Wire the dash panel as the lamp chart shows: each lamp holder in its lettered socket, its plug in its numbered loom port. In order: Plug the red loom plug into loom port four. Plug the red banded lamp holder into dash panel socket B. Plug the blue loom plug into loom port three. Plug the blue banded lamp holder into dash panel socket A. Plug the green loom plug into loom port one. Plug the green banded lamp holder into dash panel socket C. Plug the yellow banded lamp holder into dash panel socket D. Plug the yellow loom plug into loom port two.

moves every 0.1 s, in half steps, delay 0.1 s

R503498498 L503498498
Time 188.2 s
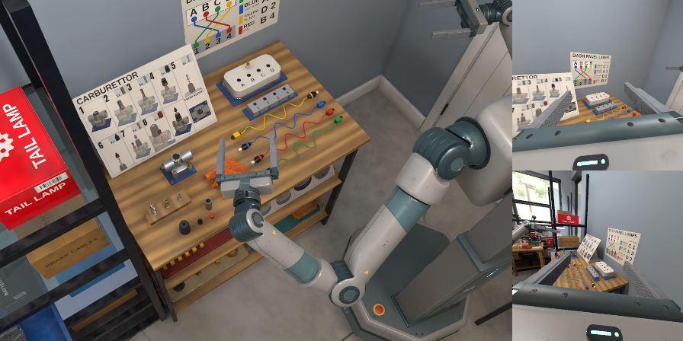C560 R647779552401507488488505599128e765833527 L506785437499507600597475503128e574827349

B500503502
B500511506
L500498497 B501522511
B501533516
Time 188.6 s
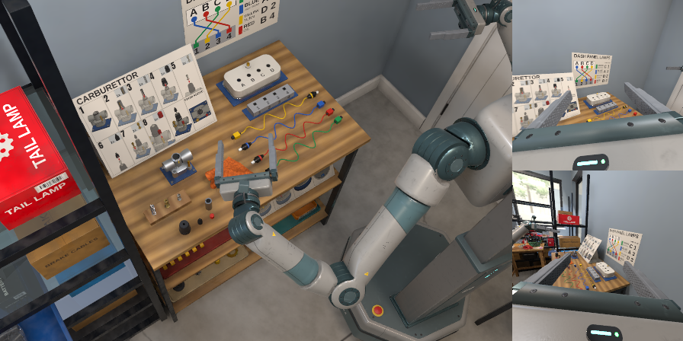C560 R645779551401507487488505599128e763832527 L505784435498507600597476504128e573827347

B500542522
B500550526
B501557529
B500562532
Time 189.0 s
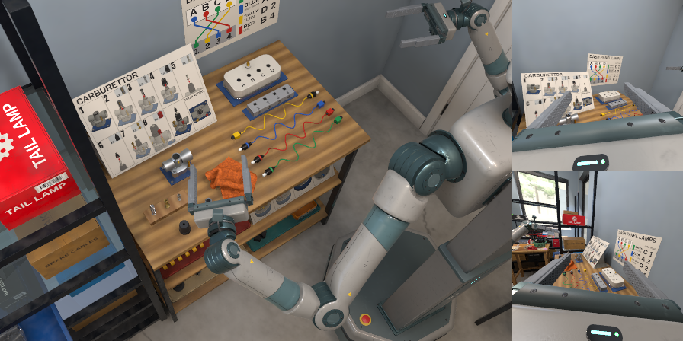C560 R615779539402507480480505598128e739832524 L484784413490507599596475511128e562827333

B500564534
R500498497 B500566534
B500565534
B500563533
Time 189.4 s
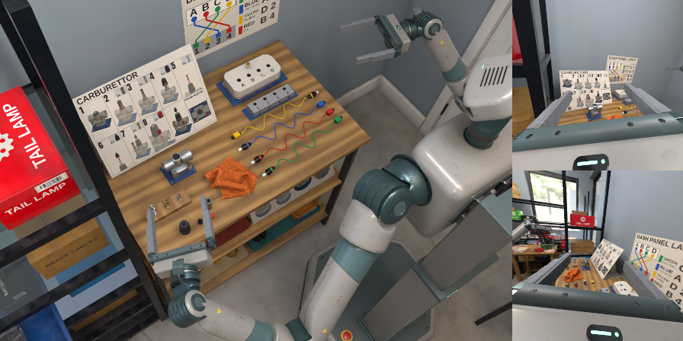C560 R577779519405507470470505595128e703832518 L459785380480507598595475521128e545827310

B500559531
B500553527
B500545523
B501536519
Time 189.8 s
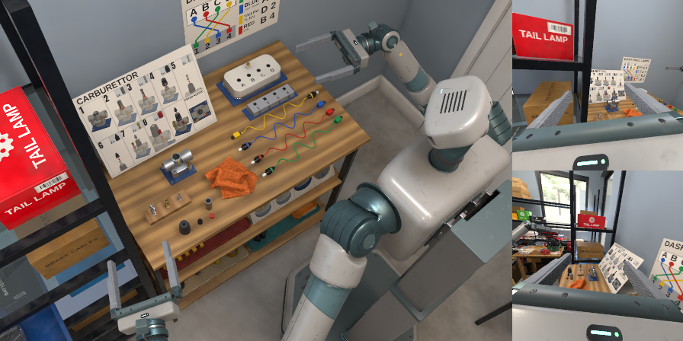C560 R545779498408507462462505592128e669833508 L441785349472507596592475529128e532827286

B501526514
L505496504 B500515509
hold
hold
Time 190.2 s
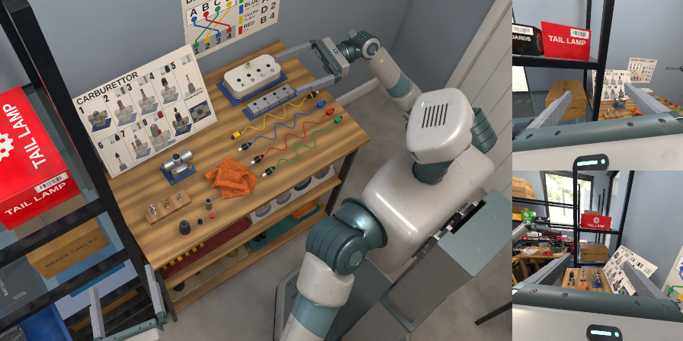C560 R533779489409507458458505591128e654833502 L434785337468507594591475533128e527827274

hold
hold
hold
hold
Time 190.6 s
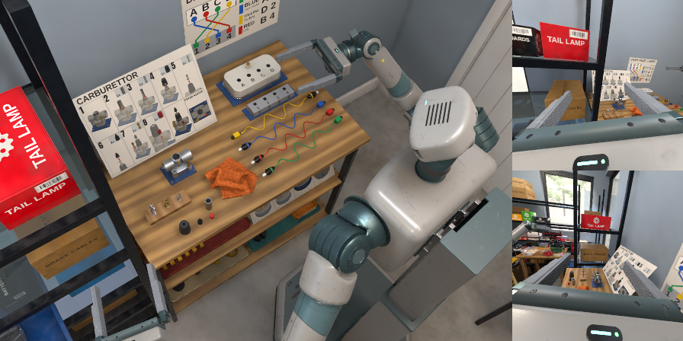C560 R534779490409507458458505591128e654832502 L435785337468507594591475533128e527827274

hold
hold
hold
hold
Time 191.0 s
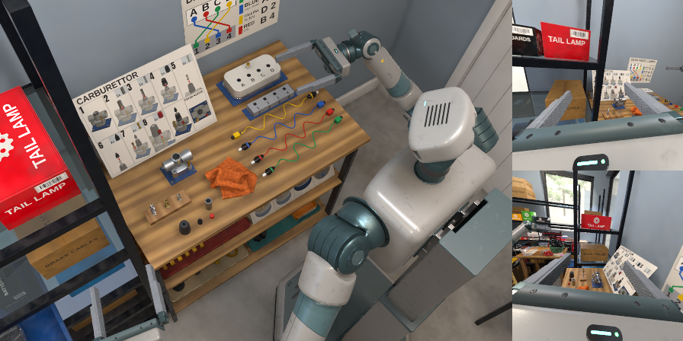C560 R534779489409507458458505591128e654832502 L435785337468507594591475533128e527827274

hold
R503500500 L503500500
R504510499e500512500 L504510499e500512500
R504528499e500530500 L504526499e500530500
R504548499e500548497 L503546500e500546500
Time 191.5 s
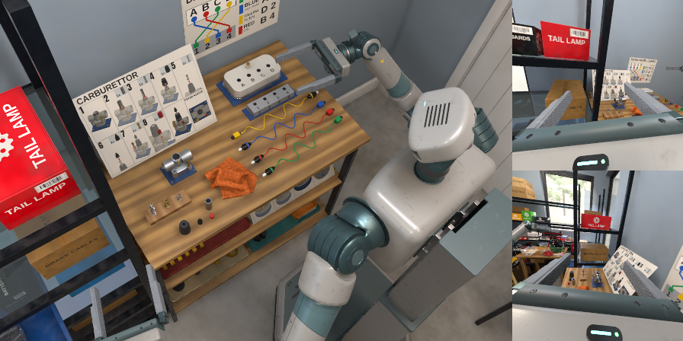C560 R534780489409507458458505591128e654833502 L435786337468507594591475533128e527827274

R503560500e502556496 L503558500e501556502
R503562500e502558496 L503562500e502558503
R503558500e500556497 L503556500e501556502
R503548500e498552501 L503548500e497552500
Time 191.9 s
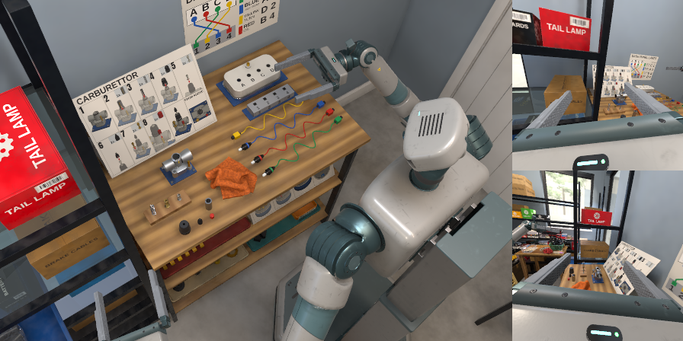C560 R534788489409507458458505591128e654842502 L435795337468507594591475533128e527836275

R503534500e495542506 L503532500e493542497
hold
hold
hold
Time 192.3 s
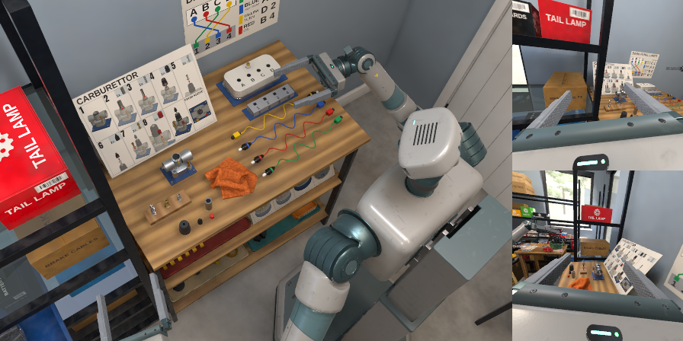C560 R534795489409507458458505591128e654849502 L435801337468507594591475533128e527843274

hold
R527504520508502497500 L510502525498500501460
R550510543517506490500 L516506557497502502460
R572516566536510481500 L527510596492506503460
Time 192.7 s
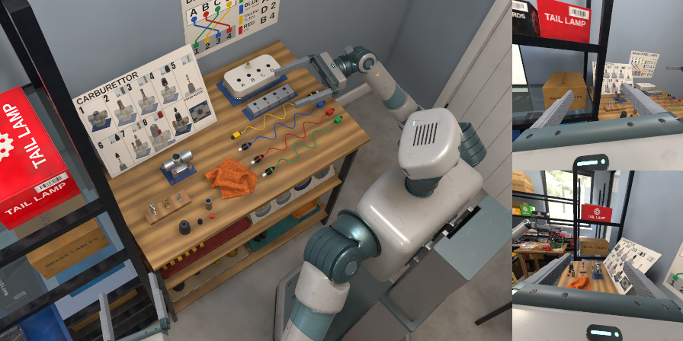C560 R534796490409508458459504591128e655849503 L435802338468507594591475533119e527844274

R582522576552514470500 L534514623486512505460
R586524581565514460500 L542518640477520509460
R587524583570512457500 L542522647472526513484
R588524582569508453500 L544524650469530515500
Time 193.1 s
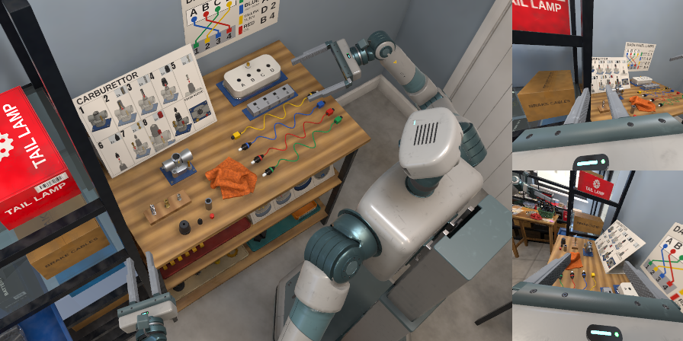C560 R548800504411535473465482592128e669836512 L440804360475515596594482528034e524844276

R591524582570504450500 L547524651467534516500
R592522584567500447500e528390546 L551524650467536516500
R595520584565498443500e515400541 L553524649467536516500
R595518584561496441500 L558524646469538515500
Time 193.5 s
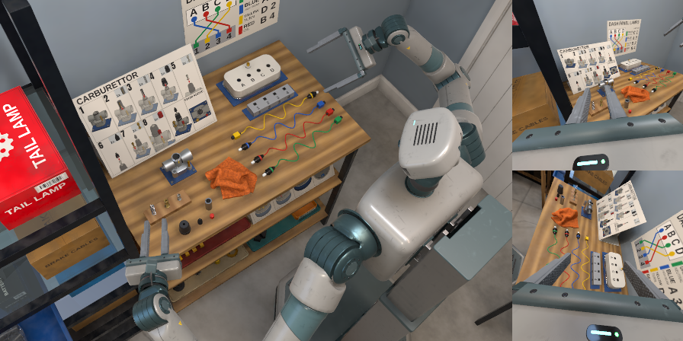C560 R561804516423563492459460582128e678816521 L447808383489529595599493513034e510836277

R596516581557494439500 L562524640472538515500
R587514573550492442500e501414526 L559522623475536513500
R577510563541492448500e507414520 L554520606478532511500
R570508556535492453500e513418515 L551516591481528511500
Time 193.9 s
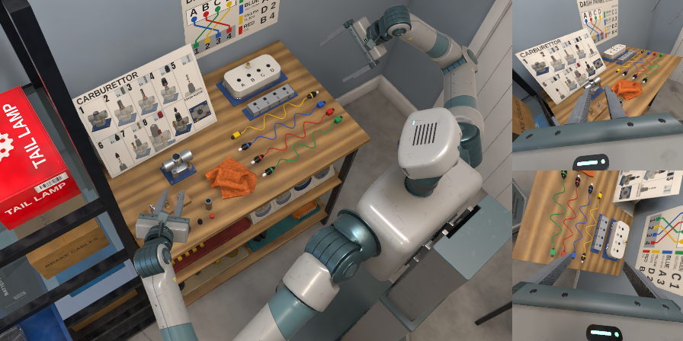C560 R578807531451585518439452563128e679801526 L457813409508546588599502490034e489820281

R560504546526494461500e510432510 L544512574484524509500e418388537
R550504538519494469500e507448507 L535510559487518507500e435412537
R542502531516496474500e508460504 L527508547491516504500e451458548
R538502529514496478500e507466503 L523508545492514503500e463514561
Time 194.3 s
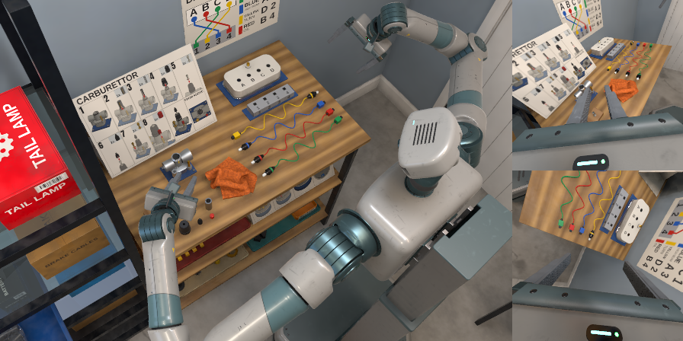C560 R587808539470591530427458553128e681789528 L465816422518555582597505476034e475802287

R537502528514496478500e507468503 L524508547494516505500e468552579
R537504528512496479500e510470500 L530508555492518506500e470580605
R538502529508496484500e519470496 L541510571489524505500e467592642
R539502531506498488500e529472492 L554514589485530506500e462580666
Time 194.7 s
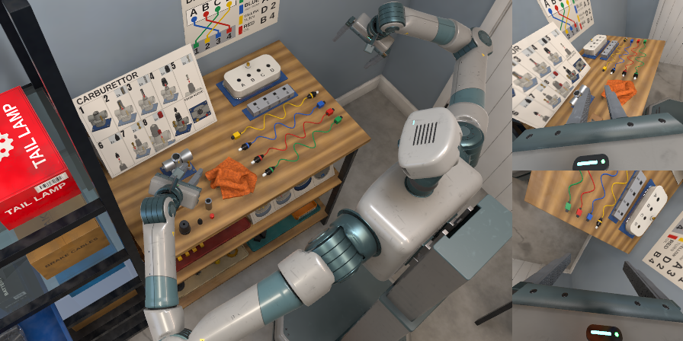C560 R593809544481591536420464548128e683783528 L469817431524559577594506466034e469807299

R533502525e526480491 L569518603483536507500e461558686
Re515488494 L583518612481540508500e465536695
L596520616483544507500
L600522615483546507500
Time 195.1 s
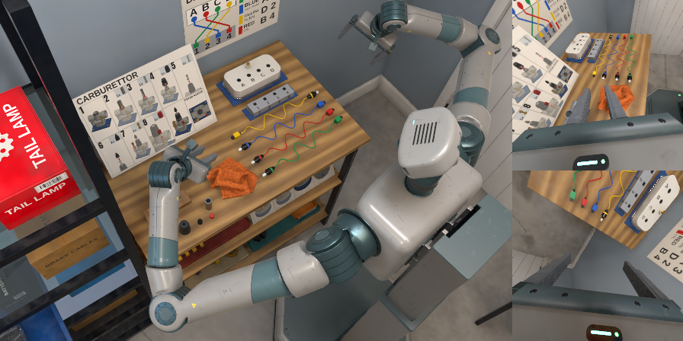C560 R598810548484591538419466547128e687779527 L480821448537567564585505447034e463819328

L602522614485544506500
R502498499 L603520613488540504500
L608520612492530503500
L610520608494518502500
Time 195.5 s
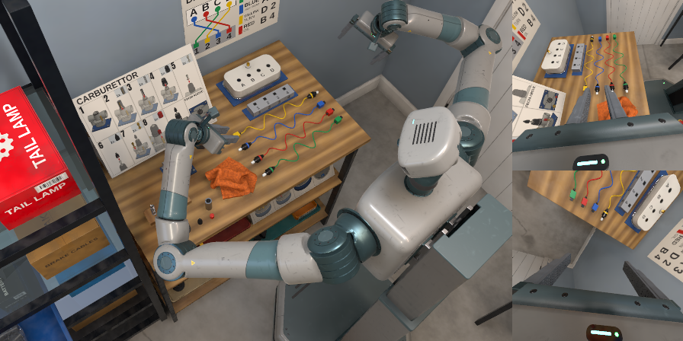C560 R598810548484591538419466547128e688779527 L497825468549573547568501427034e462820361

L616520603497510502500
L620522598e553520617
L623522596e559524610
L624522593e565522604
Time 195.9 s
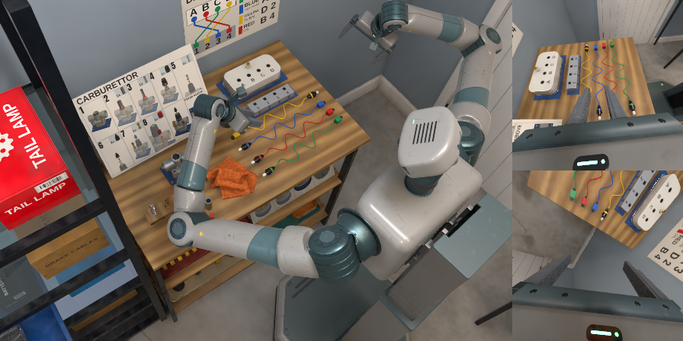C560 R598810548484591538419466547128e688779527 L514828484552575542563500422034e469821384

L628520588e567518600
L631520583e571516595
L637520574e574516589
L640520564e577516583
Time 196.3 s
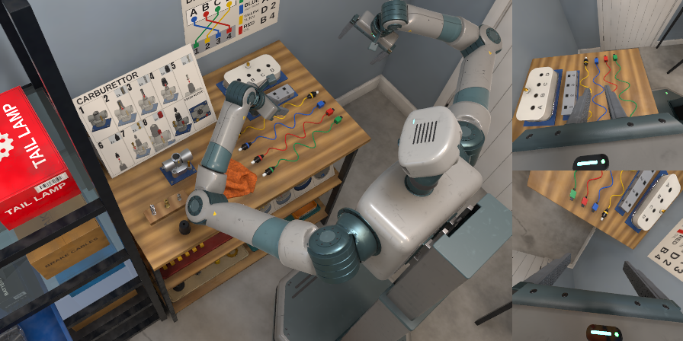C560 R598810548484591538419466547128e688779527 L538833502552575542563500422034e480825402

L644518559e582516579
L645520554502498499500
L643528555
L639540553
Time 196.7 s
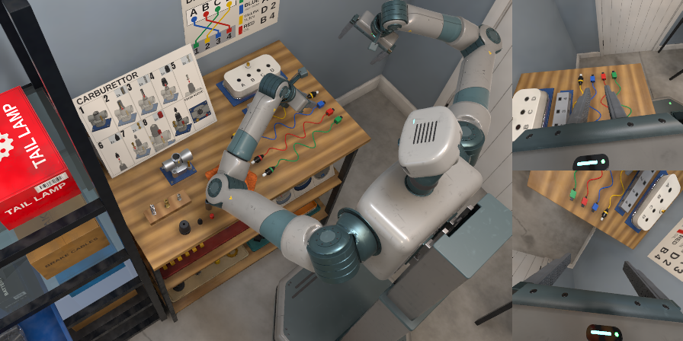C560 R598810548484591538419466547128e688779527 L560836511552575542563500423034e493827416

L614558549
L584576541
L551576530
L527564520
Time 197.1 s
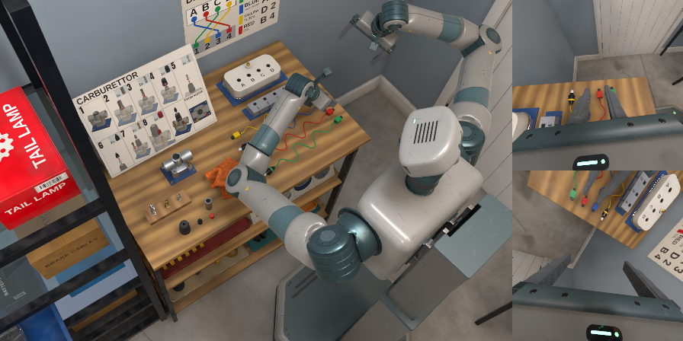C560 R598810548484591538419466547128e688779527 L581847521552575542563500423034e507830424

L511540509
L504520502
hold
hold
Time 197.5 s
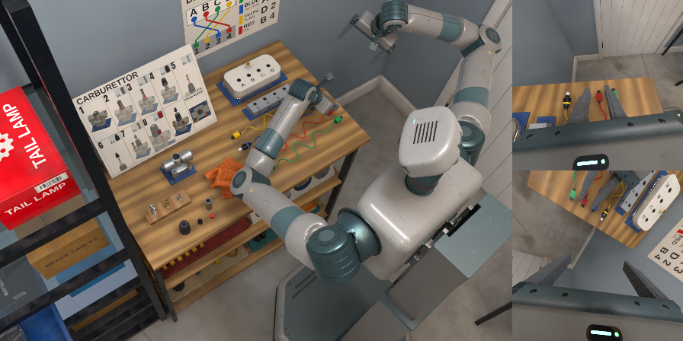C560 R598810548484591538419466547128e687779527 L584854523552574542563500423034e511833424

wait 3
R499496496
R498496494 L498496494
R498494494
hold
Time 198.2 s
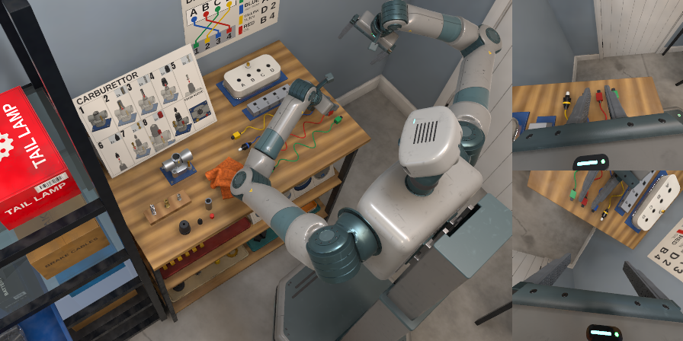C560 R598810548484591538419466547128e687779527 L584854523552574542564500423034e511834424

R499496496
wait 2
L500524497e511516492
L500548497502502499500
L502566496
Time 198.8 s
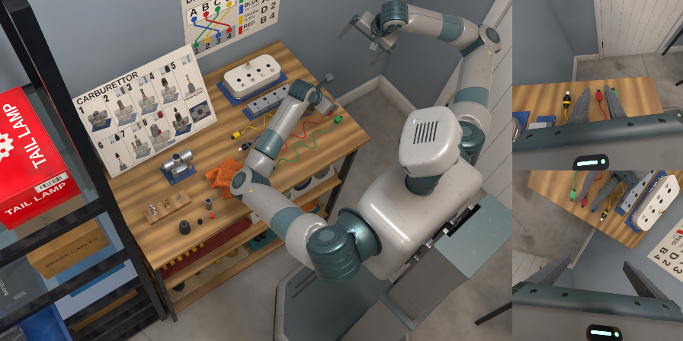C560 R598809548484591538419466547128e687779527 L583855523552574543564500423034e511834424

L500564497
L500542497
hold
L499504498
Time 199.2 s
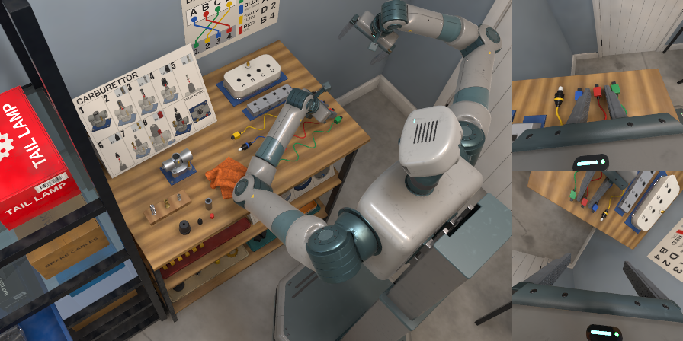C560 R598809548484591538419466547128e687779527 L584866523552574542563500422034e513839420

L499500496500500500466
hold
hold
L500498497
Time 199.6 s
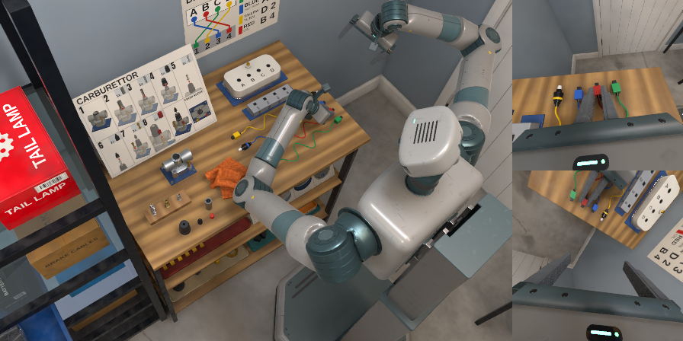C560 R598809548484591538419466547128e687779527 L584867523552574542563500422016e513839420

L500494497
L499478498
L496458501
L489436505
L484424509
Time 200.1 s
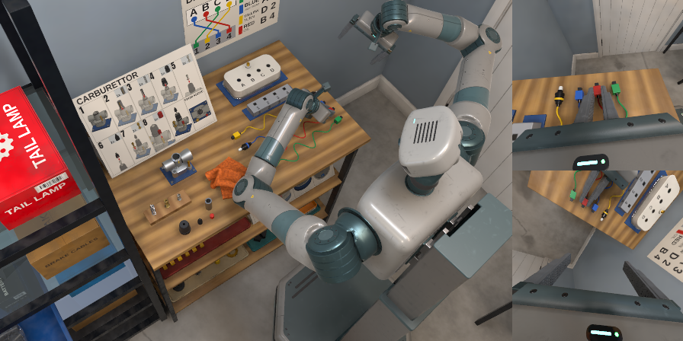C560 R598809548484591538419466547128e687779527 L583864523552574542563500422017e512838421

L486442508
L492466503
hold
hold
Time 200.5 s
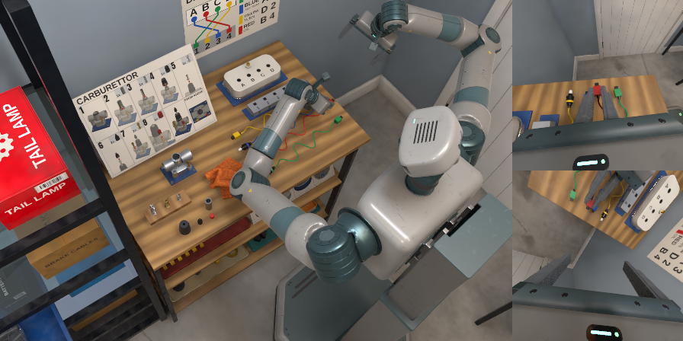C560 R598809548484591538419466547128e687779527 L581854524552574542563500422017e510833424

hold
hold
L490480503508506511500
L480464507518514524500
L471452511529524543500e478448524
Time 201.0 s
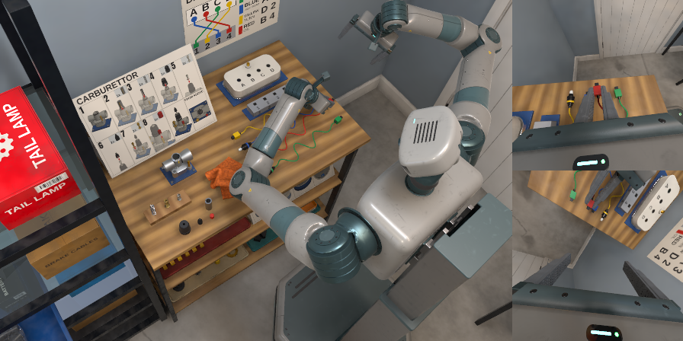C560 R598809548484591538419466547128e687779527 L581854524552574542563500422017e510832424

L467456512535532559500e475438528
L461460514537536569500
L456464517535540573500
L450468519531542577500
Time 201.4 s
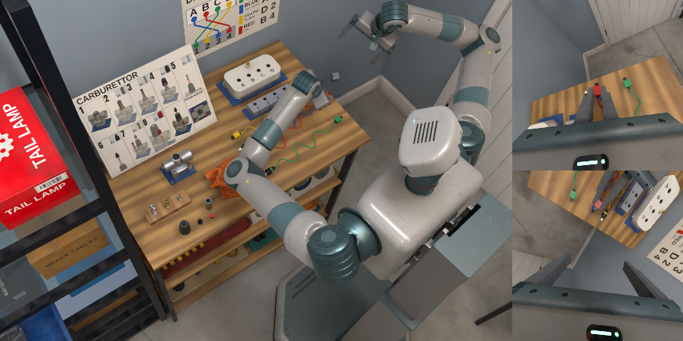C560 R598809548484591538419466547128e687779527 L576847527539578549547528417017e505823428

L446474521526542580500
L444480521521542581500
L444484521517542582500
L441488520510542582500
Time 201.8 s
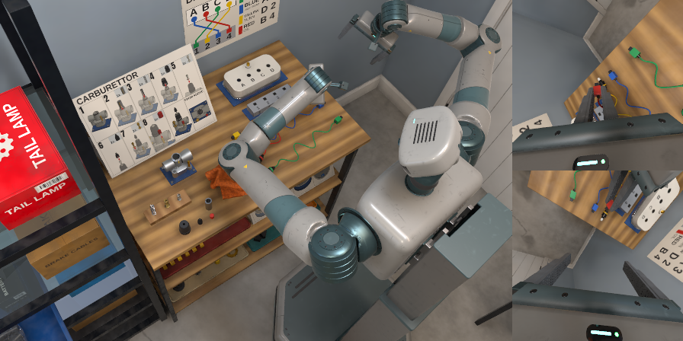C560 R598809548484591538419466547128e687779527 L568843530515581556507556417017e501808433

L441492520505542583500
L441496520501542583500
L441500520496540584500e524434530
L442504519490538586500
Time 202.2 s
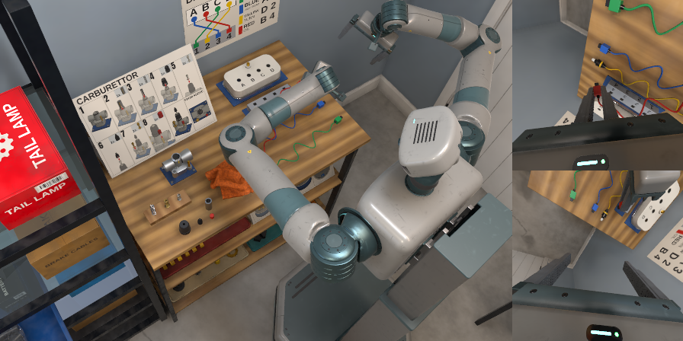C560 R598809548484591538419466547128e687779527 L557841535488578561454550427017e501794438

L444510521486536584500
L444524525485530575500
L447540529486524559500
L457550526490514537500
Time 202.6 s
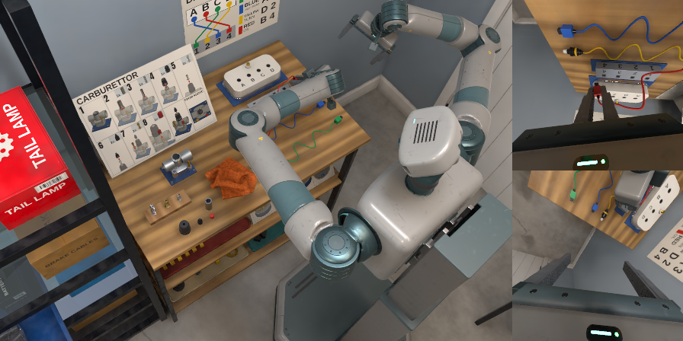C560 R598809548484591538419466547128e687779527 L547844539465571561423515438017e507784443

L471550521496508518500
L485536511
L495518504
hold
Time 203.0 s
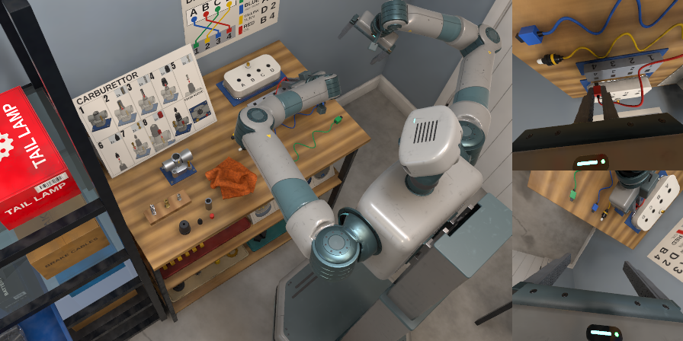C560 R598809548484591538419466547128e687779527 L541852543457567561418499443017e511786445

hold
hold
R500498497 L499504496
L499508496
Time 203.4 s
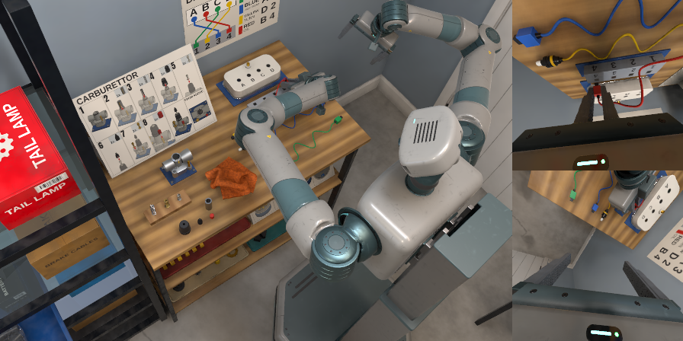C560 R598809548484591538419466547128e687779527 L542853544458567561418499443017e511786445

L498514497
L498516497
L499520496
L500522497
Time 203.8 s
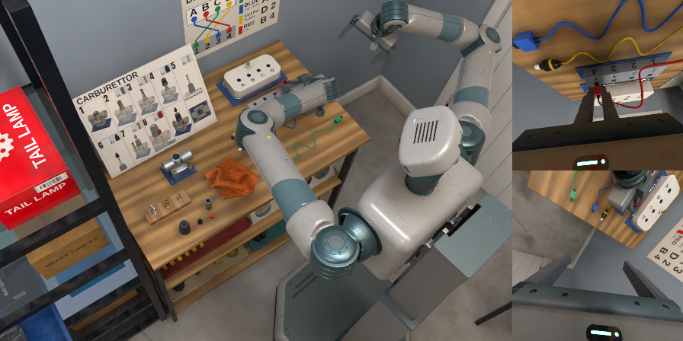C560 R598809548484591538419466547128e687779527 L541856544458567561418499443017e511788445

L500524497
L500526497
hold
hold
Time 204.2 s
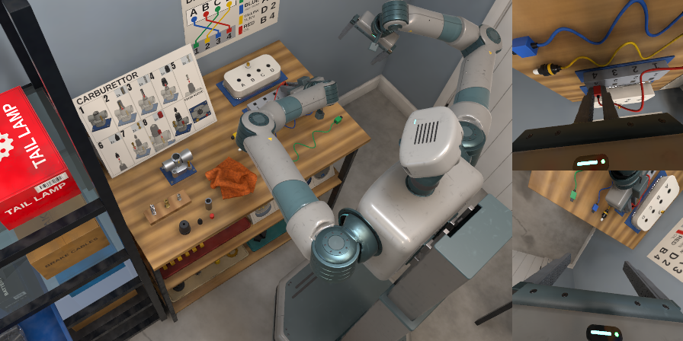C560 R598809547484591538419466547128e687779527 L541858544457566562418499443017e512790445

L500508497
L500500497
L500496497
L500492497
hold
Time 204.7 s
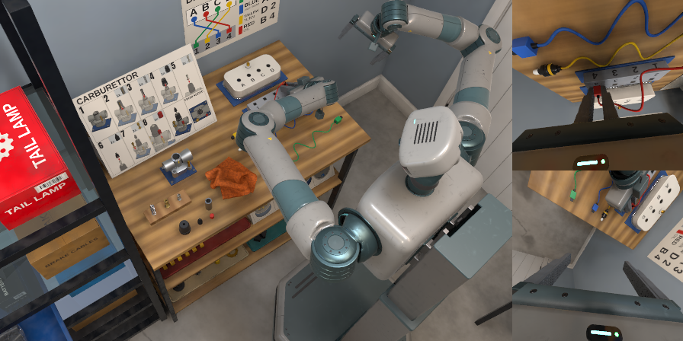C560 R598810548484591538419466547128e687779527 L541858544457566561418499443017e512789445

hold
L500492497503500500517
hold
hold
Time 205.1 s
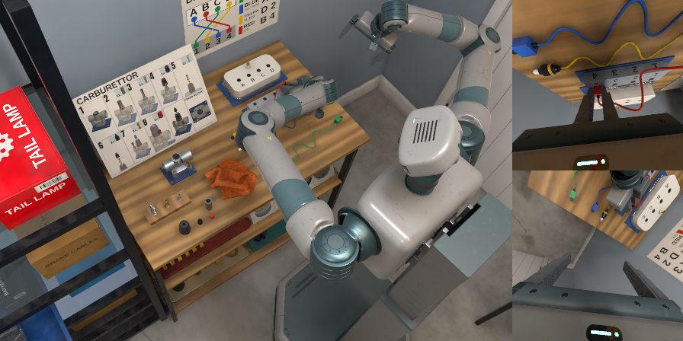C560 R598809548484591538419466547128e687779527 L541858544458567561418499443017e512789445

L499498496500500500500
hold
hold
hold
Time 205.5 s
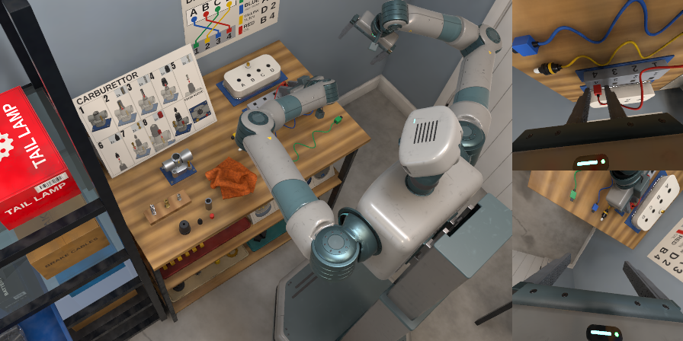C560 R598809548484591538419466547128e687779527 L541857544458567561418500443034e512789445

hold
L510472483
L520446466e489478498
L531416443500498497500
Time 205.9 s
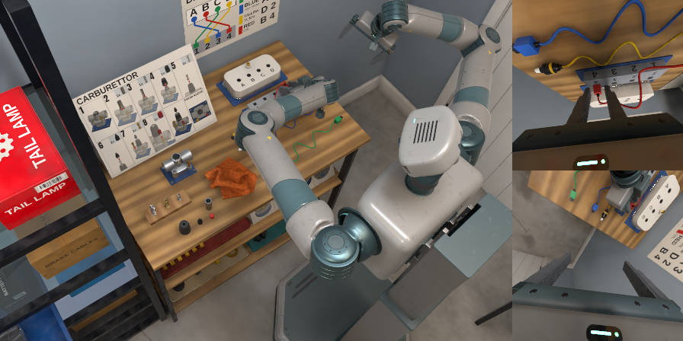C560 R598809548484591538419466547128e687779527 L542855542458567561418500443034e511788444

L528404423500494493500
L498402405502482479500
R495498494500500500460 L458414394506470464500
R476506478499500498460 L423426390508458453500
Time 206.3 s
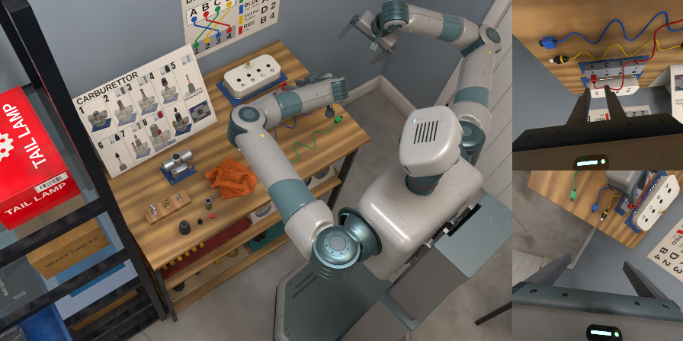C560 R598809548484591538419466547128e687779527 L546842532459568560420504441034e505781442

R454516457496498498460 L406434390507452448500e382508412
R425530431486492498460e430502523 L399438390506448447500
R407540409473488497460e413502526 L398440389504446448500
R394544394463484497484 L399438390504444448500
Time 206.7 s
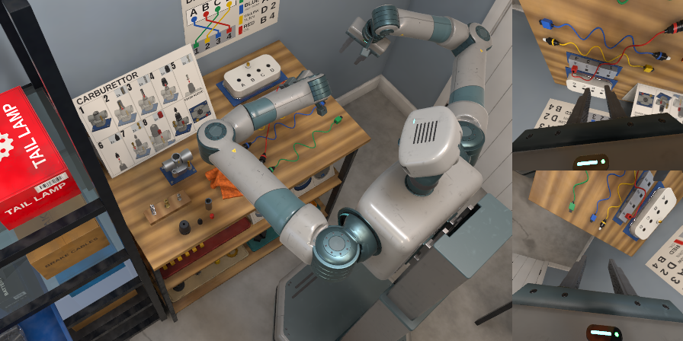C560 R590813540484593533417469547043e681780529 L530829512466578553445530422034e486780429

R388546386456482497500 L399438390503444449500
R386546383454480498500 L399440390501442450500
R386546383453478499500 L397440392498442452500e423480390
R386546383451478501500 L402442395497446458500e432460389
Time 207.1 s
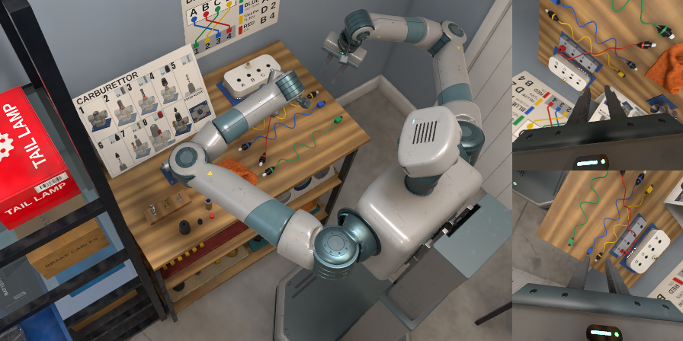C560 R571821522484598507412482544037e662783533 L513819494475586545484542411034e470781411

R386544383452478502500 L411444404495454466500e440458396
R386542383451480503500 L428454421496468478500
R386544383452480505500 L448468441498482487500
R387540384452480505500 L468478466
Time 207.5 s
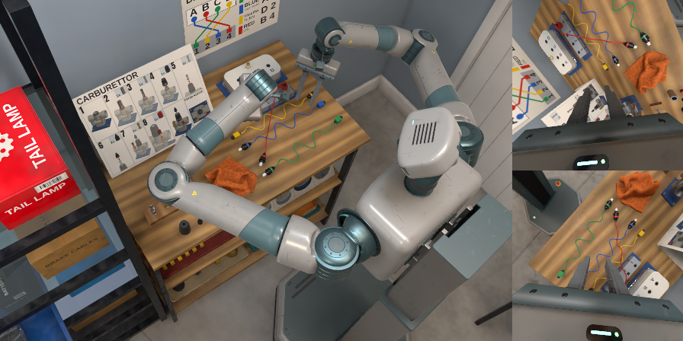C560 R552829502484596477407493536037e643791533 L499811479481590538513541410034e460775393

R387540384452480505500
R391546386453480507500
R396556393456482507500
R411572411463486507500
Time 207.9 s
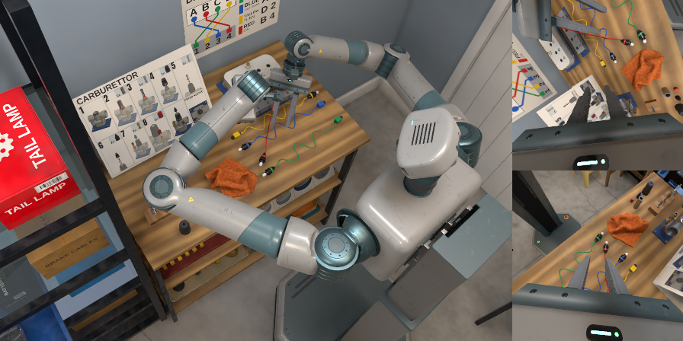C560 R532837483487585450403500525037e624803528 L496809476482591538516540410034e458774388

R431586431475492506500
R456582456486496505500
R475568471 L503498498
R489542488
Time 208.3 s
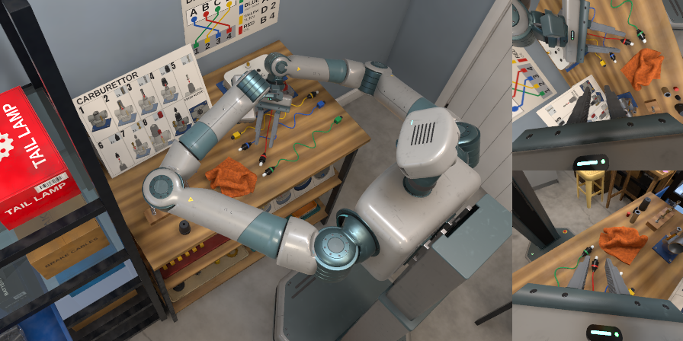C560 R521849473488577437402501520037e612815520 L496809476482591537516540410034e458774389

hold
hold
R502500499
hold
hold
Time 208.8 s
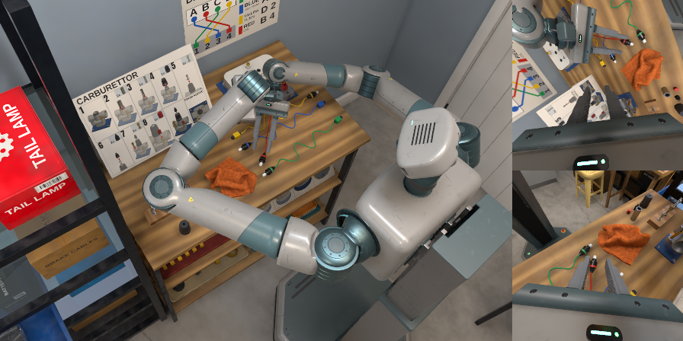C560 R520854471487576437402500520037e612818518 L496809476482591537516540410034e458774388

hold
hold
R504498499 L504498499
R506498501
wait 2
R502498499 L503498500
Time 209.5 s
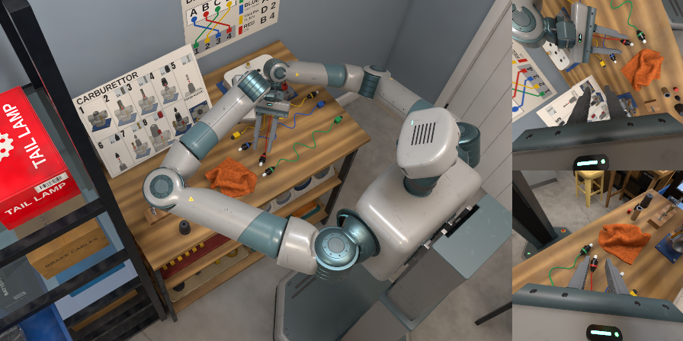C560 R520854472487577437402500520037e612818518 L496809476482591537516540410034e458774389

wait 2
R506522495500508500500
R513548493500514500500
R514566492500514500500
R509564496
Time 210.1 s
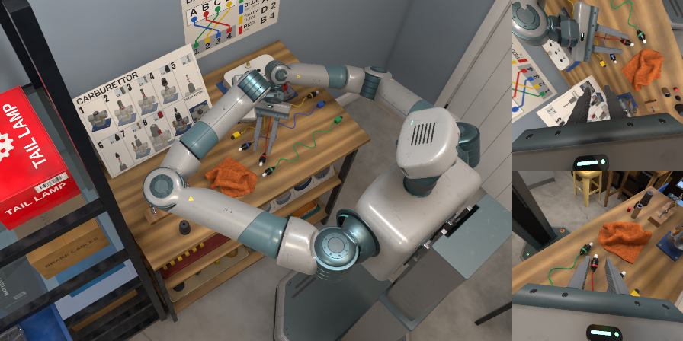C560 R521857471485577438403500523037e615820518 L496809476482591537516540410034e458774389

R503544498
R502522499
hold
R502500499500500500463
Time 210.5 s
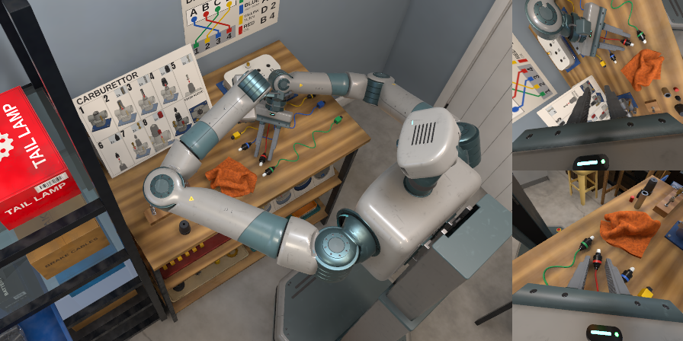C560 R522866471483576438404500527037e618825517 L496809477482591537516540410034e458774389

hold
hold
hold
R502496499
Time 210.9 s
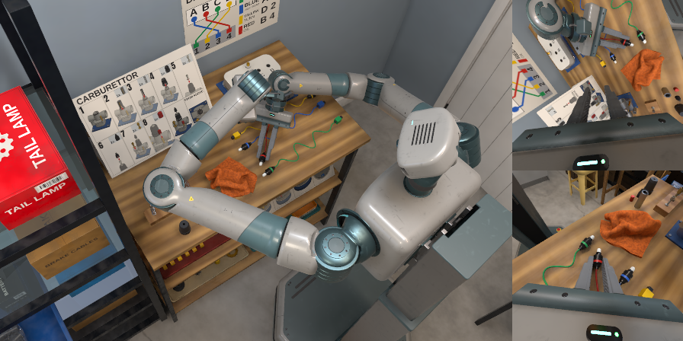C560 R522866471483576438404500527021e618825517 L496809477482591537516540410034e458774389

R502478499
R501458502
R498436511
R498426518
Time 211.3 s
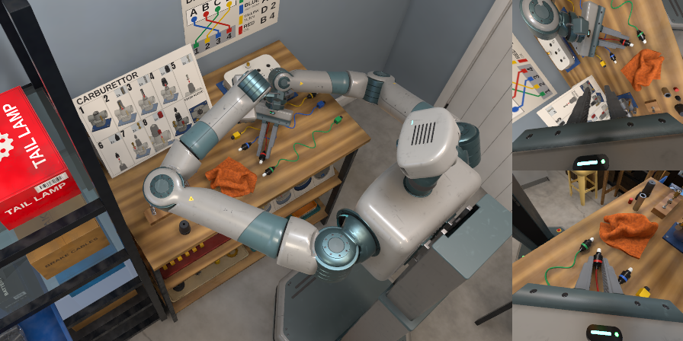C560 R522863471483576438404500527021e617824517 L496809477482591537516540410034e458774389

R499442516
hold
R501488502
hold
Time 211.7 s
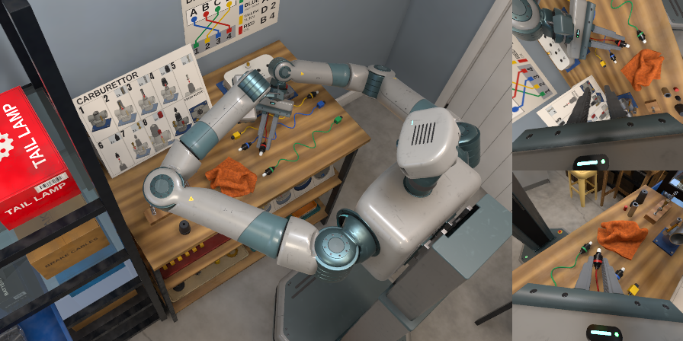C560 R521854474483576438404500527021e616818519 L496809476482591537516540410034e458774389

hold
hold
R498470514507500503500
R495444533520498503500
R489422567545496507500
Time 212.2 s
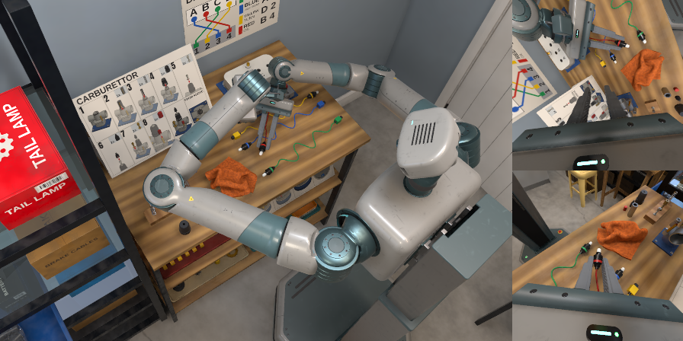C560 R521853474483577438404500527021e616818520 L496809477482591537516540410034e458774389

R485418595569492507500
R480424623586488507500
R476434641597486504500
R475446654600486502500
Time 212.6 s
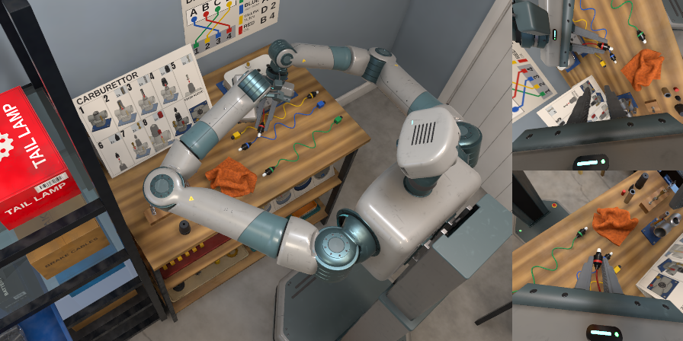C560 R518841488481592466403488521021e612801525 L496809477482591537516540410034e458774389

R474454659601486496500
R476464662600486492500
R476472665601486486500
R478484664602486484500
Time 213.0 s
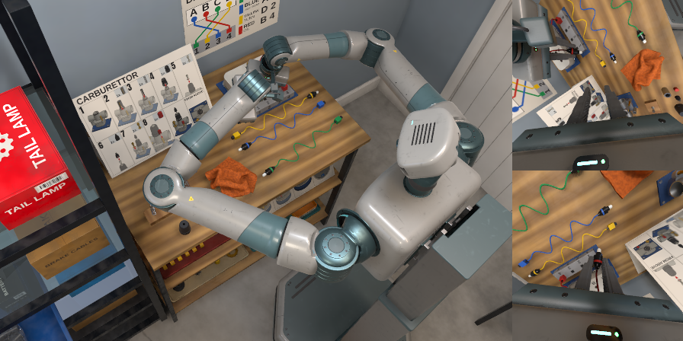C560 R514834511482598513402482505021e605783525 L496809476482591537516540410034e458774389

R477498660598488482500
R481526642579492483500
R485554619557494486500
R490568586533496491500
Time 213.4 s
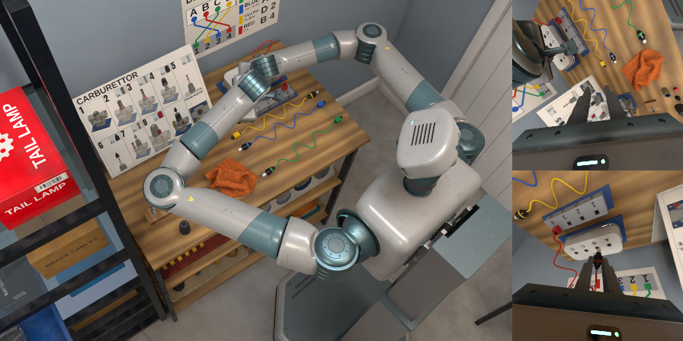C560 R510833541489574566401494490021e598777522 L496809476482591537516540410034e458774389

R495564555
R500542527
R501524509
hold
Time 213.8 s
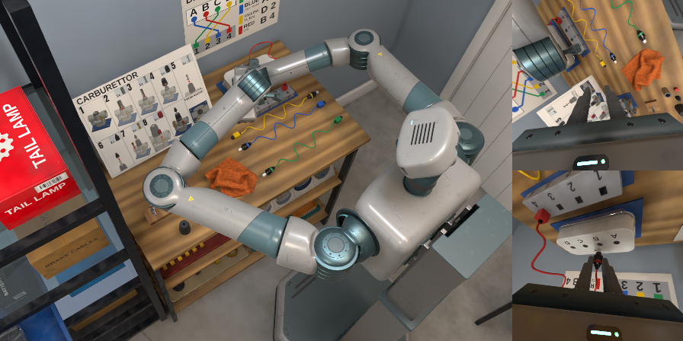C560 R508842553491564576401500488021e596783521 L496809477482591537516540410034e458774389

hold
hold
hold
hold
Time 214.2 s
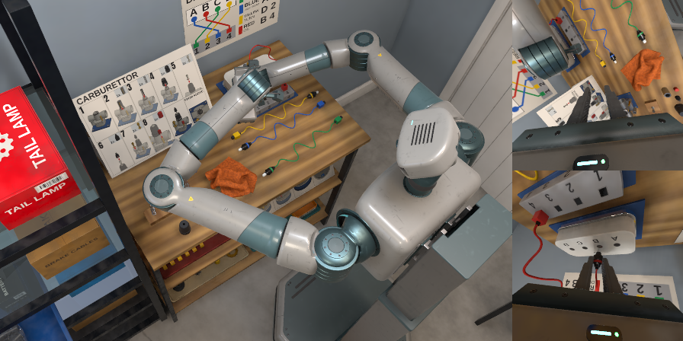C560 R508844554490564576401500488021e596783521 L496809476482591537516540410034e458774389

R503500498
R502504496
R502512496
R500520497
R502526499
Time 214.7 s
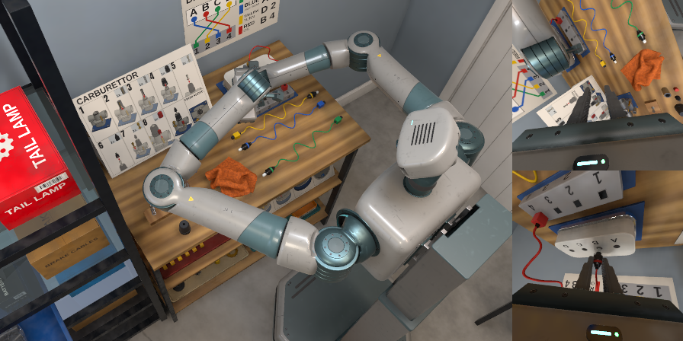C560 R508845553491564576401500488021e596784520 L496809476482591537516540410034e458774389

R502530499
R502534499
R502536499
R503532498 L502498499
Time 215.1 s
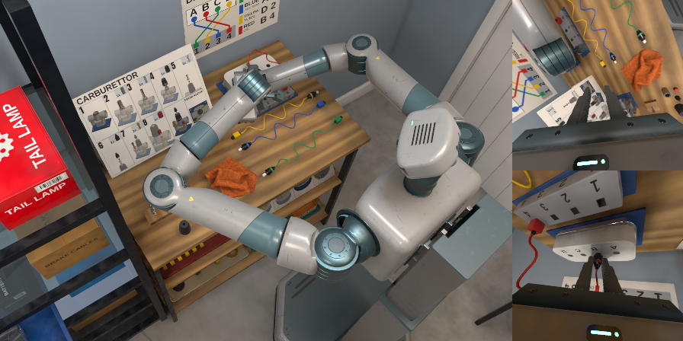C560 R508849553491563577401500488021e595786520 L496809476482591537516540410034e458774389

R502528499
R502516499
R503502498
R503496498
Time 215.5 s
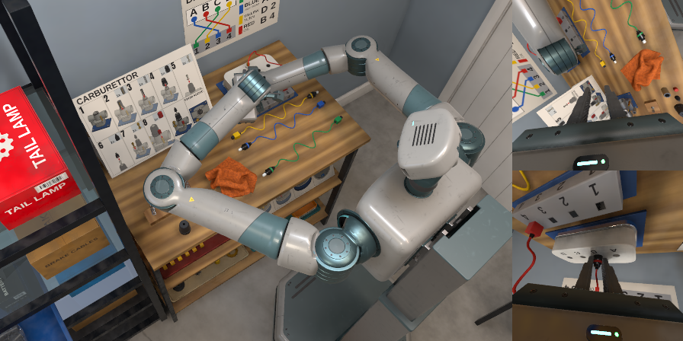C560 R508851553491563577401500488021e595788519 L496809476482591537516540410034e458774389

R503494498
R503492498
hold
hold
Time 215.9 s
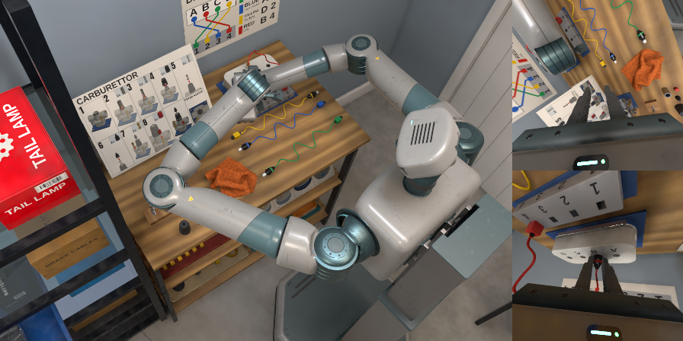C560 R508851554491564576401500488021e595787520 L496809477482591537516540410034e458774389

R502492496500500500516
hold
hold
hold
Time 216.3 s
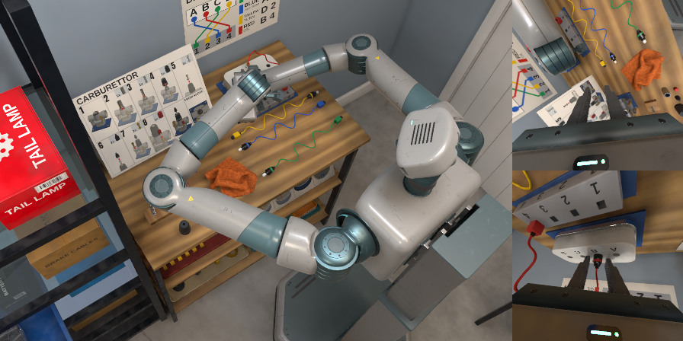C560 R508850553490564576401500487037e595787520 L496809476482591537516540410034e458774389

hold
hold
hold
hold
R506474481
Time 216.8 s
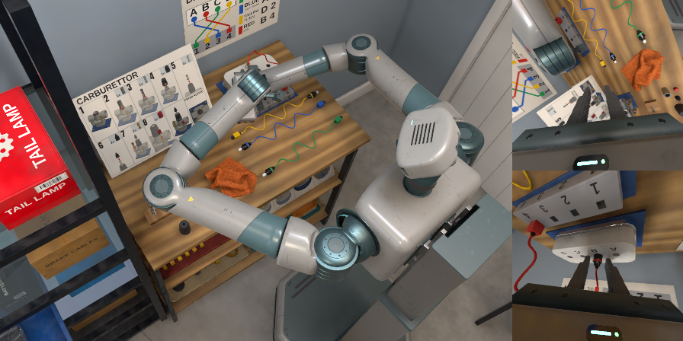C560 R508850553491564576401500487037e595787520 L496809476482591537516540410034e458774389

R508448460
R510418431500502503500
R517404411496504505500e493432500
R542400411490508510500e509406509 Le498498501
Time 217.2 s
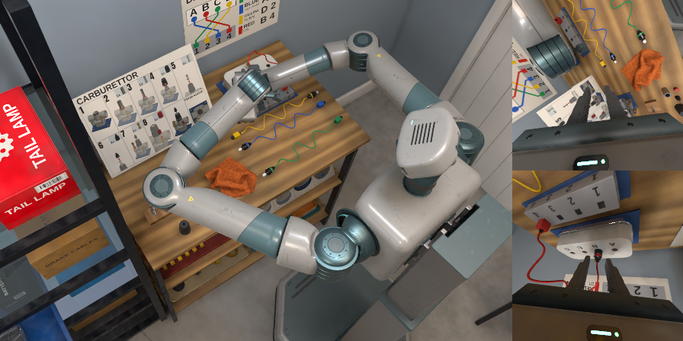C560 R509843548490564576401500488037e595783520 L496809476482591537516540410034e458774389

R574406425484514516500e541406522
R610426458478518521500
R635444489473522524500
R651458515470524524500
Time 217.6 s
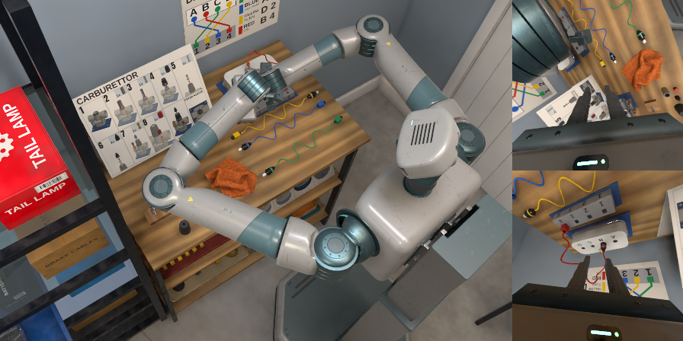C560 R516829536489568573401492492037e602769524 L496809476482591537516540410034e458773389

R657466523469526525500 L508500504
R656466525469526525500 L526510516499498498500
R656466525469528522500 L551520533501498494500
R656466525469528522500 L583534556503496483500
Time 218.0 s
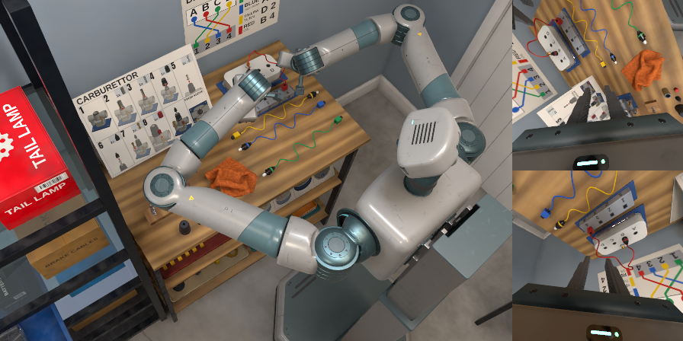C560 R543821538486578561404476510037e629767533 L497809477482591537516540410034e458773390

R658466524470528519500 L605544574506494471500
R657466523470530519500 L624550586506490461500
R654466522468530518500 L630552589506490454500
R646466521473526514500 L633552589504488450500
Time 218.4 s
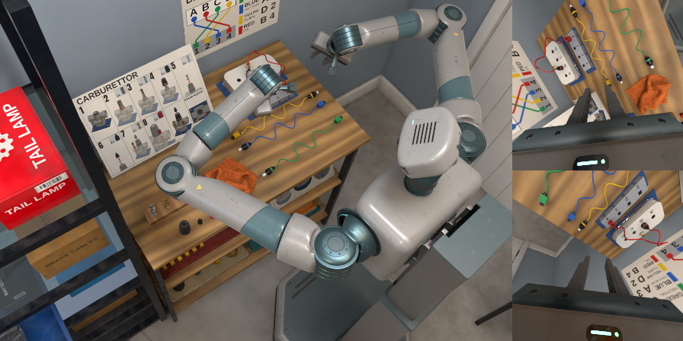C560 R569816542485586549410467530037e660767534 L513816489493592539525539411034e464780402

R634468519478520511500 L635552588503488449500
R608472516486514508500 L635552588503488449500
R580480512e579498470 L632552587501490450500
R545488504e542494482 L632550587500490448500e582588559
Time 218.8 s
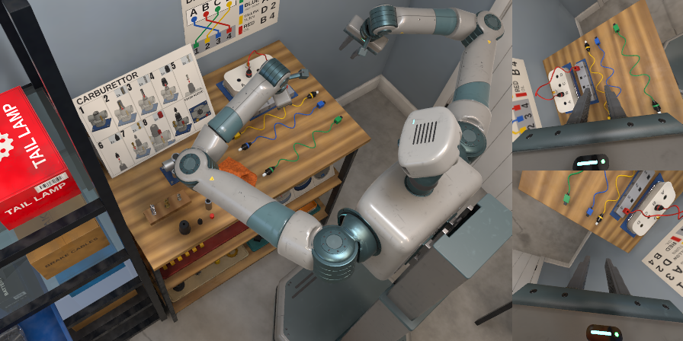C560 R592811546483591539418466545037e686767528 L536825504517590540541530414034e475792414

L630550589497490448500
R506496498 L629554587495490449500
L624562583495492452500
L606576569495494459500
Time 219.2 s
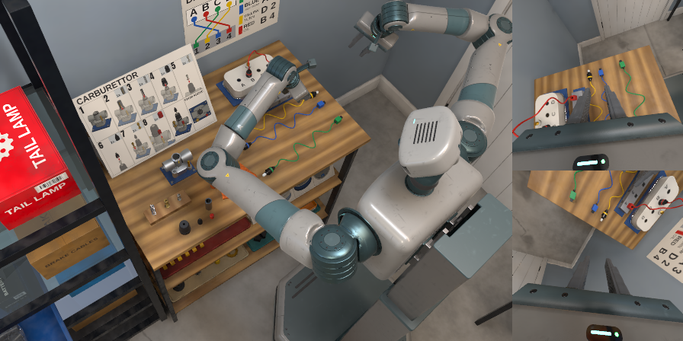C560 R598809547483591538419466547037e692766525 L558835519540583539552514416034e489806424

L583588554496494471500
L555584535500496483500
L532568521501498492500
L514542509
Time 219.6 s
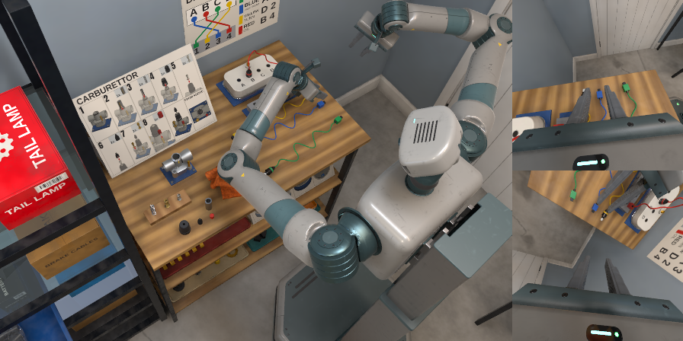C560 R598809548484591538419466547037e692766525 L573847529554575537556501417034e502817429

hold
hold
hold
hold
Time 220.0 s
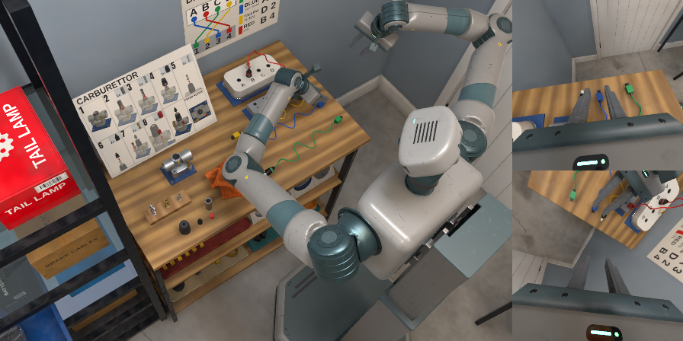C560 R598809547484591538419466547037e692766525 L575854531556574538557500417034e505820429

hold
hold
R499498496 L499498496
R496498495 L496498495
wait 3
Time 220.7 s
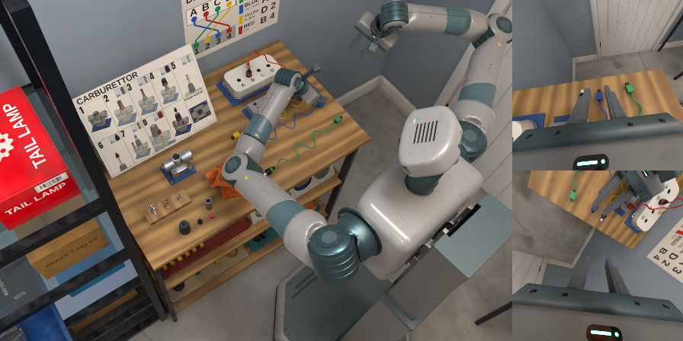C560 R598809547484591538419466547037e691766525 L575854531555574538557500418034e504821429

hold
L502524496500498500500
L504548495500496500500
L504566495
R500496497 L502562496
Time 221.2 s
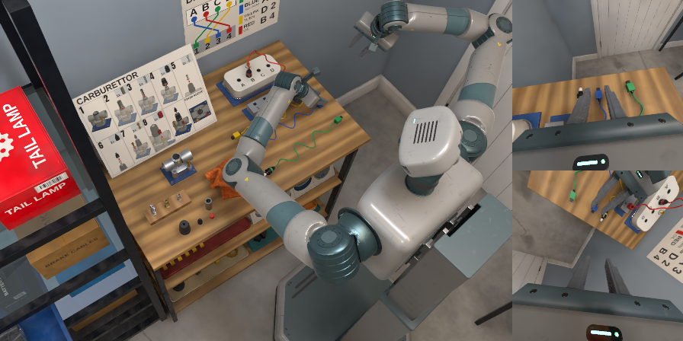C560 R598809547484591538419466547037e691766525 L575859531555574538558500418034e505822428

L502542496
hold
L500504497
L499500496500500500466
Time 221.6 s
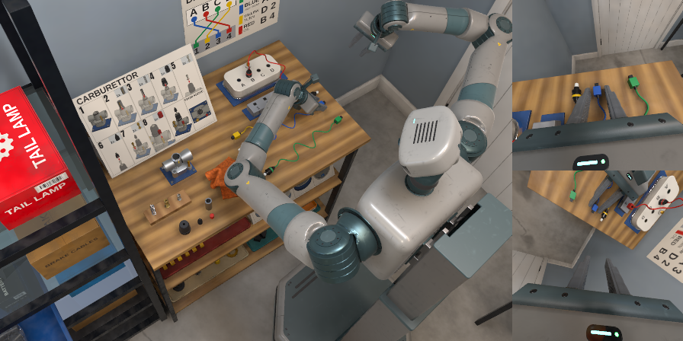C560 R598809547484591538419466547037e691766525 L576866531555574539558500419034e506826426

hold
hold
hold
L500494497
L499478498
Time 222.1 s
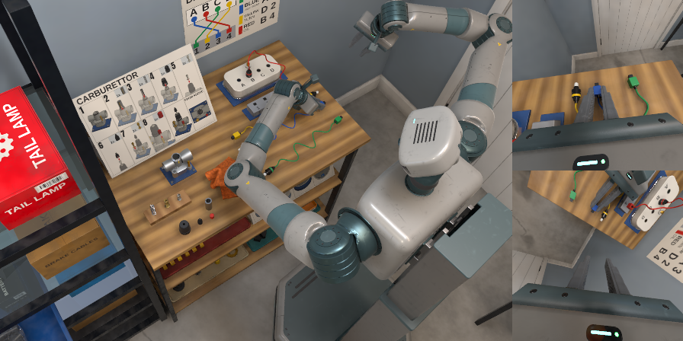C560 R598809547484591538419466547037e691766525 L576866531555574539558500419017e506827426

L496458498
L488434501e491474511
L480424502
L482440503
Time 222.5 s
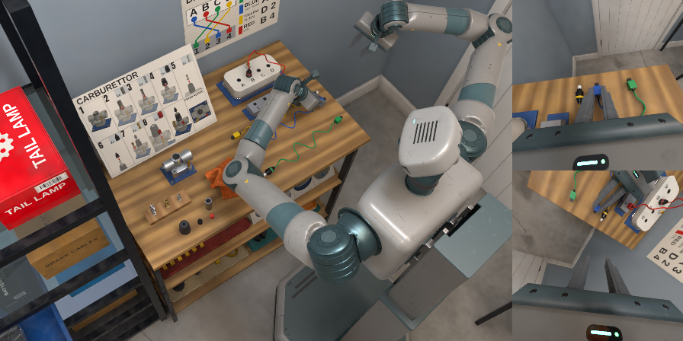C560 R598809547484591538419466547037e691766525 L575861531555574539558500419017e505824427

hold
hold
hold
hold
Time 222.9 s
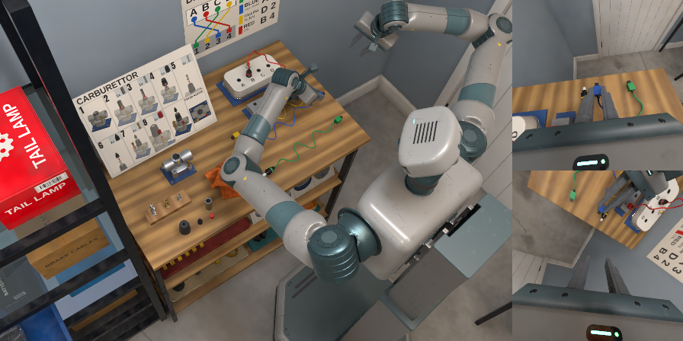C560 R598809547484591538419466547037e691766525 L573854532555574539558500419017e504821428

L490480497510506510500
L482464498520512525500
L473456500530522542500
L468456501535530556500
L461462501538536566500
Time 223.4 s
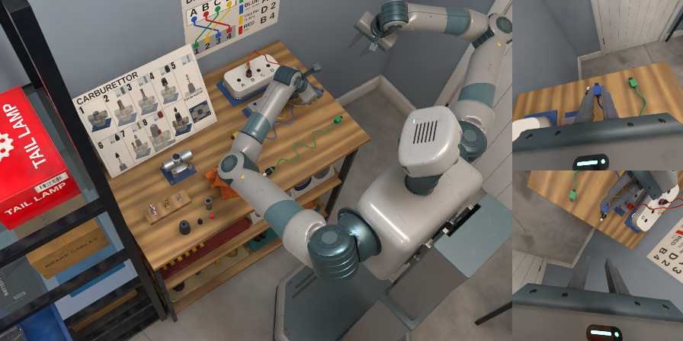C560 R598809547484591538419466547037e691766525 L570849532549576543552514416017e501817429

L456464500537538572500
L451468501532540575500
L447472501529540578500
L443478499523542580500
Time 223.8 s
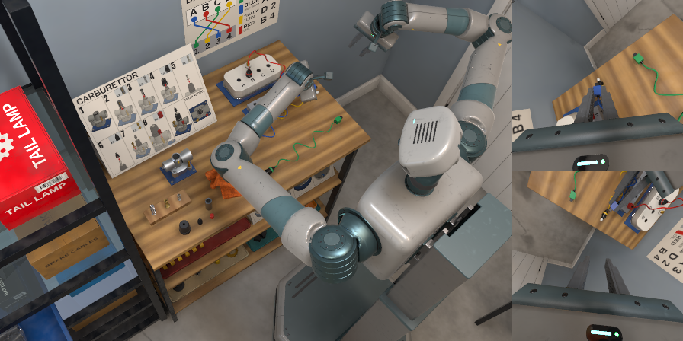C560 R598809547484591538419466547037e691766525 L563844532527581552521548415017e496805430

L440484499518540580500
L438490500512540582500
L438492500507540581500
L438496500502540582500
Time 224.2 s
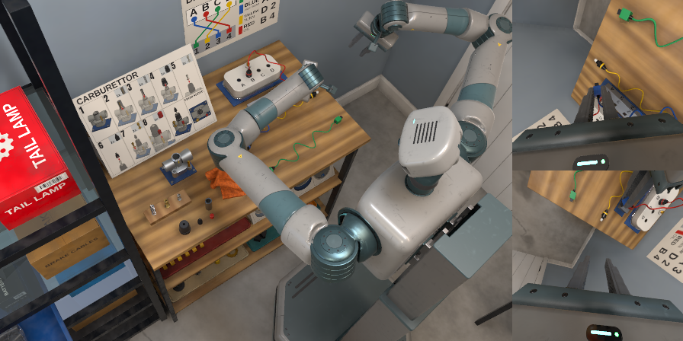C560 R598809547484591538419466547037e691766525 L554841533501581559475557422017e493793433

L440498499498538583500
L440504499494536583500
L442510502489534584500
L441526508487528574500
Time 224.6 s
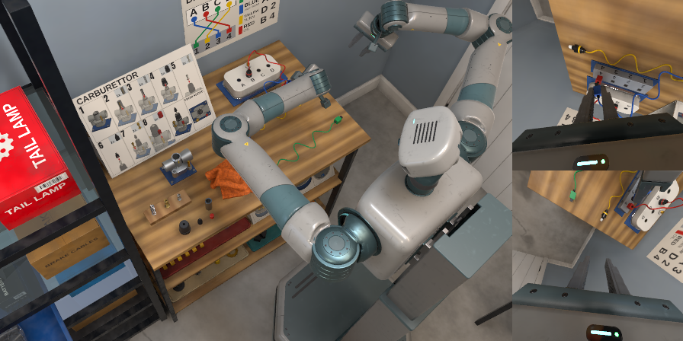C560 R598809547484591538419466547037e691766525 L543841533477576561435535433017e496781436

L445542513486522559500
L456552514491512536500
L471552514496506518500e515532507
L486536508
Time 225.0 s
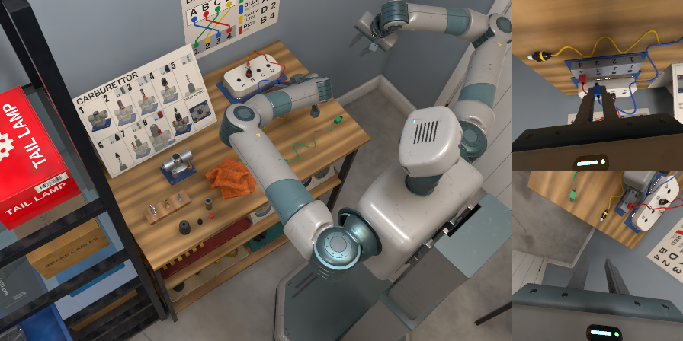C560 R598809547484591538419466547037e691766525 L534848536459568560419502442017e501777440

hold
hold
hold
L500504497
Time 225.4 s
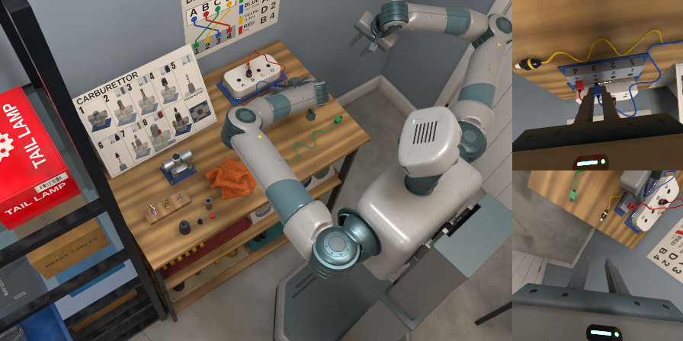C560 R598809547484591538419466547037e691766525 L532852537457567560418500443017e502780440

L500510497
L500516497
L500518497
L500520497
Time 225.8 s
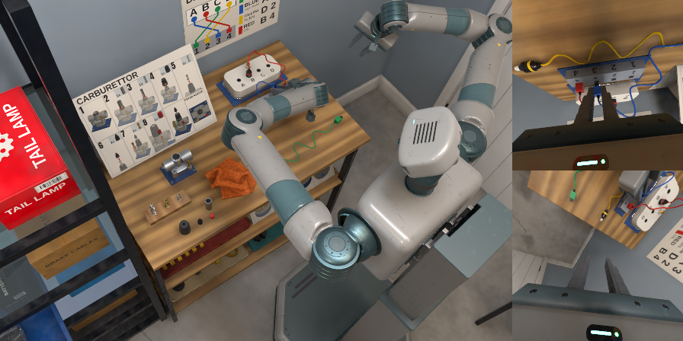C560 R598809547484591538419466547037e691766525 L532854537457567560418500443017e502782441

L500522497
L500524497
L500526497
L499524498
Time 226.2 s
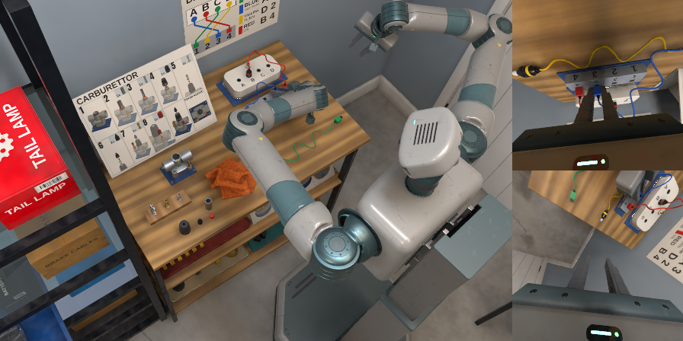C560 R598809547484591538419466547037e691766525 L532857537457566561418500442017e503784441

hold
L499508498
L499502498
L499496498
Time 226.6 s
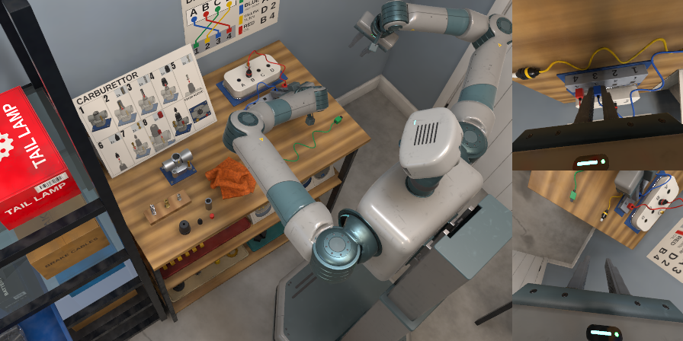C560 R598809547484591538419466547037e691766525 L532858537457566561418499442017e503784441

L499494498
L500492497
hold
hold
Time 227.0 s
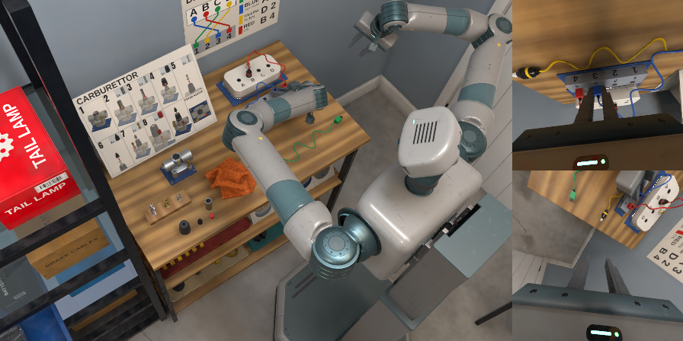C560 R598809547484591538419466547037e691766525 L532858537457568560418500443017e503784441

L500492497503500500517
hold
hold
hold
hold
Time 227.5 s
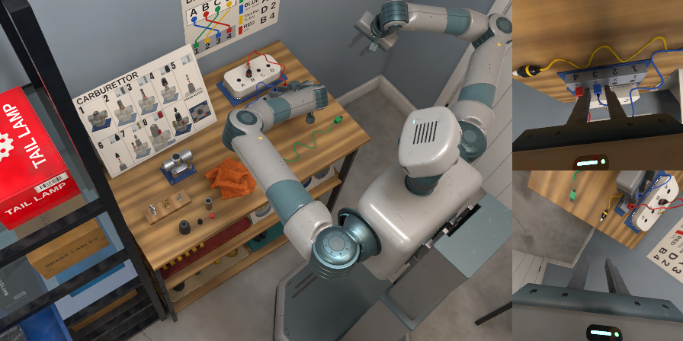C560 R598809547484591538419466547037e691766525 L533857537457567561418500442034e503783441

L499500498
hold
hold
hold
L512472482
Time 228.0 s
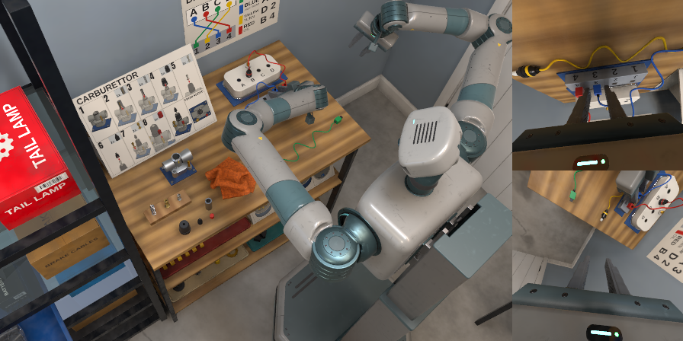C560 R598809547484591538419466547037e691766525 L532857537457567561418500442034e503784441

R495500494 L521446465
R476506480497500500500 L530416439501496494500
R448516461494498499500 L526404417501490487500
R414528439484494499500 L494414399503476470500
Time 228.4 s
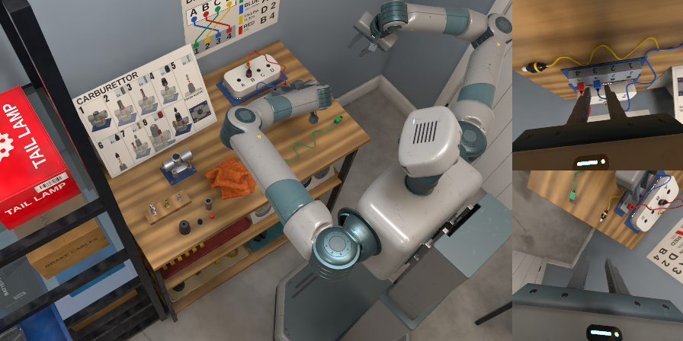C560 R597809547484591538419466547037e690766526 L535852534457567561418500443034e501779440

R390538422473488497500e392504536 L453432391507462455500e405492430
R375546408463484497500e379506533 L421452387509450444500
R370548401456480497500 L407464387508444440500
R370546399453480499500 L404468387506442439500
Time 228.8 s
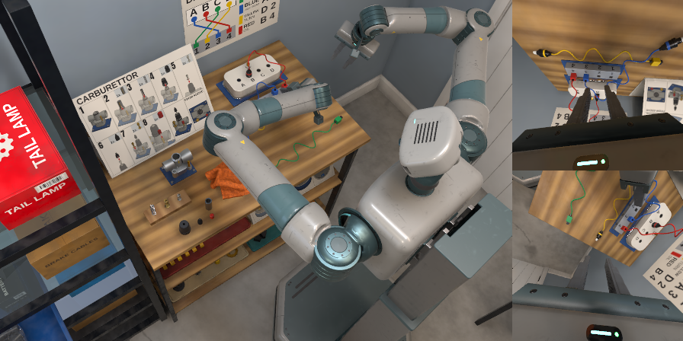C560 R580816536483596524416473547037e673767531 L531838516462574556432520429034e487775430

R370544399451480501500 L405468389504438440500
R369544397452478502500 L405468389501436443500
R369544397452478502500 L403470390500436446500
R369544397454478504500 L405472391498438450500
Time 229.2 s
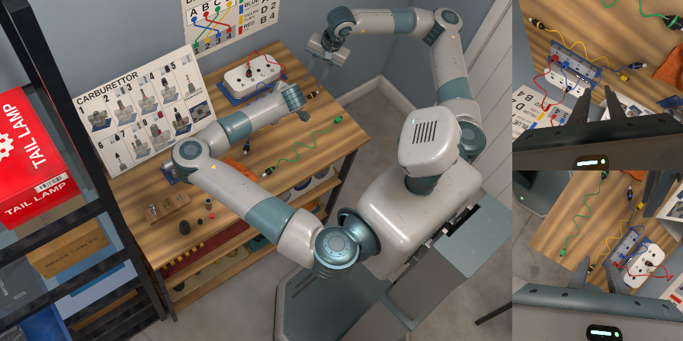C560 R558824519483598495410487542037e652772535 L515832497472584547471540413034e470778410

R368540398452480505500e369556486 L409472398497444458500
R369540400452480505500 L426474415496460471500
R370540401452480505500 L444480437497476482500
R374546404453482507500 L468488462
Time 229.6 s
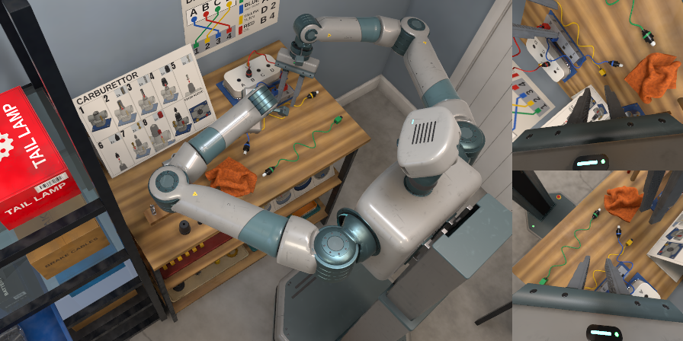C560 R539831504484594469406495534037e630781533 L501828482480590540507542409034e459780391

R379554407454484508500 L484494482
R397570422464488509500
R418586438473490507500 L500498497
R446584460
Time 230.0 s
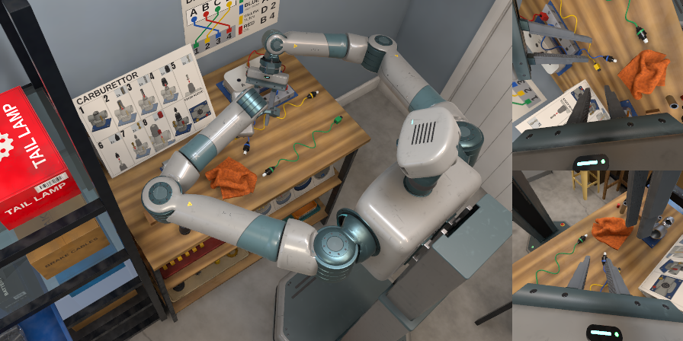C560 R515841487487580441403501523037e609794525 L495826476482591538516540410034e457779385

R470570475
R487542489
hold
hold
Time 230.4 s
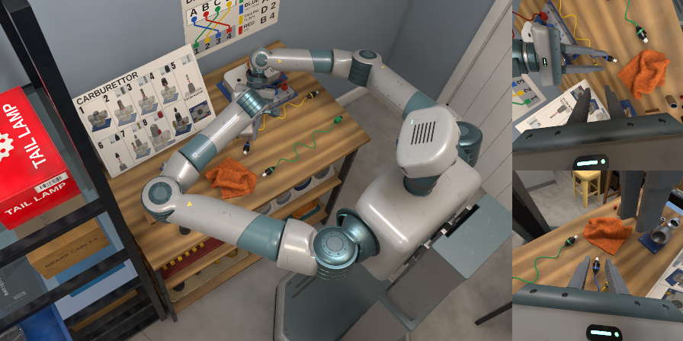C560 R508853481488575436402501520037e601802519 L495826476482591537516540410034e457779385

R502500499
hold
L502498499
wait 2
R504498502 L503498500
hold
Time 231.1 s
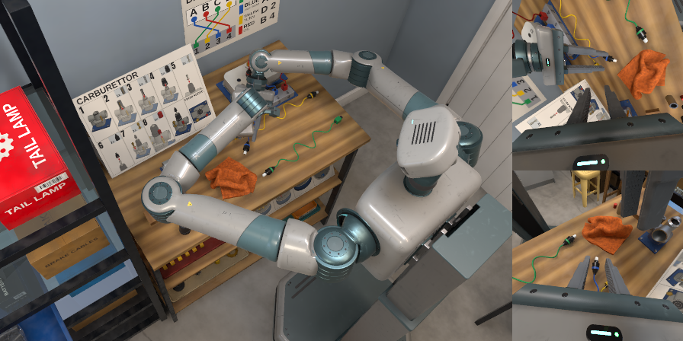C560 R507854481487576436402500520037e601803519 L495826476482591537516540410034e457779385

hold
L504498499
R503498498
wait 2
R502526499
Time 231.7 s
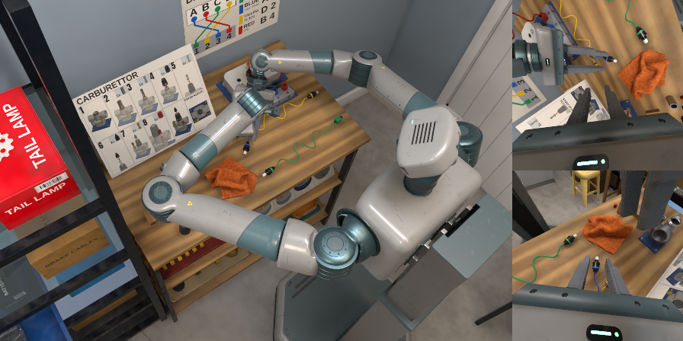C560 R508854482487576436402500520037e602803519 L496826476482591537516540410034e457779385

R503552500498498501500
R503568500
R503564500
R502544499
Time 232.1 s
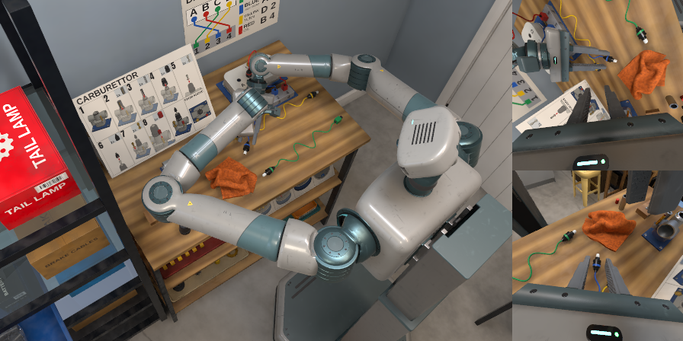C560 R508861482487575435402500520037e601806518 L496826476482591537516540410034e457779385

R503522498
hold
R502500499503500500463
R502498499
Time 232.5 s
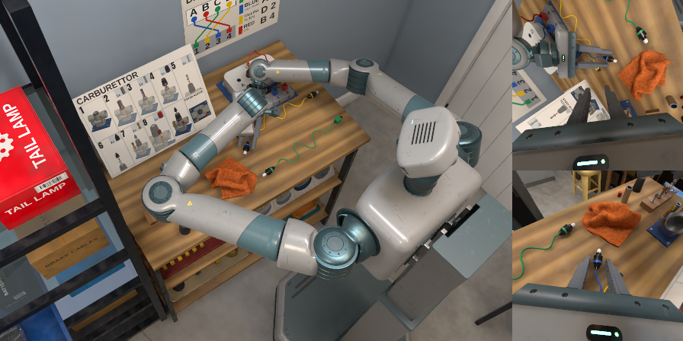C560 R508866482487575435402500519037e601809517 L496826476482591537516540410034e457779385

R502498499500500500500
hold
R502494499
R503478500
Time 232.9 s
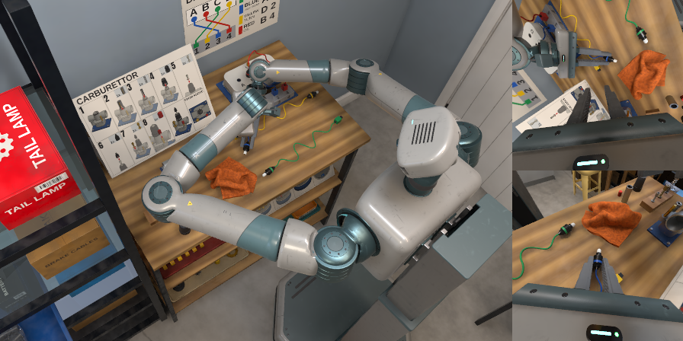C560 R508866482487575435402500519021e601809517 L496826476482591537516540410034e457779385

R501458504
R499436513
R498426518
R501440514
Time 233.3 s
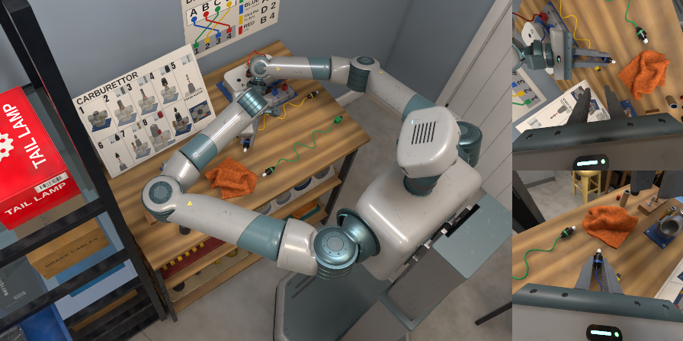C560 R508863482487575435402500519021e601807518 L496826476482591537516540410034e457779385

hold
hold
hold
hold
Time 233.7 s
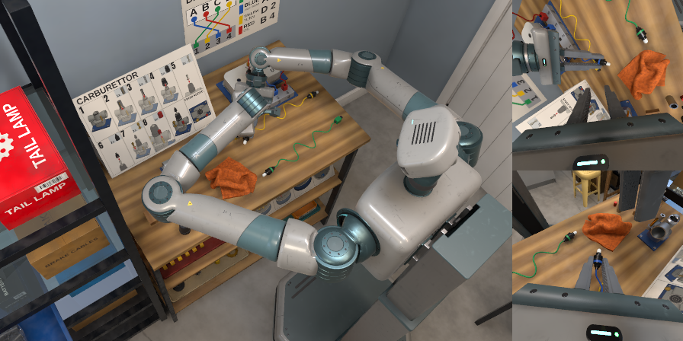C560 R507854484487575436402500519021e601803519 L496826476482591537516540410034e457779385

R498476518512498506500
R495454538527496513500
R493438562550492521500
R493438576569488527500e521406532
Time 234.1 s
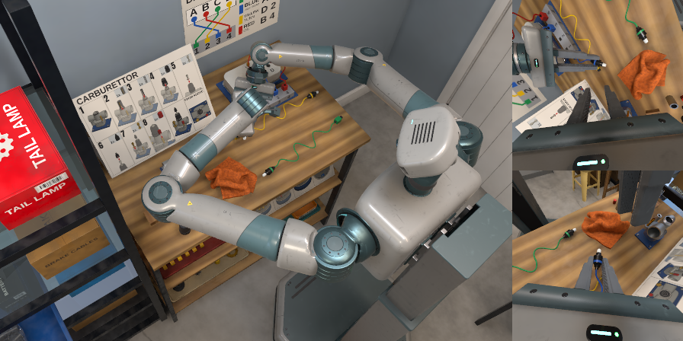C560 R507851487486578440402496518021e602800520 L496826476482591537516540410034e457779385

R492444592584484528500e523404528
R491448600590480526500e518406522
R489456609593478519500
R489460614595478515500
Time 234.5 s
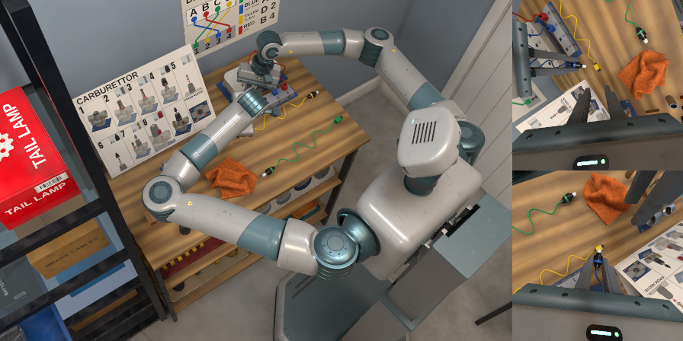C560 R505841504475595483403474500021e606784525 L496826476482591537516540410034e457779385

R489462619596478510500
R490462620597480504500
R492468619598482496500
R490480616596484493500 L502498499
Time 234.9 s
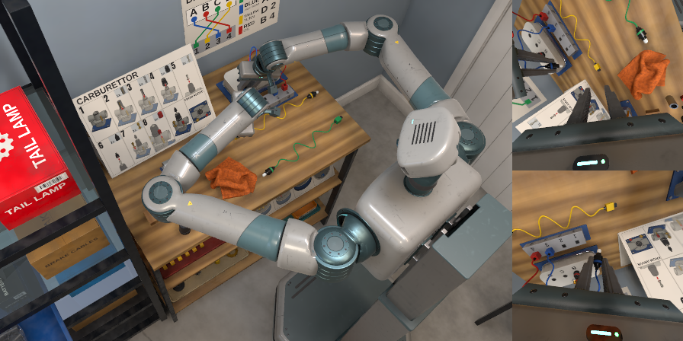C560 R503835524469590532406477473021e606773526 L496826476482591537516540410034e457779385

R485508609583488489500
R482538599566492489500
R486554577543496494500
R490556551
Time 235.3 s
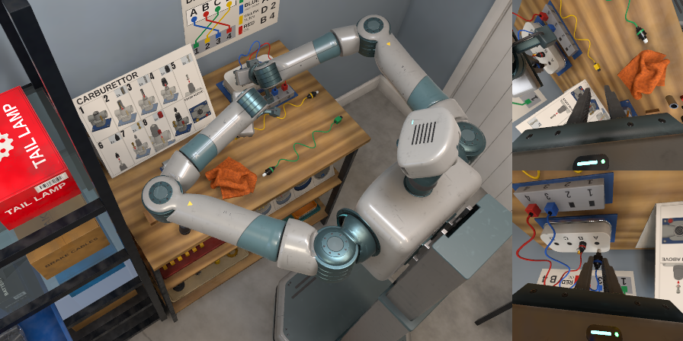C560 R500837542470569566408498461021e600770523 L496826476482591537516540410034e457779385

R496540525
hold
hold
hold
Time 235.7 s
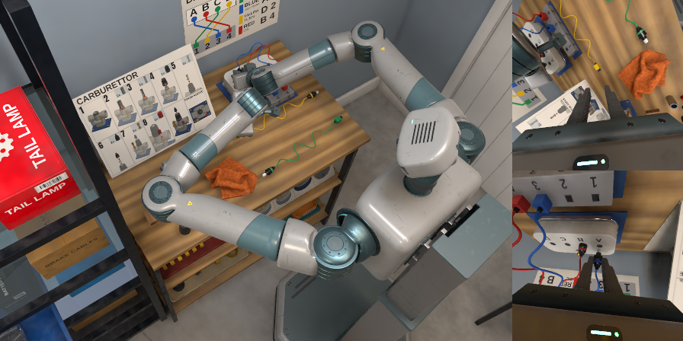C560 R499844547470564570408500460021e598775522 L496826476482591537516540410034e457779385

hold
hold
hold
hold
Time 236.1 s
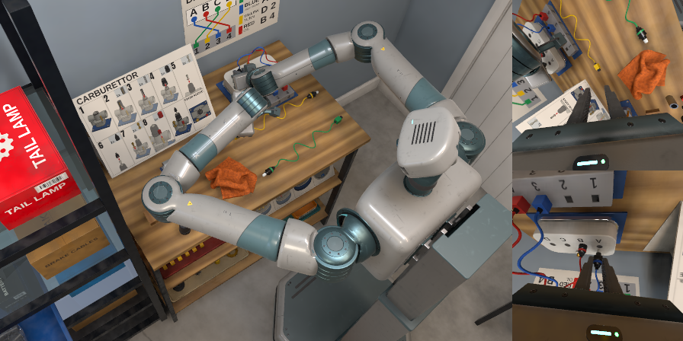C560 R499844547470565570408500460021e598775522 L496826476482591537516540410034e457779385

hold
R503504498
R503508498
R503516498
R502520499
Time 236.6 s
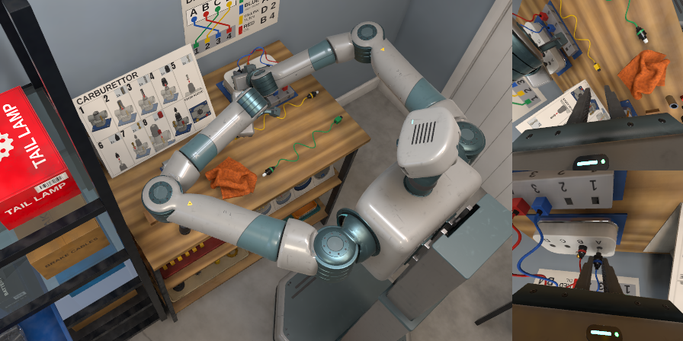C560 R499845547470565570408500460021e598776522 L496826476482591537516540410034e457779385

R502526499
R502528499
R503536500
R503540500
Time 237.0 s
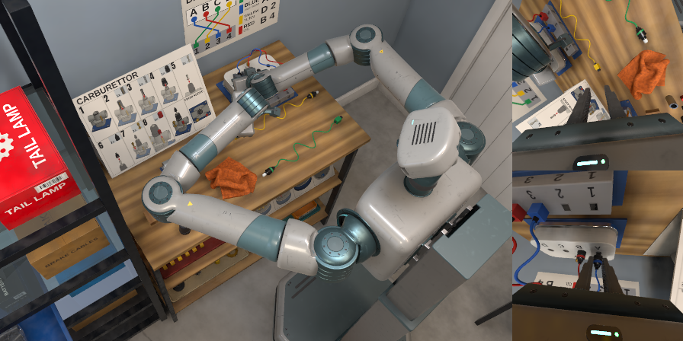C560 R499848547470564570408500460021e597778522 L496826476482591537516540410034e457779385

R503532500
hold
R503512500
R503504500
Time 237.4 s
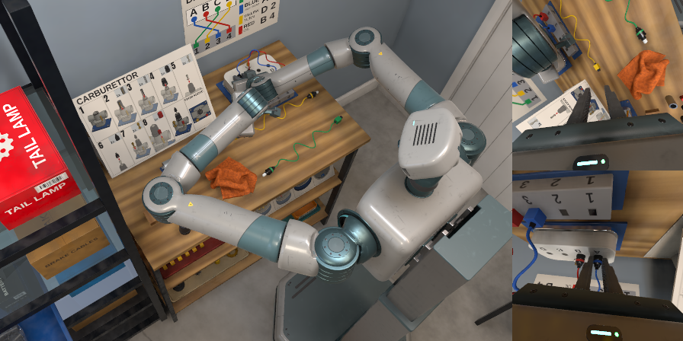C560 R499851547469563571408500460021e597780521 L496826476482591537516540410034e457779385

R503500500
R503496500
hold
hold
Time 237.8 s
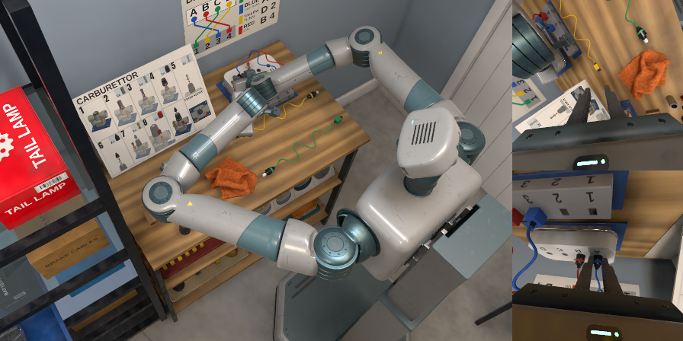C560 R499851547470564570408500460021e597780521 L496827476482591537516540410034e457779385

R502496499500500500516
hold
hold
R503496498
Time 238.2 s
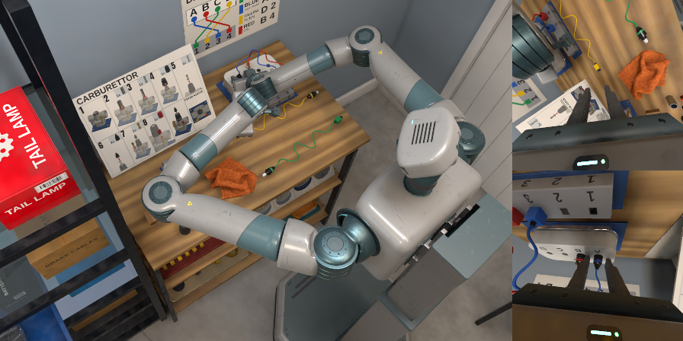C560 R499851547470565570408500460037e597779521 L496826476482591537516540410034e457779385

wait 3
R509474481
R518448463
R529416435498502501500
R544402417495506504500
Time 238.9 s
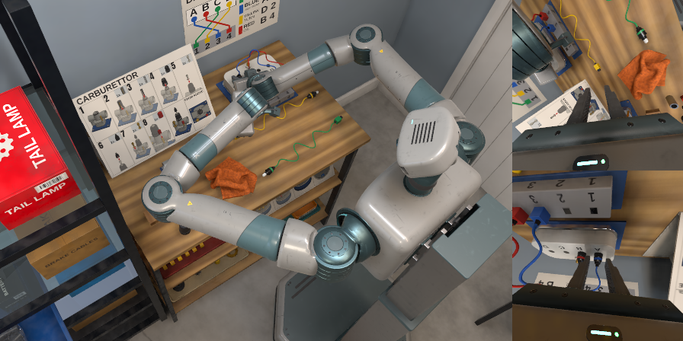C560 R500847544470565570408500460037e598777522 L496826476482591537516540410034e457779385

R570398420489512508500
R598406437479520512500
R627426470471528518500
R646444501468534521500
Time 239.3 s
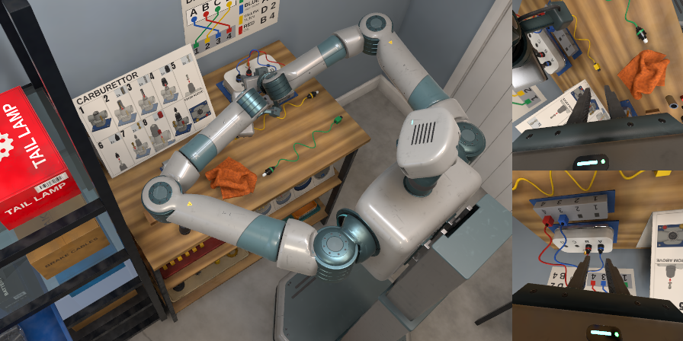C560 R510831532470567568406494465037e603768525 L496826476482591537516540410034e457779385

R657458523465538520500
R661462532465540520500 L507498503
R662464534465540520500 L530502511500498497500
R662466534466542517500 L561508523501496494500
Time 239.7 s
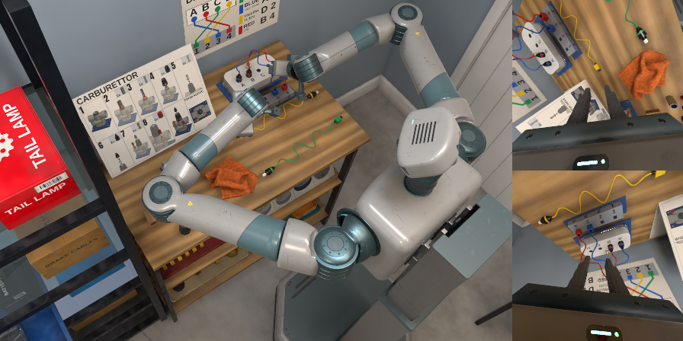C560 R534823534474576560403477487037e627765532 L496826476482591537516540410034e457779385

R662466534466542517500 L600514539506492484500
R662466534466544515500 L628518551507488473500
R662466534468544513500 L645520558509486461500
R658464531469544512500 L654522559509484454500
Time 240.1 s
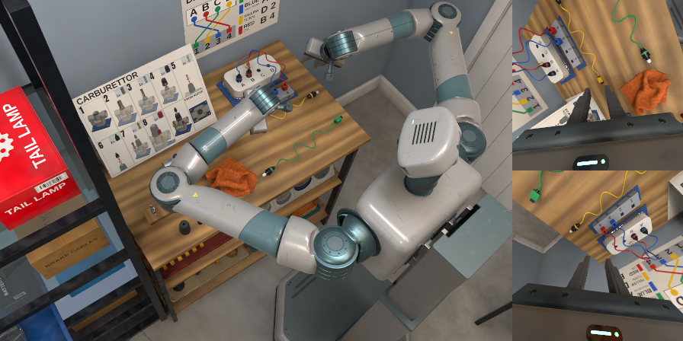C560 R561817539479584550407467516037e655765534 L509829482488591539522541411034e461783395

R651464529473540510500 L658522561509482451500
R639466526479532508500e631496463 L659522560507482451500
R611472521486522505500e603494465 L659520560505482449500
R582480515 L658518559503482449500
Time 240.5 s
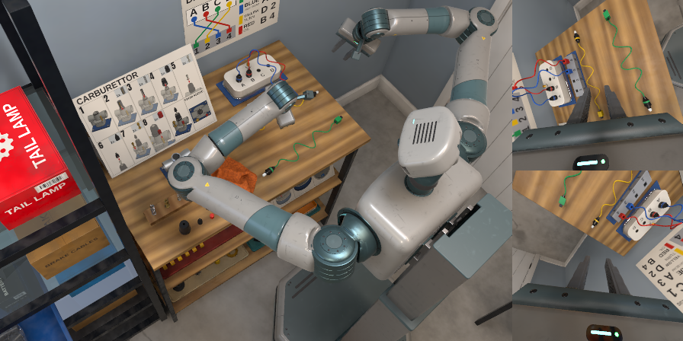C560 R587811545483590540416466542037e681765529 L536833493508590542542536416034e471793408

R547488508 L656518560501482447500
R521492502499502498500 L656518560500482448500
L654524559497484448500
L649532556497486451500
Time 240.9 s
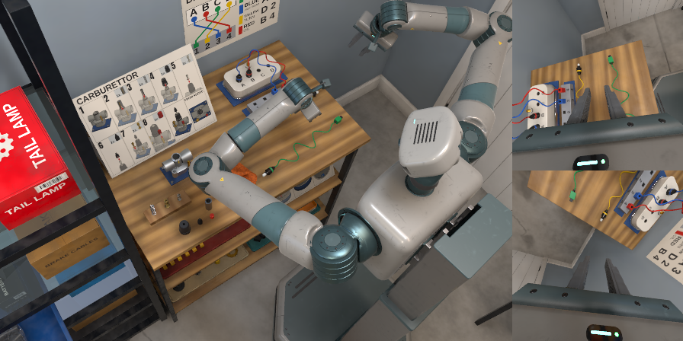C560 R598809547484591538418466547037e691764525 L562836504529585544559521422034e483806419

R500498497 L627554546497488458500
L602574535498492470500
L566578524
L539568514501498492500
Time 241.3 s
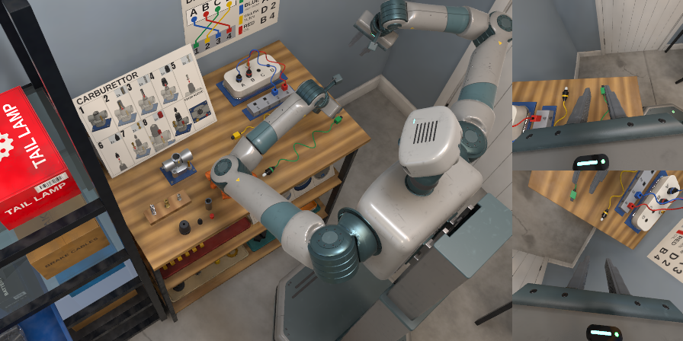C560 R598809548484591538418467547037e691764525 L583843512545577545567504426034e498820425

L518542504
hold
L500504497
hold
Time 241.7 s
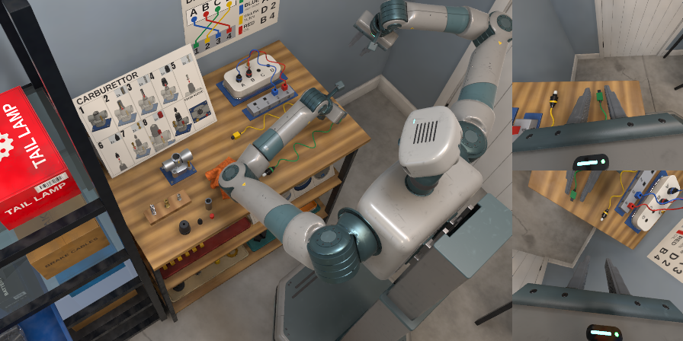C560 R598809548484591538418467547037e691764525 L590854514549575545568500427034e502826424

hold
L500498497
hold
L500498497
R496496495 L499498496
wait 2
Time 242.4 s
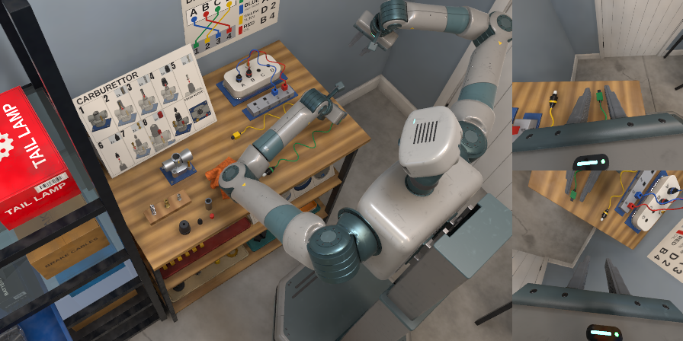C560 R598809548484591538418467547037e691764525 L590854514549575545568500427034e502826423

hold
hold
L500524497500502500500
L502550496500504500500
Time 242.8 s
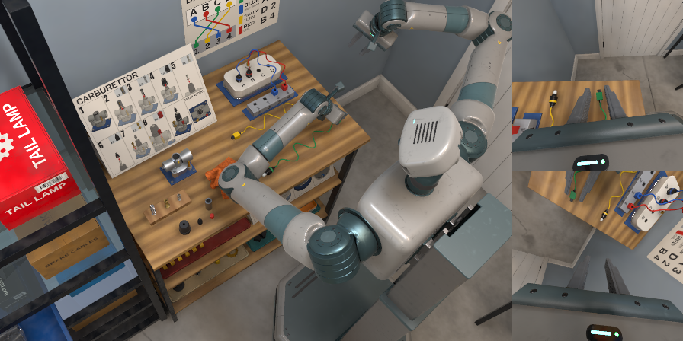C560 R597809547484591538418467547037e691764526 L590854514549575545568500427034e502826423

L501568494
L499566496
L499544496
hold
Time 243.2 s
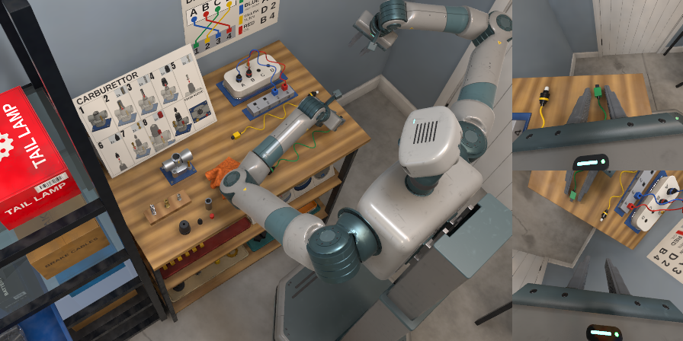C560 R597809547484591538418467547037e691764526 L590864514550575544567500426034e503831421

hold
L499500498501500502466
hold
hold
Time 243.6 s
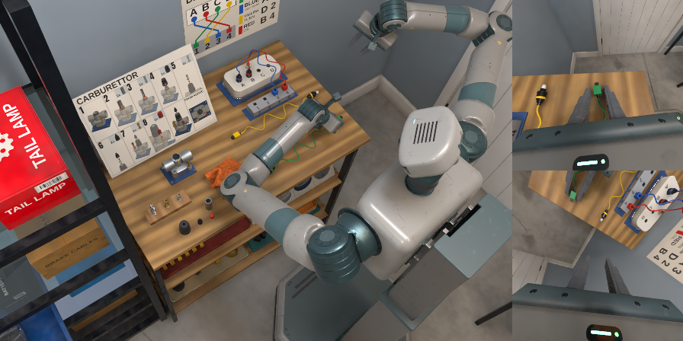C560 R597809547484591538418467547037e691764526 L590866514549575545567500426018e503832420

L500498497500500500500
L500494497
L499478498
L496458498
L487434499
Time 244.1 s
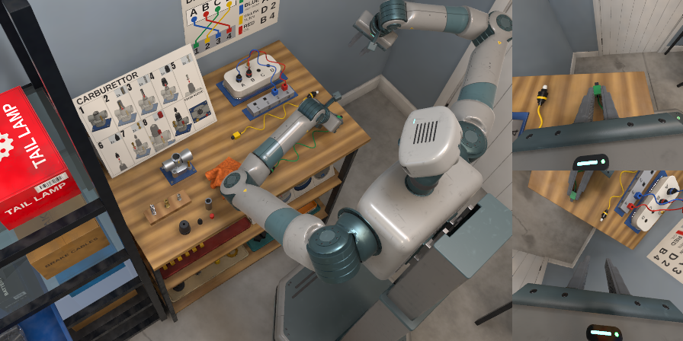C560 R597809547484591538418467547037e691764526 L590866514549575545567500426017e503832420

L481424501
L483442500
L492468499
hold
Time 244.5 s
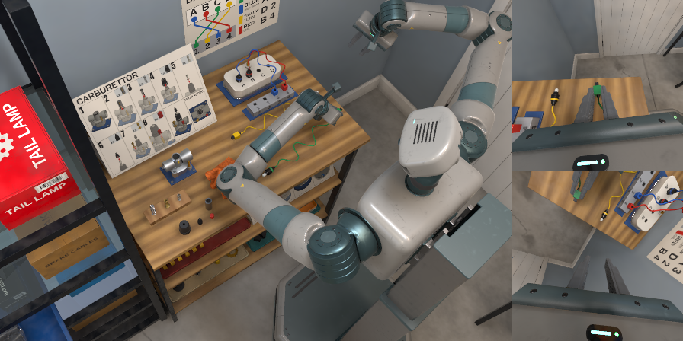C560 R597809547484591538418467547037e691764526 L588854514549575544567500426017e501826422

R500498497 L499494498
hold
hold
L479476498506504508500
L457456502514512519500
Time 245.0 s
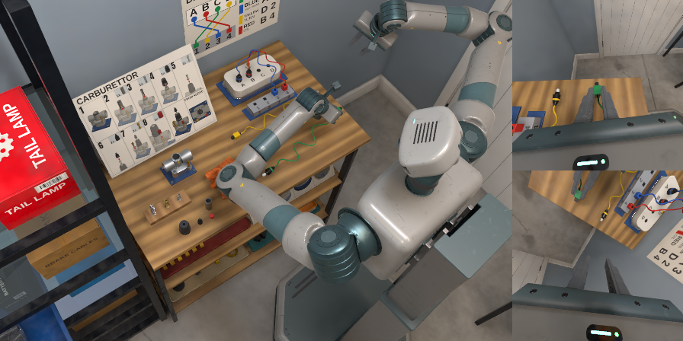C560 R597809547484591538418467547037e691764525 L587854515549575544567500426017e500826423

L435442505524522540500
L423444506533532555500
L414452508536540570500
L409460507535544576500
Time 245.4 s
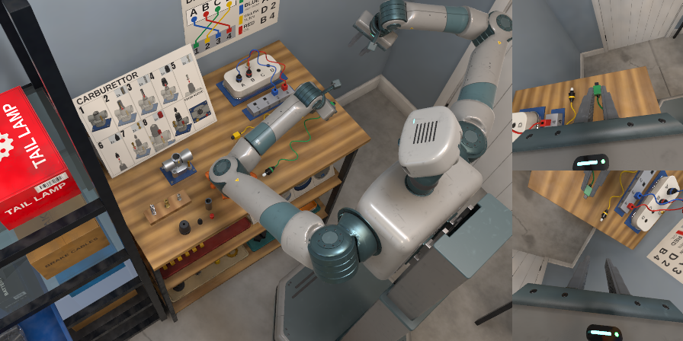C560 R597809547484591538418467547037e691764525 L578846516540578549557521420017e494816424

L404472507531546581500
L399482506525546583500
L399490506519546585500
L396494506515544586500
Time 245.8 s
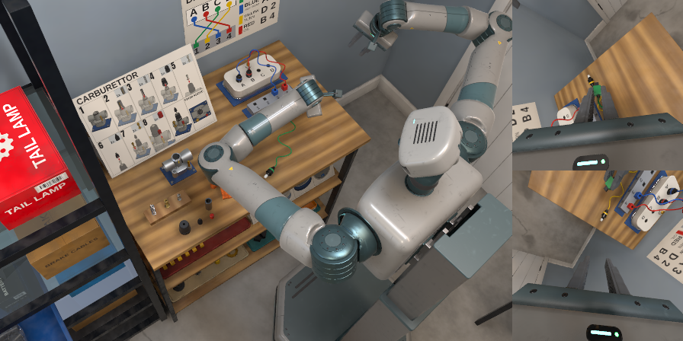C560 R597809547484591538418467547037e691764525 L563841517517580557516554418017e487800425

L397496505509544585500
L397494505505544585500
L397494505499544587500
L397494505494542588500
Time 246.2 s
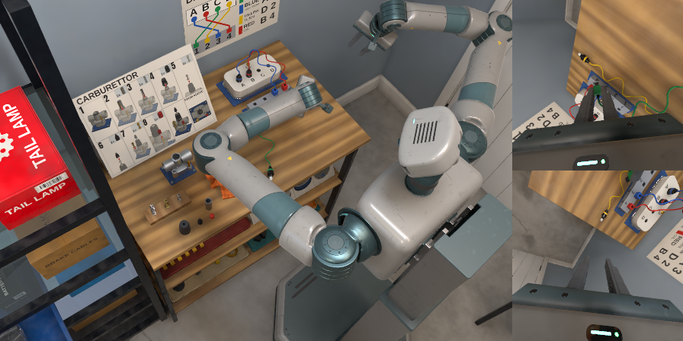C560 R597809547484591538418467547037e691764525 L545841519493579561466556424017e483785425

L397498505487540588500
L399504506483536586500
L401526512484530573500
L405548519486522557500
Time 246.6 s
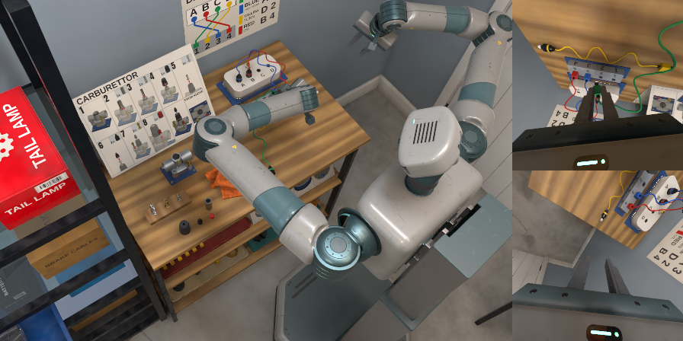C560 R597809547484591538418467547037e691764525 L530841520472573562431529434017e484772427

L431560520490512534500
L458556518
L483538510
hold
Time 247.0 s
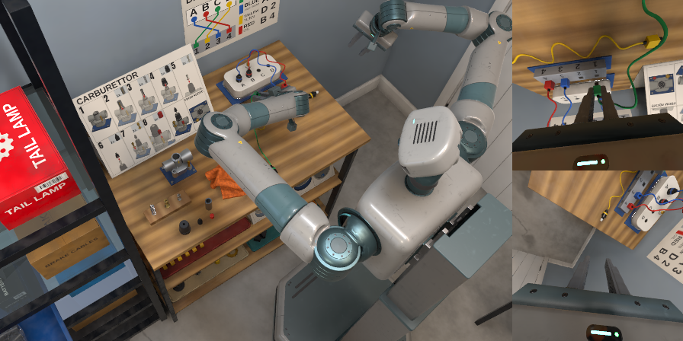C560 R597809547485591538418467547037e691764525 L515850524457567561418500442017e486773429

hold
hold
hold
L498504497
L498510497
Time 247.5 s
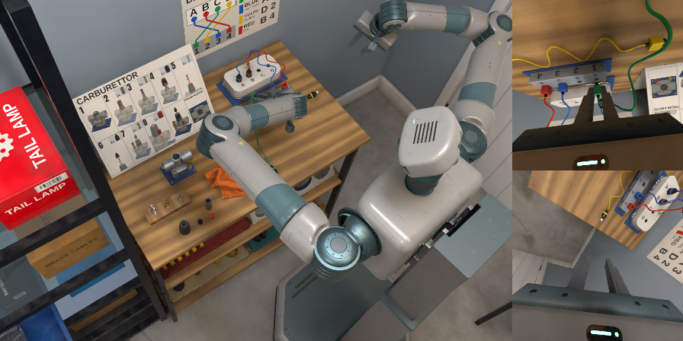C560 R597809547484591538418467547037e691764525 L514852525457567561418500442017e487774429

L499516496
L500518497
L500520497
L500522497
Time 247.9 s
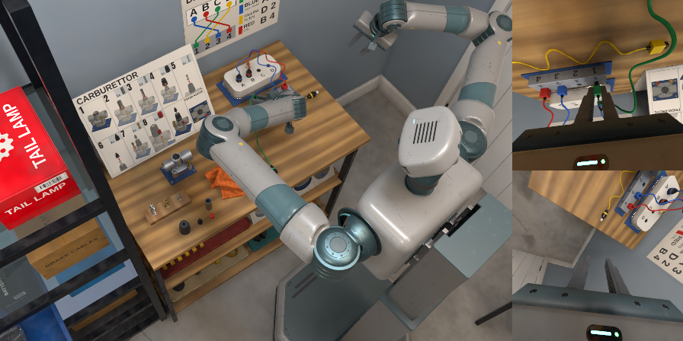C560 R597809547484591538418467547037e691764525 L514855524457567561418500442017e487776429

L500524497
L500526497500502500500
L500524497
hold
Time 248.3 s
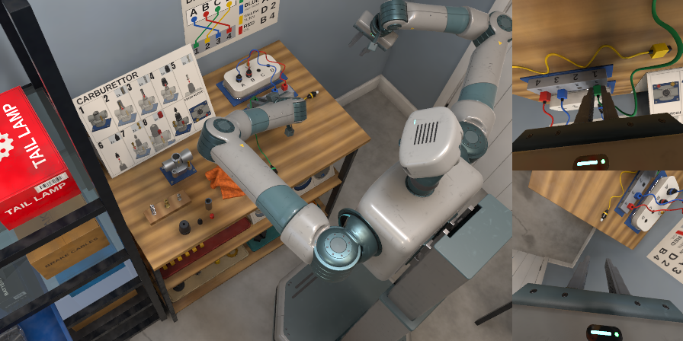C560 R597809547484591538418467547037e691764525 L514857524456566562418500442017e487778430

L499508498
L499502498
L499496498
L500494497
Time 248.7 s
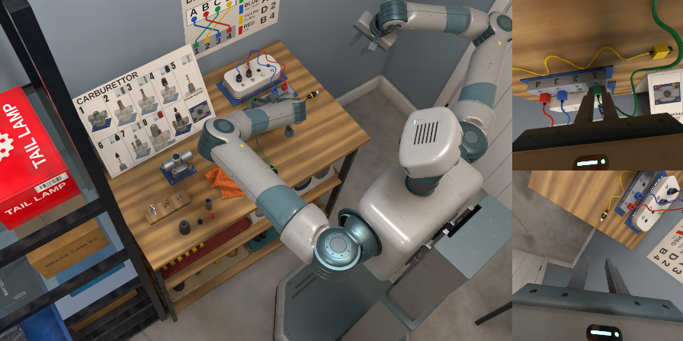C560 R597809547484591538418467547037e691764526 L514858524457566562418500443017e487778430

L500492497
hold
hold
L500492497502500499517
hold
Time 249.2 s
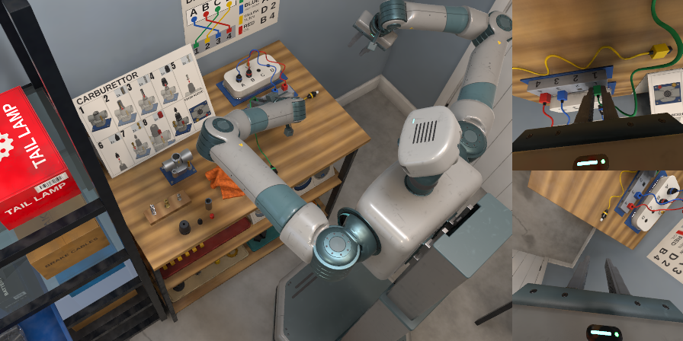C560 R597809548484591538418467547037e691764525 L514858525457567561418499443017e487778429

hold
L499500496
hold
hold
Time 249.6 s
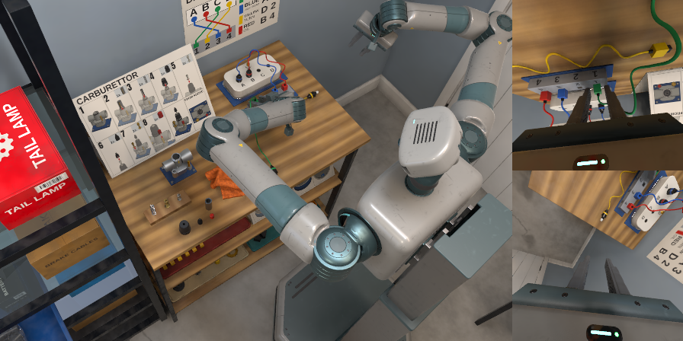C560 R597809547484591538418467547037e691764525 L514857524457567561418500443034e487777429

hold
hold
L512472482
L523446464498500501500
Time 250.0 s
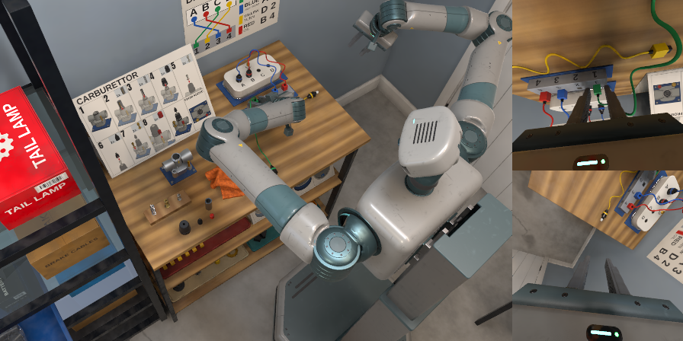C560 R597809547484591538418467547037e691764525 L514857524457567561418500443034e486778429

L536420437489500498500
L545416416475500493503
L540434402455502486500
L533460395438504478500
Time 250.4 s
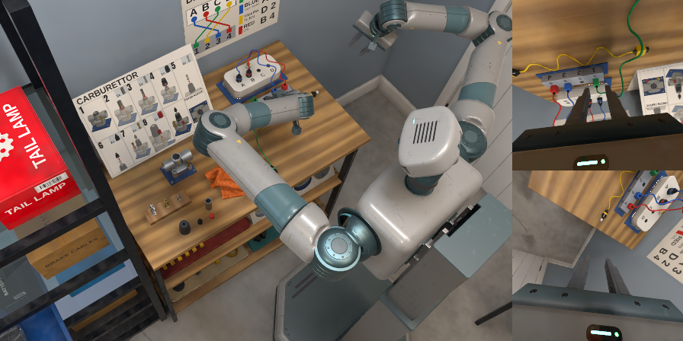C560 R597809547484591538418467547037e691764525 L520845514459572556418497443037e485769428

L525482391426506472500
L521494389421508468500
L523496388421510466500
L521494386422510463500
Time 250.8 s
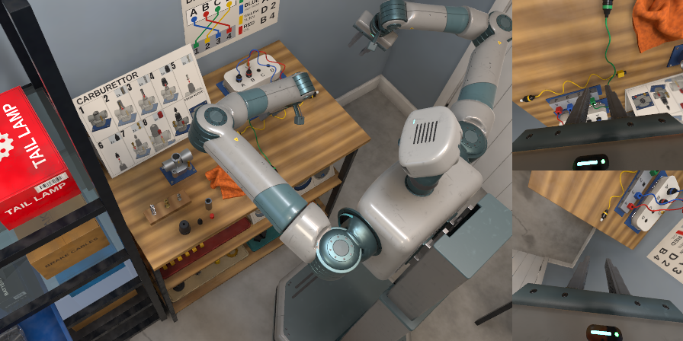C560 R597809547484591538418467547037e691764525 L524842496473594522415487449037e483758425

L523494385424510459500
L523494385424510456500
L523500388426510455500
L521510392427510454500
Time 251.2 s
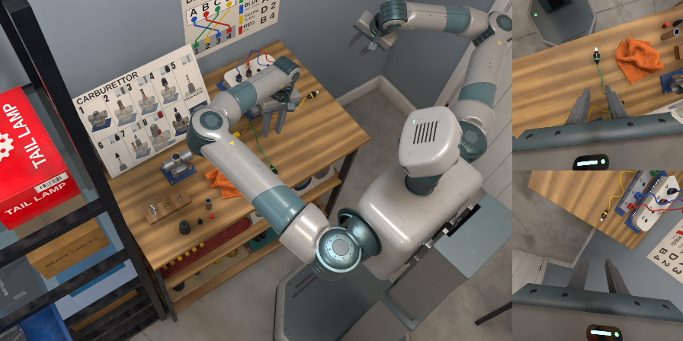C560 R597809547484591538418467547037e691764525 L527842480492599486410487459037e481760423

L519530403431508456500
L517548414440506457500e512584513
Re498504501 L512560435459504470500e514554512
L506558457478502484500
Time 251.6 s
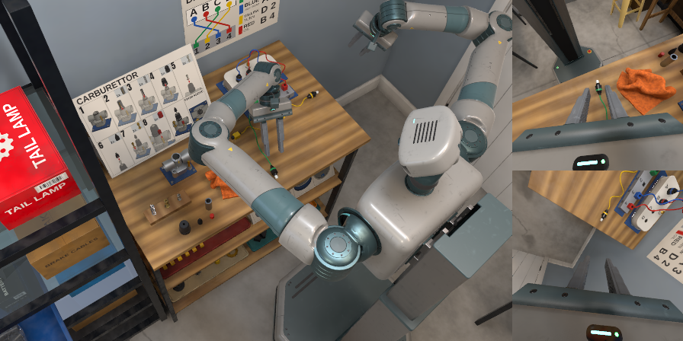C560 R597809548485591538418467547037e691764525 L530847462517582445405498468037e481773424

L502540476
hold
hold
hold
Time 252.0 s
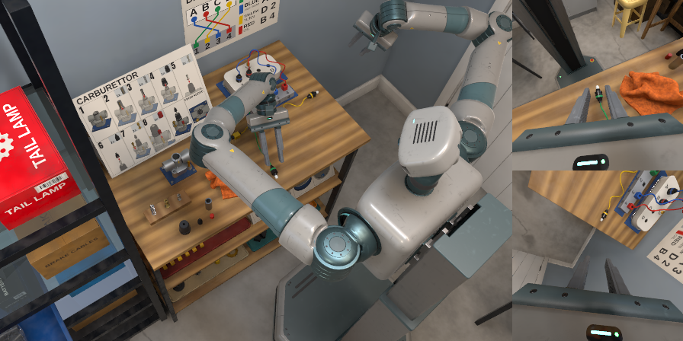C560 R597809547484591538418467547037e691764525 L531853458520578440405500469037e482777425

hold
L500528497500492500500
L500554497500486500500
L498570497
L496566498500492500500
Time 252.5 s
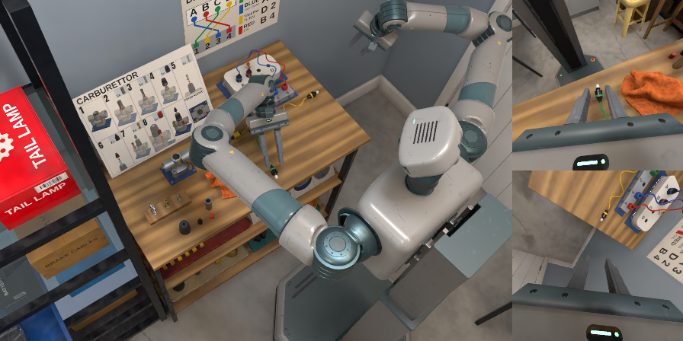C560 R597809547484591538418467547037e691764525 L531856458521578441406500466037e481780424

L498546497
hold
L500506497
L500500497501500502463
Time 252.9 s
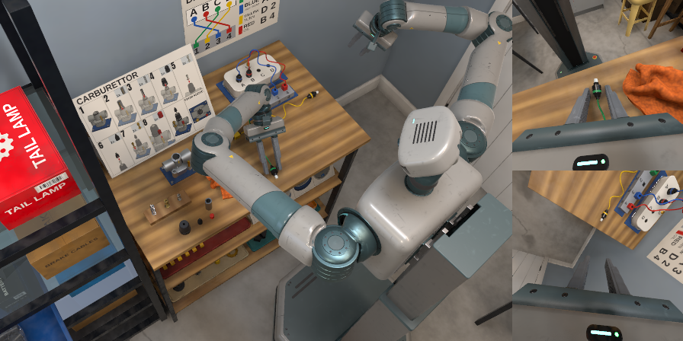C560 R597809548484591538418467547037e691764525 L531866458524577441407500462037e482786424

L500498497
hold
hold
L500496497
L500478500
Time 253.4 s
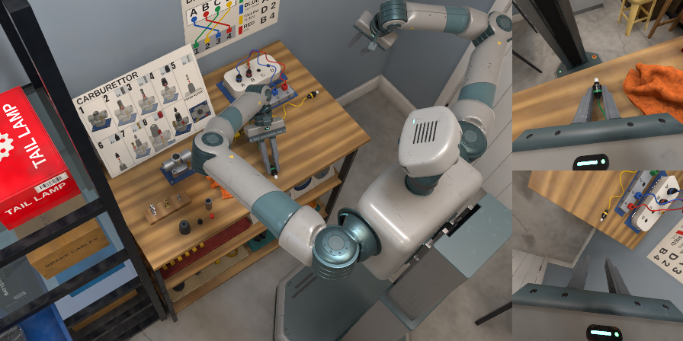C560 R597809547484591538418467547037e691764526 L531867458523578441407499462021e482786424

L500458503e500474503
L498436511e502460506
L499426516e507454513
L499442513
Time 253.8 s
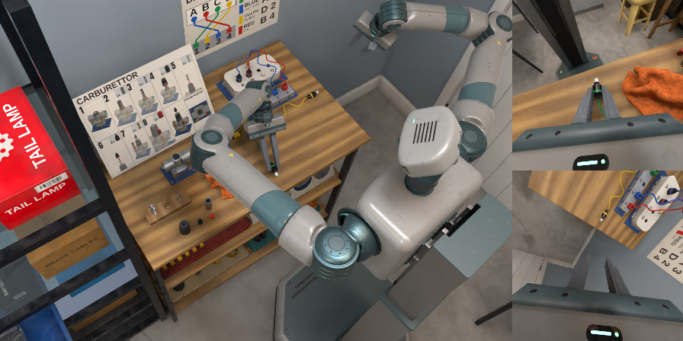C560 R597809547484591538418467547037e691764526 L530861459523578442408499462021e481782424

L500468507
L498488501499500498500
L499496498
hold
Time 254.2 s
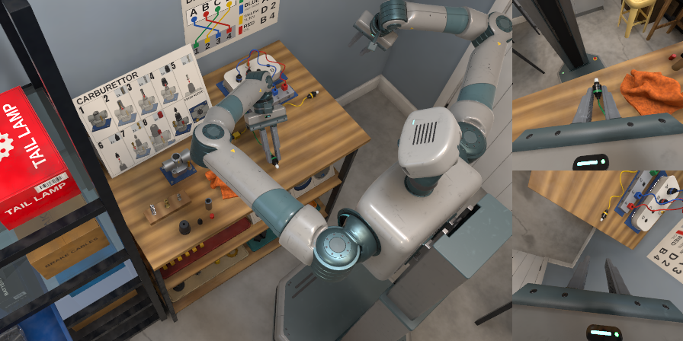C560 R597809548484591538418467547037e691765526 L531854461523578442407499462021e482778425

hold
L501476519504500502500
L500454544508500504500
L501428580523500511500
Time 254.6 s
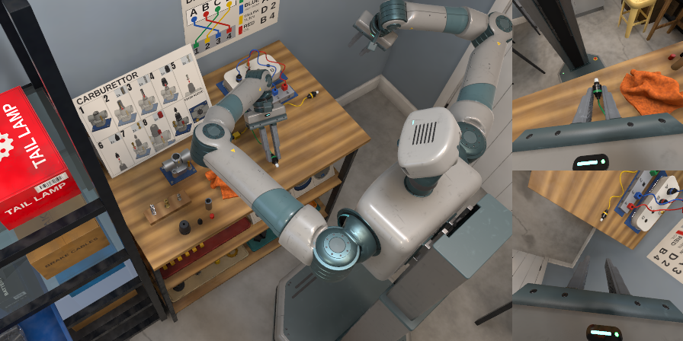C560 R597809547484591538418467547037e691765526 L530853462524578442408500462021e482778425

L501416608539500516500
L500414630552500521500
L499416646562500524500
L496422656567500528500e538416522
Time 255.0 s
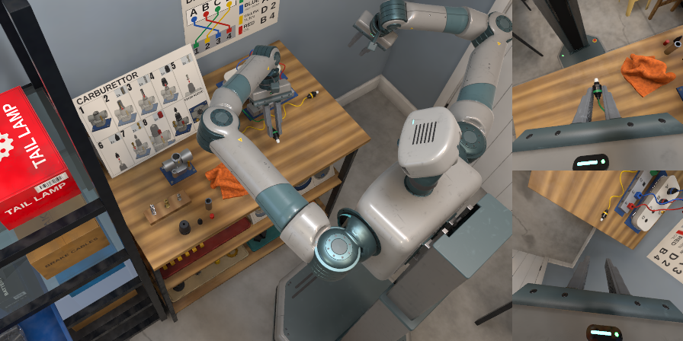C560 R597809548485591538418467547037e691765525 L530839482515591461408499462021e487767429

L495424661570500529500e538420519
L496422663570500529500e542424517
L498422664571500527500e542438517
L497422667573500529500e543452518
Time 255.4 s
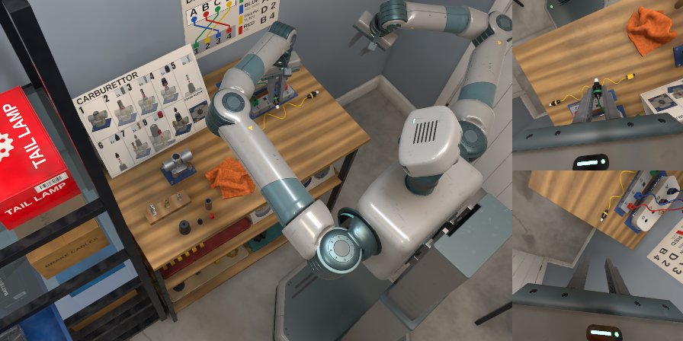C560 R597809547485591538418467547037e691764526 L530827509499600498408499461021e493753433

L498426669573500529500e546466523
L496438673573500529500e551484530
L499456676571500527500e558502537
L499478676570502529500e563526543
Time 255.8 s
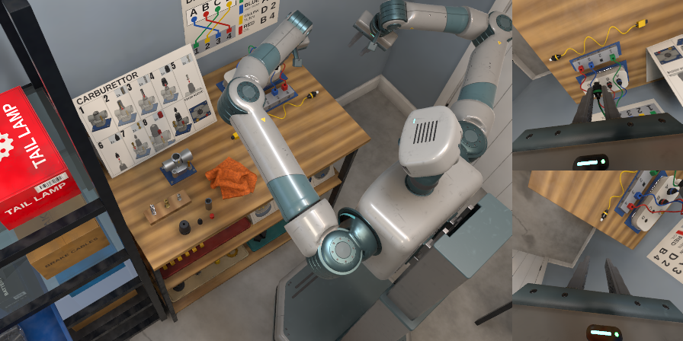C560 R597809547485591538418467547037e691764526 L529816538483592537408499460021e501745436

L500502668569502527500
L500550630559502524500
L500596586544502517500
L502628543528502512500
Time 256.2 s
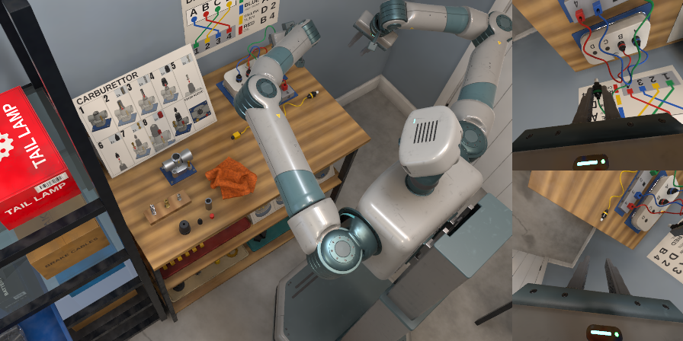C560 R597809548484591538418467547037e690764526 L529816562472572563408499460021e512751443

L502634516
L501614502
L498586494
L484550482
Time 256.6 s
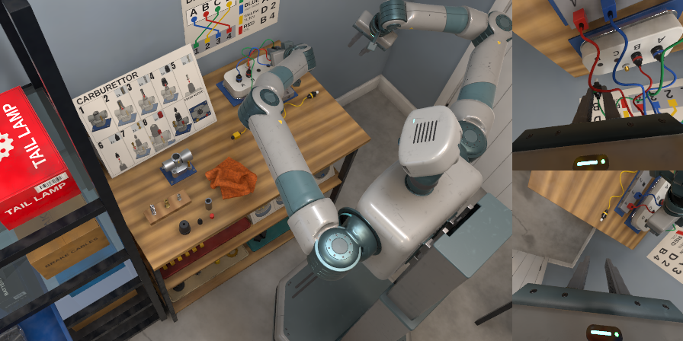C560 R597809547485591538418467547037e690764526 L529839569469562572408500461021e515767447

L466524470
L453508462
L448500461
L450498462
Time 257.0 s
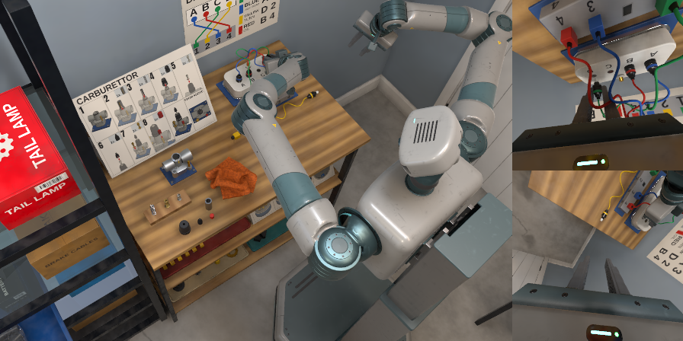C560 R597809547484591538418467547037e690764526 L524844564469562572408500461021e510770445

L457498467
L472498475
hold
hold
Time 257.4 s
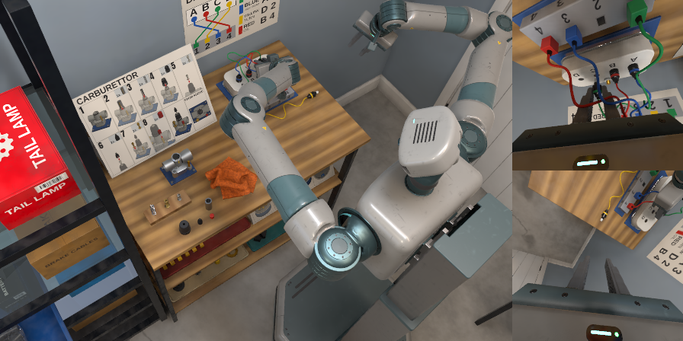C560 R597809547484591538418467547037e691764526 L517844560469562572408500461021e503768441

hold
hold
L500502497
L499508496
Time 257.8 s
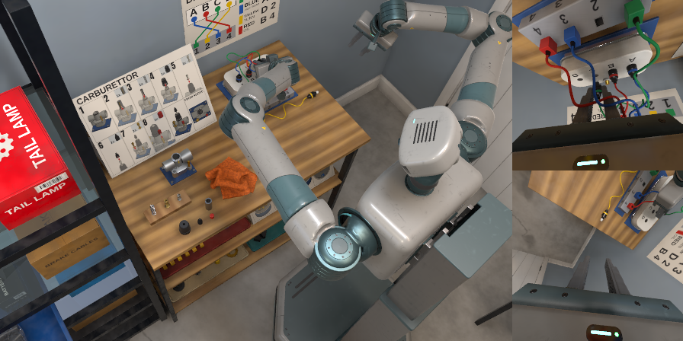C560 R597809548484591538418467547037e691764526 L517844560469563572408500461021e502768441

L499516496
L499522496
L500528497
L500530497
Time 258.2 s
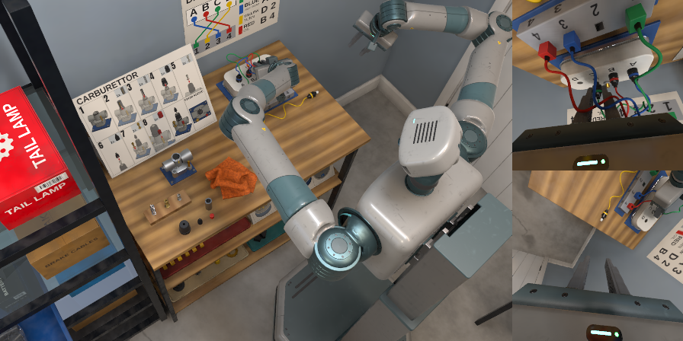C560 R597809547484591538418467547037e691764526 L517847559469563572408500461021e502770441

L499534496
L499538496
L499532496
L499526496
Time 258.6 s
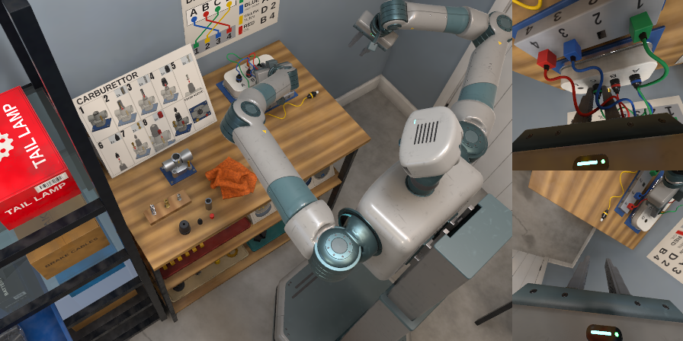C560 R598809547484591538418467547037e691764526 L517851559469561573408500461021e503773441

L499510496
L499502496
L499496496
L499494496
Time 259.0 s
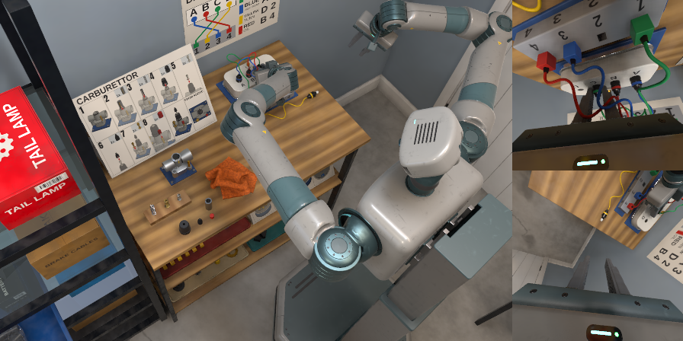C560 R597809547484591538418467547037e690764526 L517851560469562572408500461021e503774441

L499492496
hold
hold
L499492496500500500516
hold
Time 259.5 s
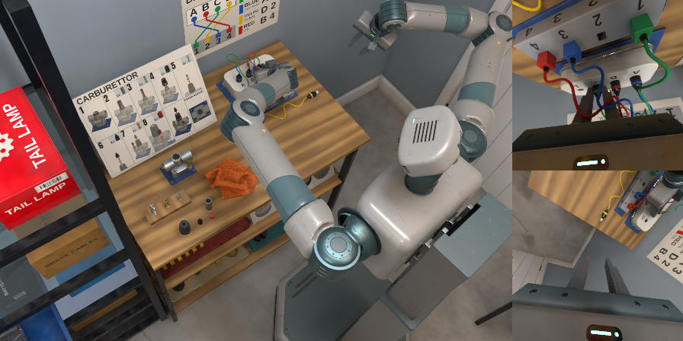C560 R597809548484591538418467547037e691764526 L517851560469563572408500461021e503773441

hold
hold
hold
hold
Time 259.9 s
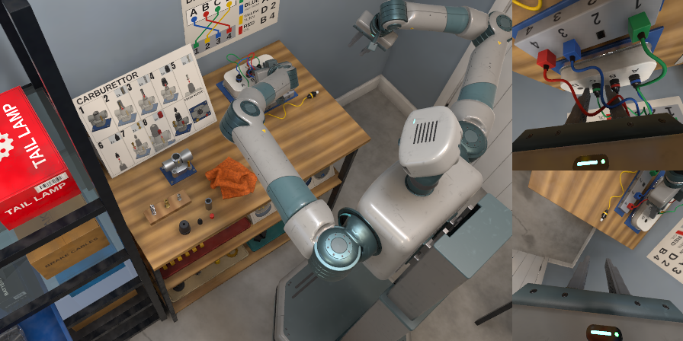C560 R597809547484591538418467547037e691764526 L517850559469563572408500461037e503773441

hold
hold
L509474479
L517448458500498497500
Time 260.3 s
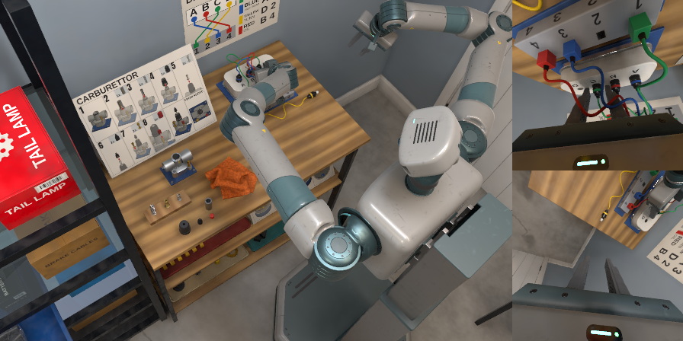C560 R597809547484591538418467547037e691764526 L517850559469563572408500461037e503773441

L526422434503494488500
L534414421503490473500
L538426426503484453500
L540444439503478436500
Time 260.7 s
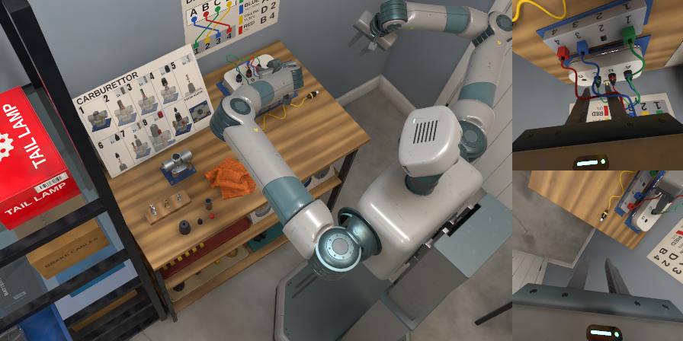C560 R597809547484591538418467547037e691764526 L521839549472564571410509458037e496764436

L544464456503472426500
L553476467500470421500
L558488475496468422500
L563496482493466421500
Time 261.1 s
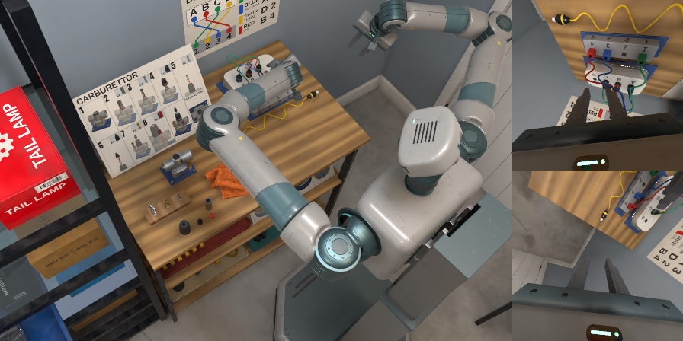C560 R597809547484591538418467547037e691764526 L529833542490571569429544445037e487764429

L566502489488466422500
L567508494485464424500
L565512498481464425500
L566514499477464428500
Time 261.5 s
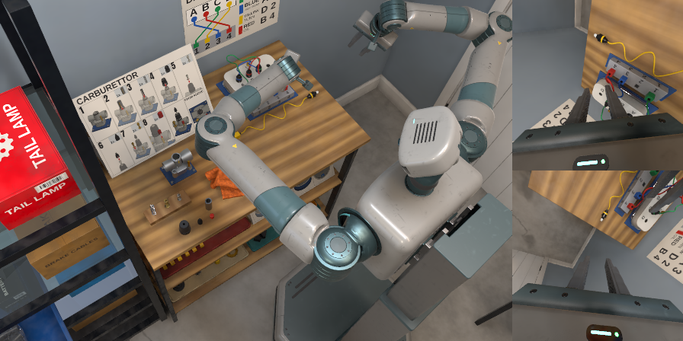C560 R597809547484591538418467547037e691764526 L540834541509576564467563430037e485773428

L564516500474464430500
L566516499471462429500
L563520499468462432500
L559524497465462434500
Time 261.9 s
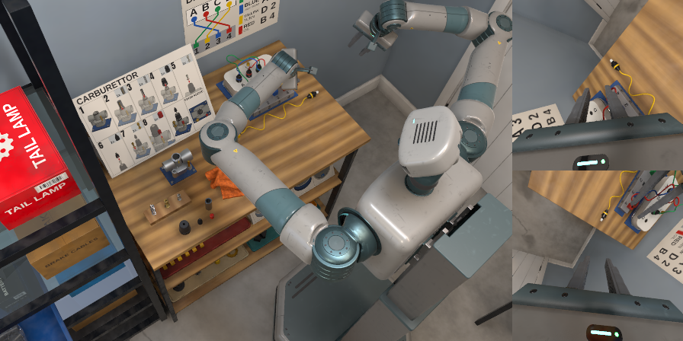C560 R597809547484591538418467547037e691764526 L551837541529578556510555417037e488782430

L556528496459464436500
L552534497457464437500
L549544497456466443500
L546554496459470450500
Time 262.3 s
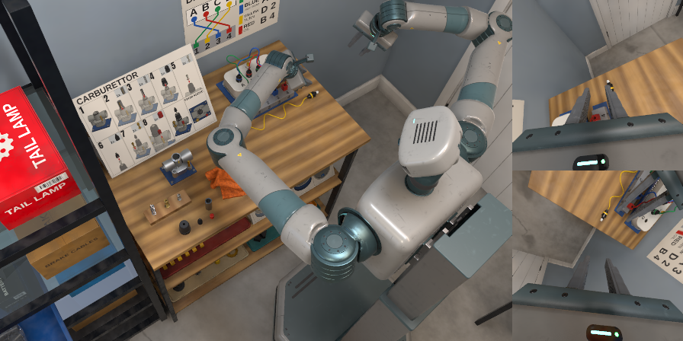C560 R597809547484591538418467547037e691764526 L561842541547576545544524414037e493792432

L538558498470480465500
L529556499484488482500
L516538498
L509518496499498498500
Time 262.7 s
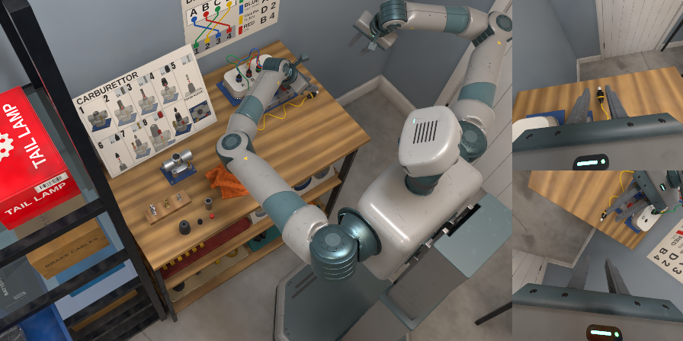C560 R597809548484591538418467547037e691764526 L566851541556573539556501417037e499801434

hold
L500500497
hold
hold
L500524497500498500500
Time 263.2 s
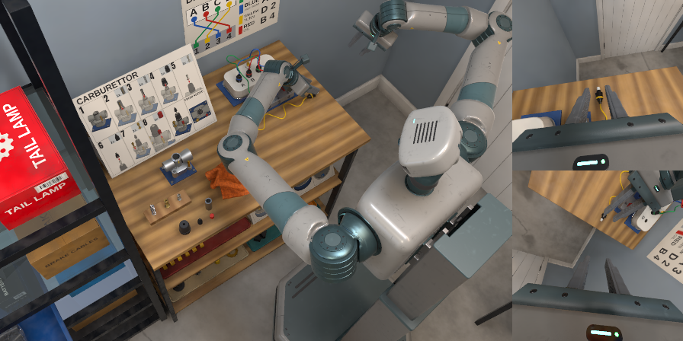C560 R597809547484591538418467547037e691764526 L567854541556573539557500418037e500803435

L499550496
L501568494500498500500
L499566496
L500544497
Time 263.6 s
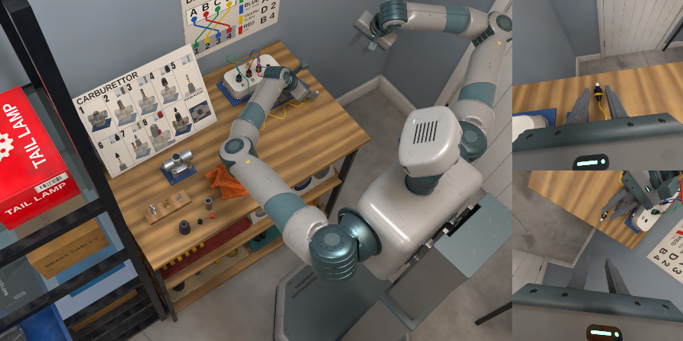C560 R597809547484591538418467547037e691764526 L567862541556573539557500418037e502807434

hold
hold
L500500497500500500463
hold
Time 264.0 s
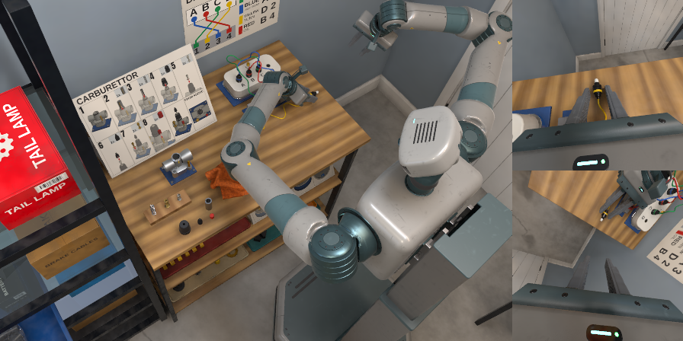C560 R597809547484591538418467547037e691764526 L567866541556573539558500418037e503810433

hold
hold
L500494497
L499478498
L497458500
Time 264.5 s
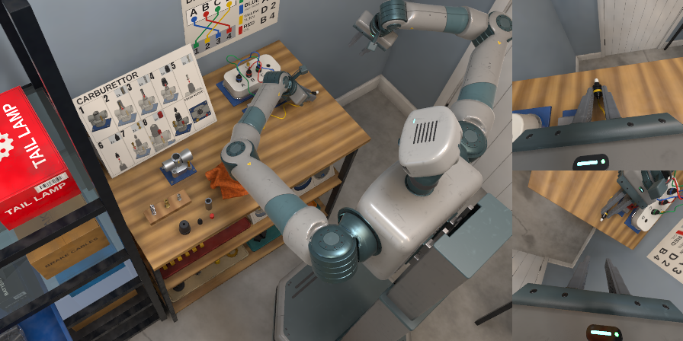C560 R597809547484591538418467547037e691764526 L567866541556573539558500418021e503810433

L491436504
L484424509
L486440508
hold
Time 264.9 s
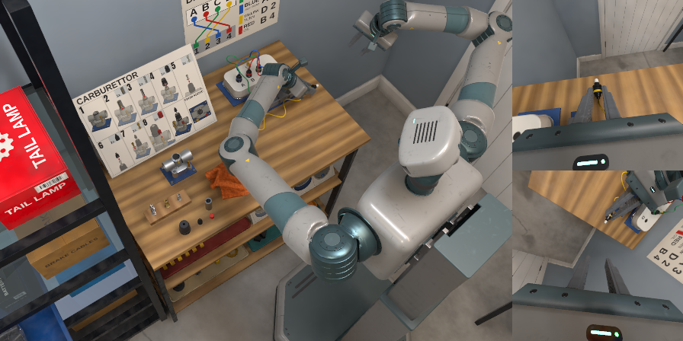C560 R597809547484591538418467547037e691764526 L566856542556573539558500418021e501805434

hold
L500494497
hold
hold
hold
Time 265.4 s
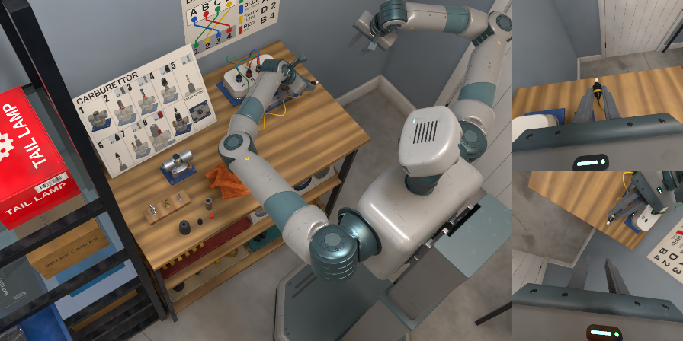C560 R597809547484591538418467547037e691764526 L565854543556573539558500418021e501803435

L499472498510506510500
L497448500519514523500
L496432501534524540500
L494432502541534554500
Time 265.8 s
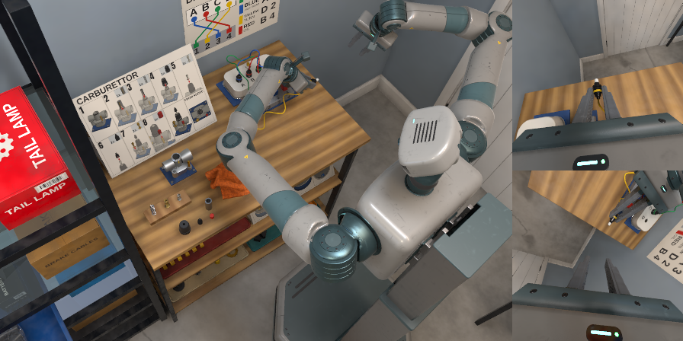C560 R597809548484591538418467547037e691764526 L565849543552574542553510416021e500800435

L484442509546540563500
L472452515545544569500e495424511
L455464523541546574500e501428512
L442470525538546576500e504432512
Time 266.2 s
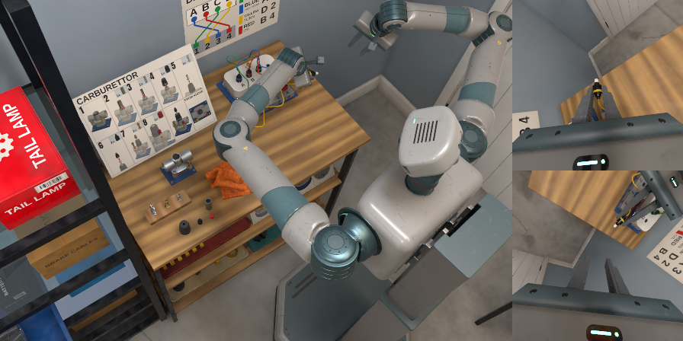C560 R597809547484591538418467547037e691764526 L562841545537578550528543414021e496788436

L434476525533546580500e507434513
Re498504501 L431476527528546581500
L430476526522546582500
L430472526516546584500
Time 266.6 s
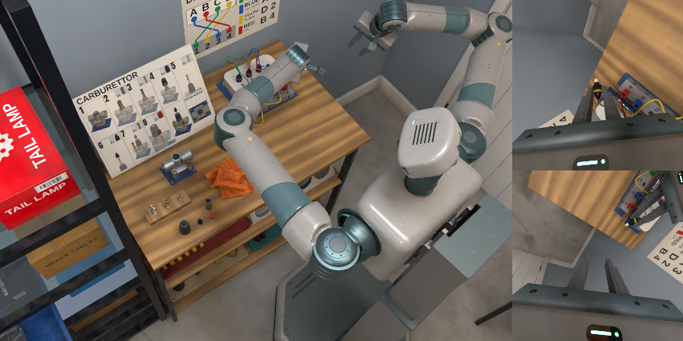C560 R597809548484591538418467547037e690765526 L551836550513579560474561426021e497776437

L429476524513544587500
L428478527509542587500
L429486529504542588500
L432498532499540587500
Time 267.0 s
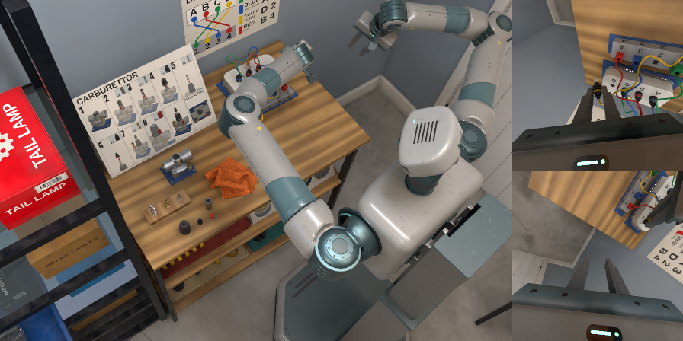C560 R597809547484591538418467547037e691764526 L540833555494576565434546441021e500765439

L436522538496534577500
L442544542496526562500
L456558539496516540500
L472556530
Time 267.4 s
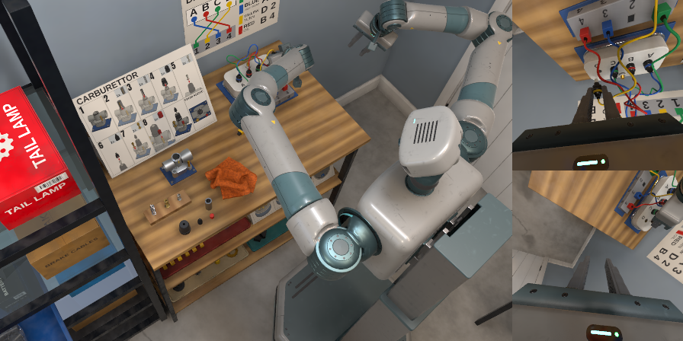C560 R597809547484591538418467547037e690764526 L528837562473569567409505459021e509762444

L487538517
hold
hold
L500498497
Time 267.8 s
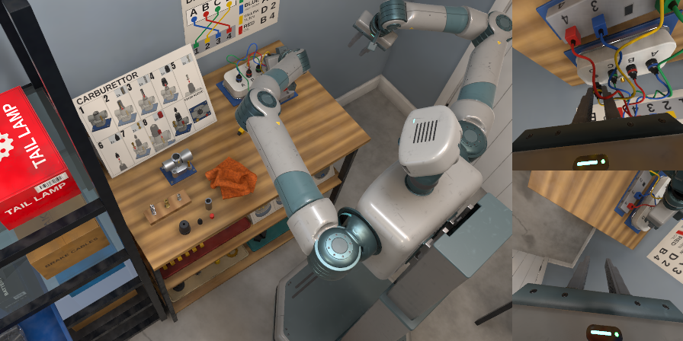C560 R597809548485591538418467547037e690764526 L526844566471568568408500460021e513768446

hold
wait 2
L500502497
L499508496
L501516494
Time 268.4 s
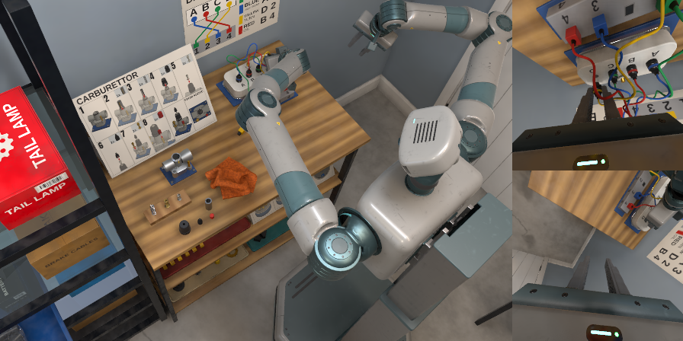C560 R597809547484591538418467547037e690764526 L526844566471568568408500460021e513769446

L499522496
L500526497
L500530497
L500534497
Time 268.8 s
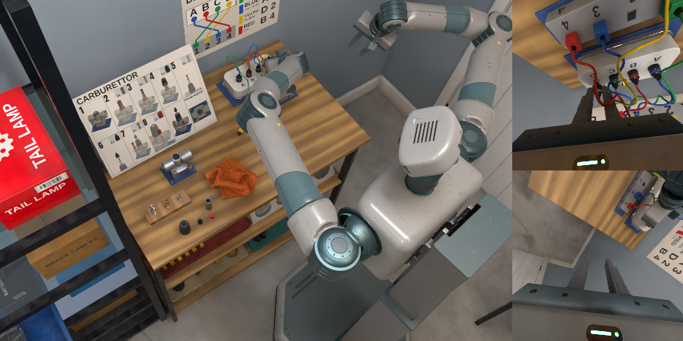C560 R597809547484591538418467547037e690764526 L526847566471568568408500460021e513771447

L500538497
L500532497
hold
L499512498
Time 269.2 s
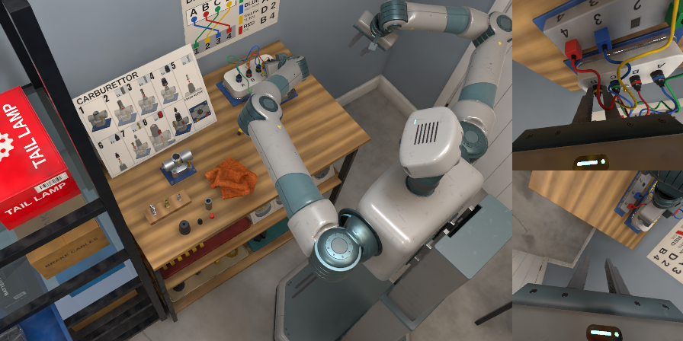C560 R597809547484591538418467547037e690764526 L526851566470566569408500460021e514774447

L500504497
L499498498
L500494497
hold
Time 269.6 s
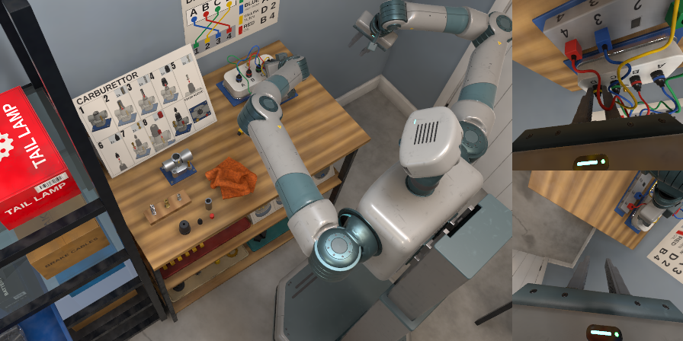C560 R597809547485591538418467547037e690765526 L526851566470567568408500460021e514774447

hold
hold
L500494497502500499516
hold
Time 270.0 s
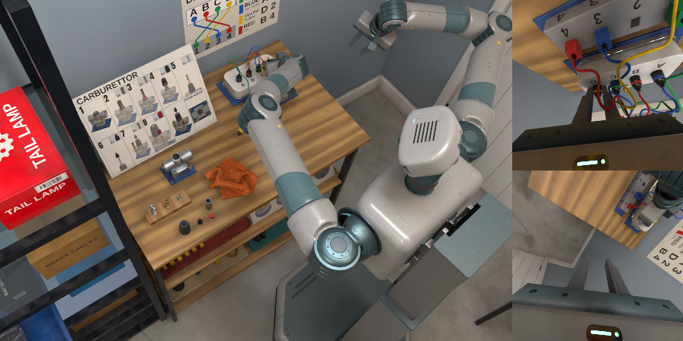C560 R597809548484591538418467547037e690764526 L526851566471568567408500460021e514773447

hold
L499498496500500500500
hold
hold
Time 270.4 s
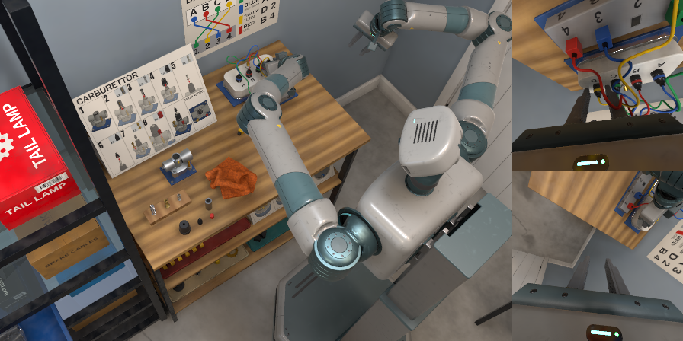C560 R597809547484591538418467547037e691764526 L526851566471568568408500460037e514773447

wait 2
L505474479
L514446461
L525414435500496497500
L533398412501492492500
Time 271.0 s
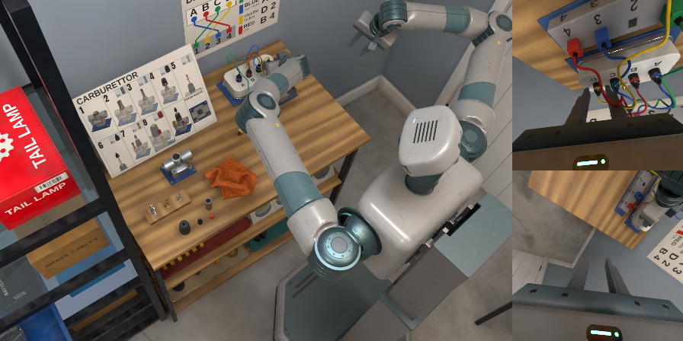C560 R597809548484591538418467547037e690764526 L527849564471567568408500460037e512770446

L523400388501478477500
R496498495500500500497 L503414370499464461500
R474506484498500501507 L473442357498452450500
R446516473494500502500 L447466351497444445500
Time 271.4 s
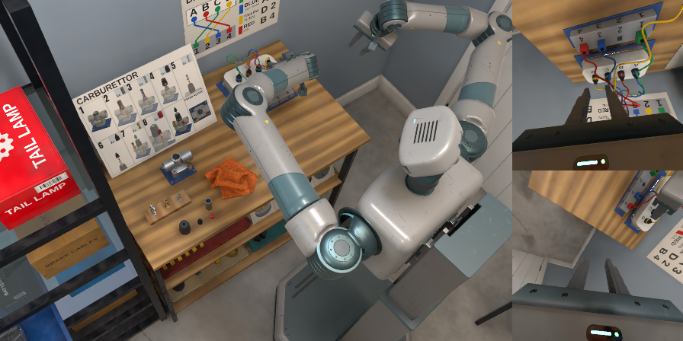C560 R597809547484591538418467547036e690764526 L531832547471570565413510451037e501755439

R411530455486500505500 L429486349497438445500
R387538443477500509500e413508530 L421494350497436445500
R372544432466498515500e407512528 L420496348497434445500
R366546427460498516500 L422496347497432448500
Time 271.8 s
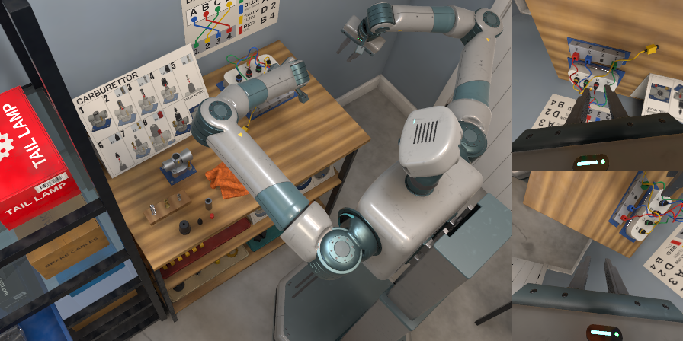C560 R587812543483593533419468549034e680765530 L522828526474578557437531429037e483753423

R362546424456498517500 L422496347495430452500
R362546424456498517500 L423496348494430455500e423508383
R359544424454500518500 L423496356494436460500
R361544423454500518500 L429496367494446467500
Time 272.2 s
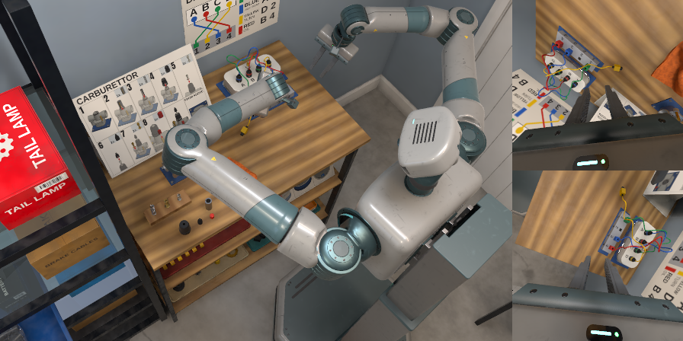C560 R562821530474596508421474556034e663769533 L507827498478586546486543411037e467755403

R361544423453498517500 L443496390494464477500
R362542424454498516500e390558498 L459498419496480488500
R360542426453498514500e393562491 L476498453498490494500
R363542426453498514500 L488500477
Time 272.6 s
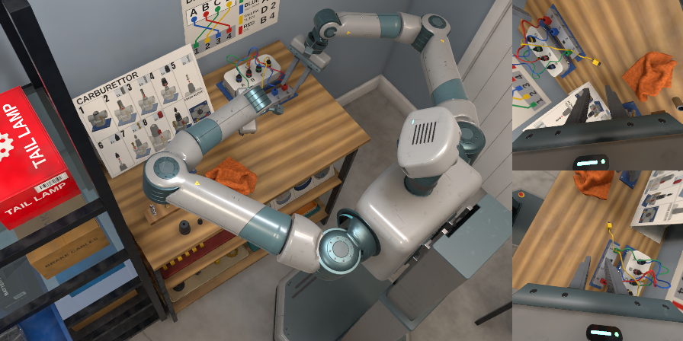C560 R538829517466592482423483561034e646778534 L497826479482590539514541410037e458756386

R367548428453498514500
R373558434457498512500
R393574444465498510500
R417584456476500508500
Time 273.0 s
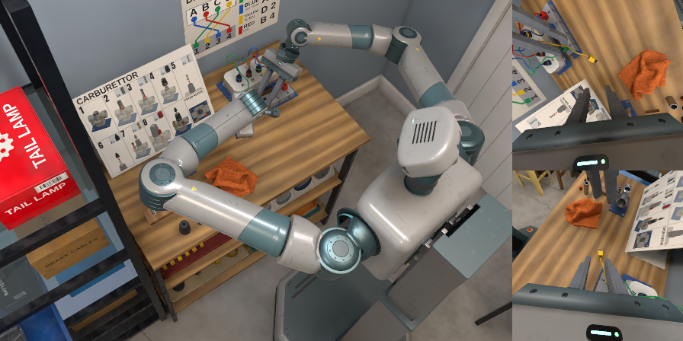C560 R516838505461581457422495563034e627790531 L495827476482591538516541410037e457756383

R447580471
R470566482495500504500
R487540492
hold
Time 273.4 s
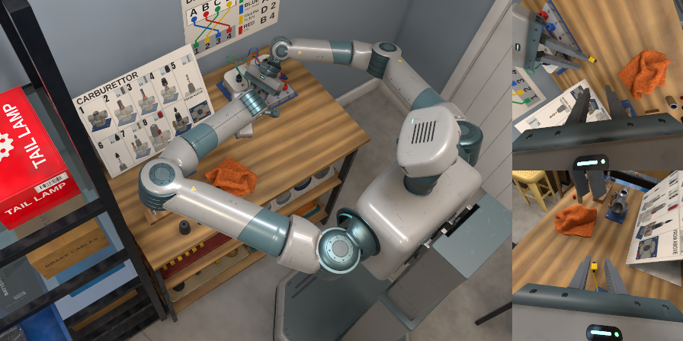C560 R504851499459575448422500563034e617801526 L495827476482591538516541410037e457756383

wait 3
R502498499
hold
R503498500 L503498500
hold
hold
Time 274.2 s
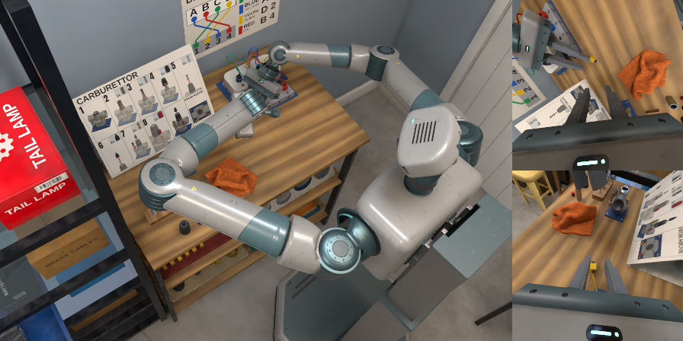C560 R503853499458575448422500562034e616802525 L495827476482591538516541410037e457756383

hold
hold
R505506494510496493500
R507516490521492485500
R507520490530490481500
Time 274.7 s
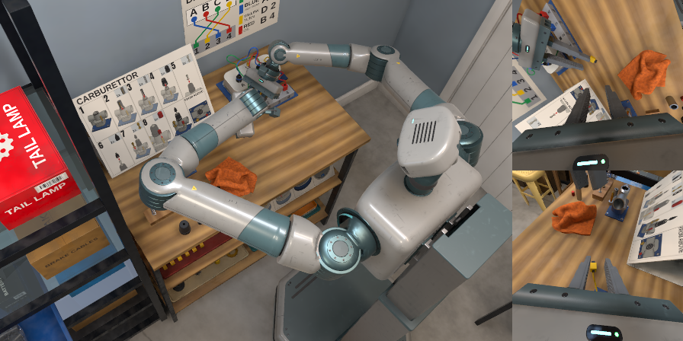C560 R504853499459575448422500562034e616802525 L495827476482591538516541410037e457756383

R509524496534488478500
R508524501535488477500
R511528505532488477500
R507538503524490482500
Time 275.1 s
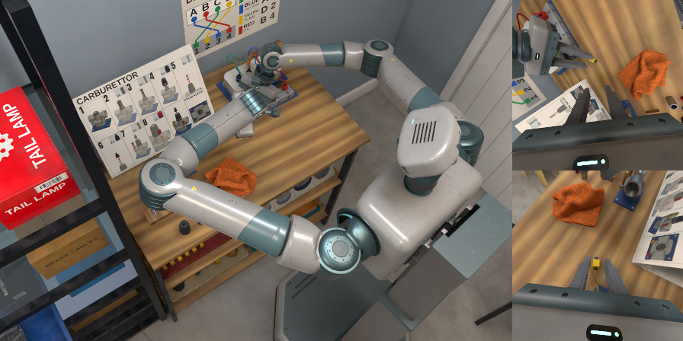C560 R505858498472588462418499557034e609796525 L495827476482591538516541410037e457756383

R506544501
R504536499
hold
hold
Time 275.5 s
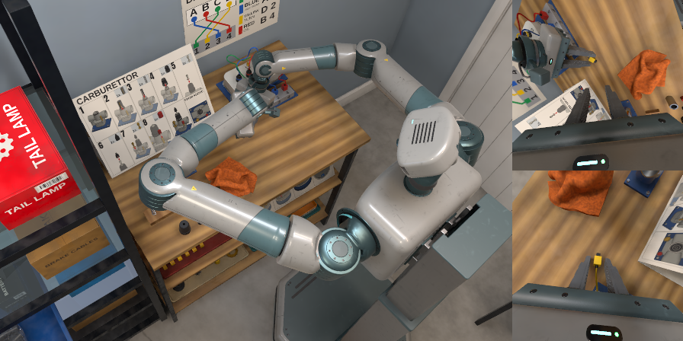C560 R506865499481593470415500553034e604795522 L495827476482591538516541410037e457756383

R502500499500500500466
R502498499
hold
hold
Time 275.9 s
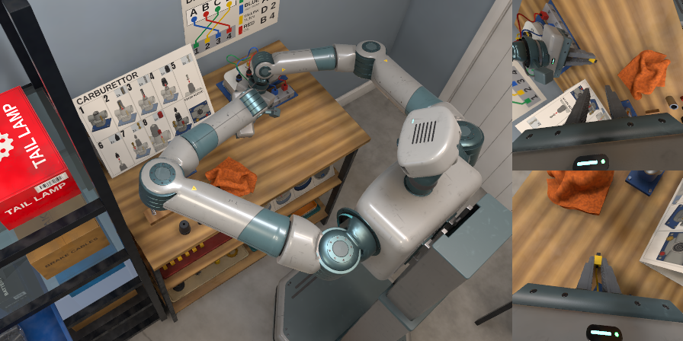C560 R506866499481593470415500553017e604795522 L495827476482591538516541410037e457756383

R502494499
R503478500
R504458502
R508436511
R512426516
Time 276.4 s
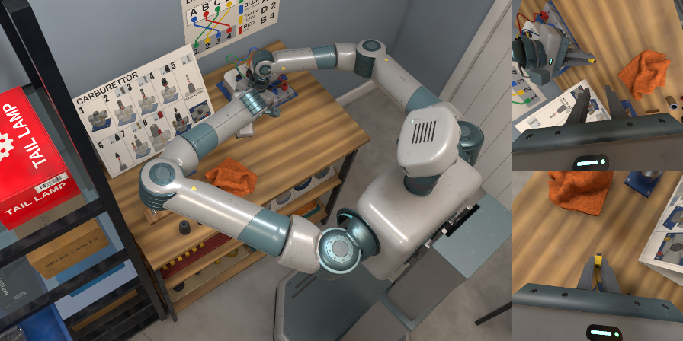C560 R506863499481593470415499553017e604794523 L495827476482591538516541410037e457756383

R511442515
R509468509
R504488502
hold
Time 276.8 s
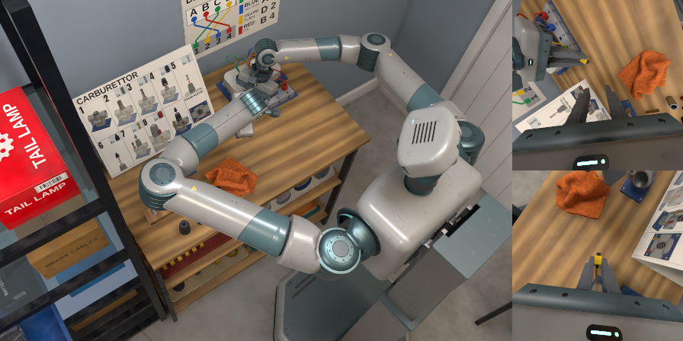C560 R507853501481593470415499553017e605789524 L495827476482591538516541410037e457756383

hold
hold
R507480507512492506500
R513464515525482514500
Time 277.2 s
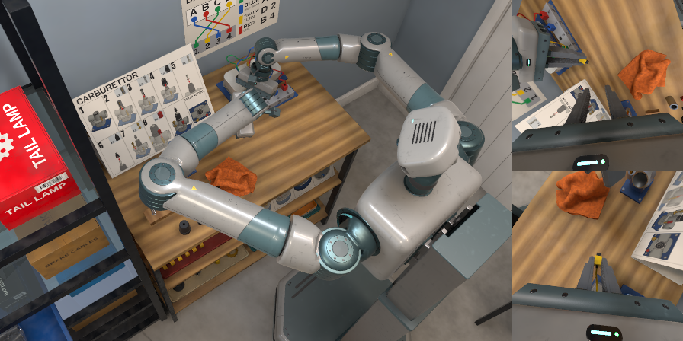C560 R507853502481593470415499553017e605788524 L495827476482591538516541410037e457756383

R520454525542468521500e535450521
R525456531555456525500e541446522
R528460539565448522500e544448520
R532464544570446519500
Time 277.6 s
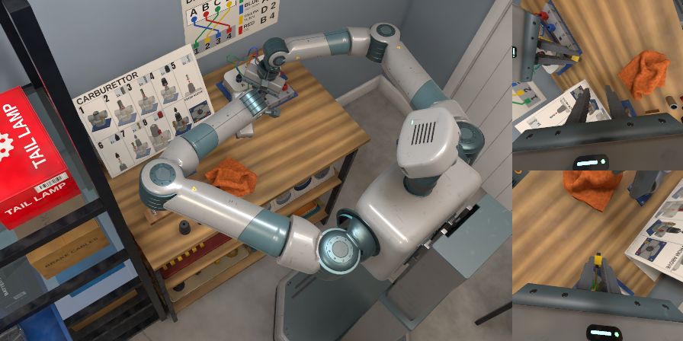C560 R510846506473596490408478533017e611782528 L496827476482591538516541410037e457756383

R537472548574446513500
R539480548575448508500
R542486551578450503500
R541490550579452497500
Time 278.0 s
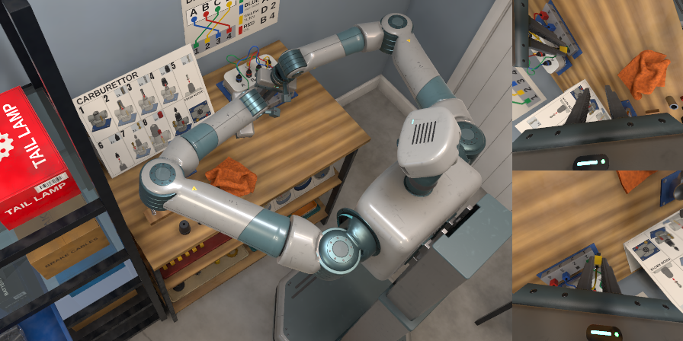C560 R516842514464591521407465490017e619774531 L495827476482591538516541410037e457756383

R540496552582454490500
R536504550581458486500
R530522552573464485500
R522542551558472485500
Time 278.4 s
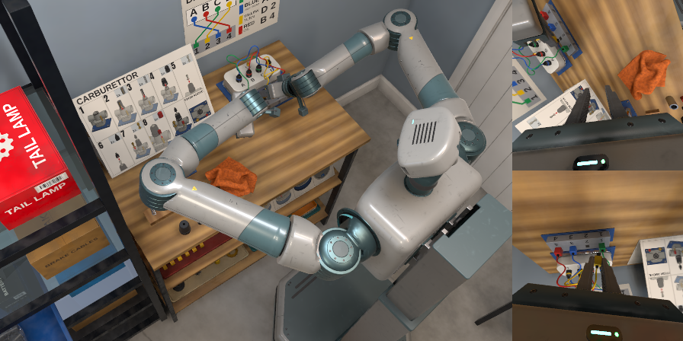C560 R522842523458576550413484453017e622771531 L495827476482591538516541410037e457756383

R509554543539484489500
R499554530
R497536517
R499518506
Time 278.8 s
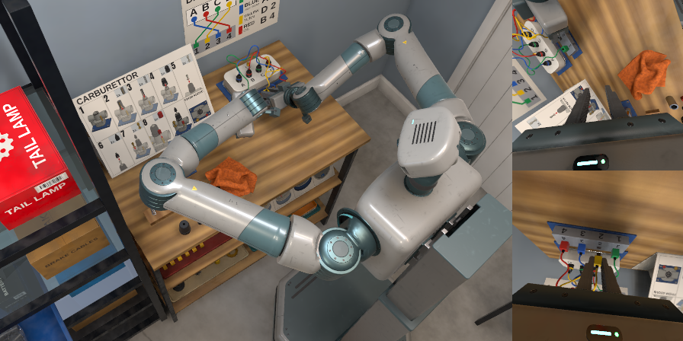C560 R523851530457566562418500443017e620775531 L495827476482591538516541410037e457756383

hold
hold
hold
R500502500
R498506501
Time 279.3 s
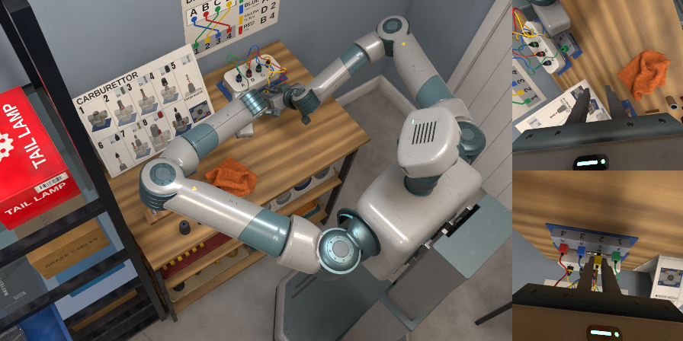C560 R523853531457566562418500443017e619777531 L496827476482591538516541410037e457756383

R498512501
R500516500
R500520497
R500522497
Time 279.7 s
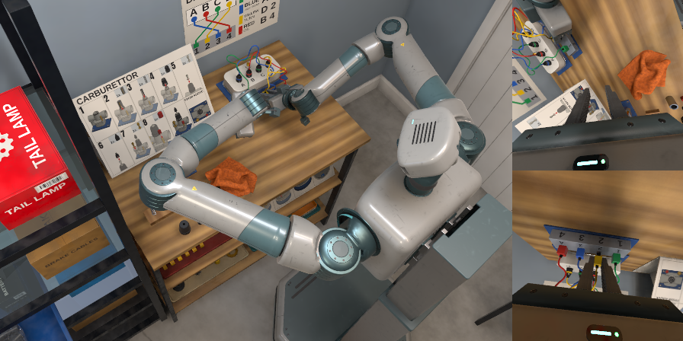C560 R523855531457566562418500443017e619778530 L495827476482591538516541410037e457756383

R500524500
R500526500
R500524500
R500518500
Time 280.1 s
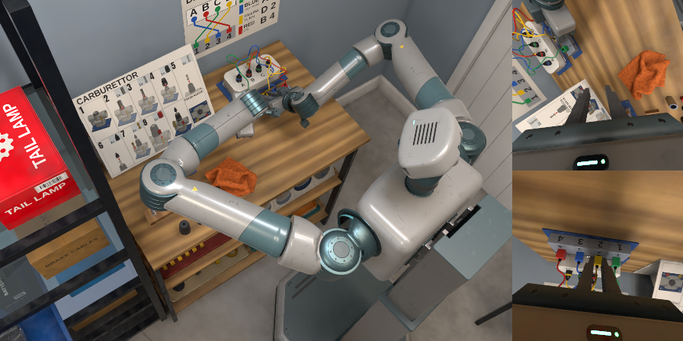C560 R523857531457565562418500443017e619780530 L496826476482591538516541410037e457756383

R500508500
R500500500
R500496500
R500492500
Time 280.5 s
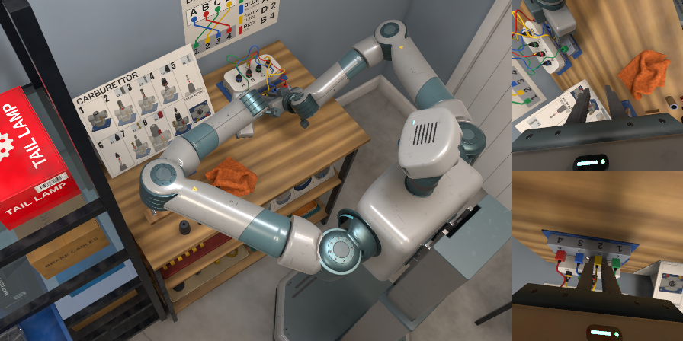C560 R523857531457565562418500443017e619781530 L496827476482591538516541410037e457756383

hold
hold
hold
R500492500501500502517
hold
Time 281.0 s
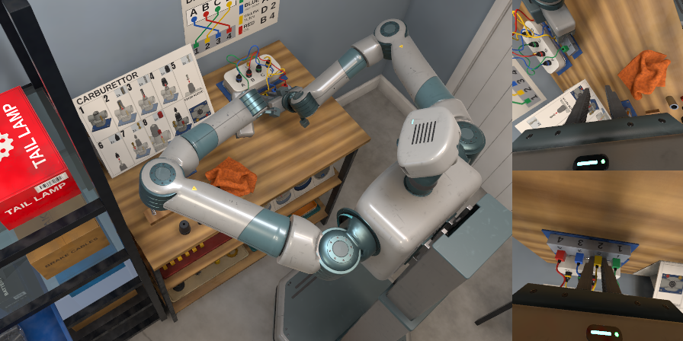C560 R523857531458567561418500443017e619780530 L495827476482591538516541410037e457756383

hold
hold
hold
hold
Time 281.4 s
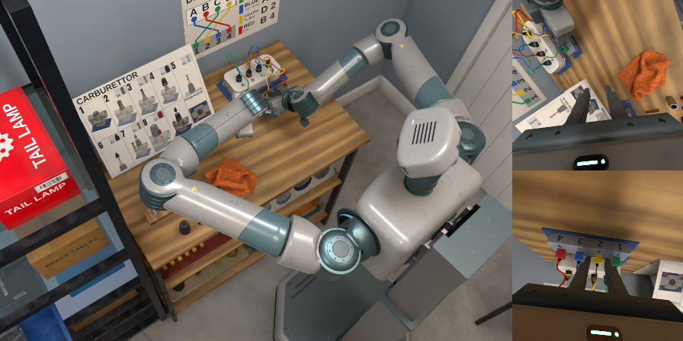C560 R523856531457566562418500443034e619780530 L495826476482591538516541410037e457756383

hold
R513472481
R526444464499500498500
R544416441490500493500e516434506 Le500504503
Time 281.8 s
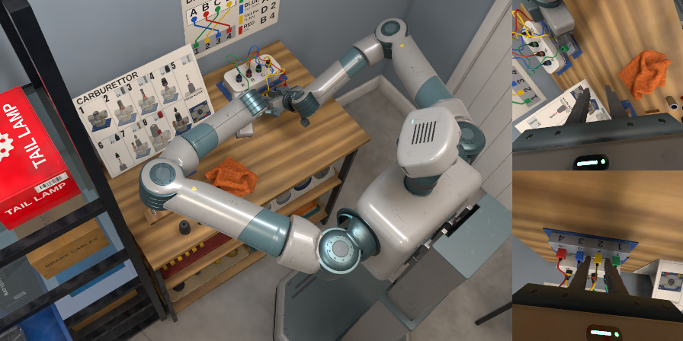C560 R524855530457566562418500443034e619779530 L495827476482591538516541410037e457756383

R562406428477500485500e526416506
R576408428461500474500e541402505
R585418434450500465500
R577430447454500467500
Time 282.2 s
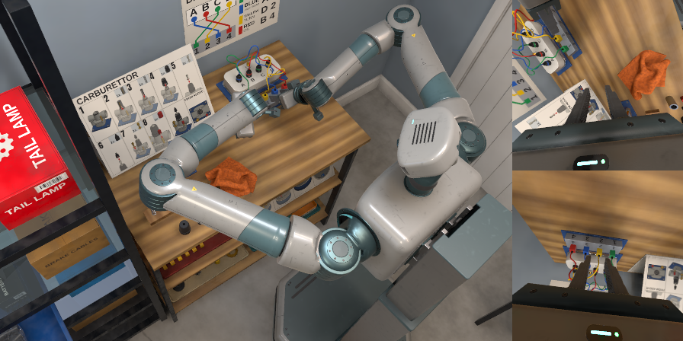C560 R532842520462575554418500443034e623767532 L496827476482591538516541410037e457756383

R562444460462500475500
R539466475
R521482488
R508494494
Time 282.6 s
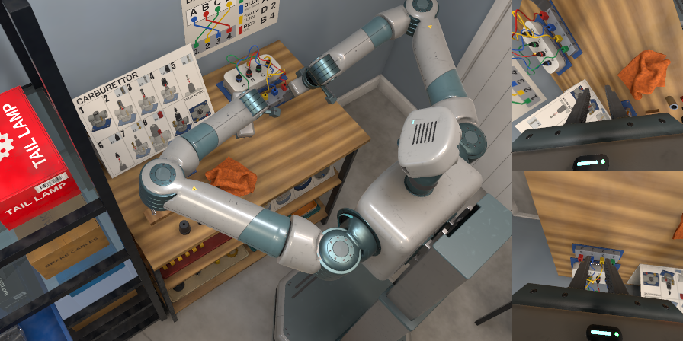C560 R543832513474590536418500443034e632756532 L496827476482591538516541410037e457756383

R503498498499500498500
hold
hold
hold
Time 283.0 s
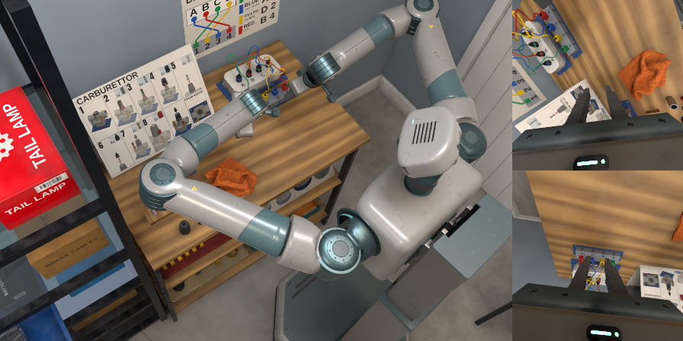C560 R544831513476591534418500443034e632755532 L495827476482591538516541410037e457756383

hold
hold
hold
hold
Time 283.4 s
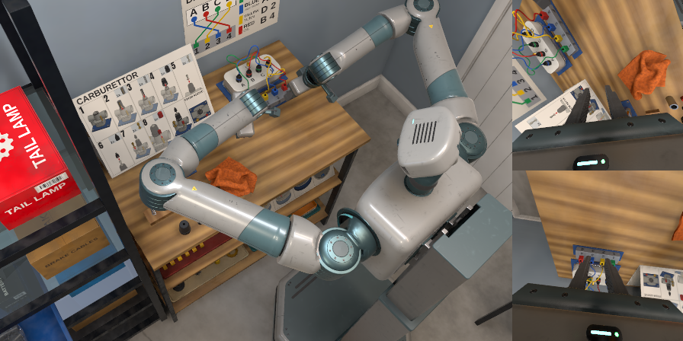C560 R544831513476591534418500443034e632755532 L496827476482591538516541410037e457756383

hold
hold
hold
hold
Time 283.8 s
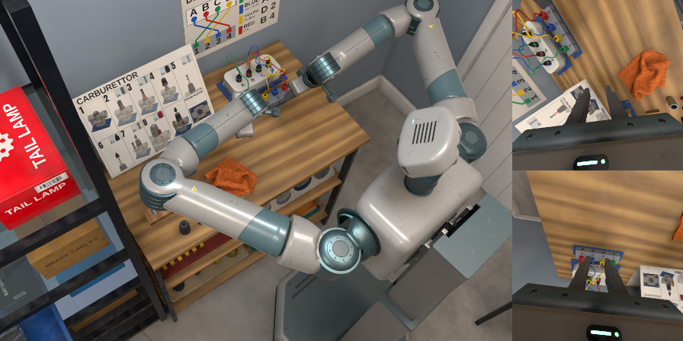C560 R544831513476591534418500443034e632755532 L495827476482591538516541410037e457756383

done
